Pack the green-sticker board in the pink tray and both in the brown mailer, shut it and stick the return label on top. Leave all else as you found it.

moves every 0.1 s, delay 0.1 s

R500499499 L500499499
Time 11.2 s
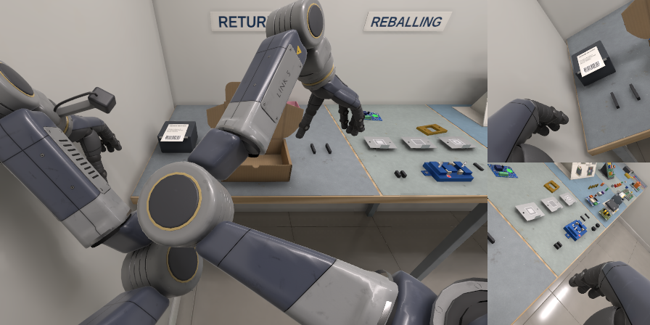C539 R546566361499600502596500528096t515488623i521606624m504606625r487607622l472604602e485553294 L430576343508600505521504402096t515512623i521394624m504394625r487393622l472396602e470585292

Lm500502500
Li498500500m500519499r500511501l500502501
Li496500500m500544485r500542494l502524507
Li495500500m501555462r502563467l506554496
Lm502541456r503551448l507561468
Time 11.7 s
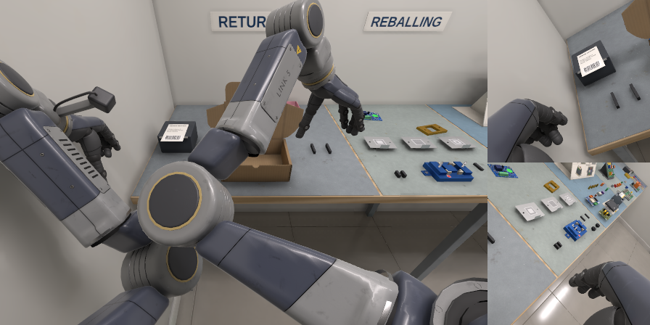C539 R546566361499600502596500528096t515488623i521606624m504606625r487607622l472604602e485553294 L430575343508600505522504402086t515512623i518395624m504428617r487423620l473411608e470585292

Li498500500m502517469r502523457l505538455
Ll501511465
Lm500501494l500500486
Lm500500496r500500498l500498495
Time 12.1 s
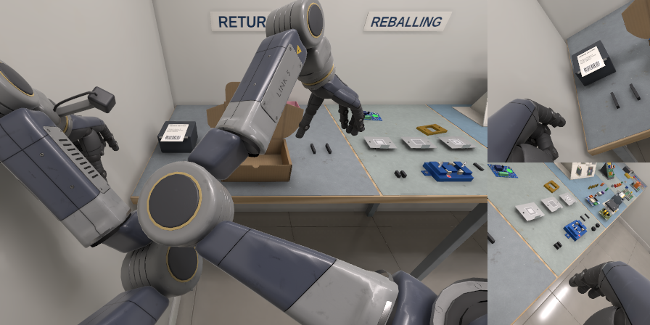C539 R546566361499600502596500528096t515488623i521606624m504606625r487607622l472604602e485553294 L430575343508600505522504402072t515512623i515395624m506456578r490461570l478462563e470585292

Lr500500498l500499497
Ri501500500r500489501l500498501 Lr500500498
Ri502500500m501500500r500458494l502476507 Lr500500498l501500499
Ri502500500m502500500r502437467l506446496 Ll501500499
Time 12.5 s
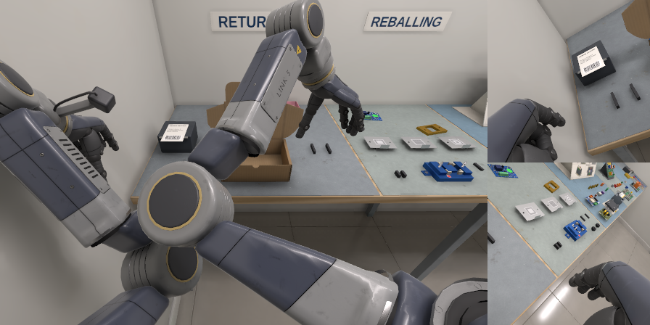C539 R546566361499600502596500528096t515488623i522605624m504606625r487590622l472597606e485553294 L430575343508600505521504402072t515512623i515395624m506456575r490461568l478461560e470585292

Rm502500500r503450448l507439468 Lr500500498
Rr502477457l505462455 Lr500499499
Rl501489465 Lr500499499
Rl500500486
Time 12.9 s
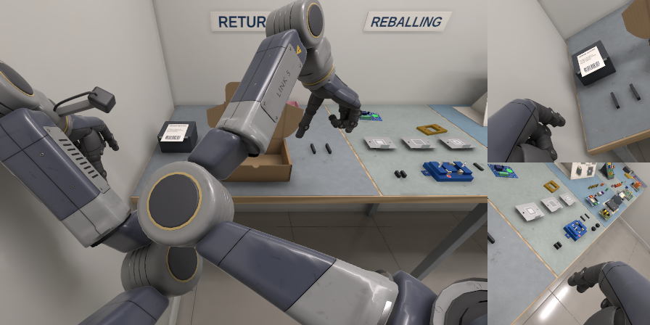C539 R546566361499600502596500528096t515488623i523606624m506606625r490540572l479538570e485553294 L430575343508600505521504402072t515512623i515395624m506456575r490460567l479461560e470585292

Rr500500498l500502495
R500497499r500500498l500501497 L500497499
R500490499r500500498e501491501 L500490499e500491500
R501482498r500500498e500483501 L500482498e500483500
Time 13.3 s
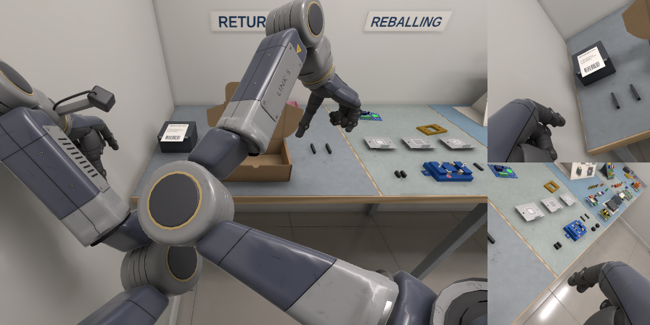C539 R546566361499600502596500528096t515488623i523606624m506606625r490539569l478539561e485553294 L430575343508600505522503402072t515512623i515395624m506456575r490460566l479461560e470585292

R501476498l501500499e501478501 L501476498e499478500
R500473498r500500499e502477502 L501473498e499476501
R500476499r500501499e501478502 L500476499e499477501
R500480499e501480501 L500479500e500480500
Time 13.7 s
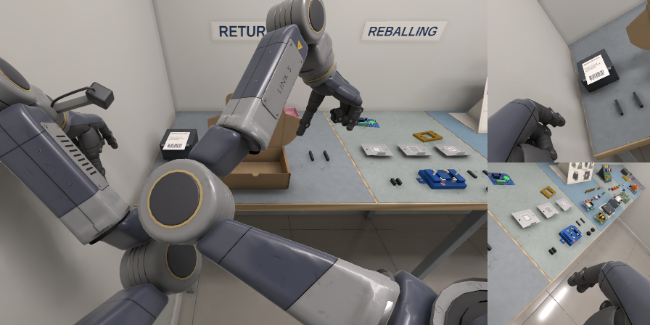C539 R546564361499600502596500528096t515488623i523606624m506606625r490539567l479539560e485554294 L430574342508600505522504402072t515512623i515395624m506456575r490460566l479461560e470585293

R500482499r500501499e500481500 L500482500e500482499
R500487499e499485500 L500487499e501487498
hold
hold
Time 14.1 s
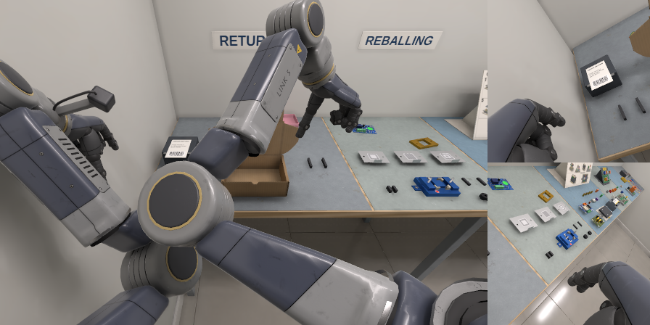C539 R546567361499600502596500528096t515488623i523606624m506606625r490540566l479539560e485554294 L430576343508600505521504402072t515512623i515395624m506456575r490460566l479461560e470586292

hold
hold
hold
L503501497501502502500t500494502i500506502
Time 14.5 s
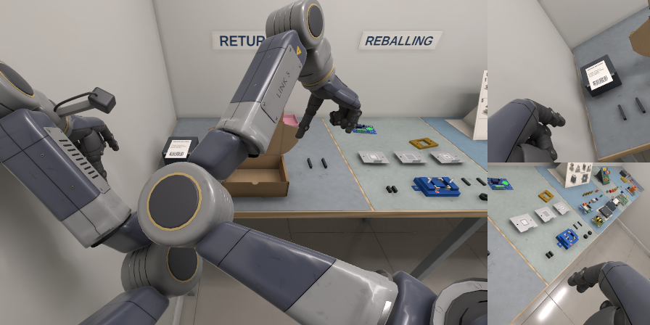C539 R546567361499600502596500528096t515488623i523606624m506606625r490540566l479539560e485554294 L430576343508600505521504402072t515512623i515395624m506456575r490460566l479461560e470585292

L504503496502504505500t500488501i500511501e509504495
L505504496502504506500i500512501e512505494
R502500499500499500500t500504501i500493501m500496500 L506505496502505507500t500489500i500511500e511506493
R508503498500496499500t500512501i500485501m500488500 L506506495502506507500t500489500i500512500e513506492
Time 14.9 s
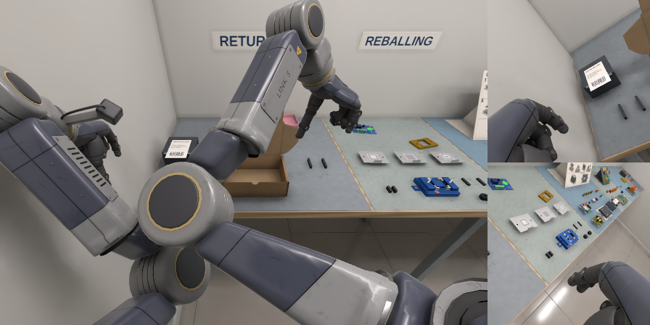C539 R546566361499600502596500528096t515488623i523605624m506606625r490540566l479539560e485553294 L432577342501600507516507402054t515501624i516407625m506456575r490460566l479461560e473587291

R515507497500491498500i501486501m500488500 L506506495502506508500t500488500i500512500e515506491
R521511496499486497500t500513500i501489500m500488500 L507507495502506508500t500488500i500511500e512510490
R526513496499484496500t500512500i500489500m500488500 L507506495503506508500t500489500i500512500
R529514496500483496500t500513500i500489500m500488500 L507506494503506508500t500490500i500511500
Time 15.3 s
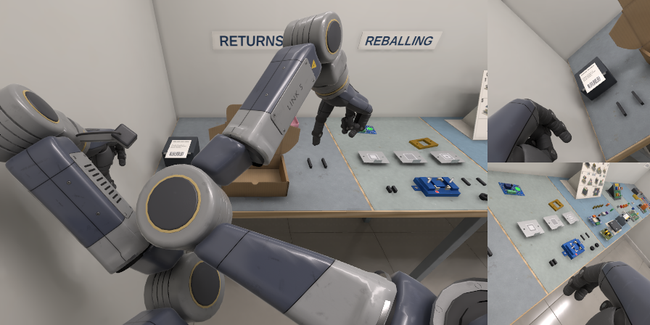C539 R553570360502600501590497543072t515503624i524588626m506591625r490540566l479539560e484554294 L434580340490599511506512401033t515487625i516421626m506456575r490460566l479461560e479591286

R529515496500482496500t500513500i500489500m500488500 L507507495502506508500t500491500i500505500
R529515496499482495500t500511500i500495500m500489500e503492503 L506507495502507508500t500499499i500504499
R529515495499482495500t500503500i500495500m500495500 L506506495503507508500t501484496i502519495m500500497r500500498l500500498
R528514495499482495500t500502500m500496500 L506506494503506508500t500498500i500503500m500500499r500500499l500501500
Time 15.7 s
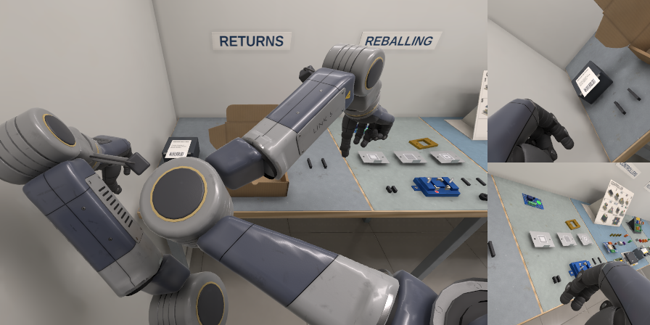C539 R566577359508600501575493565044t515518624i524577626m506576625r490540566l479539560e485553294 L436583339479596517494516401020t515478624i516431625m506456575r490460566l479461560e480597282

R529514495499482495500t500502500i500497500 L507507494502506508500t501482496i501515496m500500498r500500498l500500499
R529514496500482496500t501517497i499491498m500491498r500500497l500500498 L507507495502506509500t499505502i498490502m500500502r500500501l500500501
R529514496500482496500t500503499i500498499m500498499r500500499l500499500 L506507495503506508500
R528515495499481495500t500498500i500502500m500501500e523483519 L506507494503507508500
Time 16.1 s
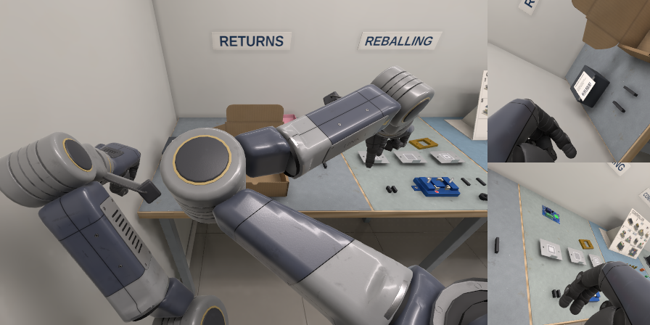C539 R580585358514599504552489585027t516527623i523569624m506570624r490540565l479539559e492544302 L439587337468592523481518403011t515472624i515434625m506456574r490460566l479461559e480607275

R528515495499481495500r500500501l500500501e527485522 L506507494502506508500i500496501
R529514495499482495500e531489524 L506507495502506508500
R529514495499482495500 L506507495503507508500
R528515496499481495500 L505508494503506508500
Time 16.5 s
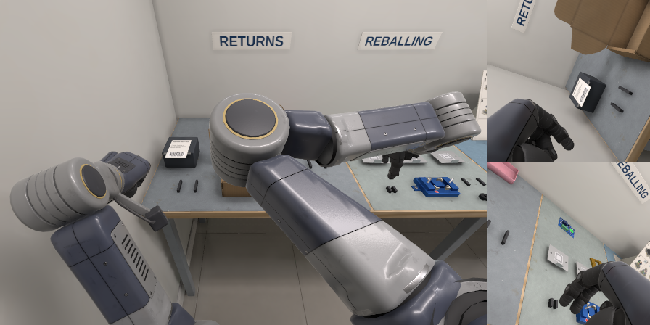C539 R593591356520598507526488596038t515520624i524573625m506573625r490540566l478539560e505539312 L441590335459586531470519407017t515475625i515430626m506456575r490460566l478461560e479614269

R528515496499481496500 L505507494502506508500
R529515495499482496500 L505507495502506507500
R529514495499482496500e544504520 L504506495502505506500
R528514494499482495500e545504516 L504505495502505506500
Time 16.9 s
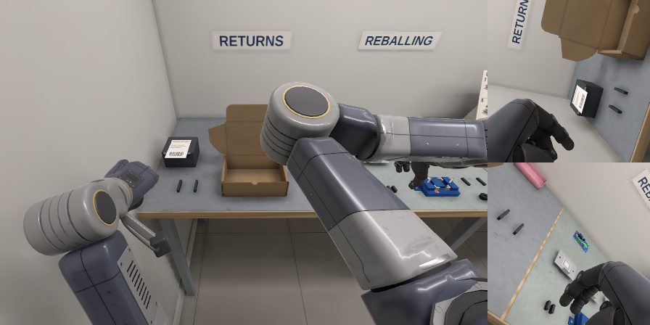C539 R605597355523597510501489599038t515520624i524573625m506573625r490540566l478539560e519540320 L443592334454581536461518410017t515475625i515430626m506456575r490460566l478461560e477619263

R528514494500482495500 L504504496502504505500
R528515495500482496500 L501503497501502503500
R528515495499482496500
R529514495499482496500
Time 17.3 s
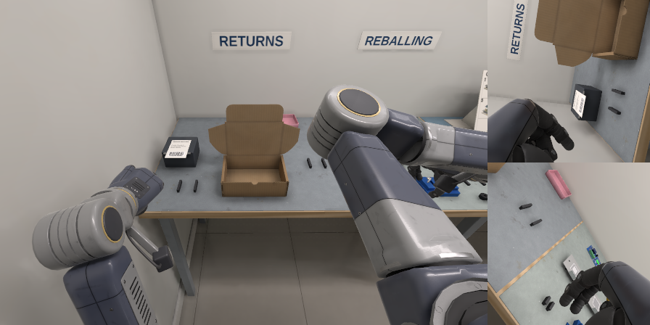C539 R619605354526595517470491595038t515520624i524573625m506573625r490540566l478539560e544545327 L444594333450577540455517412017t515475625i515430626m506456575r490460566l478461560e475623259

R529514495499482496500e546512501
R528514495499482496500
R528514495500482495500
R528514495500482495500
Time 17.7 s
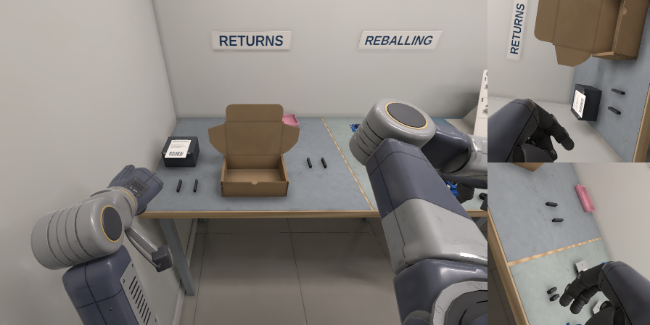C539 R630611352526594522448495585038t515520624i524573625m506573625r490540566l478539560e558549327 L444594333450577540455517412017t515475625i515430626m506456575r490460566l478461560e475623259

R528514495499483496500
R524512496499485497500
R517509496500489497500e525507491
R508504497500494498500
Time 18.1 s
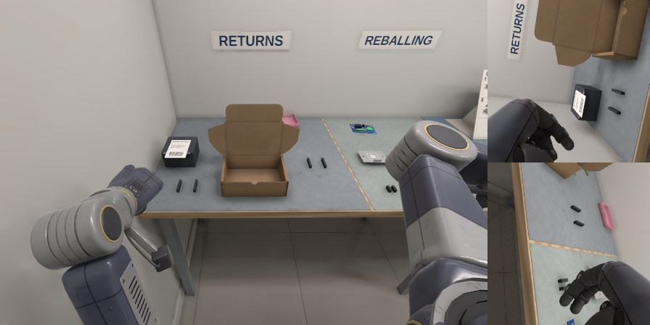C539 R642618351525593527427499569038t515520624i524573625m506573625r490540566l478539560e577558322 L444594333450577540455517412017t515475625i515430626m506456575r490460566l478461560e474623259

hold
R499498499 L499500498
hold
hold
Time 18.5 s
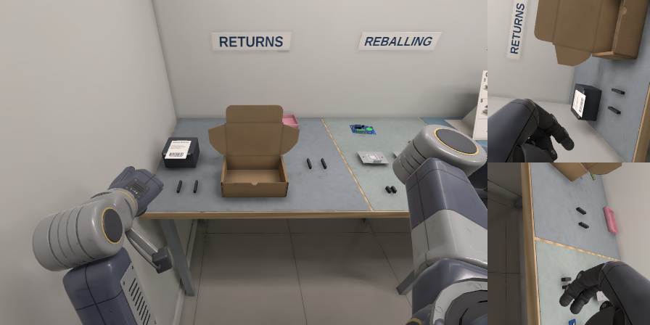C539 R643618351525593528426500568038t515520624i524573625m506573625r490540566l478539560e578558322 L444595333450577540456517412017t515475625i515430626m506456575r490460566l478461560e474623258

hold
R500498498
L499499498
R499498498
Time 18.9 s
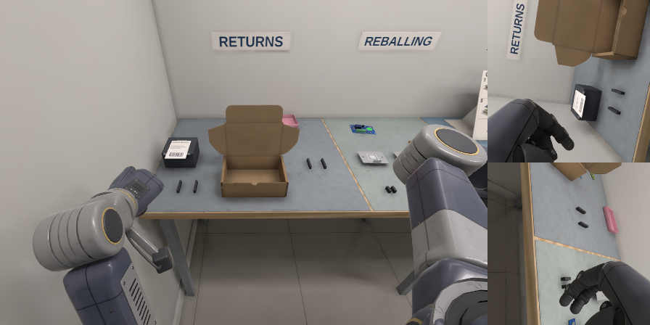C539 R643618351525593528426500568038t515520624i524573625m506573625r490540566l478539560e578558322 L444595333450577540455517412017t515475625i515430626m506456575r490460566l478461560e474623258

hold
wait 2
Re501507500
Re499522501 Le503500502
Re498532501
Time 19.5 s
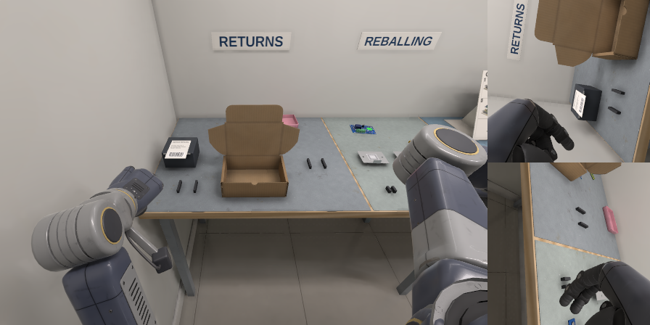C539 R643617351525593528426500568038t515520624i524573625m506573625r490540566l478539560e578558322 L444594333450577540456517412017t515475625i515430626m506456575r490460566l478461560e475623259

Re499533499
Re501534496
Re503532494
R500499499e504532491
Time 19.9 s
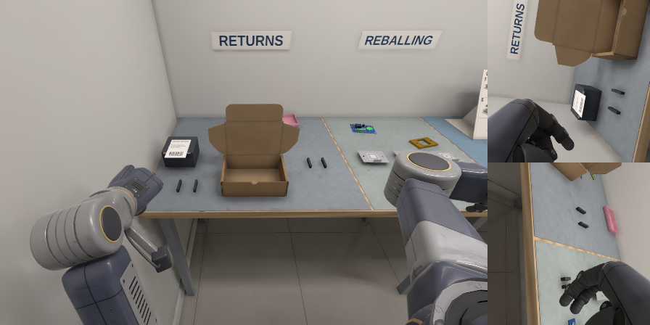C539 R643617351526593527426500568038t515520624i524573625m506573625r490540566l478539560e578576321 L444594333450577540456517412017t515475625i515430626m506456575r490460566l478461560e475623259

Re506531489
Re506528488
Re507527486
Re508526484
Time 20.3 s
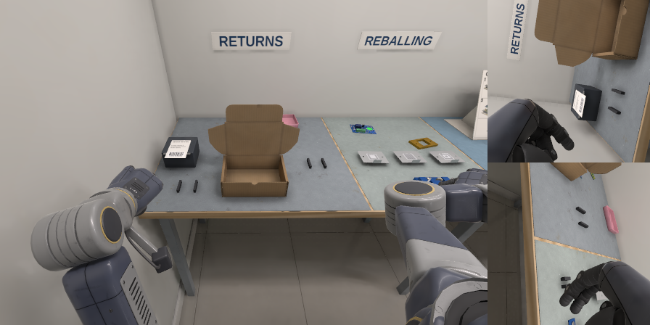C539 R643617351525593527426500568038t515520624i524573625m506573625r490540566l478539560e580588316 L444594333450577540456517412017t515475625i515430626m506456575r490460566l478461560e475623259

Re510524483
Re510522482
Re511520481
Re511517480
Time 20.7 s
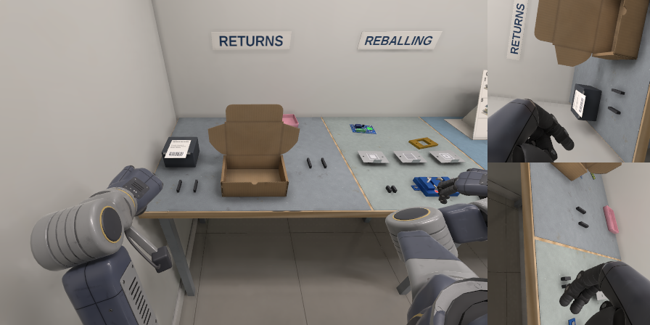C539 R643617351526593527426500568038t515520624i524573625m506573625r490540566l478539560e585598308 L444594333450577540456517412017t515475625i515430626m506456575r490460566l478461560e475623259

Re512516479
Re513514478
Re513512478
Re513510477
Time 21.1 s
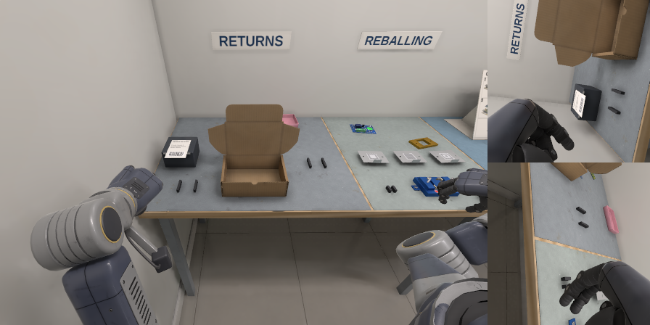C539 R643617351526593527426500568038t515520624i524573625m506573625r490540566l478539560e589603301 L444594333450577540456517412017t515475625i515430626m506456575r490460566l478461560e475623259

Re511507481
hold
hold
hold
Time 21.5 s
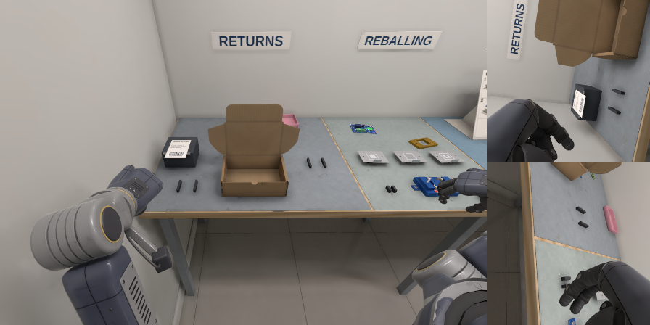C539 R643617351526593527426500568038t515520624i524573625m506573625r490540566l478539560e593606294 L444594333450577540456517412017t515475625i515430626m506456575r490460566l478461560e475623259

hold
B501496502
B503489506
R500500499 B506482511
B509476515
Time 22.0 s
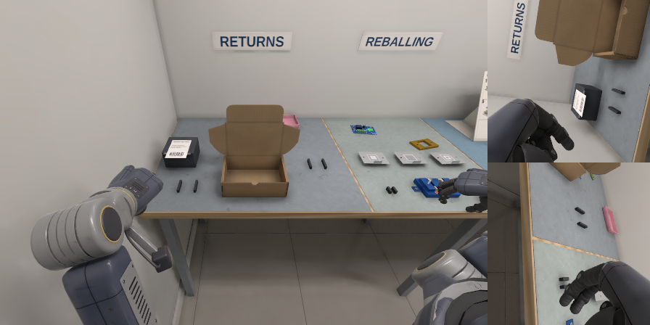C539 R643617351526593528426500568038t515520624i524573625m506573625r490540566l478539560e594606295 L444594333451577540456517412017t515475625i515430626m506456575r490460566l478461560e476623260

B511469519
B512463522
B514458525
B516454528
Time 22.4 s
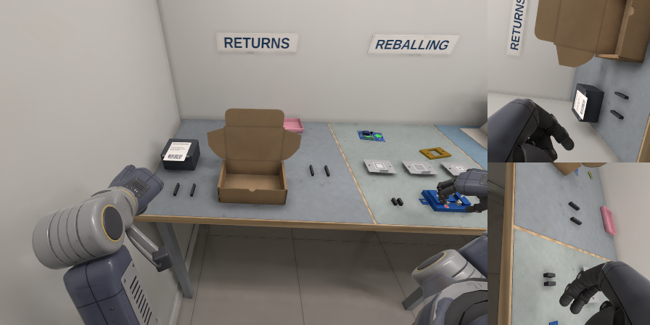C539 R643617351526593528426500568038t515520624i524573625m506573625r490540566l478539560e594606294 L444594333450577540455517412017t515475625i515430626m506456575r490460566l478461560e476623259

B518449531
B520445533
B521443535
B521441537
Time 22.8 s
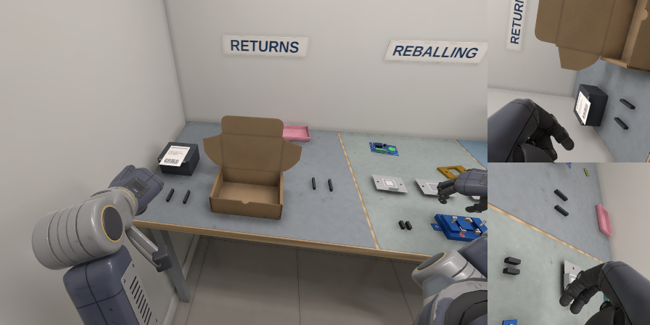C539 R643617351525593528426500568038t515520624i524573625m506573625r490540566l478539560e595606298 L444594333450577540455517412017t515475625i515430626m506456575r490460566l478461560e478623261

B522439538
B522438537
B522439537
B521440537
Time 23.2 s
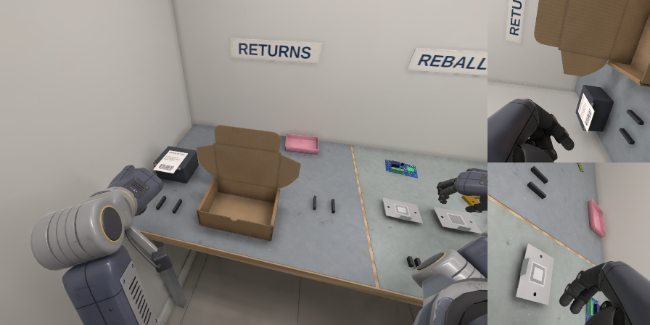C539 R643617351525593528426500568038t515520624i524573625m506573625r490540566l478539560e593606294 L444594333450577540455517412017t515475625i515430626m506456575r490460566l478461560e475623259

B521442536
B520444534
B519447532
B517451530
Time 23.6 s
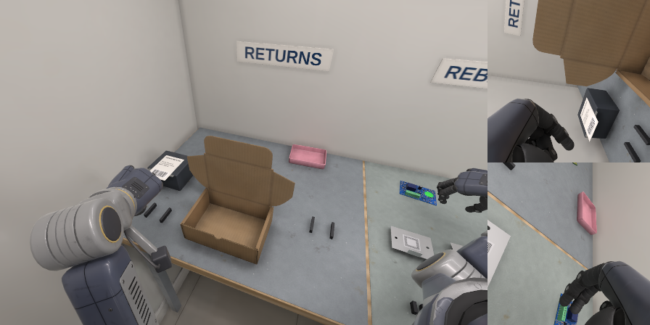C539 R643617351525593527426500568038t515520624i524573625m506573625r490540566l478539560e593606294 L444594333450577540455517412017t515475625i515430626m506456575r490460566l478461560e475623259

B515456527
B513461523
B511467520
B509473517
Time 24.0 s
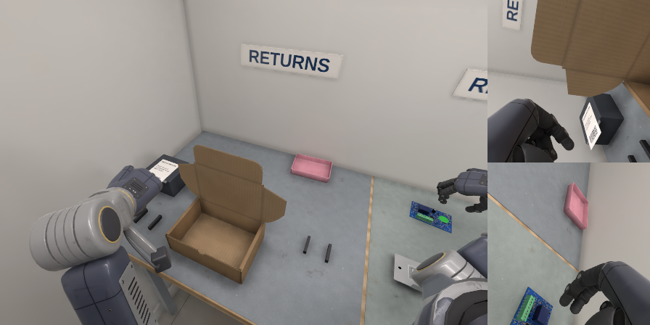C539 R642617351525593527426500568038t515520624i524573625m506573625r490540566l478539560e593606295 L443594332450577540456517412017t515475625i515430626m506456575r490460566l478461560e476623259

B507480513
B505486508
B502493504
hold
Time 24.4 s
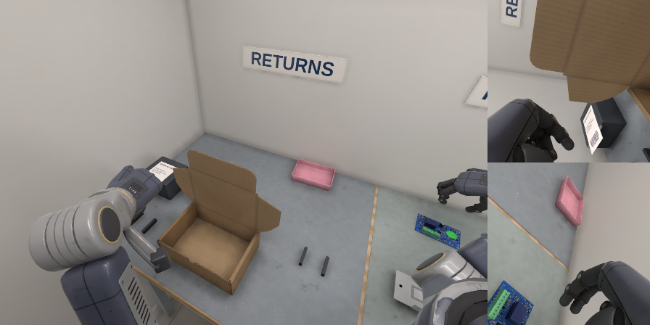C539 R642617351525593527426500568038t515520624i524573625m506573625r490540566l478539560e593606294 L443594332450577540456517412017t515475625i515430626m506456575r490460566l478461560e475623258

hold
hold
hold
hold
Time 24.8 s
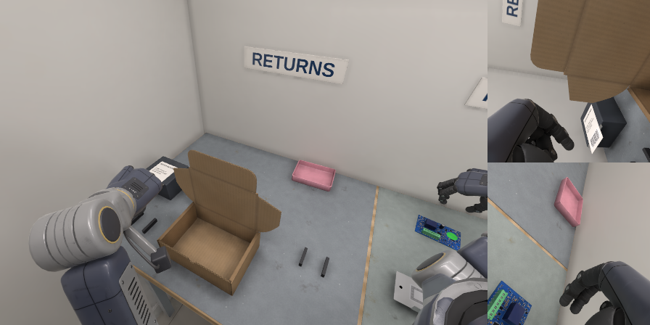C539 R643617351526593528426500568038t515520624i524573625m506573625r490540566l478539560e593606294 L444594333450577540456517412017t515475625i515430626m506456575r490460566l478461560e475623259

hold
hold
hold
hold
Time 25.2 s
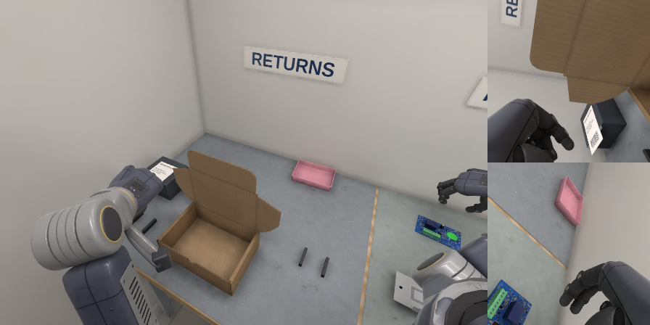C539 R643617351525593528426500568038t515520624i524573625m506573625r490540566l478539560e593606294 L444594333450577540455517412017t515475625i515430626m506456575r490460566l478461560e475623259

R499500499
R497504500499498501500
R494509500498496502500
R491519501497495503500
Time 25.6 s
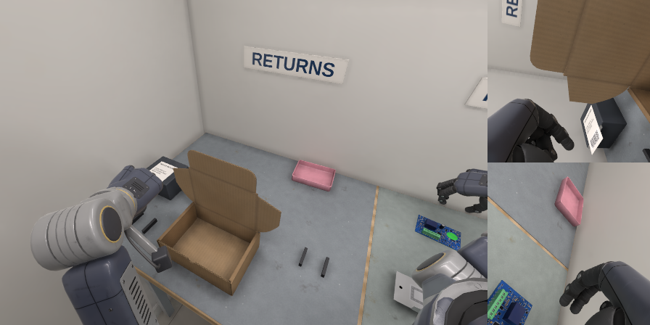C539 R642619351524593527425500566038t515520624i524573625m506573625r490540566l478539560e593606294 L444594333450577540456517412017t515475625i515430626m506456575r490460566l478461560e475623259

R490528502497494503500
R494533502498495502500
R498533502
R501528501
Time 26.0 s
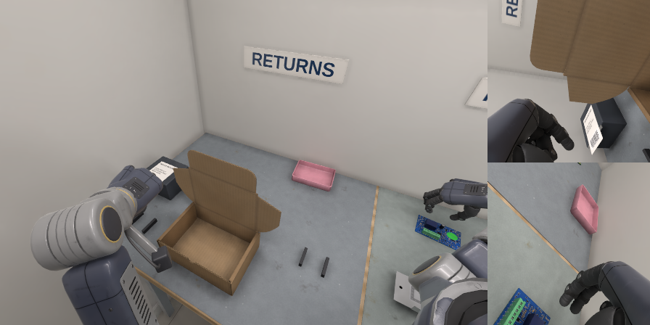C539 R639630352519595525421500561038t515520624i524573625m506573625r490540566l478539560e592608293 L444594333450577540456517412017t515475625i515430626m506456575r490460566l478461560e475623259

R501522500t500504500i500496500m500496500
R500515499
R499511499t500504500i500495500m500496500
R500505500t500503500i500495500m500496500
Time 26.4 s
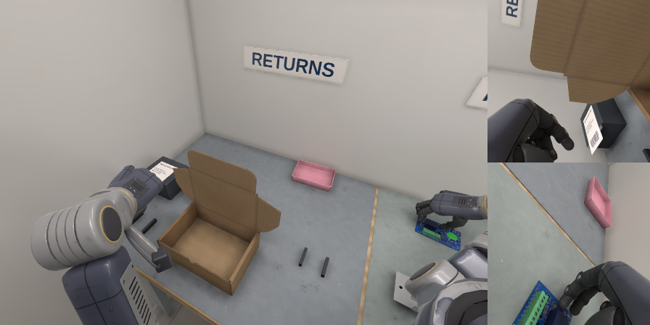C539 R639640353519595525420500561033t515523624i524571625m506570625r490540566l478539560e590611292 L444594333450577540456517412017t515475625i515430626m506456575r490460566l478461560e475623259

Rt500503500i500496500m500496500
Rt500503500i500495500m500496500
Rt500503500i500495500m500496500
Rt499498500i500495500m500496500
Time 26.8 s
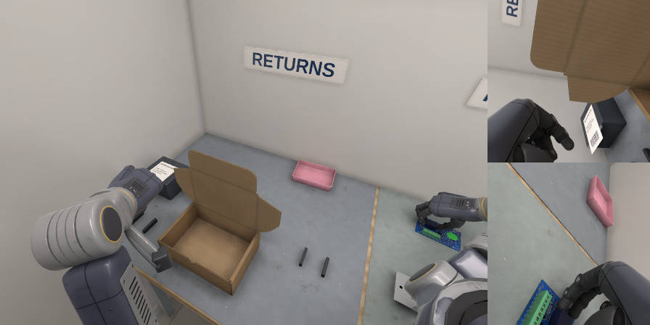C539 R640641353519595525420499561025t516526624i524566626m506565625r490540566l478539560e591611292 L444594333450577540456517412017t515475625i515430626m506456575r490460566l478461560e475623259

Ri500494500m501500500
R500501498t500501500i500498500m500499500
Rt500508499i500496499m500497499r500500499l500500499
Rt501515497i499493498m499494498r500500497l501500497
Rt501518496i499491497m500492497
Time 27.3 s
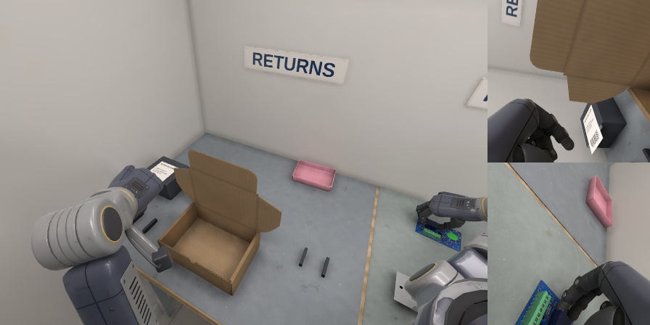C539 R640641353519595526420499561023t515526624i524564626m506564625r490540565l478539559e591611292 L444594333450577540456517412017t515475625i515430626m506456575r490460566l478461560e475623259

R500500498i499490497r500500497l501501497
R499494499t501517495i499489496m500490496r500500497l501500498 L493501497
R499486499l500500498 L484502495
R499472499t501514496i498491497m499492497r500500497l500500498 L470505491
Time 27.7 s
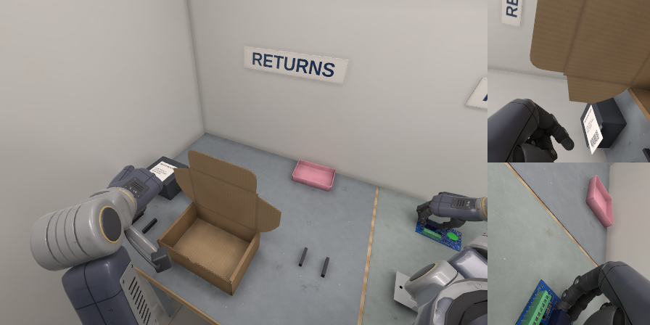C539 R640641353518595525421499561021t515527624i524563626m507564625r490540562l479540556e590611292 L443594332450577540455517412017t515475625i515430626m506456575r490460566l478461560e475623259

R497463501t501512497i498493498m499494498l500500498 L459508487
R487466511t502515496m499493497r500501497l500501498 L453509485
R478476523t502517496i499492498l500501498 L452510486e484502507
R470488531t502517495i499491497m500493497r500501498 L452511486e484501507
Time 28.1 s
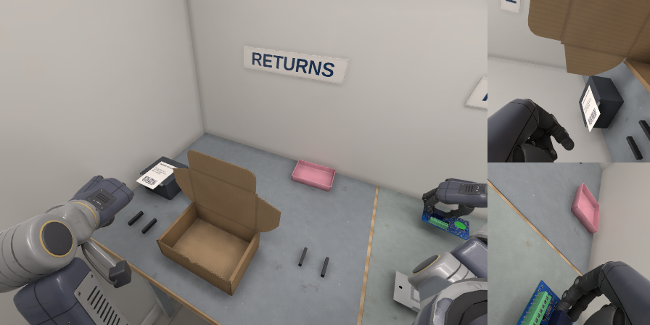C539 R637628355519595525420500561019t515528624i523562625m506561625r490540559l479540553e591607295 L427597328450577540455517412017t515475625i515430626m506456575r490460566l478461560e468625261

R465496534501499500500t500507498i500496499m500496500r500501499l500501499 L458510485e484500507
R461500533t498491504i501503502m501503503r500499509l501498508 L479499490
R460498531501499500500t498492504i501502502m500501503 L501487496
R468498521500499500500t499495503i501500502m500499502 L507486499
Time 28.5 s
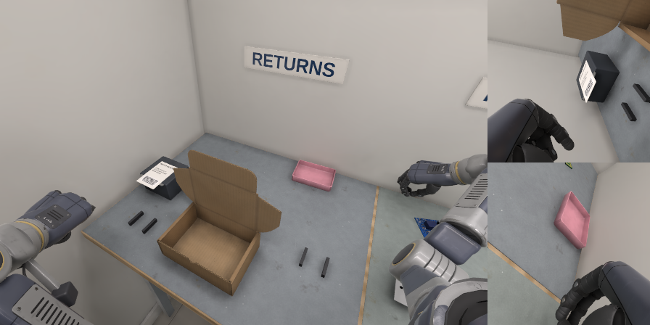C539 R621625372519595526420500560002t515539623i523556624m506556624r490540562l479539556e583608302 L412599323451577540455517412017t515475625i515430626m506456575r490460566l478461560e463623265

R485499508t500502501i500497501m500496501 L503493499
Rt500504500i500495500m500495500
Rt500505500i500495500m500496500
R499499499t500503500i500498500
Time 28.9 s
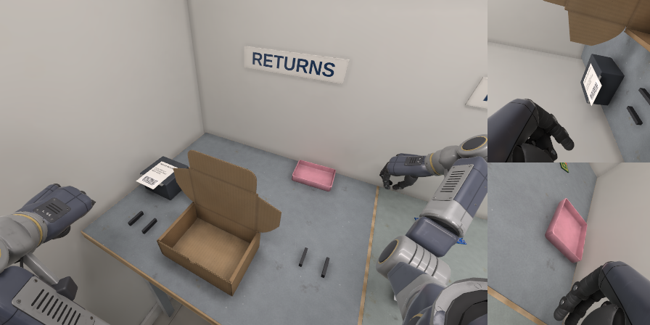C539 R615625376519595526419500559001t515538624i524554626m506553626r490540566l479539560e581608303 L413596323450577540456517412017t515475625i515430626m506456575r490460566l478461560e463622267

R499499499t500493503i501511503m499494495
Rt500476503i501529503m499487479
Rt500460501i496540501m500489461
Rt501460497i493535497m501498459
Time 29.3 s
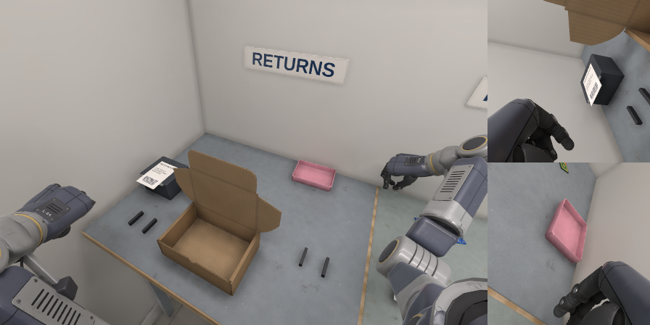C539 R615625376518595526419500559008t515531627i525565629m505544618r490540566l479539560e581608303 L413597323450577540456517412017t515475625i515430626m506456575r490460566l478461560e463622267

Rt500470495i494524496m501504475
Ri494516495
Rm500502497
Rm500502497
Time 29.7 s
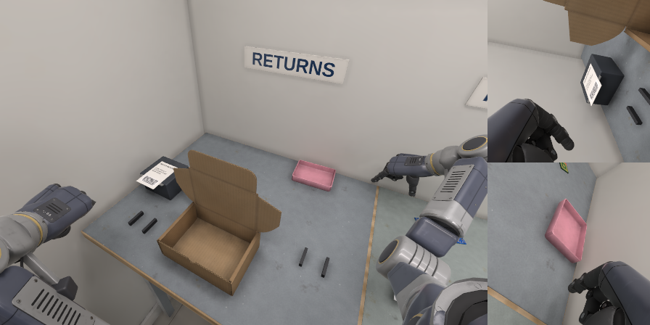C539 R615625376518595526419500559065t515491624i517599626m506542578r490540566l479539560e581609303 L413597323450577540456517412017t515475625i515430626m506456575r490460566l478461560e463622267

hold
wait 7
Rt500502501i500499500
R502499496500499500500t500515501i500491500
R504500493500498499500t500517501i500490500
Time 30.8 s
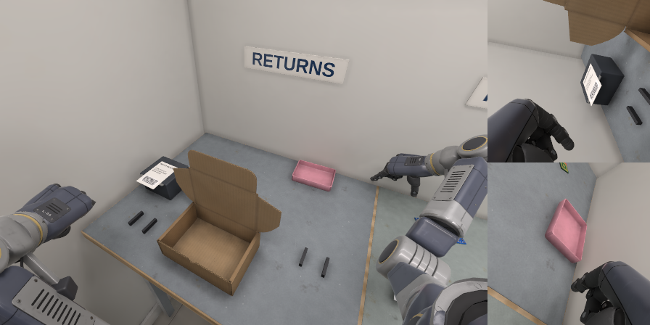C539 R615625376518595526419500559067t515489623i515599626m506544575r490540566l479539560e581608303 L413597323450577540456517412017t515475625i515430626m506456575r490460566l478461560e463622267

R506500492501497499500i500492499
R507500491501496500500t500511500i500491500
R511500487501495500500t500514500i500488500
R514501483502494499500t500514500i500488500
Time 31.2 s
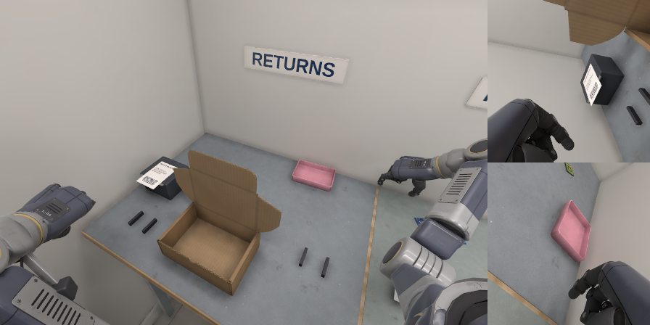C539 R618625372518595527416500555042t515508624i515586626m506544575r490540566l479539560e583608301 L413597323450577540456517412017t515475625i515430626m506456575r490460566l478461560e463622267

R516502481502493499500t500504500i500490500
R516502481502493499500t500503500i500496500m500500499r500500499l500500499
R517501481502492499500t500499500i500497500r500501500
R517502480501492499500t500503500
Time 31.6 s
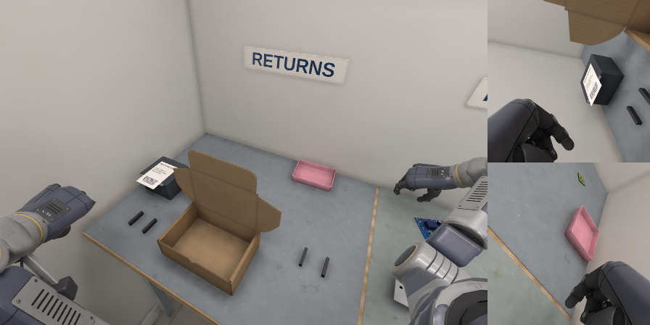C539 R624626366516594532412499547028t515517624i515575626m506544574r490540566l479539560e587608299 L413597323450577540456517412017t515475625i515430626m506456575r490460566l478461560e463622267

R517502480501493499500t501504500i501493499r500500499
R516502481502493499500t501502500i500499500m500500501r499500500
R516501482502493499500t500501500
R515501482502493499500r500500501l500500501
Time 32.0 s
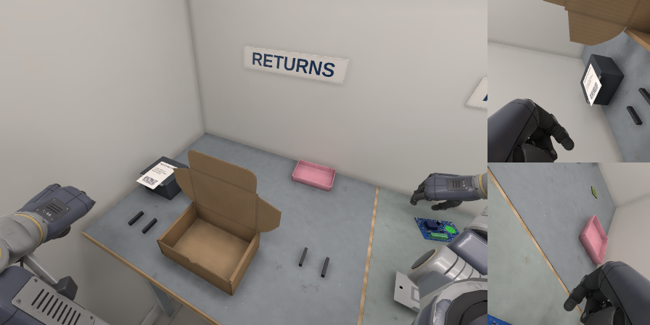C539 R632628358513592536407500537022t515520624i516571625m506544574r490540566l479539559e592606295 L413597323450577540456517412017t515475625i515430626m506456575r490460566l478461560e463622267

R512501485501494499500
R509500489501496499500
R507500492500497499500
R505500493500497499500
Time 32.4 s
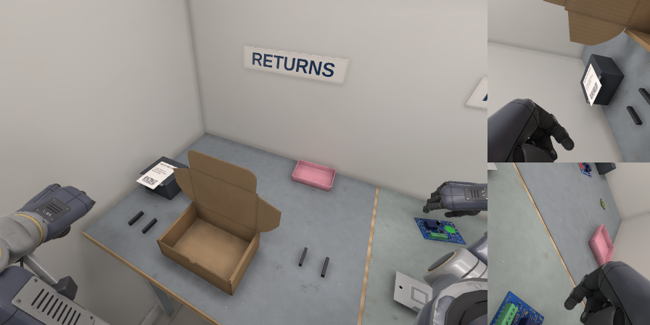C539 R638628352511591539404500528023t515520624i515574626m506544574r490540566l479539560e597602292 L413597323450577540456517412017t515475625i515430626m506456575r490460566l478461560e463622267

hold
R500499498
hold
hold
R500506500500498500500
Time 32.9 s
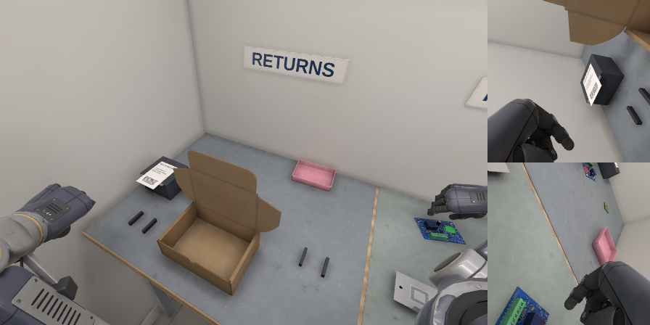C539 R639629351511591539403501526023t515520624i515574626m506544574r490540566l479539560e598602292 L413597323450577540456517412017t515475625i515430626m506456575r490460566l478461560e463622267

R500515501501495501500
R501522502501493501500
R501524502500494500500t500504500i500495500
R500521501500496499500t500505500
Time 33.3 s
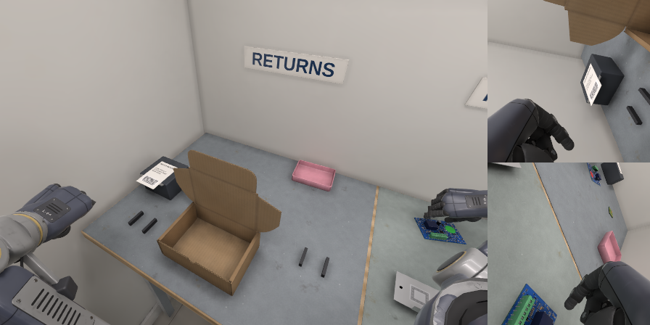C539 R639636352507591540402499518023t515520624i515574626m506544574r490540566l479539560e600600292 L413597323450577540456517412017t515475625i515430626m506456575r490460566l478461560e463622267

R499514500t500505500i500494500
R499506499500500500500t500504500i500494500
R499501499t500504500i500494500
Rt500504500i500494500
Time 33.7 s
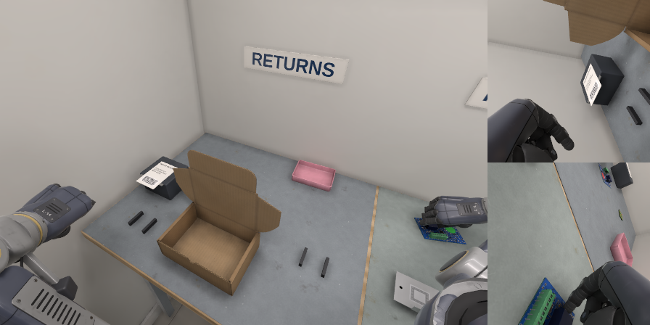C539 R639642352506591540401500516015t515526624i516567626m506544574r490540566l479539560e600600292 L413597323450577540456517412017t515475625i515430626m506456575r490460566l478461560e463622267

Rt500501500i500498499
Rt501507498i501492497m500500499r500500499l500501499
Rt501513496i502486495m500500497r500500497l501500497
Ri502488497
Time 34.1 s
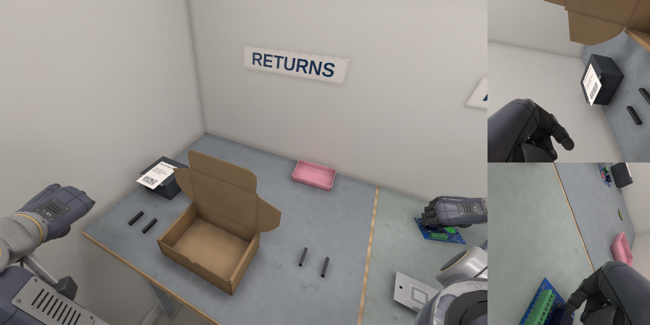C539 R639642352506591540401500516012t515527624i516564625m506544574r490540566l479539559e600600292 L413597323450577540456517412017t515475625i515430626m506456575r490460566l478461560e463622267

Rt500507498i500493498m500500497r500500497l501500497
Rm500500497r500500497l501500497
Rm500500497r500500497
R499498499m500500497r500500497l500500498
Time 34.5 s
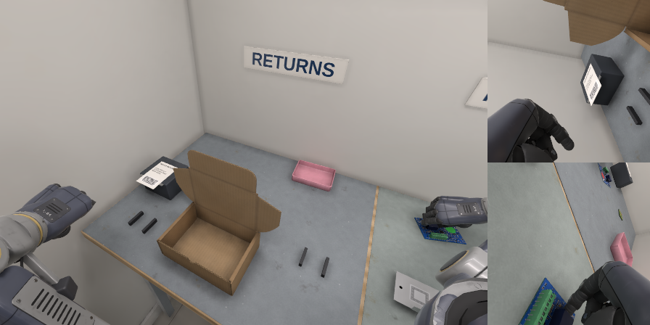C539 R639642352506591540401500516012t515527624i515564625m506544570r490540562l480539555e600600292 L413597323450577540456517412017t515475625i515430626m506456575r490460566l478461560e463622267

R499491499
R499483499m500500497r500501497l500501498
R499471499
R495463501m500500497
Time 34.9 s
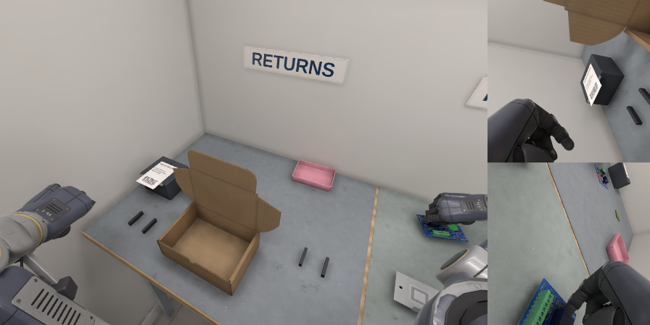C539 R639637352506591540401500516012t515527624i515564625m506544567r490541559l479540553e600599292 L413597323450577540456517412017t515475625i515430626m506456575r490460566l478461560e463622267

R482467507500501500500r499501499l500501499
R467477514500502500500t501510498i502492498m500501498r499501499
R457486519500502500500t501512497i502490497m500501498
R454492521500502500500t501513497i502488497r500501499l500501499
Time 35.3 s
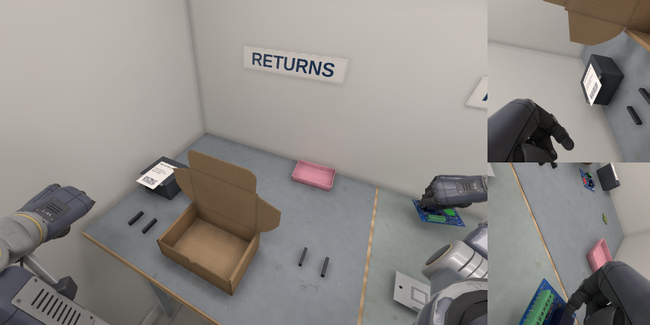C539 R627624358508591540402500518012t515527624i516564625m506545564r490542557l479541552e593603297 L413597323450577540456517412017t515475625i515430626m506456575r490460566l478461560e463622267

R453496521500502501500t501514496i501486496
R453496521500503501500t501516496i502485495r500501499
R453495522500503500500t501517496i502484495r500501499
R453496522501503500500i503484495
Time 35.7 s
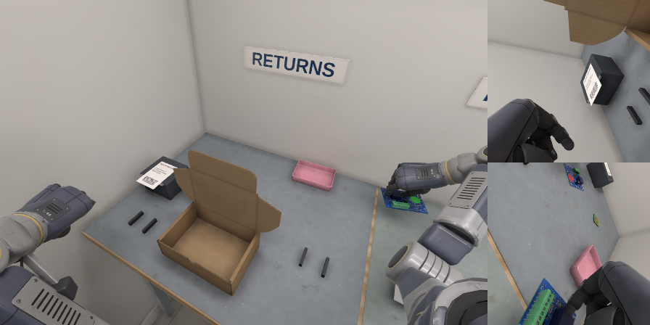C539 R609623367509592539402500522011t515528624i515563625m506545563r490542557l478542551e584609300 L413597323450577540456517412017t515475625i515430626m506456575r490460566l478461560e463622267

R453496522501503500500
R454496523500503500500
R454497524500504500500
R455498525501505500500
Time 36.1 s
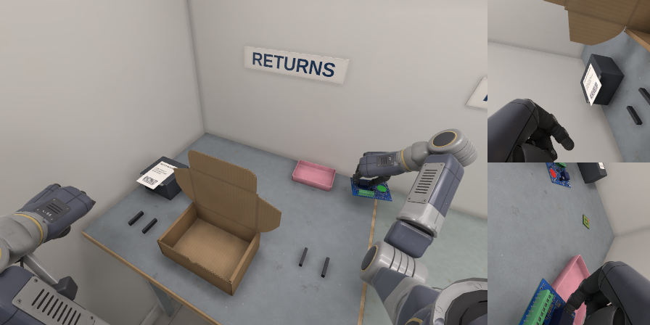C539 R587622379512592539404500528011t515528624i516564625m506545563r490543556l478542551e571613304 L413597323450577540456517412017t515475625i515430626m506456575r490460566l478461560e463622267

R460501528501508500500
R467504533500510500500t501514496i501486496
R476507539500509501500t501512496i501488496
R483507543501508500500t502514496i502486496
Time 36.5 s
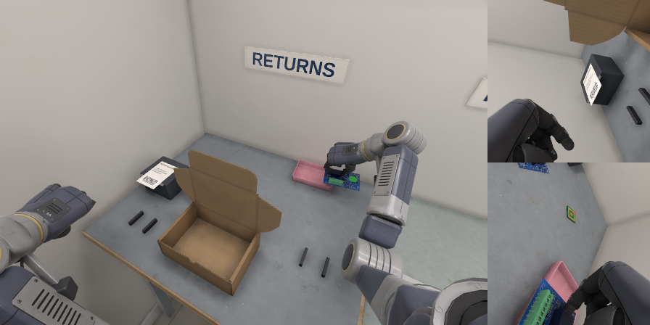C539 R574623391516592537408500538011t515528624i515564625m506545563r490543556l478542551e564614306 L413597323450577540456517412017t515475625i515430626m506456575r490460566l478461560e463622267

R479504541501505500500t502515496i503484495
R472500535501502500500t502516495
R475498525
R484497514
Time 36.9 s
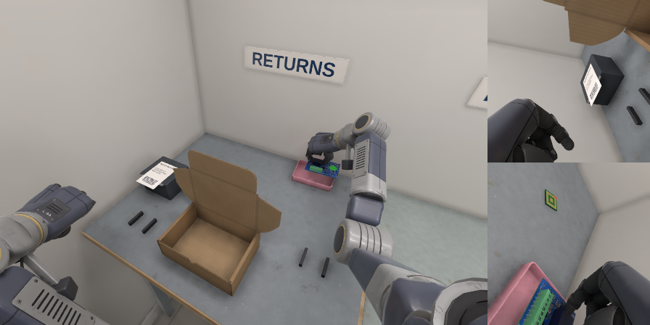C539 R563626409518592536410500544011t515528624i516564625m506545563r490543556l478542551e560605314 L413597323450577540456517412017t515475625i515430626m506456575r490460566l478461560e463622267

R493498506
Rt501513496i501486495
Rt501508498i501491497
Rt501507498i501493498
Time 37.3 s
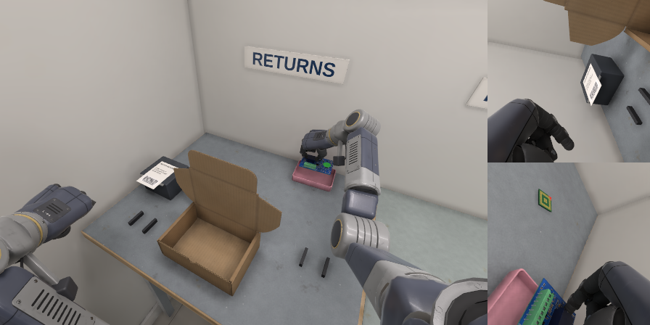C539 R561625411518591536410500544012t515527624i515563625m506545563r490543556l478542551e559604315 L413597323450577540456517412017t515475625i515430626m506456575r490460566l478461560e463622267

hold
R499503498t500508499
R499510498499500500500m500500501
R499519498498500501500
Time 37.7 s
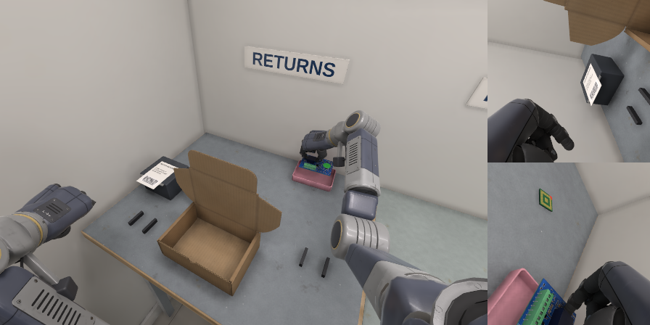C539 R561628411518592536410500544012t515527624i516564625m506545563r490543556l478542551e559605315 L413597323450577540456517412017t515475625i515430626m506456575r490460566l478461560e463622267

R500526498497499501500
R500525498
R500518498
R499512498500500500500
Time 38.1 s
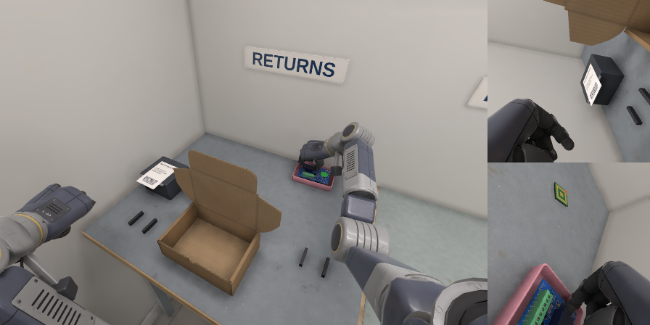C539 R561637411516593533410500543012t515527625i516564625m507545564r490543556l478542551e559606314 L413597323450577540456517412017t515475625i515430626m506456575r490460566l478461560e463622267

R499509498t500506499i500495499
Rt500502500i500498500
Rt500499500i500501500
Rt500498500i500502500
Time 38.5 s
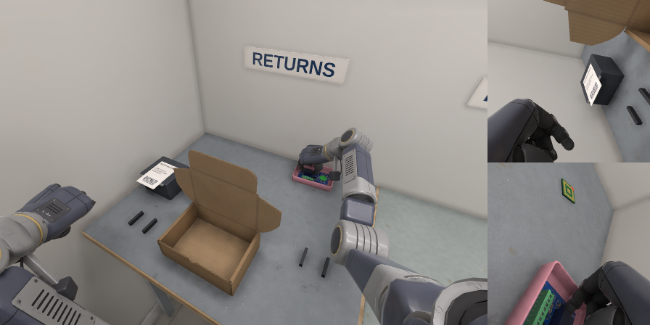C539 R561641411516593533410500543013t515527625i515565626m507545564r490543556l478542551e559607313 L413597323450577540456517412017t515475625i515430626m506456575r490460566l478461560e463622267

Rt500496500i500503500
Rt500496500i500504500
Rt500495500i500506500m500501503r500499502l500500503
Rm500498507r500498506l500499503
Rm500498508r500499504l501498506
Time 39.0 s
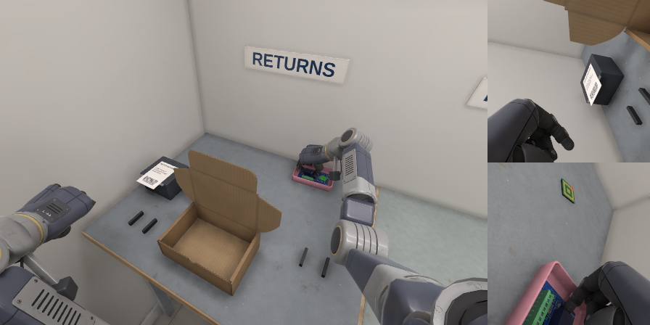C539 R561641411516593533410500543020t515522625i515570626m507545564r490543557l478542552e559607313 L413597323450577540456517412017t515475625i515430626m506456575r490460566l478461560e463622267

Rm500499506
Ri500501500m500500504r500500502l500500503
Rl500500502
Rr500500502
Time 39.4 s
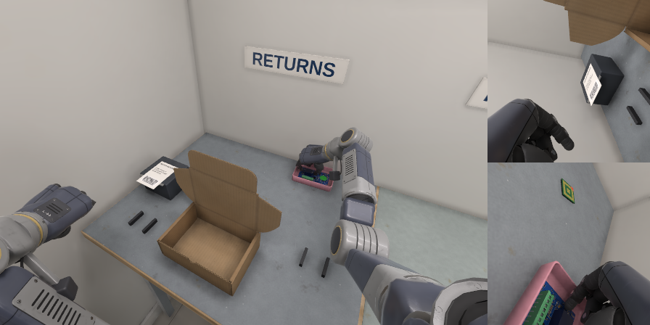C539 R561641411516593533410500543023t515520625i515573626m507543574r490541562l478540558e559607313 L413597323450577540456517412017t515475625i515430626m506456575r490460566l478461560e463622267

R500498498r500500502
R501497498r500500502l500500501
Rr500500502
Rl500499501
Rr500499501
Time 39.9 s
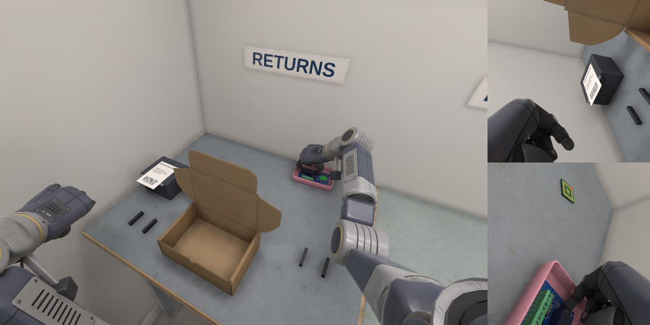C539 R561640410516593533410500543023t515520625i515573626m507543574r490541565l478539560e559607313 L413597323450577540456517412017t515475625i515430626m506456575r490460566l478461560e463622267

Rr500499501
R499497499
R499491499
R500484498
R500481498
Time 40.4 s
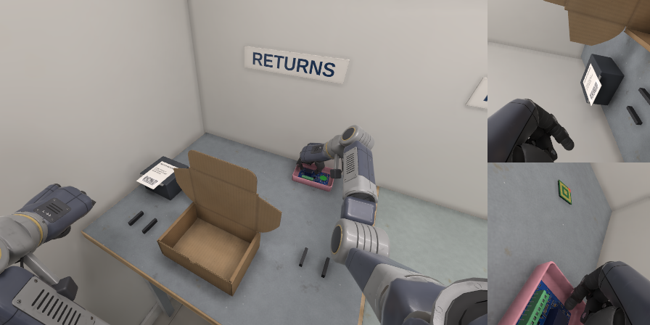C539 R561637410516593533410500543023t515520625i515573626m507543574r490540566l478539560e559606314 L413597323450577540456517412017t515475625i515430626m506456575r490460566l478461560e463622267

R500481499
R499488499
hold
R499499498
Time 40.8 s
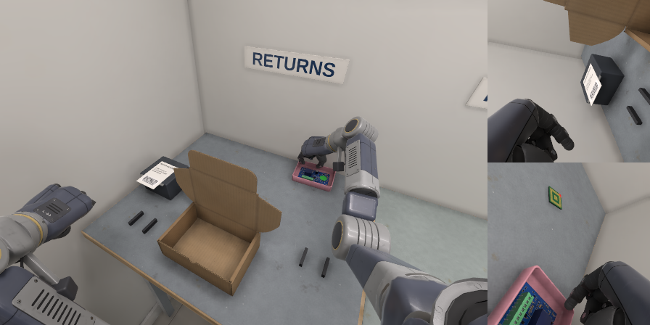C539 R561632410516593533410500543023t515520625i515573626m507543574r490540566l478539560e559605315 L413597323450577540456517412017t515475625i515430626m506456575r490460566l478461560e463622267

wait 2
Rt500497501i500505501m499500505
Rt500487501i502515501m499504521
Rt500476500i505525500m498527543
Rt500473498i506526498m499552545
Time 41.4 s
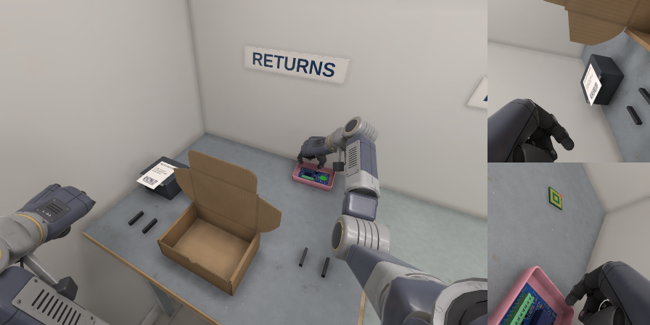C539 R561632410516593533410500543037t515512626i516584627m506544589r490540566l478539560e559605315 L413597323450577540456517412017t515475625i515430626m506456575r490460566l478461560e463622267

Rt500480497i507517497m500553527
Rm502538507
Rm502518500
Ri500501500
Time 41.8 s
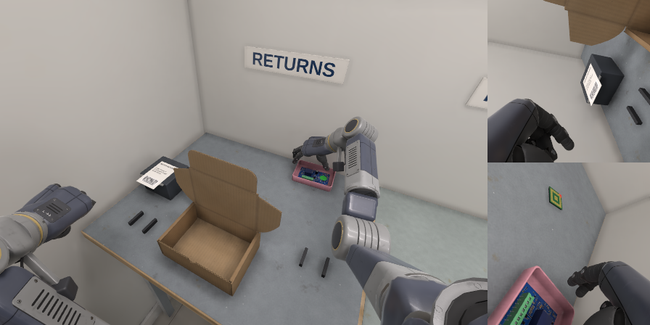C539 R561632410516593533410500543096t515488623i524605624m505602626r490540566l478539560e559605315 L413597323450577540456517412017t515475625i515430626m506456575r490460566l478461560e463622267

Rt500504501i500492501m500495500
R498498498t500511501i500484501m500488499
R497496498499500500500t500514501
R497496498499501499500t500513500i500488500m500488500
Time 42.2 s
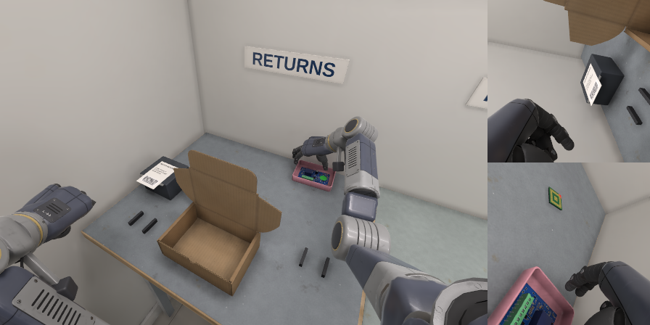C539 R561632410516593533410500543085t515496624i524593625m506597625r490540566l478539560e559605314 L413597323450577540456517412017t515475625i515430626m506456575r490460566l478461560e463622267

R497496498t500512500i500487500m500487500
R496496497500500499500t500513500i500487500m500488500
R496496497499500499500t500513500i500488500m500488500
R495495498499501499500t500511500i500488500m500488500
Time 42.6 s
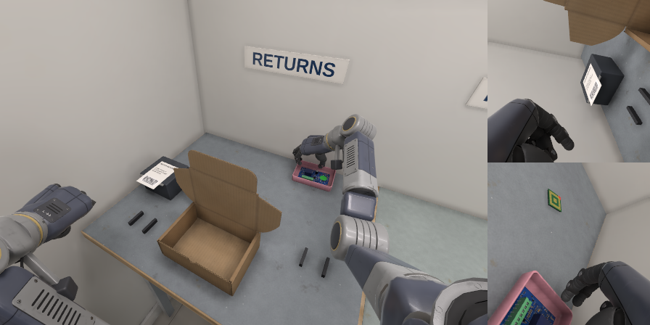C539 R560630410518593532410502544050t515514624i524577625m506581625r490540566l478539560e558605315 L413597323450577540456517412017t515475625i515430626m506456575r490460566l478461560e463622267

R493493498499501498500t500510500i500488500m500488500
R491491497498501497500t500509500i500495500m500488500
R491491496498501497500t500510500i500496500m500495500
R491491497498501497500t500503500i500498500m500495500
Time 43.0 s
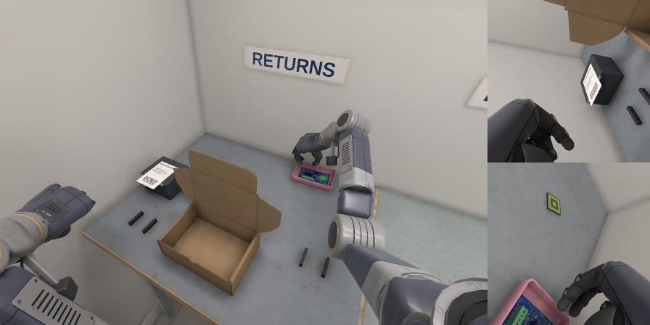C539 R557628409521593529411506545028t515524624i524567625m506568625r490540566l478539560e557604315 L413597323450577540456517412017t515475625i515430626m506456575r490460566l478461560e463622267

R491492497498501497500t500504500
R491492498498502497500t501503499i499498499m500497499
R492493500498502497500t500502500i500499500m500499500
R491494502498501497500t501505498i500497499m500497499r500500499l501500499
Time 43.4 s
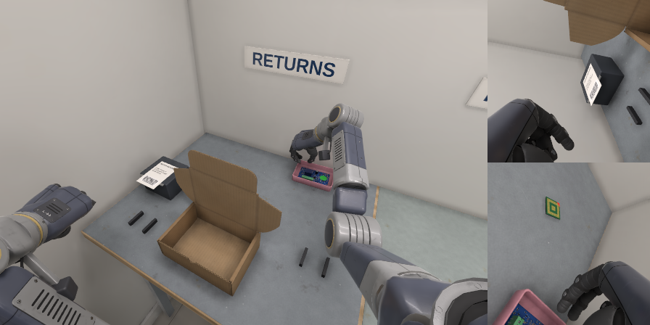C539 R553624409527593525413512547019t515529624i523564625m506564625r490540566l478539560e555602317 L413597323450577540456517412017t515475625i515430626m506456575r490460566l478461560e463622267

R491495502498501497500t501511497i499495499m500495498r500500497l501500497
R492495503498502496500t500499500i500501500m500501500r500500501l501500500
R492496503498502496500i500503501m500503501r500500501l500500501
R492496503498501497500r500500502
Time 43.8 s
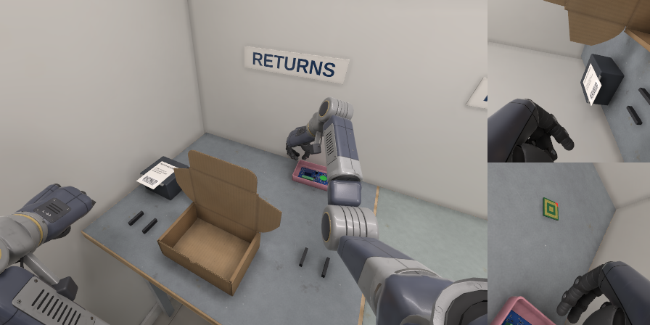C539 R550623410532592522414518548013t516534623i523562625m506562624r490540565l479539559e554600319 L413597323450577540456517412017t515475625i515430626m506456575r490460566l478461560e463622267

R493497502498501497500
R495499502
R497500501499501498500
R498501500499501498500
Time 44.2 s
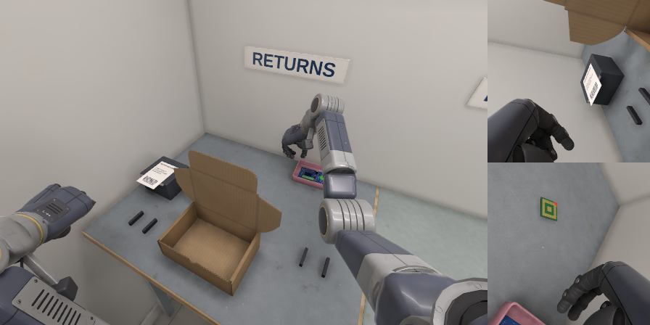C539 R548623411535592519416522549020t515529624i523564625m506564625r490540566l479539560e552596321 L413597323450577540456517412017t515475625i515430626m506456575r490460566l478461560e463622267

R498501501499501498500
R498501501
R498501501499500499500
hold
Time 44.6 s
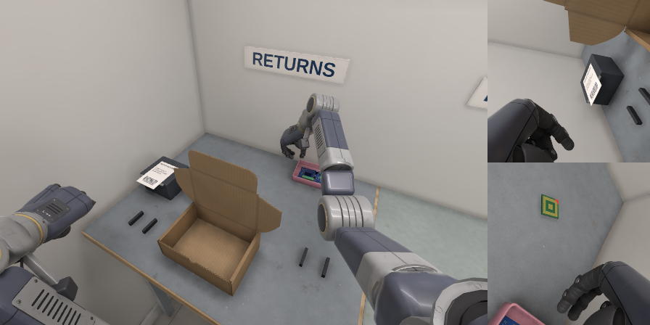C539 R547624412538591517417526550020t515529624i523564625m506564625r490540566l479539560e551594322 L413597323450577540456517412017t515475625i515430626m506456575r490460566l478461560e463622267

hold
hold
R500505499
R501512499
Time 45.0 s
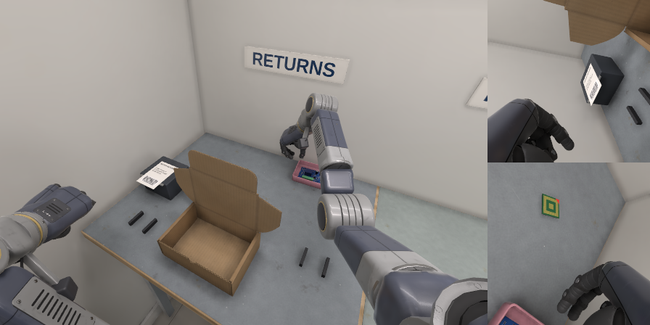C539 R547624413538591517417526550020t515529624i523564625m506564625r490540566l479539560e551594322 L413597323450577540456517412017t515475625i515430626m506456575r490460566l478461560e463622267

R502521499500501499500
R503528500
R502527500
R502522500t500503500i500496500m500497500
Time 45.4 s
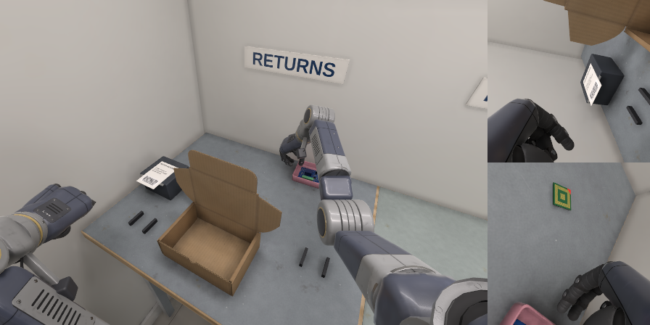C539 R548635413539591516418527550020t515529624i523564625m506564625r490540566l479539560e551598320 L413597323450577540456517412017t515475625i515430626m506456575r490460566l478461560e463622267

R502516499t500504500i500495500m500496500
R501511499i500495500m500496500
R500505499t500503500i500495500m500496500
Rt500503500i500495500m500496500
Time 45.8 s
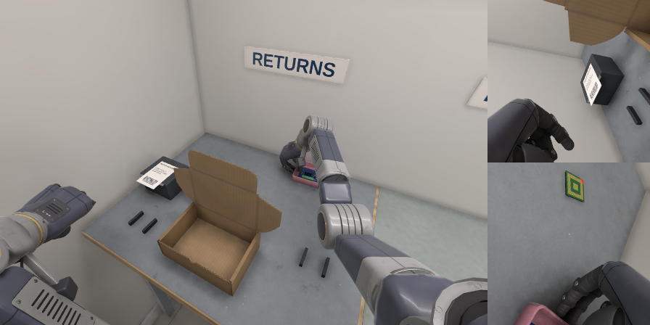C539 R549641413539591516418526550011t515533624i524559625m506560625r490540566l479539560e551599319 L413597323450577540456517412017t515475625i515430626m506456575r490460566l478461560e463622267

Ri500495500m500496500
Rt500503500i500495500m500496500
R500499498t500503500i500495499m500496500
Rt500503500i500500499m500495500
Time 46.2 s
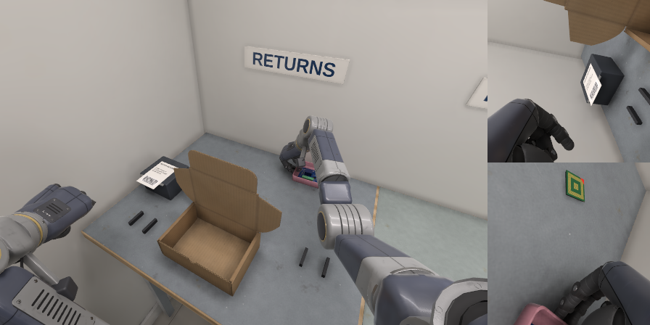C539 R549641413539591516418526550004t515536624i524554626m506555625r490540566l479539560e551599319 L413597323450577540456517412017t515475625i515430626m506456575r490460566l478461560e463622267

Rt500499500i500498499m501500500
Rt500507497i499495498m500498498r500500499l500501499
R500498498t501515494i498491497m499494496r500500497l501500497
R499492498t502520492i497489496m499491495l501500497
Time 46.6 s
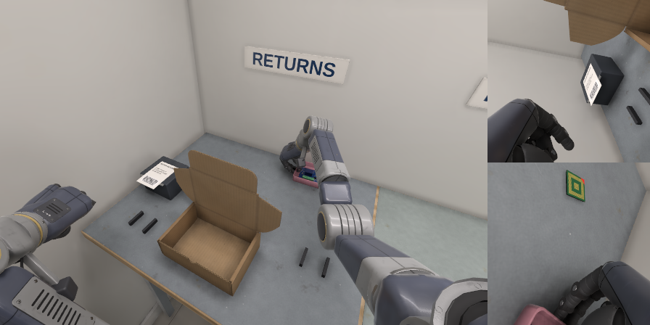C539 R549641413539591516418527550001t515537624i524552625m506553625r490540566l479539559e551599319 L413597323450577540456517412017t515475625i515430626m506456575r490460566l478461560e463622267

R498483498m499492496r500500497l501500497
R497470495r500500497l501500497
R495462490m499494497r500500497
R491460484500501499500r500500497l500500498
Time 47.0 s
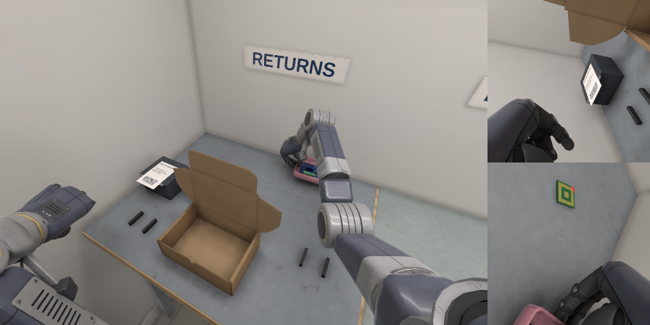C539 R548632412539591516418526550000t515538623i524552625m506552624r490540561l479539555e551598319 L413597323450577540456517412017t515475625i515430626m506456575r490460566l478461560e463622267

R488465479r500500497l500500498
R489474480
R492483485r500501498l500501498
R495491491
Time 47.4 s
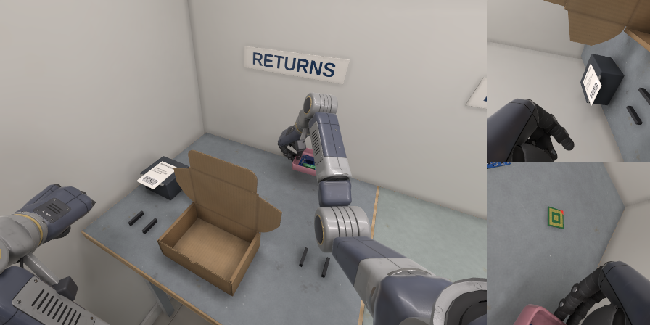C539 R544618404540590516418527551000t515538623i524552625m505552624r491540558l479539552e550600319 L413597323450577540456517412017t515475625i515430626m506456575r490460566l478461560e463622267

hold
Rr499501499l500501499
hold
R500499499 B500501499
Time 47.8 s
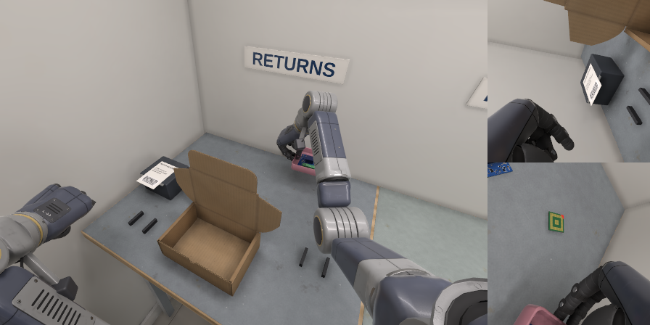C539 R543618403540590516418527551000t515538623i524552625m505552624r490541557l479541551e550601318 L413597323450577540456517412017t515475625i515430626m506456575r490460566l478461560e463622267

Rr500502499l500501500 B496505492
B489514480
B482524465
B476533452
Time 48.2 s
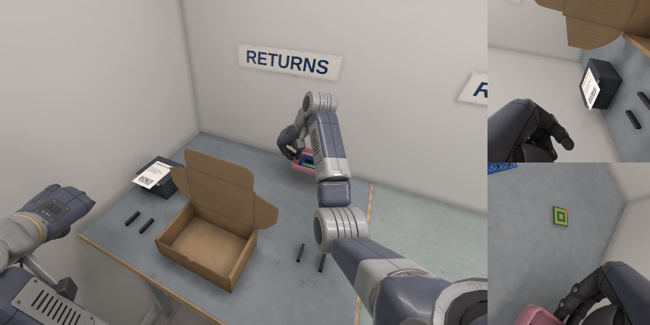C539 R543619402539591515418527551000t515538623i524552625m505552624r490543556l478542551e548600319 L413597322450577540455517412017t515475625i515430626m506456575r490460566l478461560e463622266

B471541442
B468547435
B466550429
B466551427
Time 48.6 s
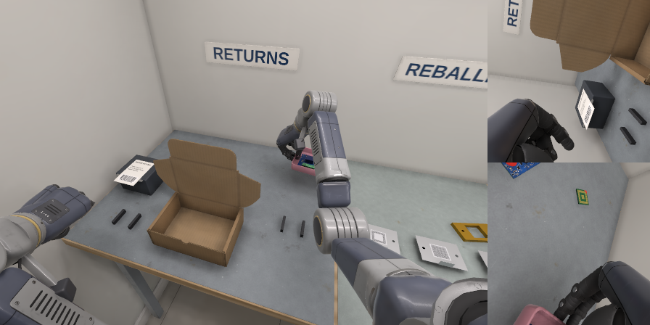C539 R543618403540590516418527551000t515538623i524552625m505552624r490543556l478542551e549601319 L413596323450577540456517412017t515475625i515430626m506456575r490460566l478461560e463622267

B466550429
B468547434
B472541441
B477534451
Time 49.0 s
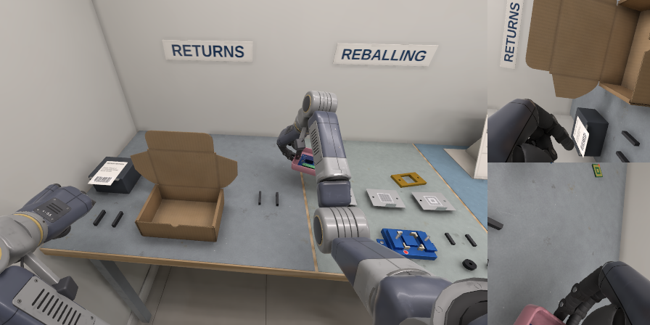C539 R543618404539590516418527551000t515538623i524552625m505552624r490543556l478542551e549601323 L413596323450577540456517412017t515475625i515430626m506456575r490460566l478461560e464622269

B482525464
B489515478
B496506491
hold
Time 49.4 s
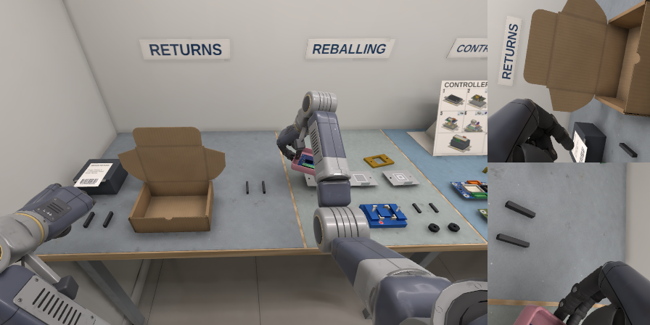C539 R544618404540590516418527551000t515538623i524552625m505552624r490543556l478542551e550600320 L413597324451577540456517412017t515475625i515430626m506456575r490460566l478461560e464622268

hold
hold
Rm500495498
hold
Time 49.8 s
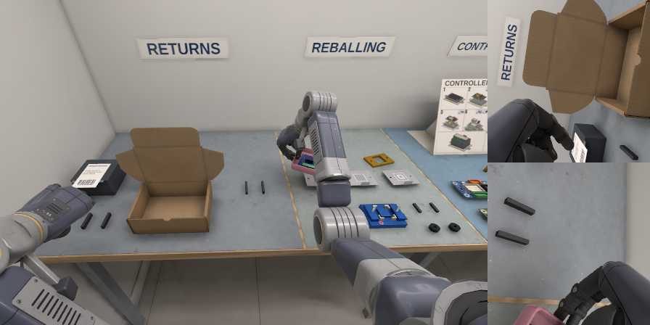C539 R543618403540591516418527551000t515538623i524552625m505552624r490543556l478542551e549600318 L413597323450577540456517412017t515475625i515430626m506456575r490460566l478461560e463622266

hold
hold
hold
hold
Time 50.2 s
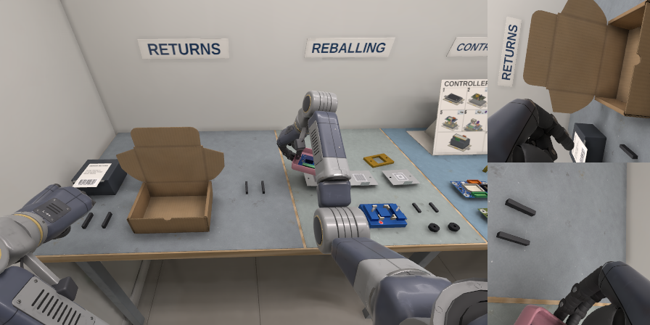C539 R544618403540590516418527551000t515538623i524552625m506553624r490543556l478542551e550601318 L413597323450577540456517412017t515475625i515430626m506456575r490460566l478461560e463622267

R494499493
R487499485
R476499475500499500500
R468499468
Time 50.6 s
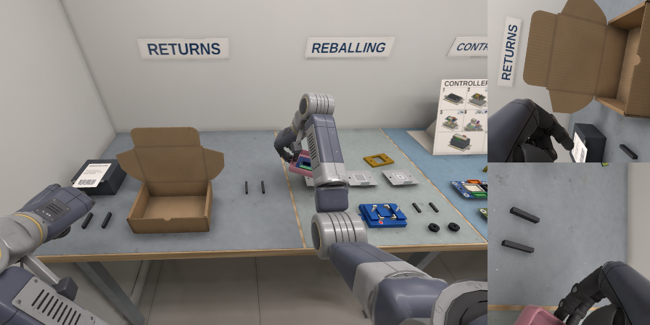C539 R538618398539591516418526551000t515538623i524552625m506553624r490543556l478542551e547605316 L413597323450577540456517412017t515475625i515430626m506456575r490460566l478461560e463622267

R462500465500498499500
R460499465499498499500
R459498465499497500500
R459498466500496500500
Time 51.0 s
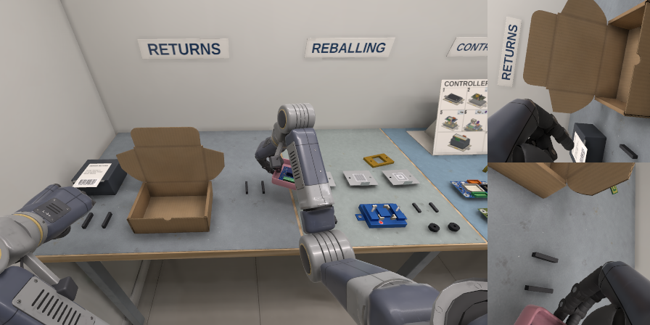C539 R523618385539590517417527549000t515538623i524552625m506552624r490543556l478542551e543611311 L413597323450577540456517412017t515475625i515430626m506456575r490460566l478461560e463622267

R458498468500496500500
R456496471499496500500
R455496473499495500500
R454496475500494500500
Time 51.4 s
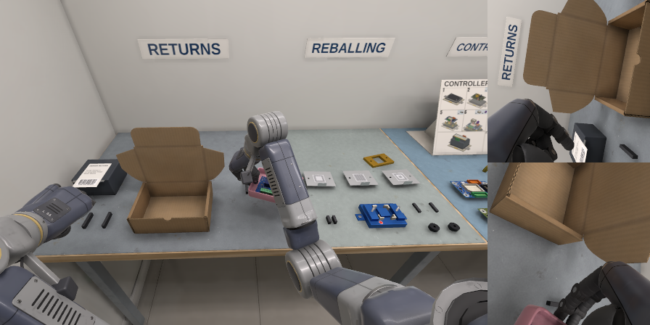C539 R502617371538590520413527542000t515538623i524552625m506553624r490543556l478542551e534615305 L413597323450577540456517412017t515475625i515430626m506456575r490460566l478461560e463622267

R453496478500493500500
R452495481499493500500
R450496484499492500500
R449496487500492500500
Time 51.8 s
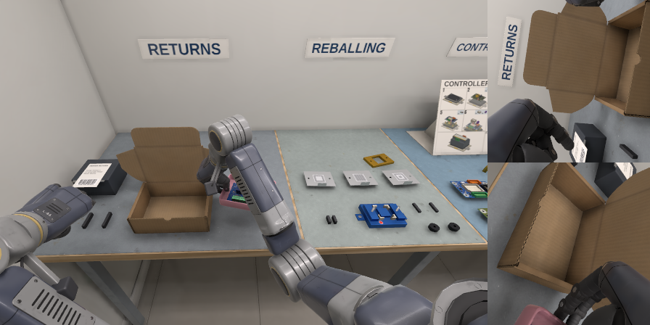C539 R483616363536590523410527533000t515538623i524552625m506552624r490543556l478542551e528614305 L413597323450577540456517412017t515475625i515430626m506456575r490460566l478461560e463622267

R449496489500492500500
R449497492500491501500
R449498495500491501500
R450498497500491501500
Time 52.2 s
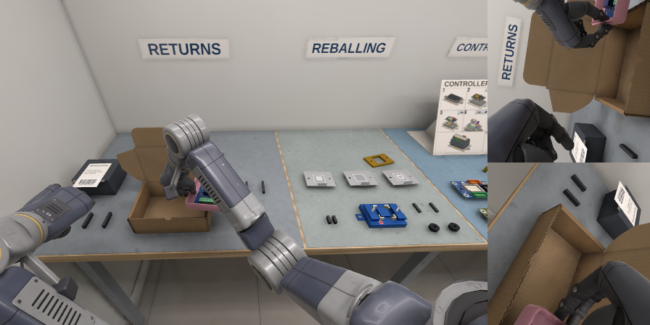C539 R458615360532591528406527520000t515538623i524552625m506553624r490543556l478542551e515605306 L413597323450577540456517412017t515475625i515430626m506456575r490460566l478461560e464622267

R451498499501491501500
R453499501501491501500
R465499501500493500500
R478499501500496500500
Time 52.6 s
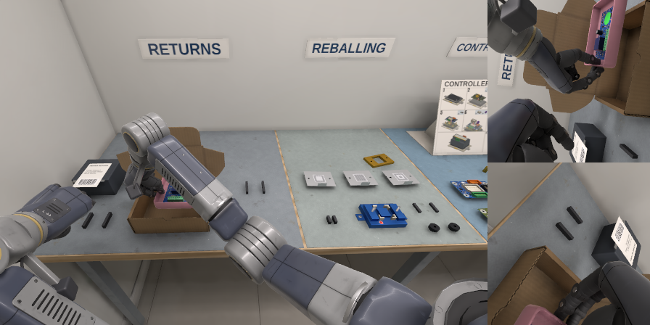C539 R439615360529591531404527509000t515538623i524552625m506553624r490543556l478542551e507597306 L413597323450577540456517412017t515475625i515430626m506456575r490460566l478461560e464622267

R490499501
hold
hold
hold
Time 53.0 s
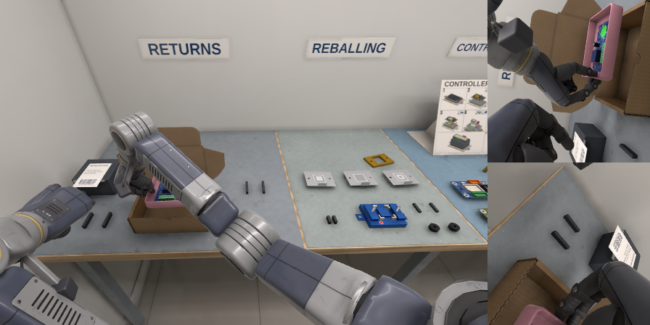C539 R435615360528591532404527507000t515538623i524552625m506553624r490543556l478542551e503593306 L413597323450577540456517412017t515475625i515430626m506456575r490460566l478461560e464622267

hold
hold
R502499499
hold
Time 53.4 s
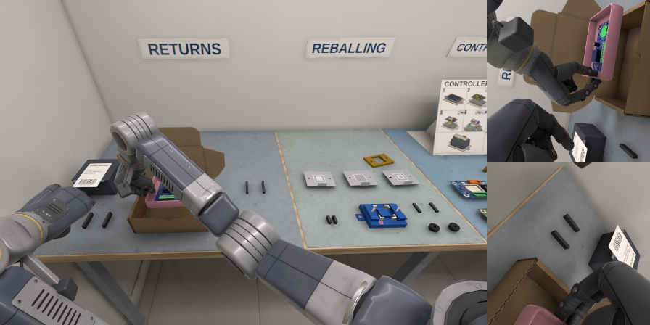C539 R435615360528591532404527507000t515538623i524552625m506553624r490543556l478542551e503593306 L413597323450577540456517412017t515475625i515430626m506456575r490460566l478461560e464622267

hold
hold
R501507502501500501500
R501516505501499503500
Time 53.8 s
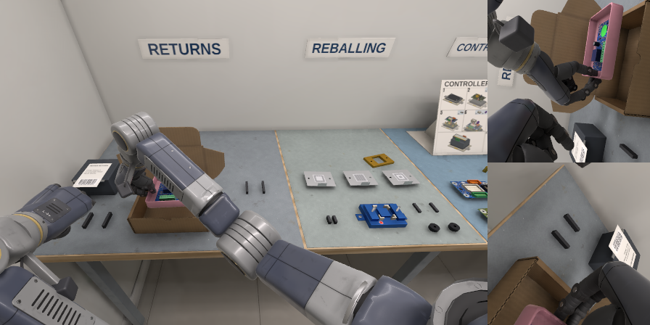C539 R435615360527591532404527507000t515538623i524552625m506553624r490543556l478542551e503593306 L413597323450577540456517412017t515475625i515430626m506456575r490460566l478461560e464622267

R502525507500499506500
R502530507500500509500
R503531505500500511500
R503527501500500513500
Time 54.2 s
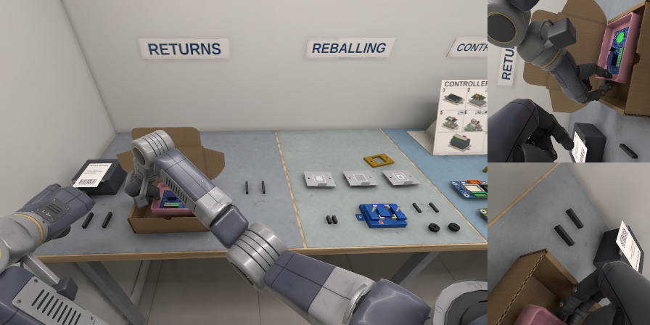C539 R435629364516593532401514506000t515538623i524552625m506553624r490543556l478542551e509603304 L413597323451577540456517412017t515475625i515430626m506456575r490460566l478461560e464622267

R503523499500500513500
R503521499500500510500
R502517499500500507500
R501514499500500504500t501514495i498492497m500496498
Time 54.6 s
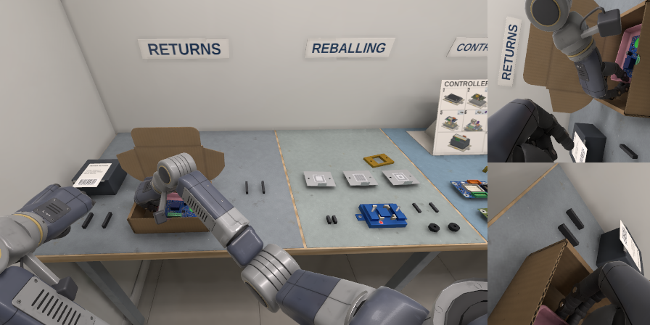C539 R435637364502595532400500506000t515539623i524552625m506553625r490543556l478542551e514611300 L413597323450577540456517412017t515475625i515430626m506456575r490460566l478461560e463622267

R501507499500500502500t500504499i499497499m500498499
Rt500499500i500501500m500500499
Rt500497500i500502500m500501500
R501500499t501496500i500503500m500503500
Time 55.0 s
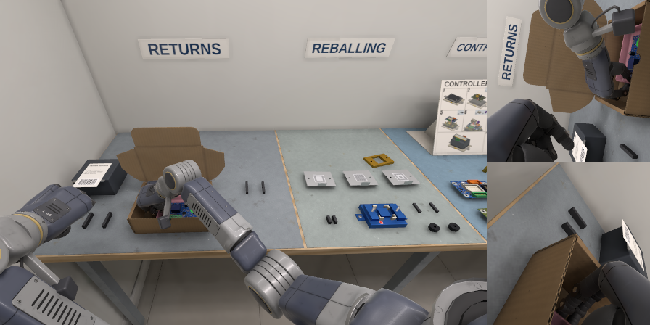C539 R435640364499595532400497506001t514538623i524553625m506554625r490543556l478542551e516614298 L413597323450577540456517412017t515475625i515430626m506456575r490460566l478461560e464622267

Rt501496500i500504500m500504500
Ri500505500m500504500
Ri500506500m500504500r500500503l500500503
Rt500499501r500499504l500499503
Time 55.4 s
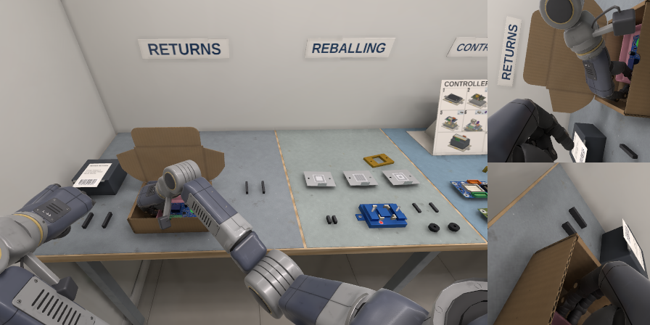C539 R435640364499595532400497506009t515534623i524557625m506559625r490543556l478542551e516614298 L413597323450577540456517412017t515475625i515430626m506456575r490460566l478461560e464622267

R501499499l500499503
R502499499
Rr500500502l500500502
R502498499
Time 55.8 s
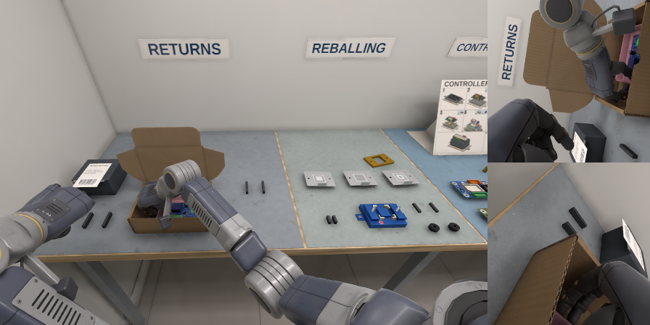C539 R436640364499595532400497506012t515533624i524561625m506561625r490542560l478541555e516614298 L413597323450577540456517412017t515475625i515430626m506456575r490460566l478461560e464622267

R501493499r500499501l501500501
R501486499r500499501
R501476499r500499503l501499502
R501468499m500501500r500499503l500498503
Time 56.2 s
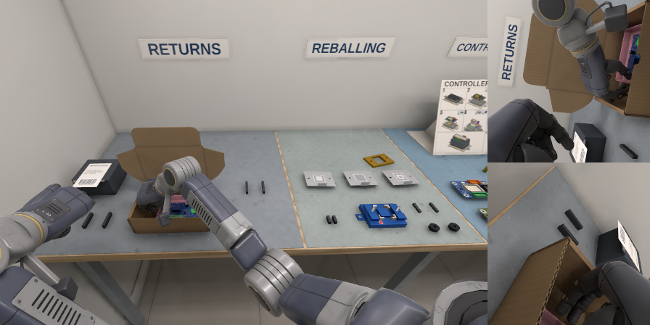C539 R436636364499595532400497507013t515533624i524561625m506561625r490541562l479541556e516613299 L413597323450577540456517412017t515475625i515430626m506456575r490460566l478461560e464622267

R500460500r500500502
R500458499r500500502
R501465499l501500501
R501478499
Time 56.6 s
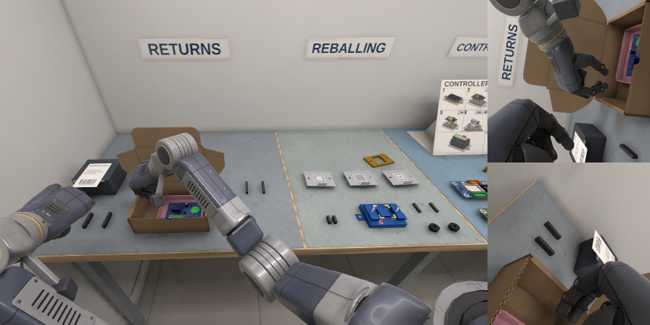C539 R436620364499595532400497506013t515533624i524561625m506561625r490541565l478539559e513608303 L413597323450577540456517412017t515475625i515430626m506456575r490460566l478461560e464622267

R501489499
hold
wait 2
Rt500498501i500503501m500499500
Rt499489502i499514503m500494496
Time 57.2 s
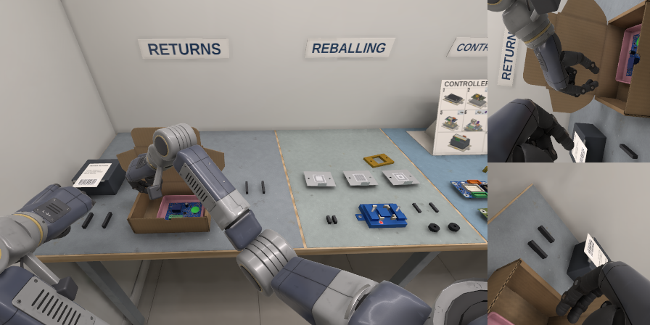C539 R436616364499595532400497506014t515532625i524562626m506561625r490541566l479539559e512605304 L413597323450577540456517412017t515475625i515430626m506456575r490460566l478461560e464622267

Rt499474502i496529502m499482476
Rt500463499i493536498m500483460
Rt501466497i494530496m500490461
Ri495517496m501500475
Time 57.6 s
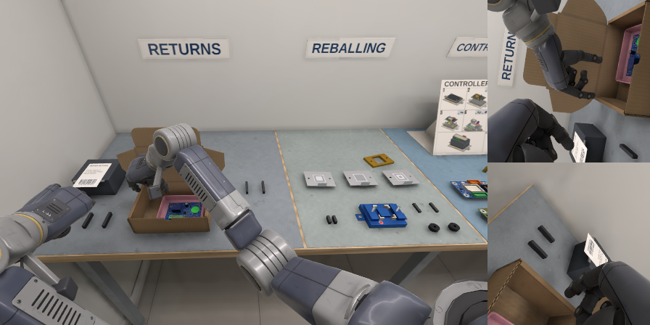C539 R436616364499595532400497506059t515497625i518600626m505542586r490541566l479539559e512605304 L413597323450577540456517412017t515475625i515430626m506456575r490460566l478461560e464622267

Rm501501489
hold
Rm500500498
R502495499500501501500t500512502i500492502 L498502500500500498500t501498500i500502500
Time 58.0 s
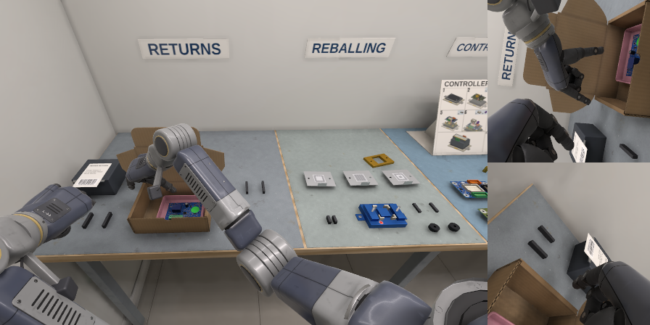C539 R436616364499595532400497506072t515488623i515606624m506543575r490541566l479539559e512605304 L413597323450577540456517412017t515475625i515430626m506456575r490460566l478461560e464622267

R506488500500503501500t500517502i500488502 L493507501499499496500
R511476501500505502500i500486501 L485513503497498492500
R517462501500509503500t500510500i500488500 L478520505496496487500
R521454501500512504500t500509499i500489499 L475522507496496485500
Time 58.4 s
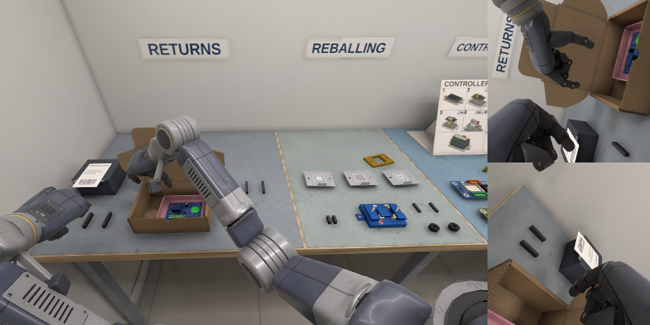C539 R440606364499595532401494515046t516505625i515590625m506543574r490541566l479539559e512604306 L407603324459584535461519410014t515474625i515432626m506456575r490460566l478461560e461621270

R524452502500513505500t500510499i500488500 L476522508496496484500
R525453503500515505500t500511500i500488500 L479520509495496484500
R526455504500516505500t500511500i500488500 L483518510495496484500
R525459504500517506500t500509500i500489500 L485516511495495484500e489485517
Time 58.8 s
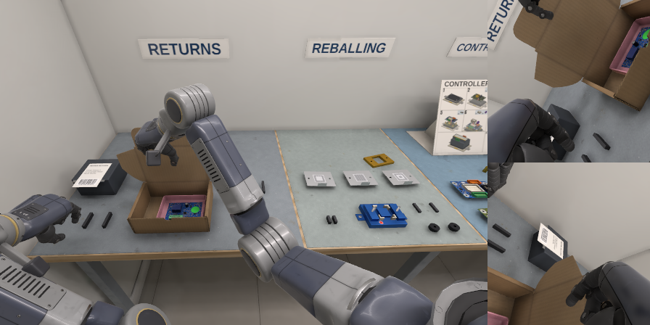C539 R449588366498595532406487533029t515516624i515577625m506543574r490541566l479539559e513600308 L400612328477593528470520407014t515474625i515432626m506456575r490460566l478461560e456617275

R523464505500518506500t500509500i500495500 L488514512495495485500e490485516
R520470506500517506500t500502500i500496500 L491512513496496485500e489485514
R518476506500517506500t500503500 L494510514496496484500
R516481506500517506500t500502499i500496499 L497508515495495484500
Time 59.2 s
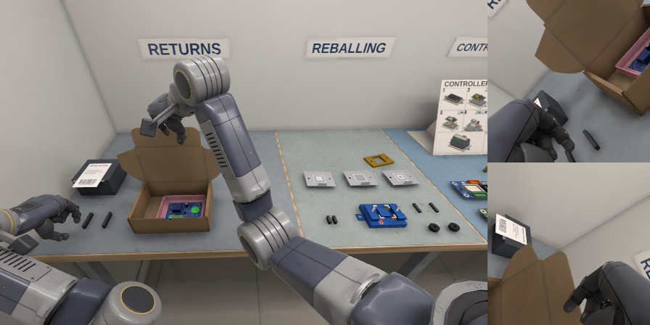C539 R459574368498594533420479556017t515524624i515569625m506543574r490541566l479539559e512595311 L395618333499598520481519404014t515474625i515432626m506456575r490460566l478461560e451611282

R513486506500517506500t500509498i501490498m500500498r500500498l500500498 L500506516495495484500
R510490507500518506500t500503499i500497499m500501500r500499500l499500500 L504504517495496484500
R507493508500518506500t501509498i501492498m500500498r500500498l500500499 L507502518495496485500
R504496509500517506500t500496501i499505501m500500501r500500501l500500501 L510500519496496485500
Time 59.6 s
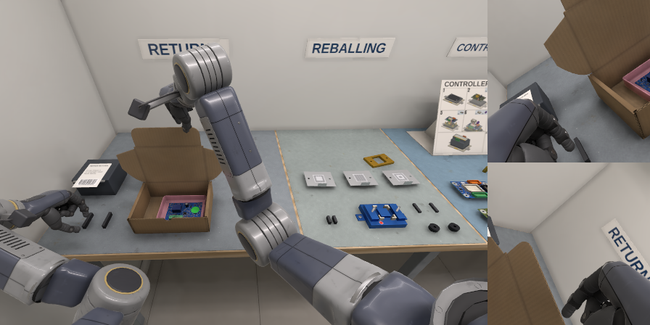C539 R464568372498594533443472577007t516531623i516562624m506544573r490540565l478539559e511593312 L397621342525596512493514401014t515474625i515432626m506456575r490460566l478461560e446603287

R501499510500517505500 L514498519496495484500
R498502510501518505500t499494502m500500502 L518497520495495484500
R495503510501518506500 L521495520495496485500
R491504510500517507500 L525493520496496485500
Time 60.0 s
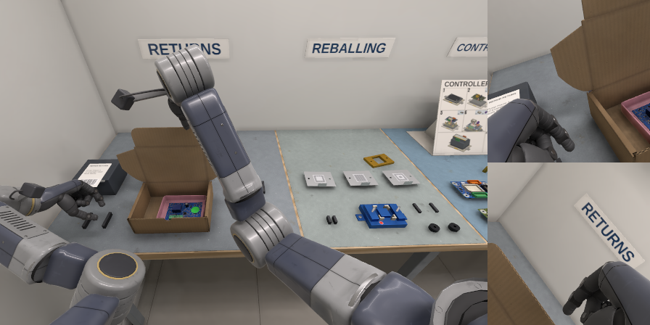C539 R463568376498594534465468588014t515526624i515567625m506543574r490540566l478539559e509592311 L404620350544589508501508400014t515474625i515432626m506456575r490460566l478461560e445599290

R488504511500517506500 L529492519496496484500e510486507
R486504511501516505500 L528493515496496487500
R486503509501514505500 L523496508497497491500
R490502506500509504500 L515498502499499495500
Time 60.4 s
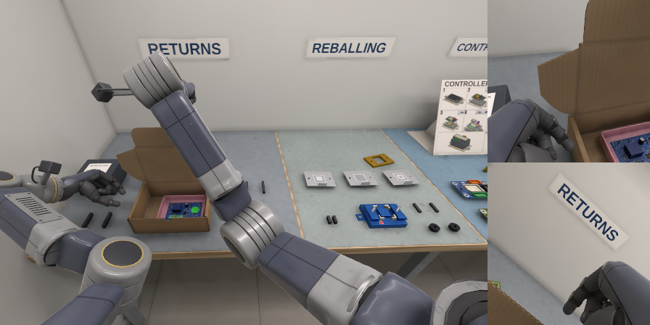C539 R457570382499594534493466594014t515526625i515567625m506543574r490540566l478539559e504588309 L417617357563578505508500400014t515474625i515432626m506456575r490460566l478461560e450594293

R495500502501504502500 L507499499
L502499499500500500500
R502499499500500500500
R502499499
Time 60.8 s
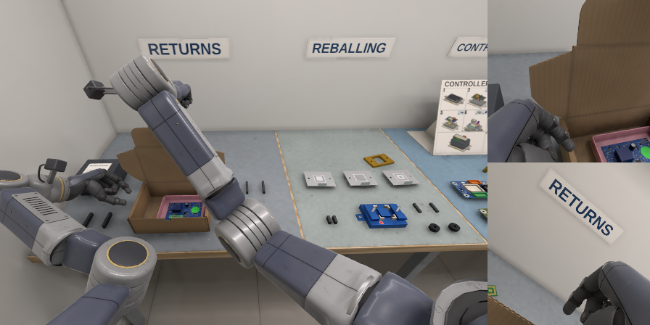C539 R455570383498594535497465594014t515526625i515567625m506543574r490540566l478539559e503587308 L418617358564577505508500400014t515474625i515432626m506456575r490460566l478461560e451594293

hold
hold
L502499499
hold
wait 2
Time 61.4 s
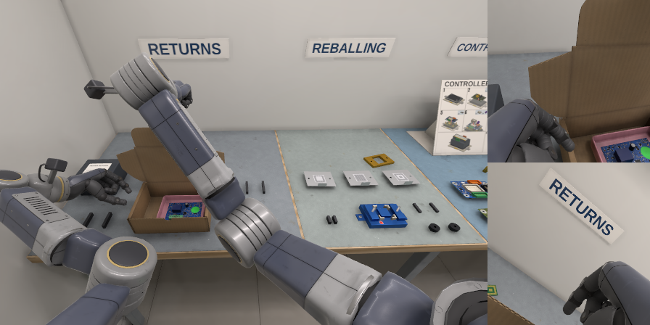C539 R456571383498594535497465594014t515526625i515567625m506543574r490540566l478539559e503587308 L419617358564577505508500400014t515474625i515432626m506456575r490460566l478461560e451594293

R501505499 L502504499
R501512498t500506500i500497501 L503509499
R501518499t500507500 L505513499
R501521499t500507500i500495500 L505514500
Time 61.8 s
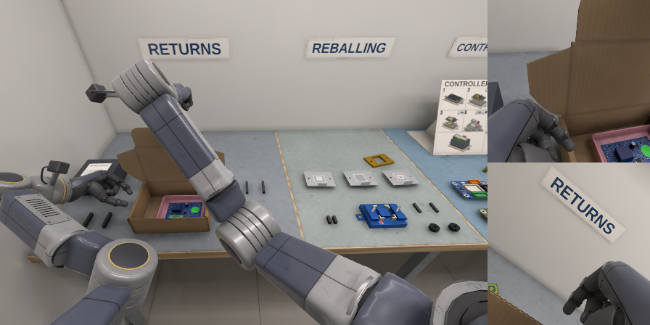C539 R456574383498594535497465594011t515529625i515566626m506543574r490540566l478539559e504591308 L419620358564577505508500400014t515474625i515432626m506456575r490460566l478461560e452596292

R501520499500500499500t500506500i500493500 L504513500
R501514498t500505500i501493500 L504510499
R501507498t500505500i501494500 L503505499
Rt500506500i501493500
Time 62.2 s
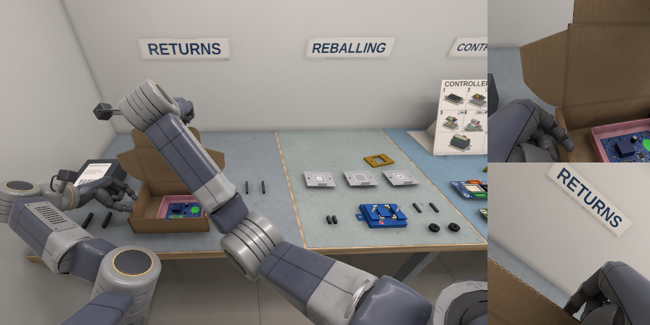C539 R456581383499594534496466594001t515536625i516559626m506543574r490540566l478539559e505595306 L421625358564577505508500400014t515474625i515432626m506456575r490460566l478461560e453598290

Rt500506500i501493500 Lt499500500
Rt500504499i500495499
Rt501511496i502489496m500500498r500500499l500500499
Rt502519492i503483492m500500497r500500497l501500497 Lt498501500
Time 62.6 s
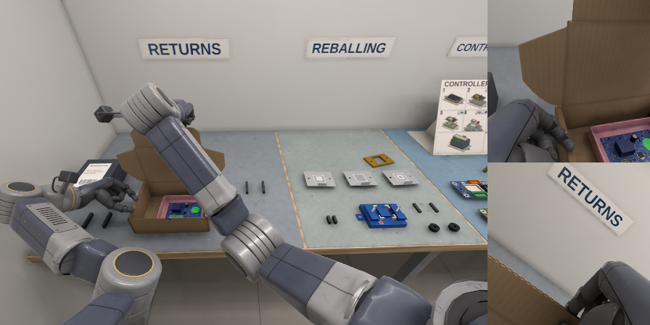C539 R456582383499594534496466594000t515539626i516555626m506543574r490540566l478539559e505595306 L421625358564577505508500400014t516473625i515432626m506456575r490460566l478461560e453598291

Rt502522491i503480491m500500497
R501499498t502521491m500500497r500500497l501501497
R501500493505500501500m500500497r500500497l501501497
R501501486511500501500i501480491m500500497
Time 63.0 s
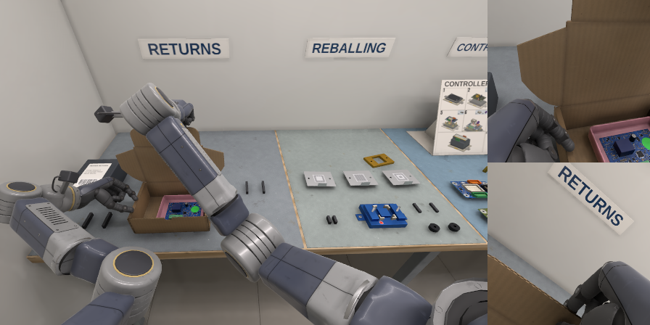C539 R456582382499594535497465594000t517541624i520553626m506544570r490540562l479539556e506597305 L421625358564577505508500400015t516474625i515432626m506456575r490460566l478461560e453598290

R502502481515500500500m500500497r500500497l500500498
R502503478517501500500
R503505479518501501500m500500497r500501497l500500498 Lt498501500
R503506481518500501500
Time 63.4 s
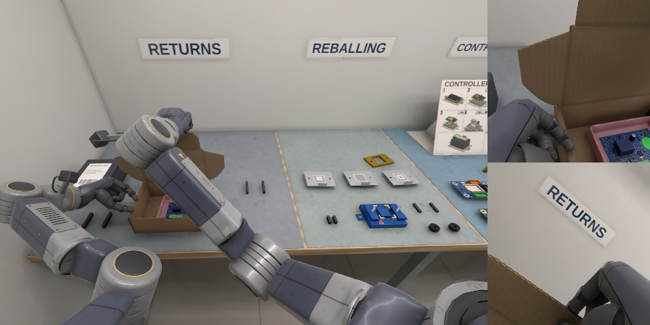C539 R456583376499585553497447585000t515541624i516554626m506544567r491540559l479540553e510606301 L421625358564577505508500400014t516473624i516432626m506456575r490460566l478461560e453598291

R502507489517500500500m500500497l500501498
R502508499514500500500r499501499 Lt497502500
R501506513
R500506527500500500500m500501498r499501499l500501499
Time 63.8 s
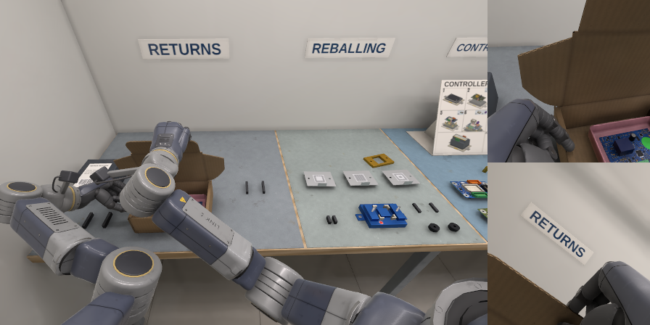C539 R456585373498568573498427568000t515542624i516554626m506544564r490542557l479541551e517616296 L421625358564577505508500400014t515473624i515432626m506456575r490460566l478461560e453598291

R500509535497500500500 L500501500
R501514536
R501520533500500500500 Lt498502500
R501526529503500499500t503517493r500501499
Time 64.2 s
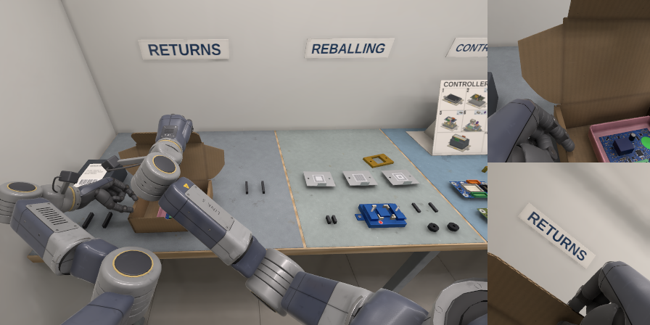C539 R455585385497569572498428569000t515543623i516555626m506545563r490542556l478542551e516613300 L420625358564577505508500400014t515473624i515432626m506456575r490460566l478461560e453598291

R501531522508501500500
R502533515512501500500
R502529509513500500500
R502522504511500500500
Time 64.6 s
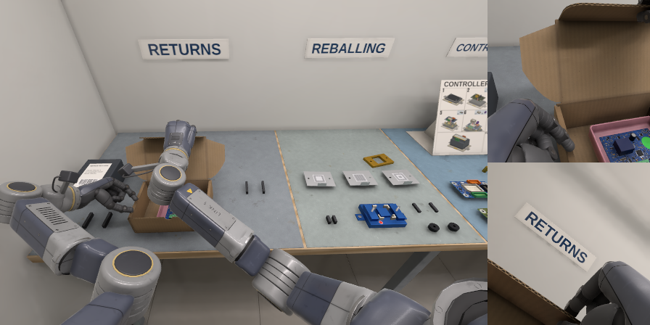C539 R455595394497557582498418557000t515543624i516555626m506545562r490543556l478542550e522617299 L420625358564577505508500400015t515474624i516432626m506456575r490460566l478461560e453598291

R502514502506500500500
hold
Lt497501500
hold
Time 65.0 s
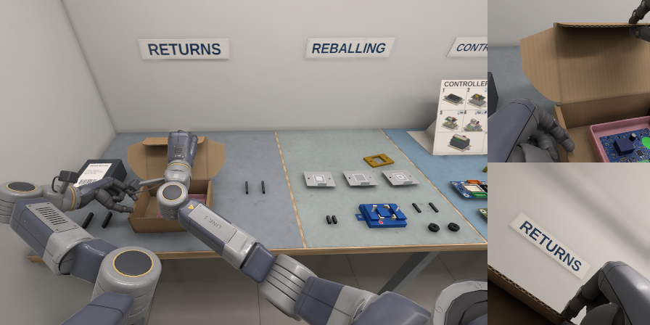C539 R455598395497549587498413549000t515542624i516555626m506545562r490543556l478542550e523618298 L421625358564577505508500400015t515474624i516432626m506456575r490460566l478461560e453598291

R502504500t501514495i503483494
R502498496495501500500t500505498i501494498
R502489491491501500500t500499500i500501500
R502479485488501500500t500498500i500502500
R503472480486500499500t500497500i499503500
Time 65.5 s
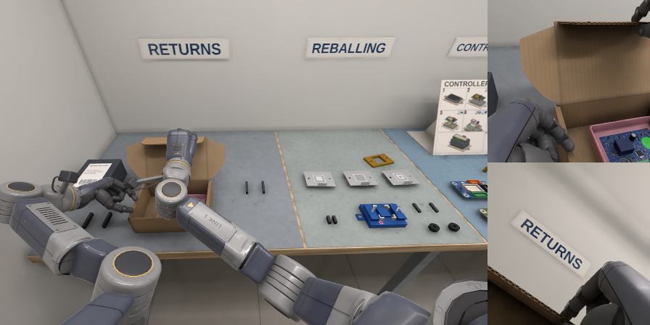C539 R455595392497555583498417555000t515541624i516557626m506545562r490543556l478542550e521617298 L421625358564577505508500400015t515474624i516432626m506456575r490460566l478461560e453598291

R502469474487500499500t500496500i499504500
R503469470489500500500t500488500i499511499m500499505r500498504l501498502
R510471468493500500500t500489500i499509499m500499504r500499503l500498505
R522476469t500491500m500499507r500498507l500499504 L501499499t497500501
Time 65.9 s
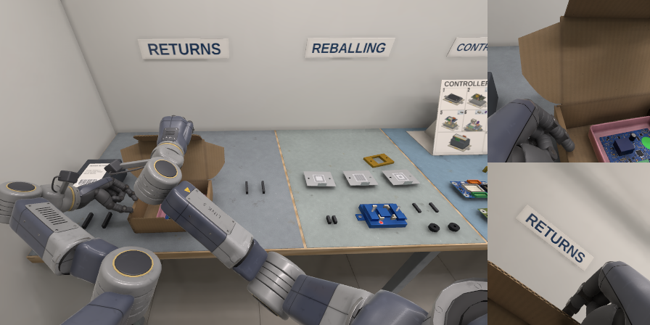C539 R456584382497568573498427568002t515535624i515561626m506544563r490542556l478541551e516614298 L420625358564577505508500400015t515474624i516432626m506456575r490460566l478461560e453598291

R537490478499500501500i500502500m500500504r500499504l500499506 L499494499
R549504489499501502500 L497485500
R555512494498501502500m500500502r500500502l501500504 L494472504501498500500t500499500
R554514494497500503500m500500502r500500502l501500502 L490462508501496499500t502499500e492478511
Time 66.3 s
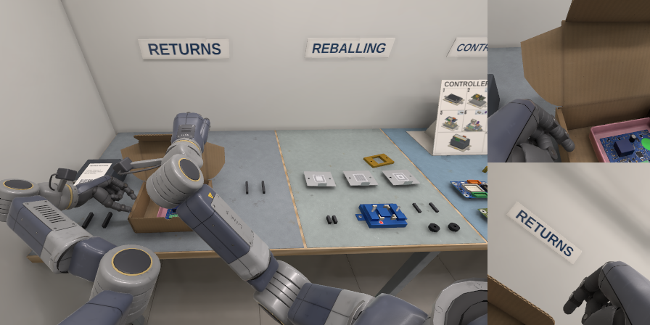C539 R473580372496570571499429570014t515527624i515568625m506544570r490540562l478539558e525622293 L419621358564577505509500400015t512474625i516432626m506456575r490460566l478461560e452595292

R553516494497500504500m500500502r500500502 L487458512500494498500
R552520494496500505500m500500502r500500502 L485458517500492497500
R550523494495500507500m500500502r500500502 L482460521501492497500t501500499
R547526495493500508500m500500502 L482462523501492498500
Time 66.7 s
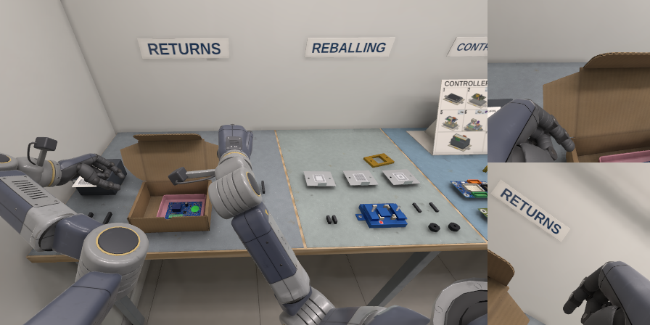C539 R493587370492573568502432574014t515526624i515568625m506543572r490540565l479539560e534629285 L414605364565575511517500401014t514474625i516432626m506456575r490460566l478461560e448586296

R543528498491500510500 L481467527501492498500
R537529500490500513500 L482473532501492498500
R526526504489500514500m500501501 L487486536501493498500
R514521508488500514500 L493499537501494498500
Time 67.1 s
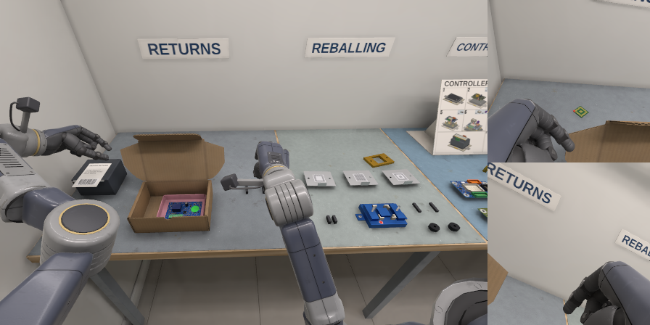C539 R511599368480579558512443581014t515526624i515568625m506543573r490540566l479539560e543635273 L406591377566572519528500404014t515474624i516432626m506456575r490460566l478461560e438575298

R502514512488499514500 L498507529501495499500
R494507515488499515500 L502508517
R487500518488500515500 L504506507
R481494521488500514500
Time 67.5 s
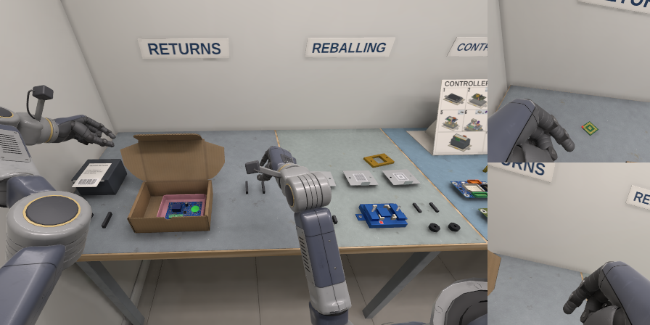C539 R512606374459581541523465591014t515526624i515568625m507544574r490540566l479539560e542632280 L404592390566571524534500406014t515474624i516432626m506456575r490460566l478461560e431571297

R474487523489499514500
R470482526489500514500
R467477527489500514500
R468475526491500513500
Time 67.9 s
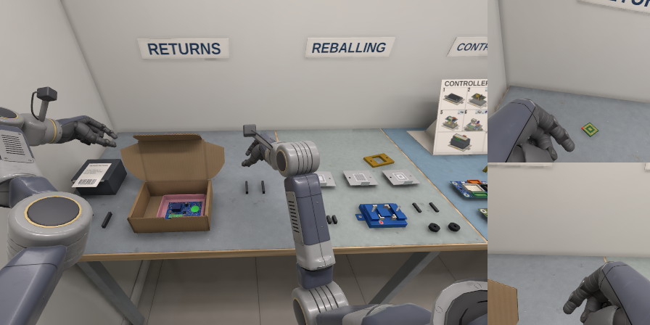C539 R499600385442577527527487595014t515526624i515568625m507544574r490540566l479539560e535622297 L405592390566571524534500406014t515474624i516432626m506456575r490460566l478461560e431572297

R475480519493500509500
R484486512496500506500
R493492505
R499497500500500501500
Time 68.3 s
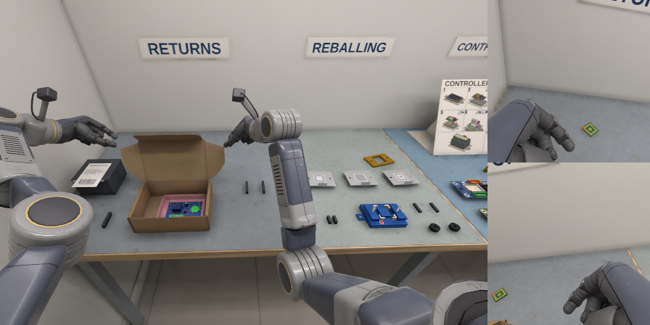C539 R489593392432571520528500596014t515526624i515568625m507544574r490540566l479539560e531615305 L405593390566571524534500406014t515474624i516432626m506456575r490460566l478461560e431572297

hold
hold
hold
hold
L500499498e490507498
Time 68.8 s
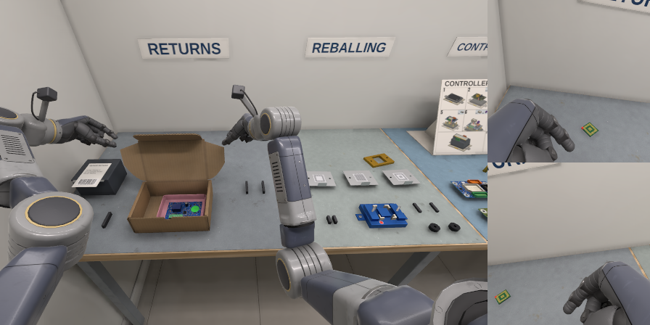C539 R489592392432571520528500596014t515526624i515568625m507544574r490540566l479539560e531615305 L405593390566571524534500406014t515474624i516432626m506456575r490460566l478461560e431572297

Le487514495
Le487513495
Le488511495
Le487509495
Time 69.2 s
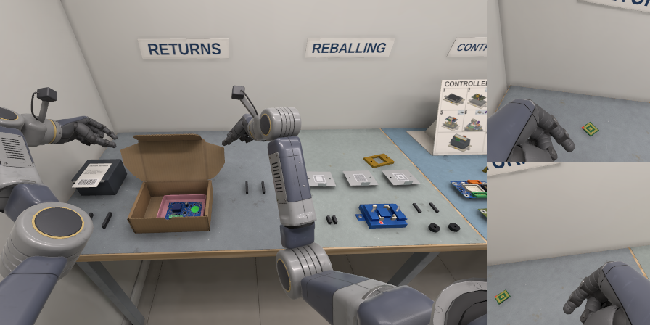C539 R489593392432571520528500596014t515526624i515568625m507544574r490540566l479539560e531615305 L405593390566571524534500406014t515474624i516432626m506456575r490460566l478461560e427578295

Le486509494
Le487507494
Le487505495
Le486504494
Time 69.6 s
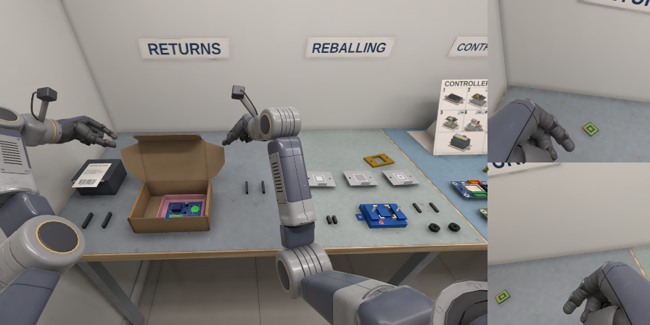C539 R489593392432571520528500596014t515526624i515568625m507544574r490540566l479539560e531615305 L405593390566571524534500406014t515474624i516432626m506456575r490460566l478461560e423581293

Le485504493
Le486503493
hold
hold
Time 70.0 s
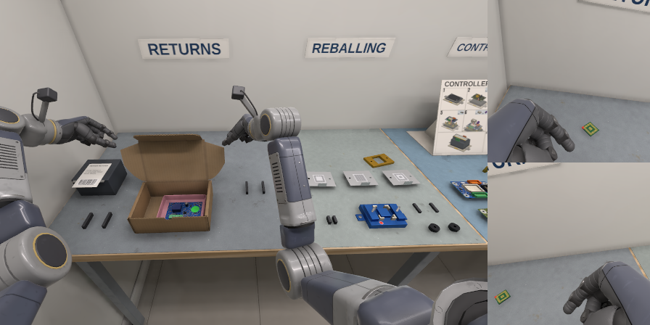C539 R489593392432571520528500596014t515526624i515568625m507544574r490540566l479539560e531615305 L405593390566571524534500406014t515474624i516432626m506456575r490460566l478461560e417584290

hold
R497506499 L505505498
R493513498t500504500i500496500e503506496 L508511497500500499500t500497500i500505500
R489518497t500505500i500495500 L511518497t500496500
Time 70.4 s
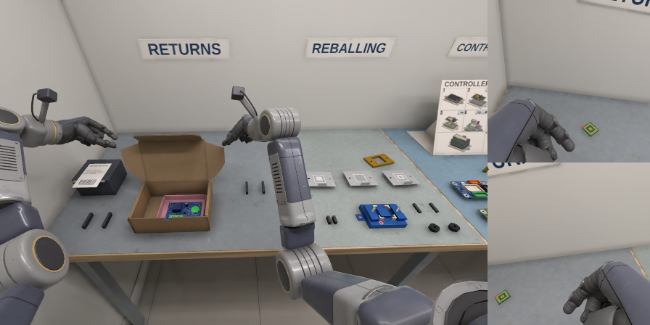C539 R488595392432571520528500596014t515527624i515568625m507544574r490540566l479539560e531616304 L406595389566571524534500406014t515474624i515432626m506456575r490460566l478461560e418587290

R489521498i500495500 L513520497t500496500i500506500e505518495
R489519498t500504500i500494500 L512518497t500496500i500506500
R492514497500499499500t500504500i501494500 L509514496t500497500i500506500
R495507498t500504500i501494500 L505508497t500497500i501506499
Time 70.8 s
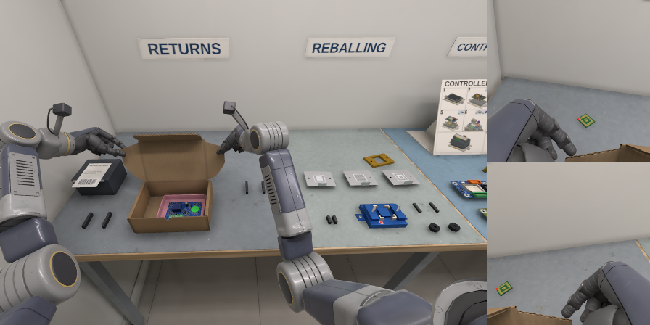C539 R484602392432571520528500596006t515532624i515562626m507544574r490540566l479539560e532619300 L410602389567571524534500406007t515469624i516439626m506456575r490460566l478461560e420593288

R499502499500500500500t500504500i501494500 Lt500496500i501506499
Rt500504500i501494500 L501499499t500496500i501505500
Rt500504500i501494500 Lt500496500
Rt500501500 Lt500496500i500504500
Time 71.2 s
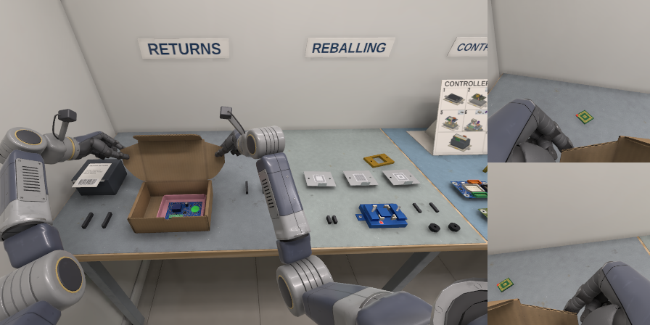C539 R482604391432571519527500596000t515536625i516555626m507544574r490540566l479539560e531619300 L411604388567570524534500406000t515465624i516445626m506456575r490460566l478461560e421595287

Rt500506498i500494497m500500499r500500499l500500499 Lt500499500i500502499
R500500499t501512495i501489495m500500497r500500497l500500498 Lt500495498i501507497m500500499r500500499
R500500498501501500500t502518493i502488494l501500497 L500499498500499500500t501490496i502511495m500500497r500500497l501500497
R500499491501505501500i502491496m500500497r500500497 L501499492501495499500t502486495i503514495
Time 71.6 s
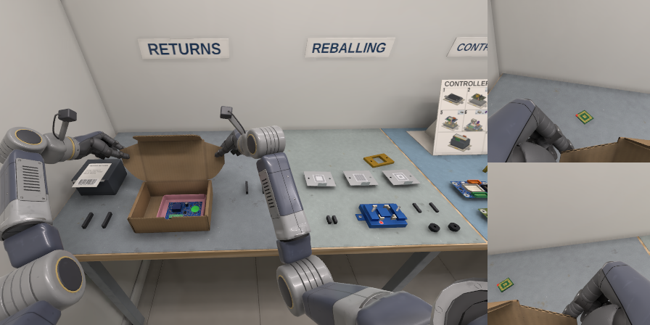C539 R482604391432571519527500596000t515534625i517550625m507544573r490540565l479539559e531619300 L411604388567570524534500406000t515463624i517448625m506456575r490460566l478461560e421595287

R500499484501510501500t501518494m500500497r500500497l501501497 L502498484501490499500i502513495m500500497r500500497
R500498477501514502500t501515495i502490496m500500497r500500497 L503498476501486498500m500500497r500500497l501500498
R500498474501517503500 L504498474501483497500m500500497l501500498
R498499477502518503500t502512496i501488495m500500497r500500497l500500498 L505499478502482497500m500500497r500500497l500500498
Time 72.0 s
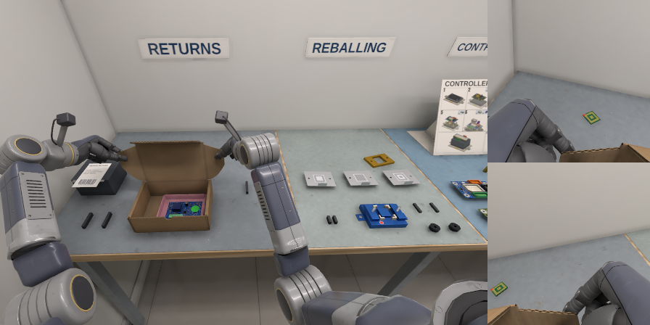C539 R482604384435569531543500590000t514539623i518551625m507544569r490540561l479540555e530624292 L411603382563568536550500413000t514462624i517449625m506456570r490460562l479461556e428609280

R496499482502518503500 L507499483502483497500m500500497r500500497l500500498
R494500486502518503500 L509500486502483497500
R491501487503517503500t505512496m500500497r500501498l500501498 L512500488503483496500m500500497r500499497l500499498
R487501486504516504500 L516501489504484496500
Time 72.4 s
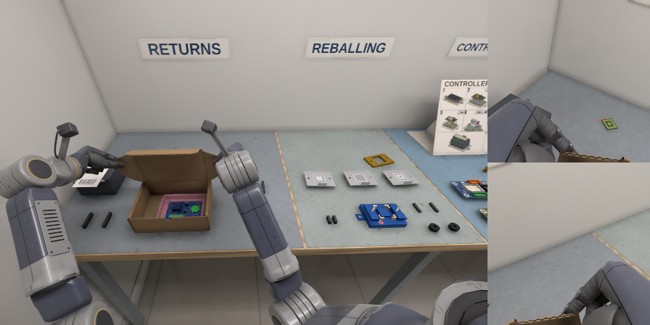C539 R482603378443565551566499575000t513540623i516552625m507544566r490540558l479540553e526626286 L413603375553564555572500430000t513460623i516448625m506456567r490460559l479461554e436619272

R483501485504516505500 L520501488505484496500t506491497m500500497l500499498
R478503483505514505500t506508497m500501498r499501499l500501499 L524503487505486496500
R476506482507512504500 L525505485506488496500m500499498r500499499l500499499
R479510480507507503500 L523510483507493497500
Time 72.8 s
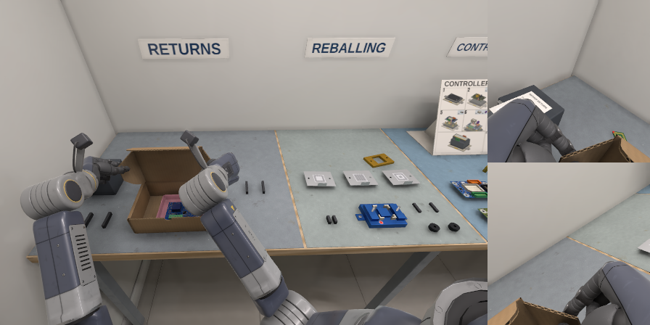C539 R477604374452558565580500559000t515540623i516554626m507544564r490541557l478541551e523627283 L418604371543558569585500447000t515460623i516447626m506456564r490459557l478459552e443625266

R483514479508503502500t501511496r500502499 L520514482508497498500
R488519478510500501500 L515519482510500500500t500489496r499498499
R493524479512499501500 L511524482512502500500
R496528481512498501500t499510497i503483493 L507528484513503500500
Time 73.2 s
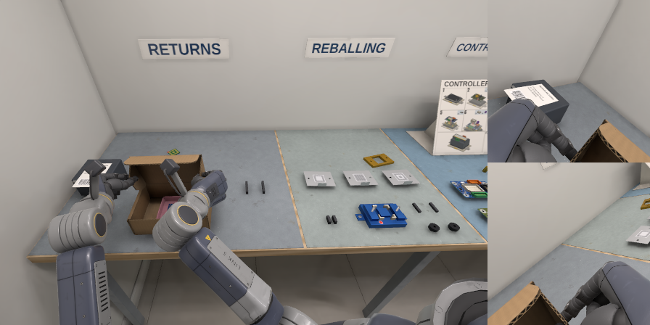C539 R471609365457545578586494551000t517539623i516556626m507545563r490543556l478542551e527632275 L424609362537545581589506456000t517462624i516445626m506455563r490458556l478459551e448635245

R498530485511497500500 L504529487512502500500t500492497i502513495
R500528489509497500500 L502527491510502500500t501497499i501505499
R501523493507498500500 L501522495507502500500t501500500i500499500r500501500
R500514497504498500500 L501513498t501501500i500497500
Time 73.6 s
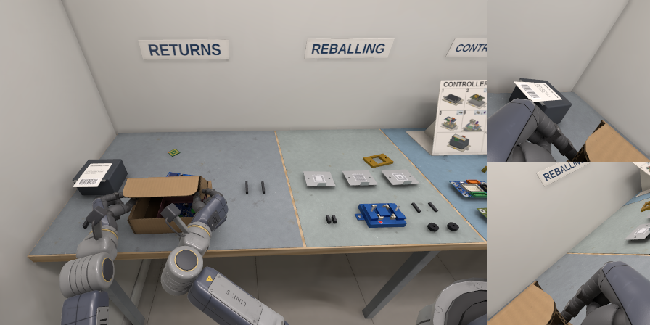C539 R472619359455530584585486550000t516538624i516555626m507545563r490543556l478542551e536635268 L424619357538530587589514456000t516464624i516445626m506455563r490457556l478459551e448637230

L501506500501501500500t500502500i499496500
Lt500504500i499496500
L501501501t500506500i499491499m500501505r500502503l501501504
Lt499504500i499492498m500501504r500501506l500501503
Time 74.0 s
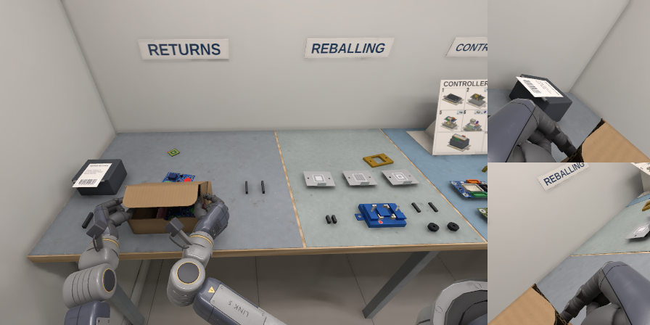C539 R472620358455527585585484550000t516538624i516554626m507545563r490543556l478542551e537636266 L424621356539528588589515456004t516466624i515439626m506455563r490458556l478459551e448637229

Lt499503500m500501507r500501505l501502506
Li500498499m500500504l500500503
R499503500 L500499498i500502500m500499504r500500502l500500503
L500498491i500503501m500500502r500500502l500500502
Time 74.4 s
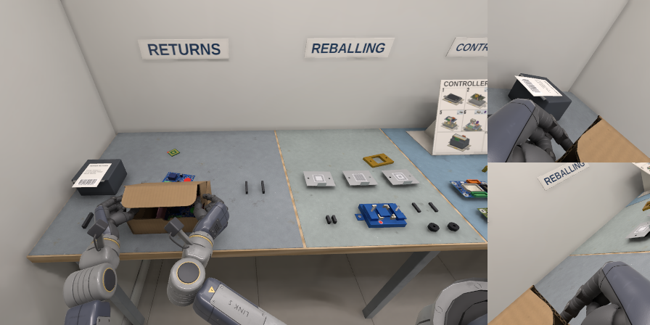C539 R472620358455527585585484550000t515538624i516554626m507545563r490543556l478542551e537636266 L424621356539528588588515456011t515470624i515432625m507456570r490460562l478460557e448637229

L499498483i500503501m500500502r500500502
L493497475m500500502r500500502
L484495473t500506501i500496500m500500502r500500502l501500501
L471493483499501501500t500514501i500487500r500500502
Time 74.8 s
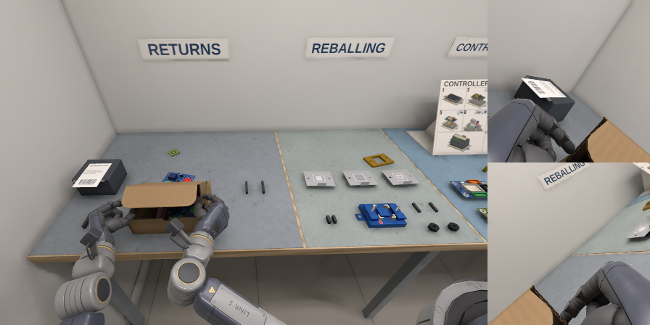C539 R472621358455527585585484550000t515538624i516554625m507545563r490543556l478542551e537636266 L422620348539528588589514456010t515470624i515435626m507456572r490460564l478460558e448637221

L460491498t500514500i500486500m499500502
L460490518498503503500
L464489534496504505500l500501500
L467487541495505507500
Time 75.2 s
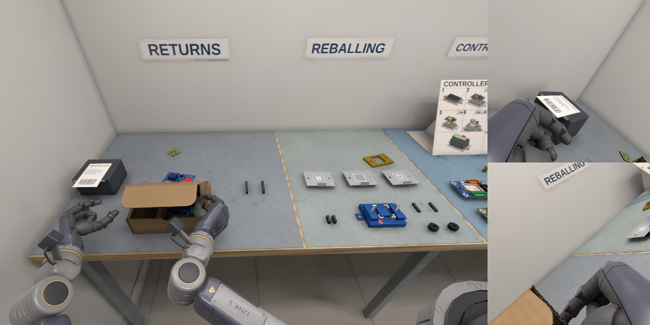C539 R472621359455527585585484550000t515538624i516554625m507545563r490543556l478542551e537636266 L406617351541532585587516452031t515485624i515421626m506456575r490460566l479460559e445636238

L468486542494505507500t500501500
L469484542493506508500
L471481541493507509500
L474477540492508510500
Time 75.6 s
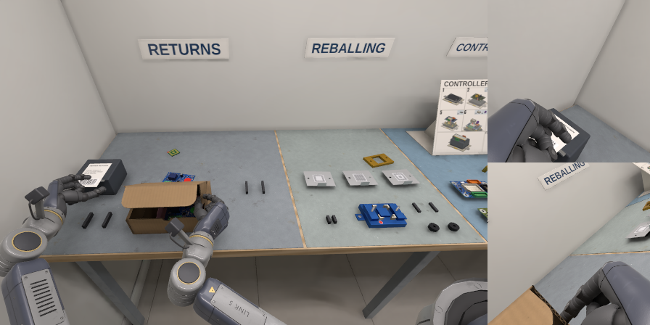C539 R472621358455527585585484550000t515538624i516554625m507545563r490543556l478542551e537636266 L394612367544542579581520444032t515486624i515420626m506456575r490460566l478461559e437630257

L479474537490508512500
L488472529489508513500
L497472520490509513500
L506473510490509513500
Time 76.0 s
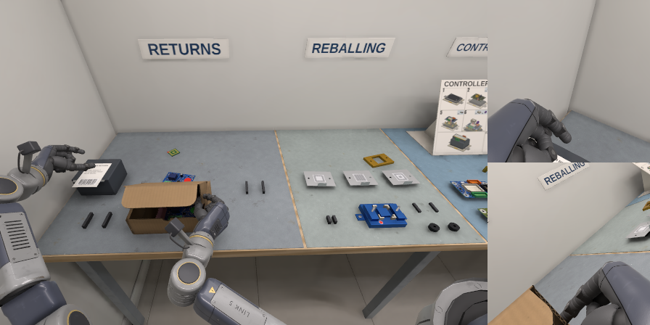C539 R472621358455527585585484550000t515538624i516554625m507545563r490543556l478542551e537636266 L385601382546559566569524431032t515486624i515420626m506456575r490460566l478461559e423613275

L514474503490509512500
L522476496490510512500
L528478490490510512500
L533480484490510512500
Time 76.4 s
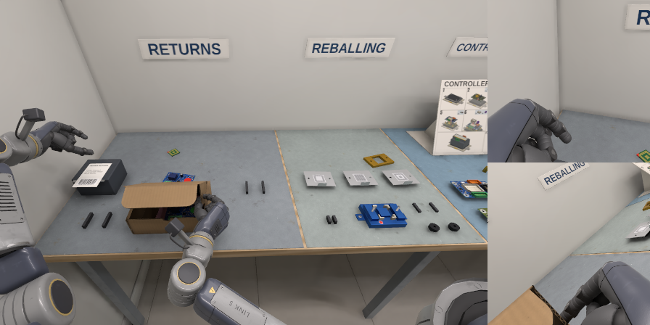C539 R472621358455527585585484550000t515538624i516554625m507545563r490543556l478542551e537636266 L390591384542576550553524419033t515486624i515420626m506456575r490460566l478461559e417601282

L538483480489510512500
L542487477489510512500
L544491474490510512500
L546497472490510512500
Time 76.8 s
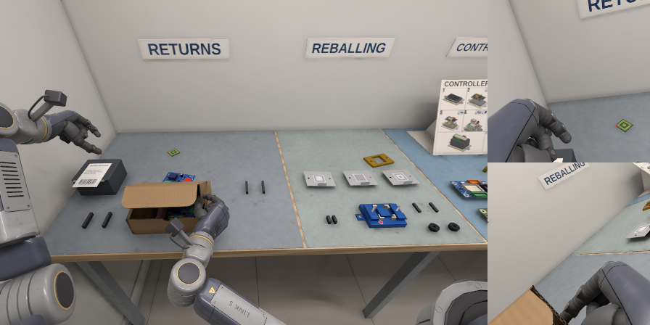C539 R472621358455527585585484550000t515538624i516554625m507545563r490543556l478542551e537636266 L405584375532590531536519409033t515486624i515420626m506456575r490460566l478461559e418598284

L547502472490510512500
L548508473489511512500
L547514474489511511500
L544521476489510511500
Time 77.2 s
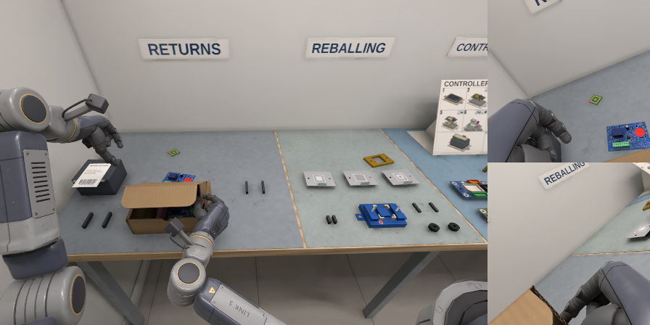C539 R472621358455527585585484550000t515538624i516554625m507545562r490543556l478542551e537636266 L424585363518598513520510402033t515486624i515420626m506456575r490460566l478461559e423600285

L540525480490509511500
L529522486493507508500
L518515492495505505500
Rt500511496i503484494 L508508496
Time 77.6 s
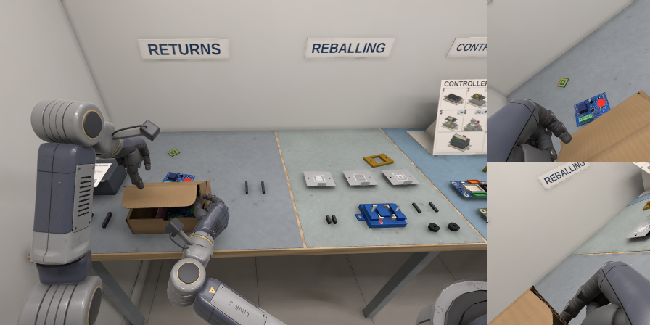C539 R472621358454527585585485551000t515538624i516554625m507545562r490543556l478542551e537636266 L441596353502600498505498400033t515486624i515420626m506456575r490460566l478461559e428605284

L502502498499501501500
L500500499
hold
hold
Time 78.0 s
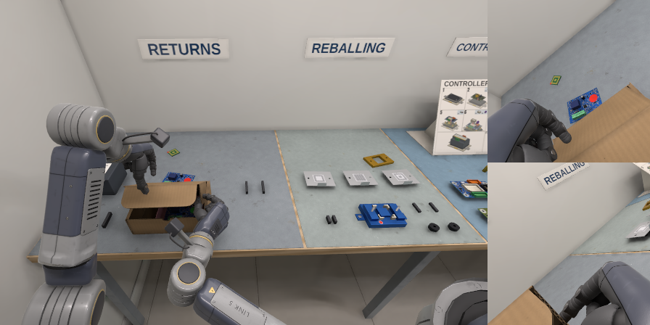C539 R472621358455527585585485550000t516538624i517554626m507545562r490543556l478542551e537636266 L442597353500600496504496400033t515486624i515420626m506456575r490460566l478461559e429605284

hold
Le493498499
L500499499e482494498
Le474491497
Le471488496
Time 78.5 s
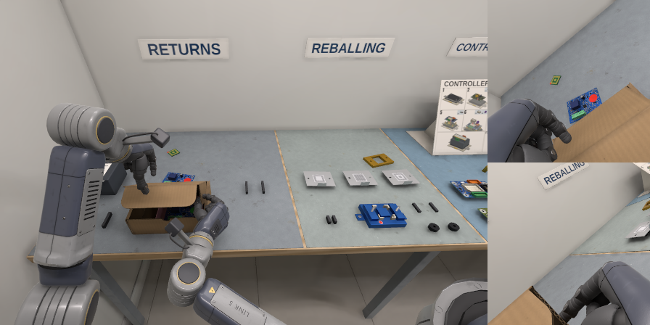C539 R472621358455527585585485550000t516538624i518554626m507545562r490543556l478542551e537636266 L442597353500600496504496400033t515486624i515420626m506456575r490460566l478461559e422603283

Le471486495
Le473485495
Le473483495
Le474480495
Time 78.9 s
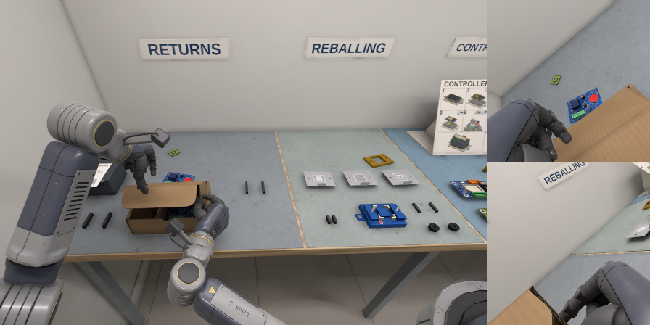C539 R472621358455527585585485550000t516538624i518554626m507545562r490543556l478542551e537636266 L442597353500600496504496400033t515486624i515420626m506456575r490460566l478461559e410596281

Le477481494
hold
hold
hold
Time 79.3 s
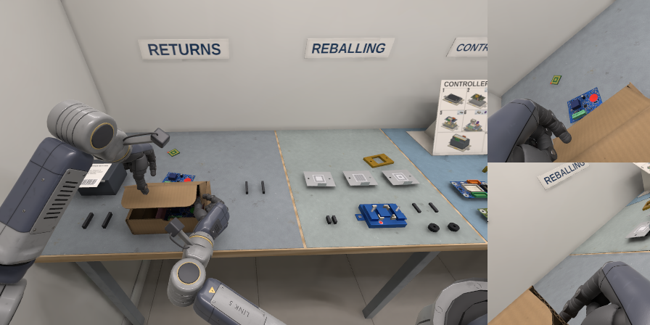C539 R472621358455527585585485550000t516538624i518554626m507545562r490543556l478542551e537636266 L442597353500600496504496400033t515486624i515420626m506456575r490460566l478461559e404592279

hold
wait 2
Re503499508
Re505499513
Re506498514
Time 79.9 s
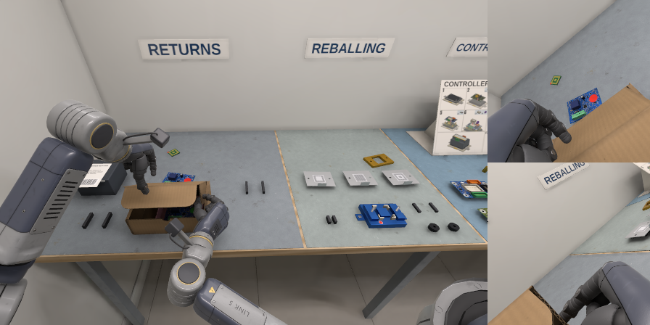C539 R472621358455527585585485550000t516538624i518554626m507545562r490543556l478542551e538636267 L442597353500600496504496400033t515486624i515420626m506456575r490460566l478461559e404592280

Re505498514
Re506497515
Re506496516
Re506495517
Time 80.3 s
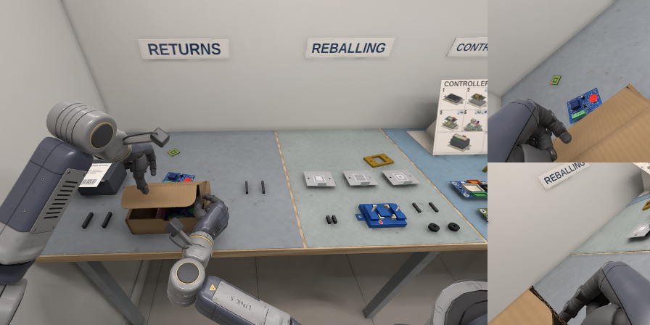C539 R472621358455527585585485550000t516538624i518553626m507545562r490543556l478542551e540635273 L442597353500600496504496400033t515486624i515420626m506456575r490460566l478461559e404592280

Re506495518
Re506494519
Re506493521
Re506491523
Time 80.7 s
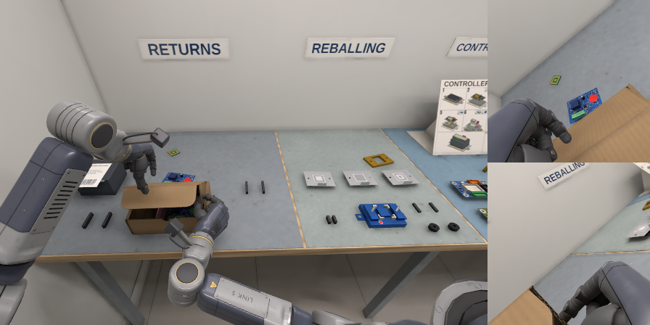C539 R472621358455527585585485550000t516538624i518553626m507545562r490543556l478542551e543633280 L442597353500600496504496400033t515486624i515420626m506456575r490460566l478461559e404592280

Re506489524
Re504491519
hold
hold
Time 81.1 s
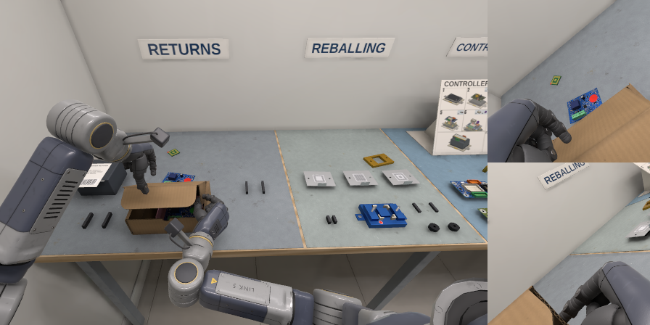C539 R472621358455527585585484550000t516537624i518553626m507545562r490543556l478542551e546629289 L442597353500600496504496400033t515486624i515420626m506456575r490460566l478461559e404592280

L500504499
L500510499501500500500
L500515498502500500500
Rt500509497i501488495 L500517498502500500500e497512490
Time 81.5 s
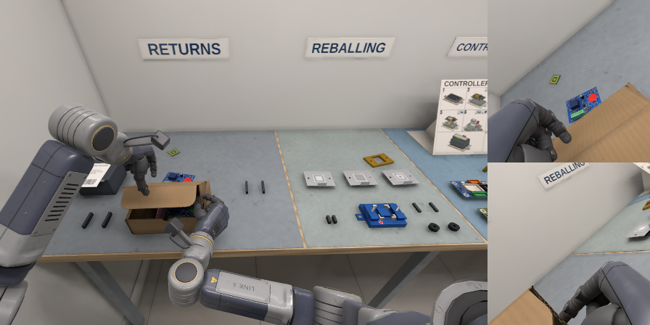C539 R472621358455528585585485551000t516537624i518553626m507545562r490543556l478542551e546629289 L442600353500600497504497400033t515486624i515420626m506456575r490460566l478461559e404595278

Rt500503499i500496499 L499516498502500500500
Rt500499500i500501500 L499512499
Rt500498500i500502500 L500506499
R500501499t500497500i500503500
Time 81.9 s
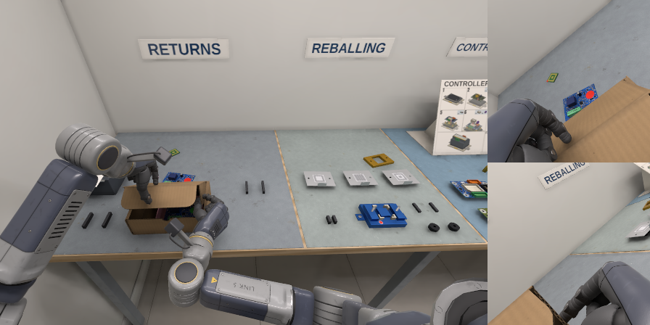C539 R472621358454528585585484551000t516536624i517555626m507545562r490543556l478542551e546629289 L442606353500600499504499400033t515486624i515420626m506456575r490460566l478461559e404598275

R500500493t500496500i500504500
R502499485t500494500i499509499m500499505r500498504l500499504 Li500501500
R508497477m500499504l500499503
R517494474t499502500i499500500m500499508r500498507l501498506
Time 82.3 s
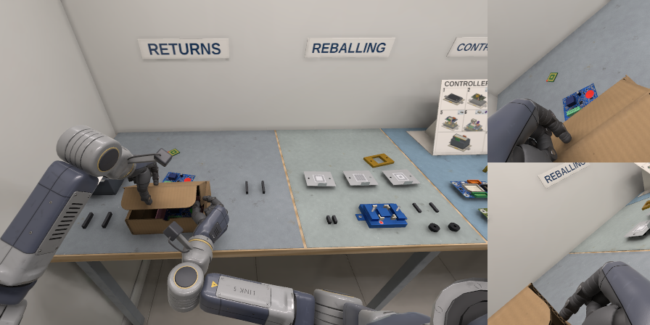C539 R473621354454528584584484551007t516531624i517562625m507544565r490542558l478541553e547631285 L442606352500600499504499400032t515486624i515420626m506456575r490460566l478461559e404598275

R529492483498499499500m500500504r500500504l500499503e522510472
R537490498496497498500m500501504r500500504l500500503e523512459 L501500499
R531488517493494497500m500500502r500500502l500500502e514508468 Li500501499
R520487531490492495500m500500502r500500502l501499502e508499501
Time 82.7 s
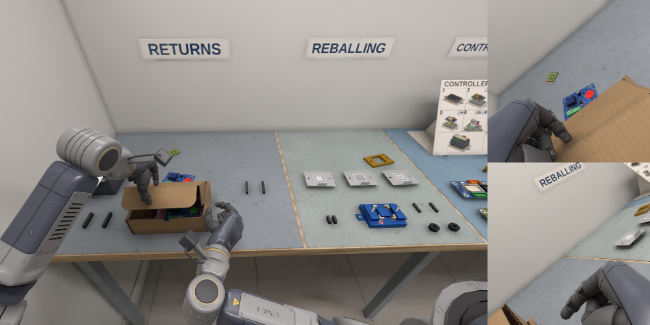C539 R483618349453532582583485554004t515534624i516560626m507544570r490541563l478540557e555634274 L442606352500600499504499400033t515486624i515420626m506456575r490460566l478461559e404598275

R511487537488490494500m499500502r500500502l501500501
R505487536487489494500l501500501
R502487532487489494500m500500502r500499501
R498488529487489494500
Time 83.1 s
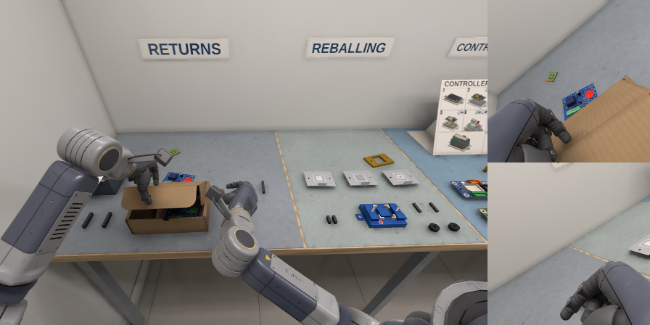C539 R489614363445549568573489567003t515534624i516560626m506544573r490541566l479539559e558632281 L442606353500600499504499400033t515486624i515421625m506456575r490460566l478461559e404598275

R494490527487489493500m500499501 Li500501501
R490491526487489493500e499470543
R487493524487489494500e496468540
R485495523487490494500e492469536
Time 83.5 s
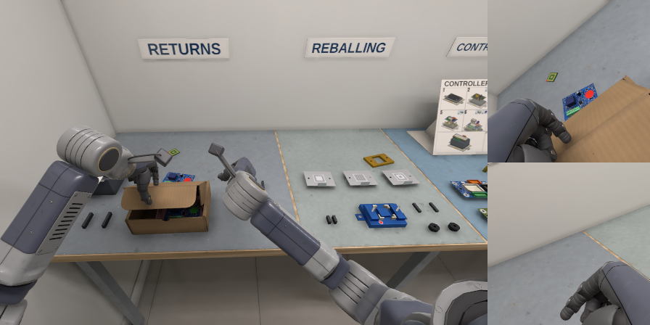C539 R486610375442566547560497580002t515534624i516560626m506543574r490540566l479539559e558621300 L442606352500600499504499400033t515486624i515421625m506456575r490460566l478461559e404598275

R482497521487489494500e487469532
R479499520487489494500e484469528
R477502519487490494500
R475505518487490494500
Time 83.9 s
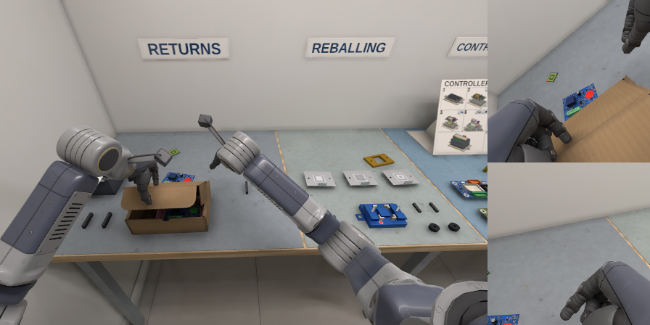C539 R478609384443579523547509588002t515534624i516560626m506543574r490540566l479539559e553607314 L442606352500600499504499400033t515486624i515421626m506456575r490460566l478461559e404598274

R473508516487489494500
R472511516488489494500
R473514515489490494500
R474517513489491495500
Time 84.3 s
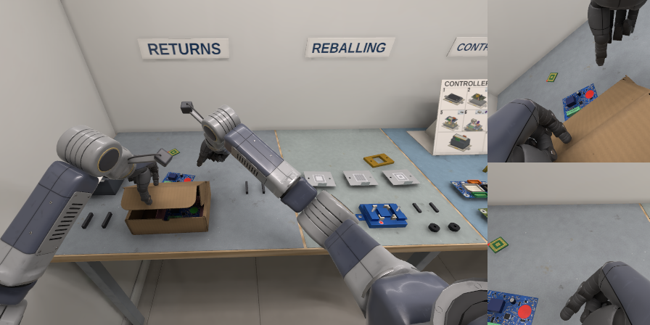C539 R467613391449586497533523591002t515534624i516560626m506543574r490540566l479539559e541594322 L442606352500600499504499400033t515486624i515421626m506456575r490460566l478461559e404598274

R474521507492493496500
R473527499495496497500
R475529493498498498500
R479525489
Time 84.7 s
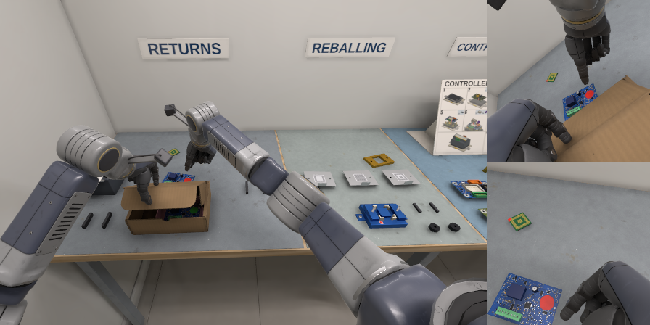C539 R453624393456587479525534591002t515534624i516560626m506543574r490540566l479539559e522583321 L442606352500600499504499400033t515486624i515421626m506456575r490460566l478461559e404598274

R485519488
R491513489
R495507492
hold
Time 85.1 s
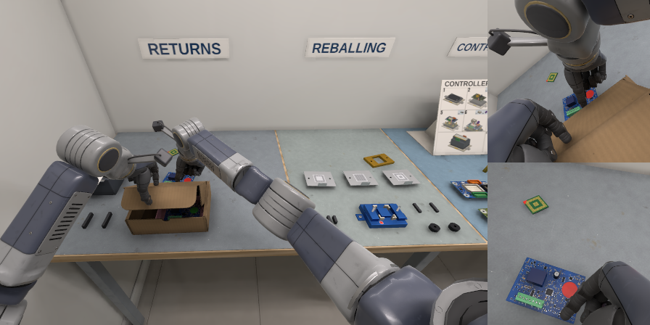C539 R447631389456588479525534591002t515534624i516560626m506543574r490540566l479539559e520586319 L442606352500600499504499400033t515486624i515421626m506456575r490460566l478461559e404598274

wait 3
Rt500499501
R501499498 Li500502499
hold
hold
L501500499501500500500i500501500
L501502499506500500500
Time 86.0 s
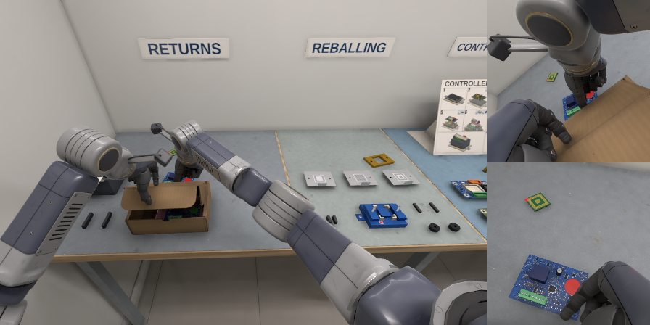C539 R447632389456588480525534591002t515534625i516560626m506543574r490540566l479539559e520586319 L442606352500600499504499400032t515486624i515421625m506456575r490460566l478461559e404598274

R501499498 L500506499511500500500
L500512501514499501500
Rt500499500 L500517505515499501500
L501520510i500500501
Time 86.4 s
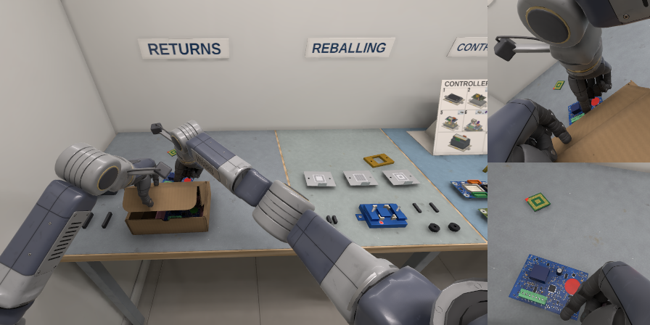C539 R447632389456588480525534591001t515535625i516560626m506543574r490540566l479539559e520586319 L442610354500599516504516401033t515487624i515422625m506456575r490460566l478461559e404608266

L501522512503500500500t500497500
R501500499 L500523506507500500500i500500501
Rt499497500 L501522495513500501500t500499500i500496500e506529466
L501517485516500501500i500496500
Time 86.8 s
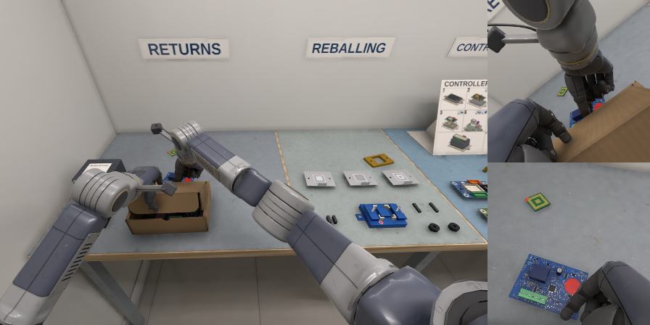C539 R447632389456588480525534591001t515535624i516560626m506543574r490540566l479539559e519586319 L442617357500597524504524403036t515489624i515420626m506456575r490460566l478461559e406613262

L501512481515500501500i500496500
L502510481513500501500
Rt500499500 L502512483511500500500t500497500
Rt500501500 L502518487508500500500t501494500i501507500m501501498r500500499
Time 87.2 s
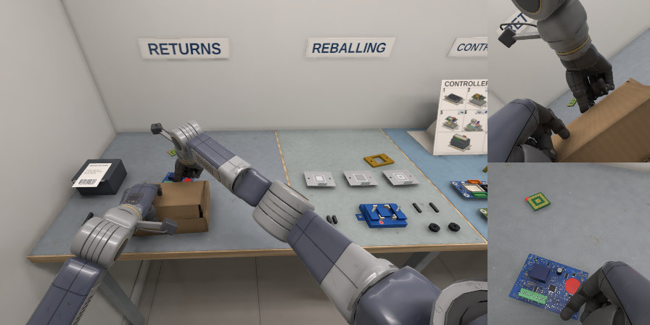C539 R447632389456588480525534591003t515533624i516560626m506543574r490540566l479539559e520586319 L442622351498589545504545411038t515487624i515414626m506456575r490460566l478461559e412626243

L502523491506500501500t501497500i501509500m501500497r500500497l501499498
L501520494505500500500m500500497
L501516494503500500500t500507501i500504500m500500501r500500501l500500501
L501510495t500508501
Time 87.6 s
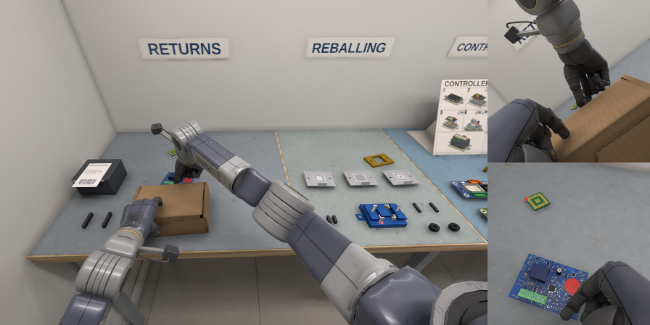C539 R447632389456588480525534591002t515534624i516560626m506543574r490540566l479539559e520586319 L442629347498584554504554416032t515482624i515414626m506456572r490460564l479461558e424634229

Li500504500
Li500506500r500500501
Li500507500
R501498499 L501500498i501508500
R503491500 L501493497i501509500
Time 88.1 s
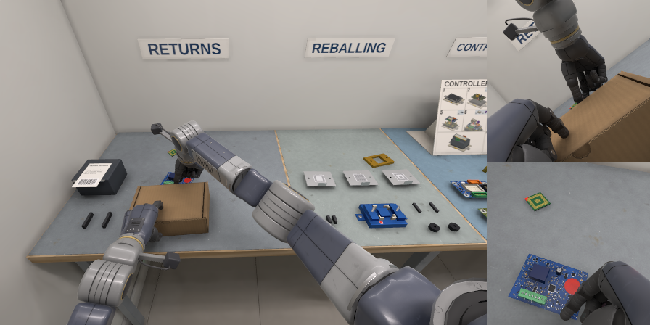C539 R447632389456588480525534591002t515534624i516560626m506543574r490540566l479539559e520586319 L442631347498583555504555417040t515489625i514413625m506456574r490460566l478461560e427635227

R506482502 L500483497i501509500e484494509
R511471505 L498468496i500505500e474490516
R518464507 L494457495t500498500i500505500
R531474507 L479460498t500490500i500511500
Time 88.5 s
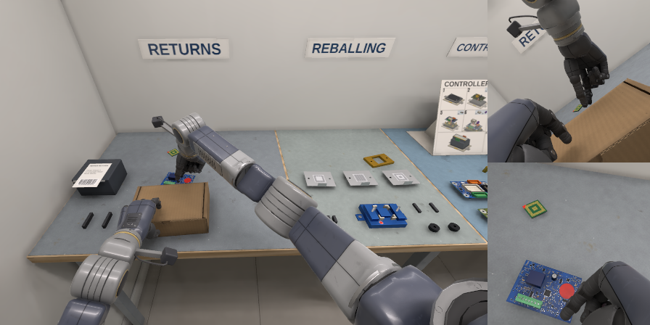C539 R450623391456588480525533591002t515534624i516560626m506543574r490540566l479539559e523583322 L442622345498584555504555416035t515490625i515422625m506456574r490460566l478461560e419631233

R540488506e531506508 L464469503501500499500i500511500
R534498508499500500500 L455476505t500489500i500505500
R520500510 L451480504502500499500t500499500i500501500
R507500507 L449483503503499498500t500495499i500506499m500500499r500500499l501500499e474483493
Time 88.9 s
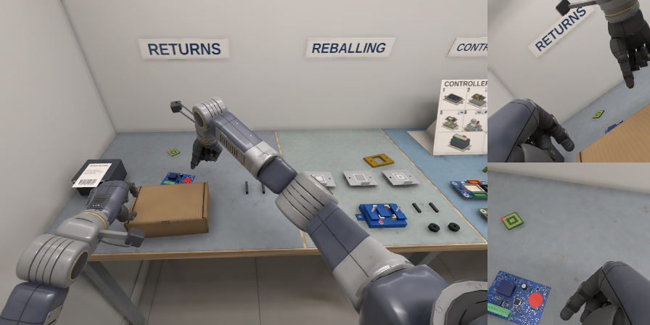C539 R463618394456587480525534591002t515534624i516560626m506543574r490540566l479539559e531584324 L428610347499583555504555417021t515480625i515432625m506456574r490460566l478461560e408626235

L448486501504498497500i500502500m499500500r500499500l501500500
R500499498 L448491500505498496500t500494500r500500501
L449497499506498495500t500497500i500502500r500500501
L451507502509498493500t500492498i501508498m500500498r500500498l500500498
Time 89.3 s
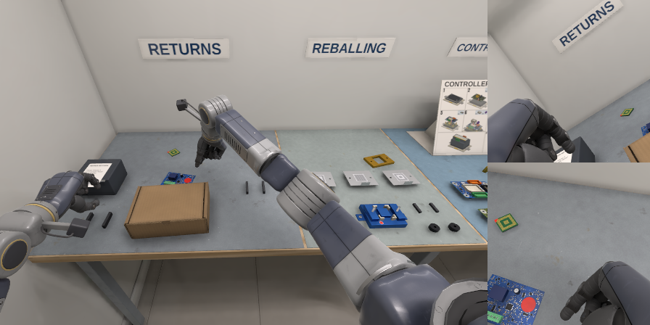C539 R465618396456587479525534591002t515534624i516560626m506543574r490540566l479539559e532584324 L406604348501580560508559420015t516475624i516434625m506456574r490460566l479461559e399620231

L454517506511497491500t499499500i499499500m501500500r500500499l499500500
L462526512512496490500l500500501e502502493
L471531518512496490500i499495501r500500501l500500501e504503503
L476533523511496492500e515511519
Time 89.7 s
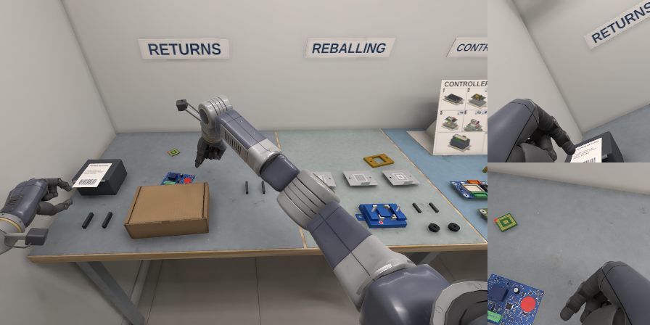C539 R465618396456587479525534591002t515534624i516560626m506543574r490540566l479539559e532584324 L384612353509568573522570432012t515472624i515435625m507456574r490460565l478461560e399620226

L481532528510496493500e527517534
L488527525507497494500
L494518518505498496500
L498507509504499498500
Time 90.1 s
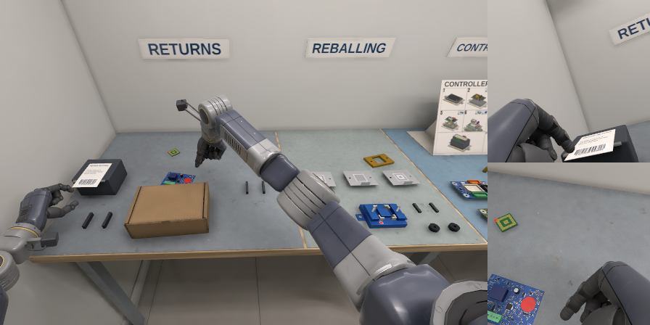C539 R465618396456587479525534591002t515534624i516560626m506543574r490540566l479539559e532584324 L377624363512558580532574441013t515473624i515434625m507456574r490460566l478461560e407625235

L501501502
hold
hold
hold
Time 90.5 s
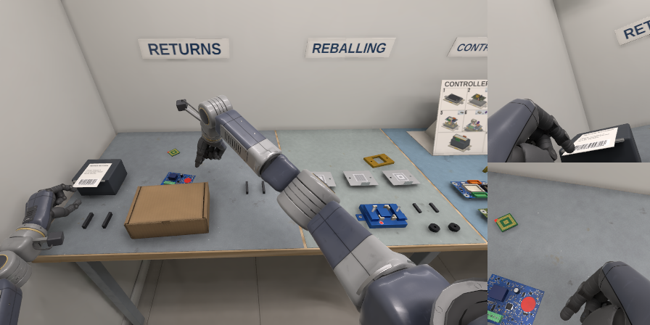C539 R465618396456587479525534591002t515534624i516560626m506543574r490540566l479539559e532584324 L376626365512555582534576444013t515473624i515434625m507456574r490460566l478461560e410626239

hold
hold
R501499500 L502498499
hold
hold
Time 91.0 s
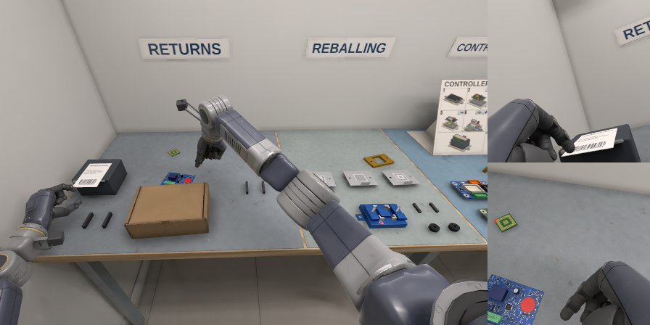C539 R465618396456587479525534591002t515534624i516560626m506543574r490540566l479539559e532583324 L376626365512555582534576444013t515473624i515434625m507456574r490460566l478461560e410626239

L501499504
L501499510
L501499514
L500500515t500495500i500504500
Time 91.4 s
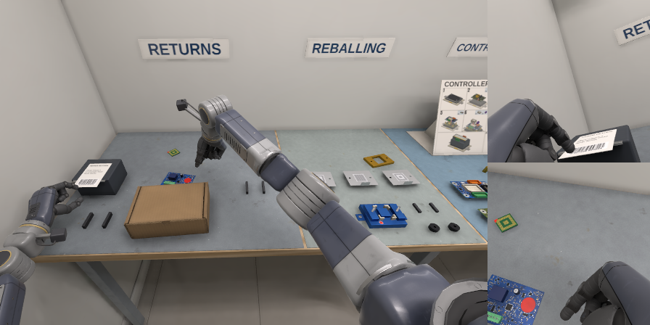C539 R465618396456587479525534591002t515534624i516560626m506543574r490540566l479539559e532583324 L376626369512555582534576444013t515473624i515434625m507456574r490460566l478461560e410625241

L500500516499499501500t500494500
L499500516i500505500
L499500514t500495500i500505500
L500499510500500500500t500495500i500505500
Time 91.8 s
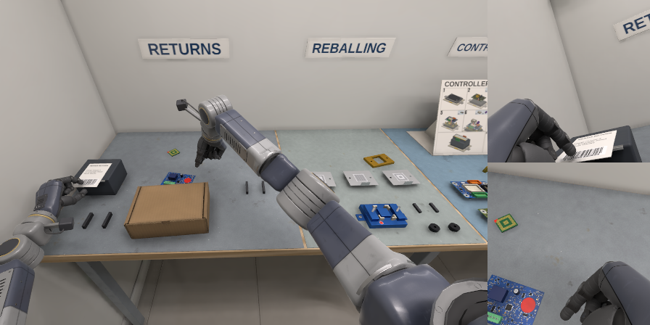C539 R465618396456587479525534591002t515534624i516560626m506543574r490540566l479539559e532583324 L375627376511556582534575444005t515467624i515439625m507456574r490460566l478461560e409623248

L501499505i501505500
Lt500495500i501505500
Lt500495500i500502500
Lt500494500i500500499
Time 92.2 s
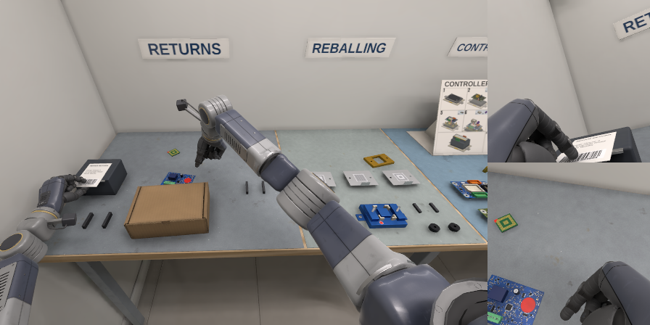C539 R465618396456587479525534591002t515534624i516560626m506543574r490540566l479539559e532583324 L375627378511556582534575444000t515463625i516443626m507456574r490460566l478461560e409621251

Lt500497499i500504499
Lt501492497i502511497m500500499r500500499l500500499
Lt501488495i503516495m500500497r500500497l501500497
Lt501486495i503517494
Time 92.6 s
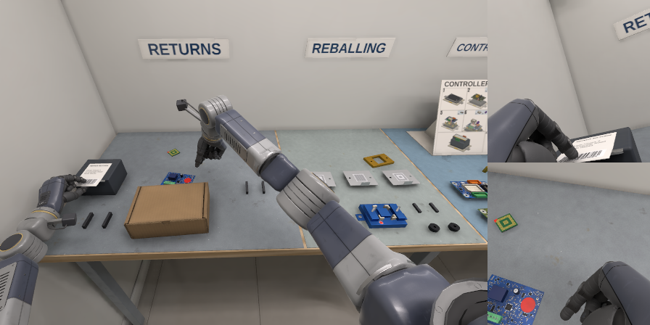C539 R465618396456587479525534591002t515534624i516560626m506543574r490540566l479539559e532583324 L375626378511556582534576444000t516460624i516444626m507456573r490460565l479461559e409621252

Lm500500497r500500497l501499497
Lt500489496i502515494m500500497r500500497l501499497
R501499499501500500500 L501501498m500500497
R500498497503497499500 L501495495m500500497r500500497l500500498
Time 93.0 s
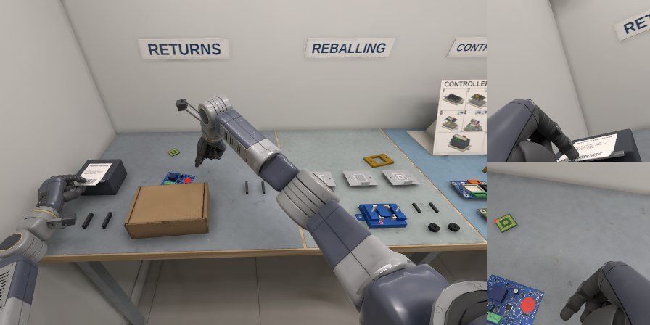C539 R465618396456588480525534591002t515534624i516560626m506543574r490540566l479539559e532584324 L375626378511556582534576444000t515458624i516445626m507456569r490460561l479460555e409621251

R500497496506493498500 L501488491m500500497l500500498
R500496494509489497500 L501479486i503516493m500500497r500499497l500500498e484496484
R500495492511487497500 L502471483t501493497i502512495m500500497l500499498
R498495492511487497500 L504464483t501494498i501509497m500500497
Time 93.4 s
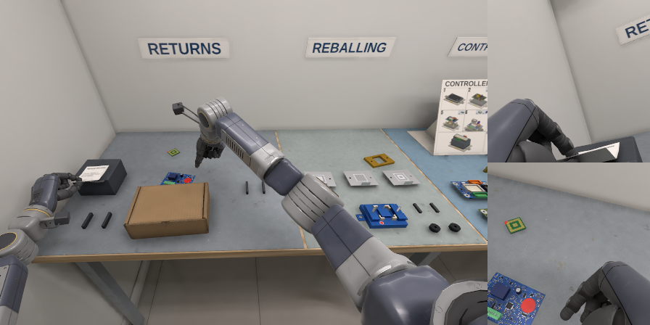C539 R464617394462591485512521597002t515534624i516560626m506543574r490540566l479539559e536587324 L375618374511556582534576444000t515458623i518448625m507456565r490459558l479460552e403620245

R499497494511487497500 L508459486500501500500t501498499i500504498m500499498r499499499e465476479
R499497495511487497500 L512457496502503499500t501497499i501505498m500499500r499498499l500499500e471475491
R499496494511487497500 L516456507505506499500i501504498e485482508
R499495493511487497500 L522456516507509499500i500504499r500499500
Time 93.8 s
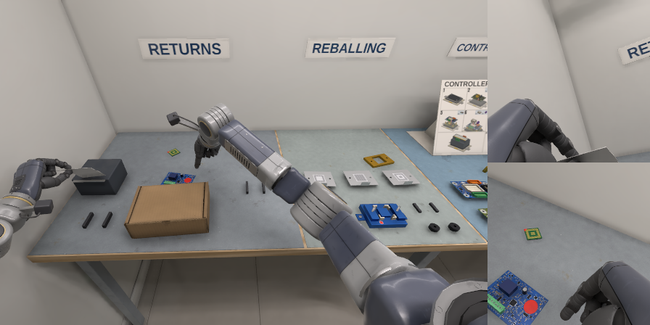C539 R464616393469595492496507600002t515534624i516560626m506543574r490540566l479539559e540591323 L378603371513554583532577445000t515459624i517447625m507455564r490458557l478459552e393612239

R500496493511487497500 L527459520509509499500m500500501r500500501
R499496493511487497500 L534465517510508498500
R499496493511487497500 L540471512509506498500
R499495492511487497500e512503499 L546481503508503499500e512508508
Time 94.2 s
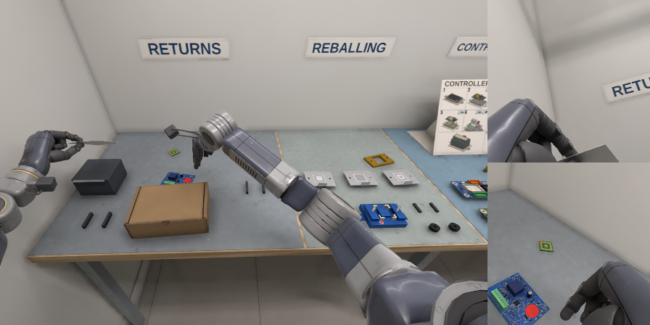C539 R463614390474597504473489596002t515534624i516560626m506543574r490540566l479539559e545595321 L393584380526542587527583452000t515459624i516447625m507455565r490458558l478458552e397612250

R499495492511488497500 L550491495507500499500e509510497
R499495492510488497500 L549500489506498500500e498503489
R499495492510488497500 L545506485505496500500e488494486
R499495492510488497500 L543513480503495500500t501495499i501506498e491496487
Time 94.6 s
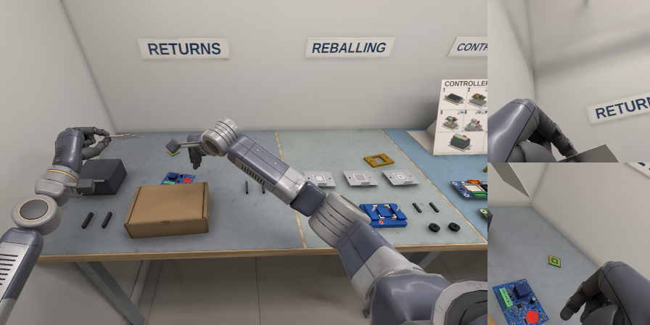C539 R462612388477596514458477588002t515534624i516560626m506543574r490540566l479539559e549596321 L411583377525534591528587459000t515459624i516447625m507455565r490458558l478458552e397613248

R498494491510488497500 L544517477502494500500t501494498i501507497r500500499e503507489
R498493490509489498500 L544521476501493500500t501492498i501509497m500500499
R497492489508491498500 L543523475501493501500t502491497i502510496r500499499l500500499
R498494492505494499500 L540524475500492501500t501493497i501508497m500500498r500499499
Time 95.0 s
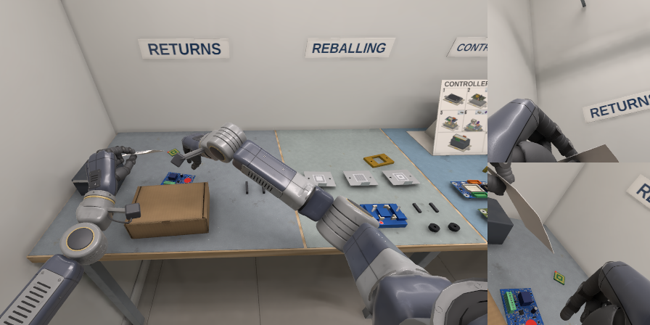C539 R461609384478594525441467574002t515534624i516560626m506543574r490540566l479539559e554598320 L432593366514531594532588466000t515459624i517448625m507455564r490457557l478458552e400619241

L537525475500492501500t502491497i502510496
L530521479500494501500t502490496i502511495
R500499499500500500500 L521514486500496501500t502489496
R500499499 L511507493e506503499
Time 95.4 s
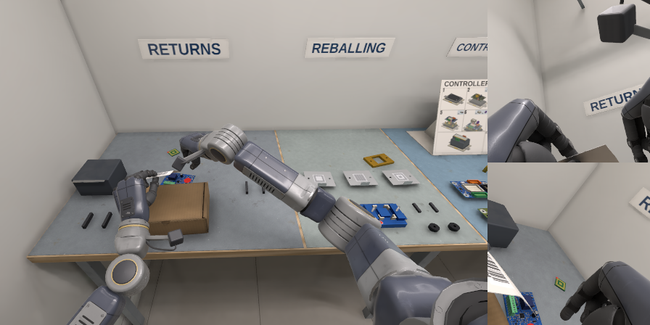C539 R460609384478594526440466572002t515534624i516560626m506543574r490540566l479539559e554598320 L444602358504532595534589469000t515458624i517448625m507455563r490457556l478458551e411628236

L504502497t501494498i501506498r500500499e499499501
Lt501497499i501504499r499500500
Lm500500501r500500501l501500501
Lm500500502
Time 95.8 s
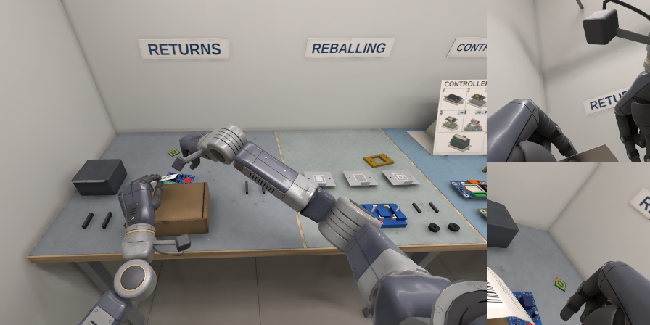C539 R460609384478594526439466572002t515534624i516560626m506543574r490540566l479539559e554598320 L445603357504532595534589469000t515459624i517447625m507455563r490457556l478458551e412628235

Lr500501501
L500500499
L499500499
hold
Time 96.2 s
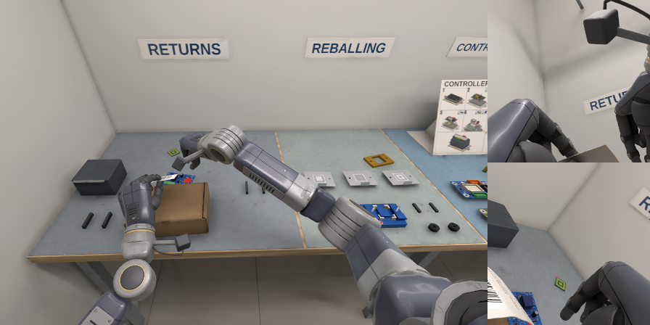C539 R460609384478594526440466572002t515534624i516560626m506543574r490540566l479539559e554598320 L445603357504532595534589469000t515459624i517447625m507455565r490458557l479458552e411628235

L500500498
hold
hold
L501506499
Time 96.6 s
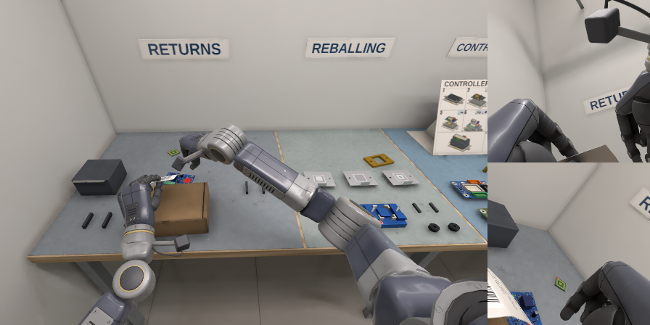C539 R460609384478594526440466572002t515534624i516560626m506543574r490540566l479539559e554598320 L445603357504532595534589469000t515459624i517447625m507455565r490458557l479458552e411628235

L501514499
L501521499
R499500498 L500523497499500500500e501501496
R493504496 L501522493496500499500e501502492
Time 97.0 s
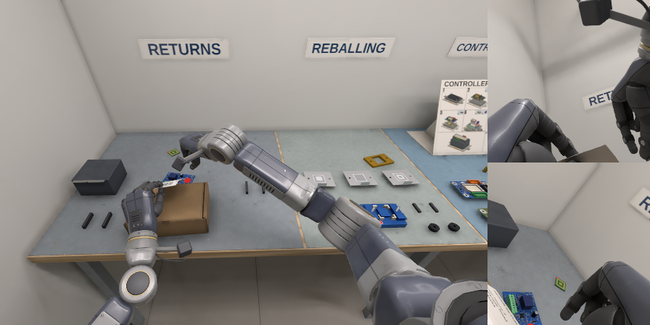C539 R460609383478594526440466572002t515534624i516560626m506543574r490540566l479539559e554598320 L445611357504532595534588468000t515459624i517447625m507455565r490458557l479458552e413629233

R485509493 L501519490493500499500
R473516489 L501518490492500499500
R465521486 L501516491492500499500
R468523487 L501515493493500499500
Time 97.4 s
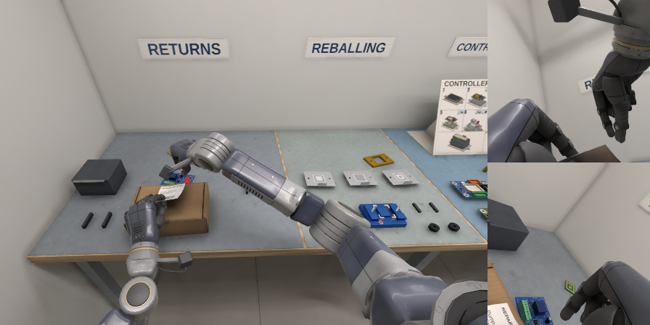C539 R451614380478594526439466572002t515534624i516560626m506543574r490540566l479539559e549599319 L445619353505541591536585460000t515459624i517447625m507455565r490458557l479458552e414630229

R479522491 L500512495495500499500
R491519495 L501506497497500500500
R498514497 Lt501497499i500503499
R501508496 Lt500499500i500501500
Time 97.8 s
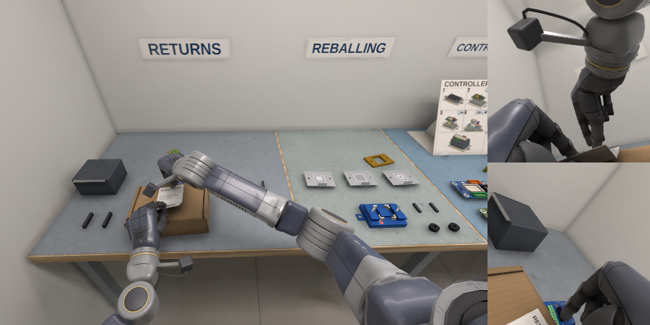C539 R444623377478594526440466572002t515534624i516560626m506543574r490540566l479539559e542603317 L446623352505547588536581455000t515459624i517447625m507455565r490458557l479458552e415630226

R502504493 L501500499t500501500i500499500
R501503491t501497501e503501500 Lt500502500i500498500
R501502490t501495502 Lt501504500i500497500
R502502491t502493502 L500498500t501505500i500495500
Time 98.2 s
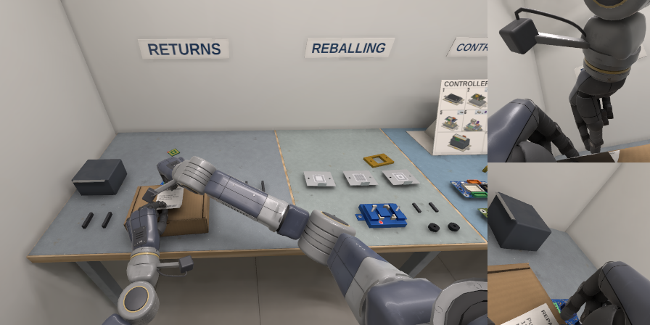C539 R444624375478594527440465572000t514539623i516560626m506543574r490540566l479539559e543604316 L446623352505547588536581455000t515460624i517446625m507455565r490458557l479458552e415630226

R502502492t502492502 L499496501t501509500i499492500m500500502r500502503l500500502
R502502494t502491502 L499495501t501510500m500501506r500503504l500500503
Rt502490503 L499495501t501509500m500501505r500501506l501502505
Lt501506501i499498500m499499504l500501503
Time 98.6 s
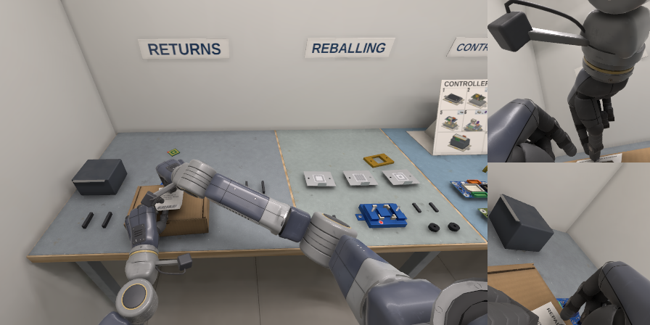C539 R444624373477594527440465572000t515538623i516560626m506543574r490540566l479539559e544605316 L445622353505547588536581455008t514470624i516438625m507456569r490460561l478459554e415630227

Rt501489503 Lm499500502r500499503
Lm500500502r500500502l500500502
Rt501488502 Lm500500502r500500502
Rt501488502 Lt502500500m500500502
Rt501487502 L501500497l500501501
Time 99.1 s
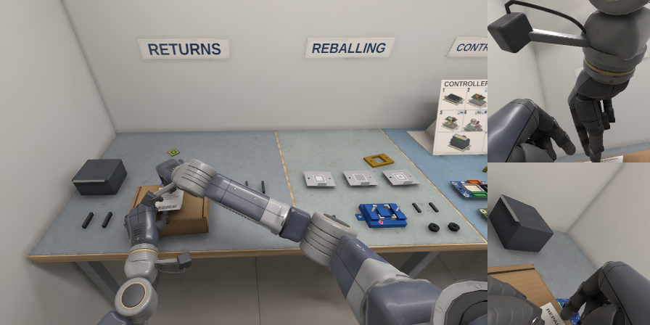C539 R444624373477594527440465572000t516537624i516560626m506543574r490540566l479539559e544605316 L445621353505547588536581455012t514473624i515437625m506456573r490460566l478460558e415630227

L501500495t502499501
L501500492m500501501
L502499490l501500501
Rt499489502 L502499490t501499500
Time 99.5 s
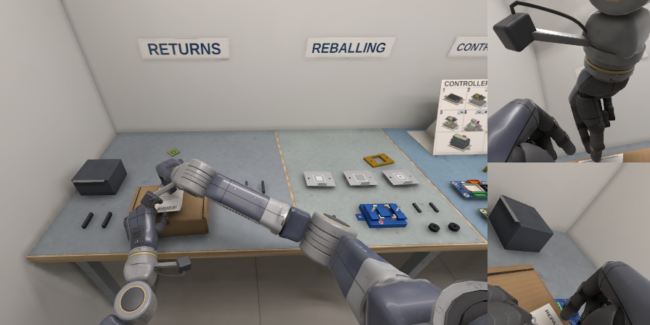C539 R444623372477594526440465572003t517534624i516560626m506543574r490540566l479539559e544605316 L445622351505547588536581455010t515472625i515437625m506456574r490460566l478461559e415630225

L502499489
R501505500500500499500t497492502 L499498485t500498499
L496497481500499500500t499503499i500496500
Rt497493502 L490493474t499512499i500488500
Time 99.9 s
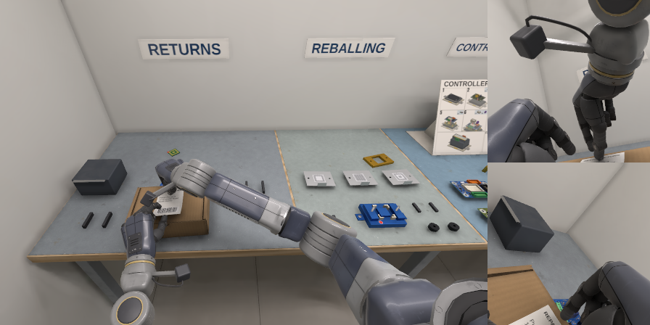C539 R443623372477594526439465572005t516532625i516560626m506543574r490540566l479539559e544605316 L445621346505547588536582455009t516470625i515437625m506457574r490460566l479461560e413629222

R502505499t497494501 L482489470t499515500i500485500
R503505495 L470485471
R503505489t497494501 L460481475
R503504483 L457478477
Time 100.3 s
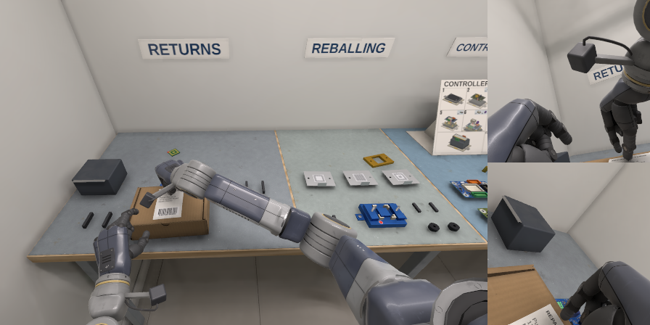C539 R444624371478594527439465572002t514534624i516560626m506543574r490540566l479539559e544605316 L435616334504547588537582455030t515485624i515422625m506457574r490460566l479461560e402621212

R504504478 L460479478e473461471
R504504475 L469484483e476463481
R504504475t502491502 L480489489500500500500e485475489
R503504476t503491502 L491494495
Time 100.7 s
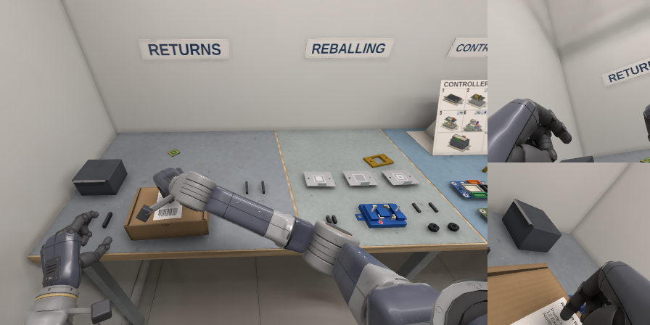C539 R445624362478594527439465571001t512535624i516560626m506543574r490540566l479539559e546609314 L419609326505547588537581455032t515486624i515421625m506457574r490460566l479461560e391606200

R503504477499499500500t503491502 L498498499
R503503480
R504503484t503491502
R503503490
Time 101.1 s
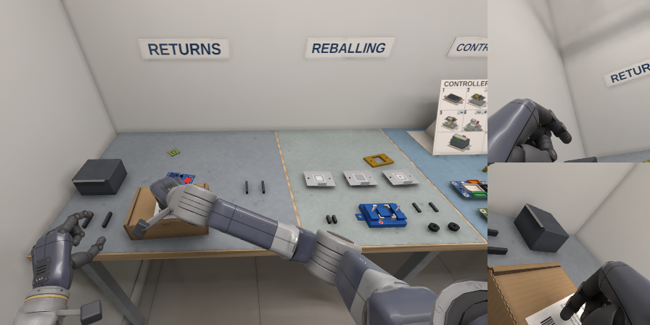C539 R445624354477594526439465571002t514535625i516560626m506543574r490540566l479539559e547612311 L418608325505547588537581455032t515486624i515421625m506457574r490460566l479461560e389603198

hold
Rt502491501
hold
R501502499
R501495498
R504486498t501487501i499504500e501491507
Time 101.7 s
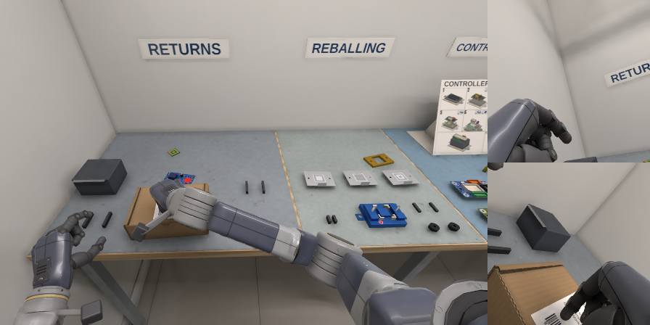C539 R446624352477594526439465571004t516532624i516560626m506543574r490540566l479539559e547613310 L418608325505547588537581455032t515486624i515421625m506457574r490460566l479461560e389603198

R516476500t500484500i499513500
R530471500t499486499i499519500
R542473499t499493499
R549478499
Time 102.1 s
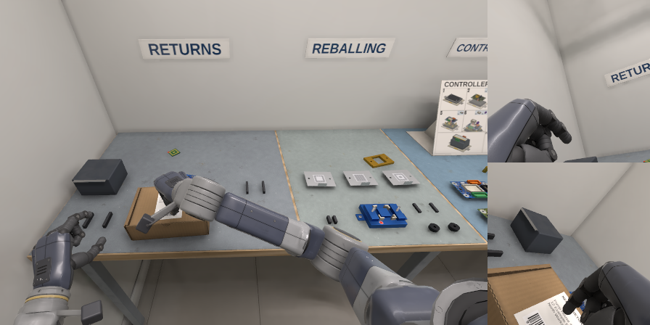C539 R452616352477594526439466571026t516516625i515571626m506543574r490540566l479539559e551611312 L418608325505547588537581455032t515486624i515421625m506457574r490460566l479461560e390603198

R551482499e535502492
R551482500
R550483500
R547483499
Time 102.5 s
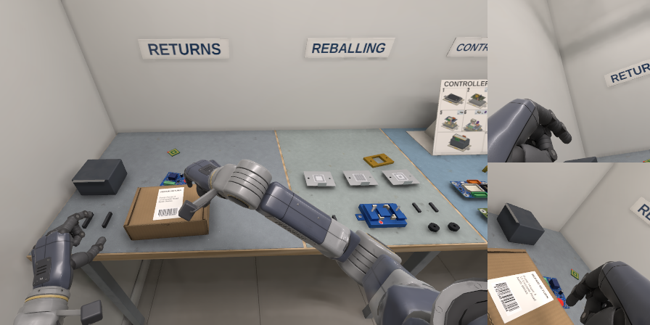C539 R476606352477594526439465571032t516514624i515579626m506543574r490540566l479539559e569612306 L418608325505547588537581455032t515486624i515421625m506457574r490460566l479461560e389603198

R536487499
R524492499
R511496499
hold
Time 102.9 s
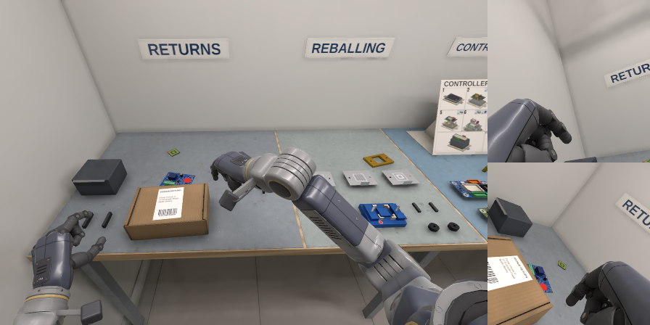C539 R489602352477594526439465571032t515514624i515579626m506543574r490540566l479539559e575613303 L417608325505547588537581455032t515486624i515421625m506457574r490460566l479461560e389603198

hold
hold
hold
hold
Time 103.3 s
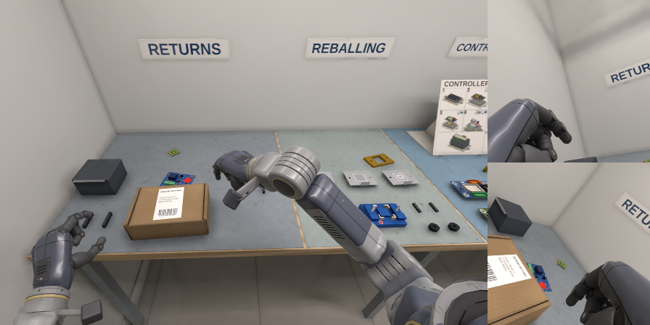C539 R489601352477594526439466571032t515514624i515579626m506543574r490540566l479539559e575612303 L418608325505547588537581455032t515486624i515421625m506457574r490460566l479461560e389603198

hold
hold
hold
hold
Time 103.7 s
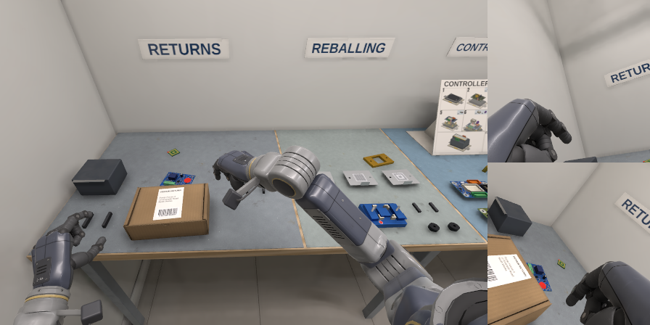C539 R489601352477594526439466571032t516514624i515579626m506543574r490540566l479539559e575612303 L418608325505547588537581455032t515486624i515421625m506457574r490460566l479461560e389603198

hold
hold
hold
hold
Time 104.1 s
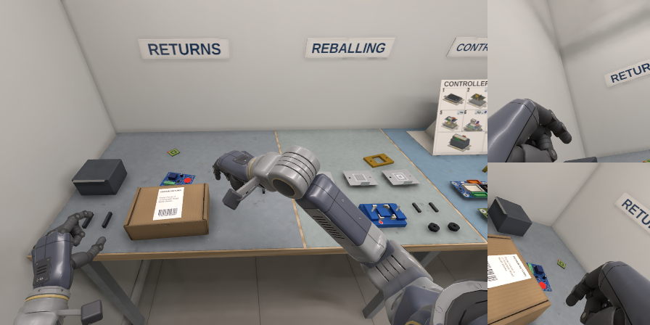C539 R489601352477594526439466571032t516514624i515579626m506543574r490540566l479539559e575612303 L418608325505547588537581455032t515486624i515421625m506457574r490460566l479461560e389603198

done
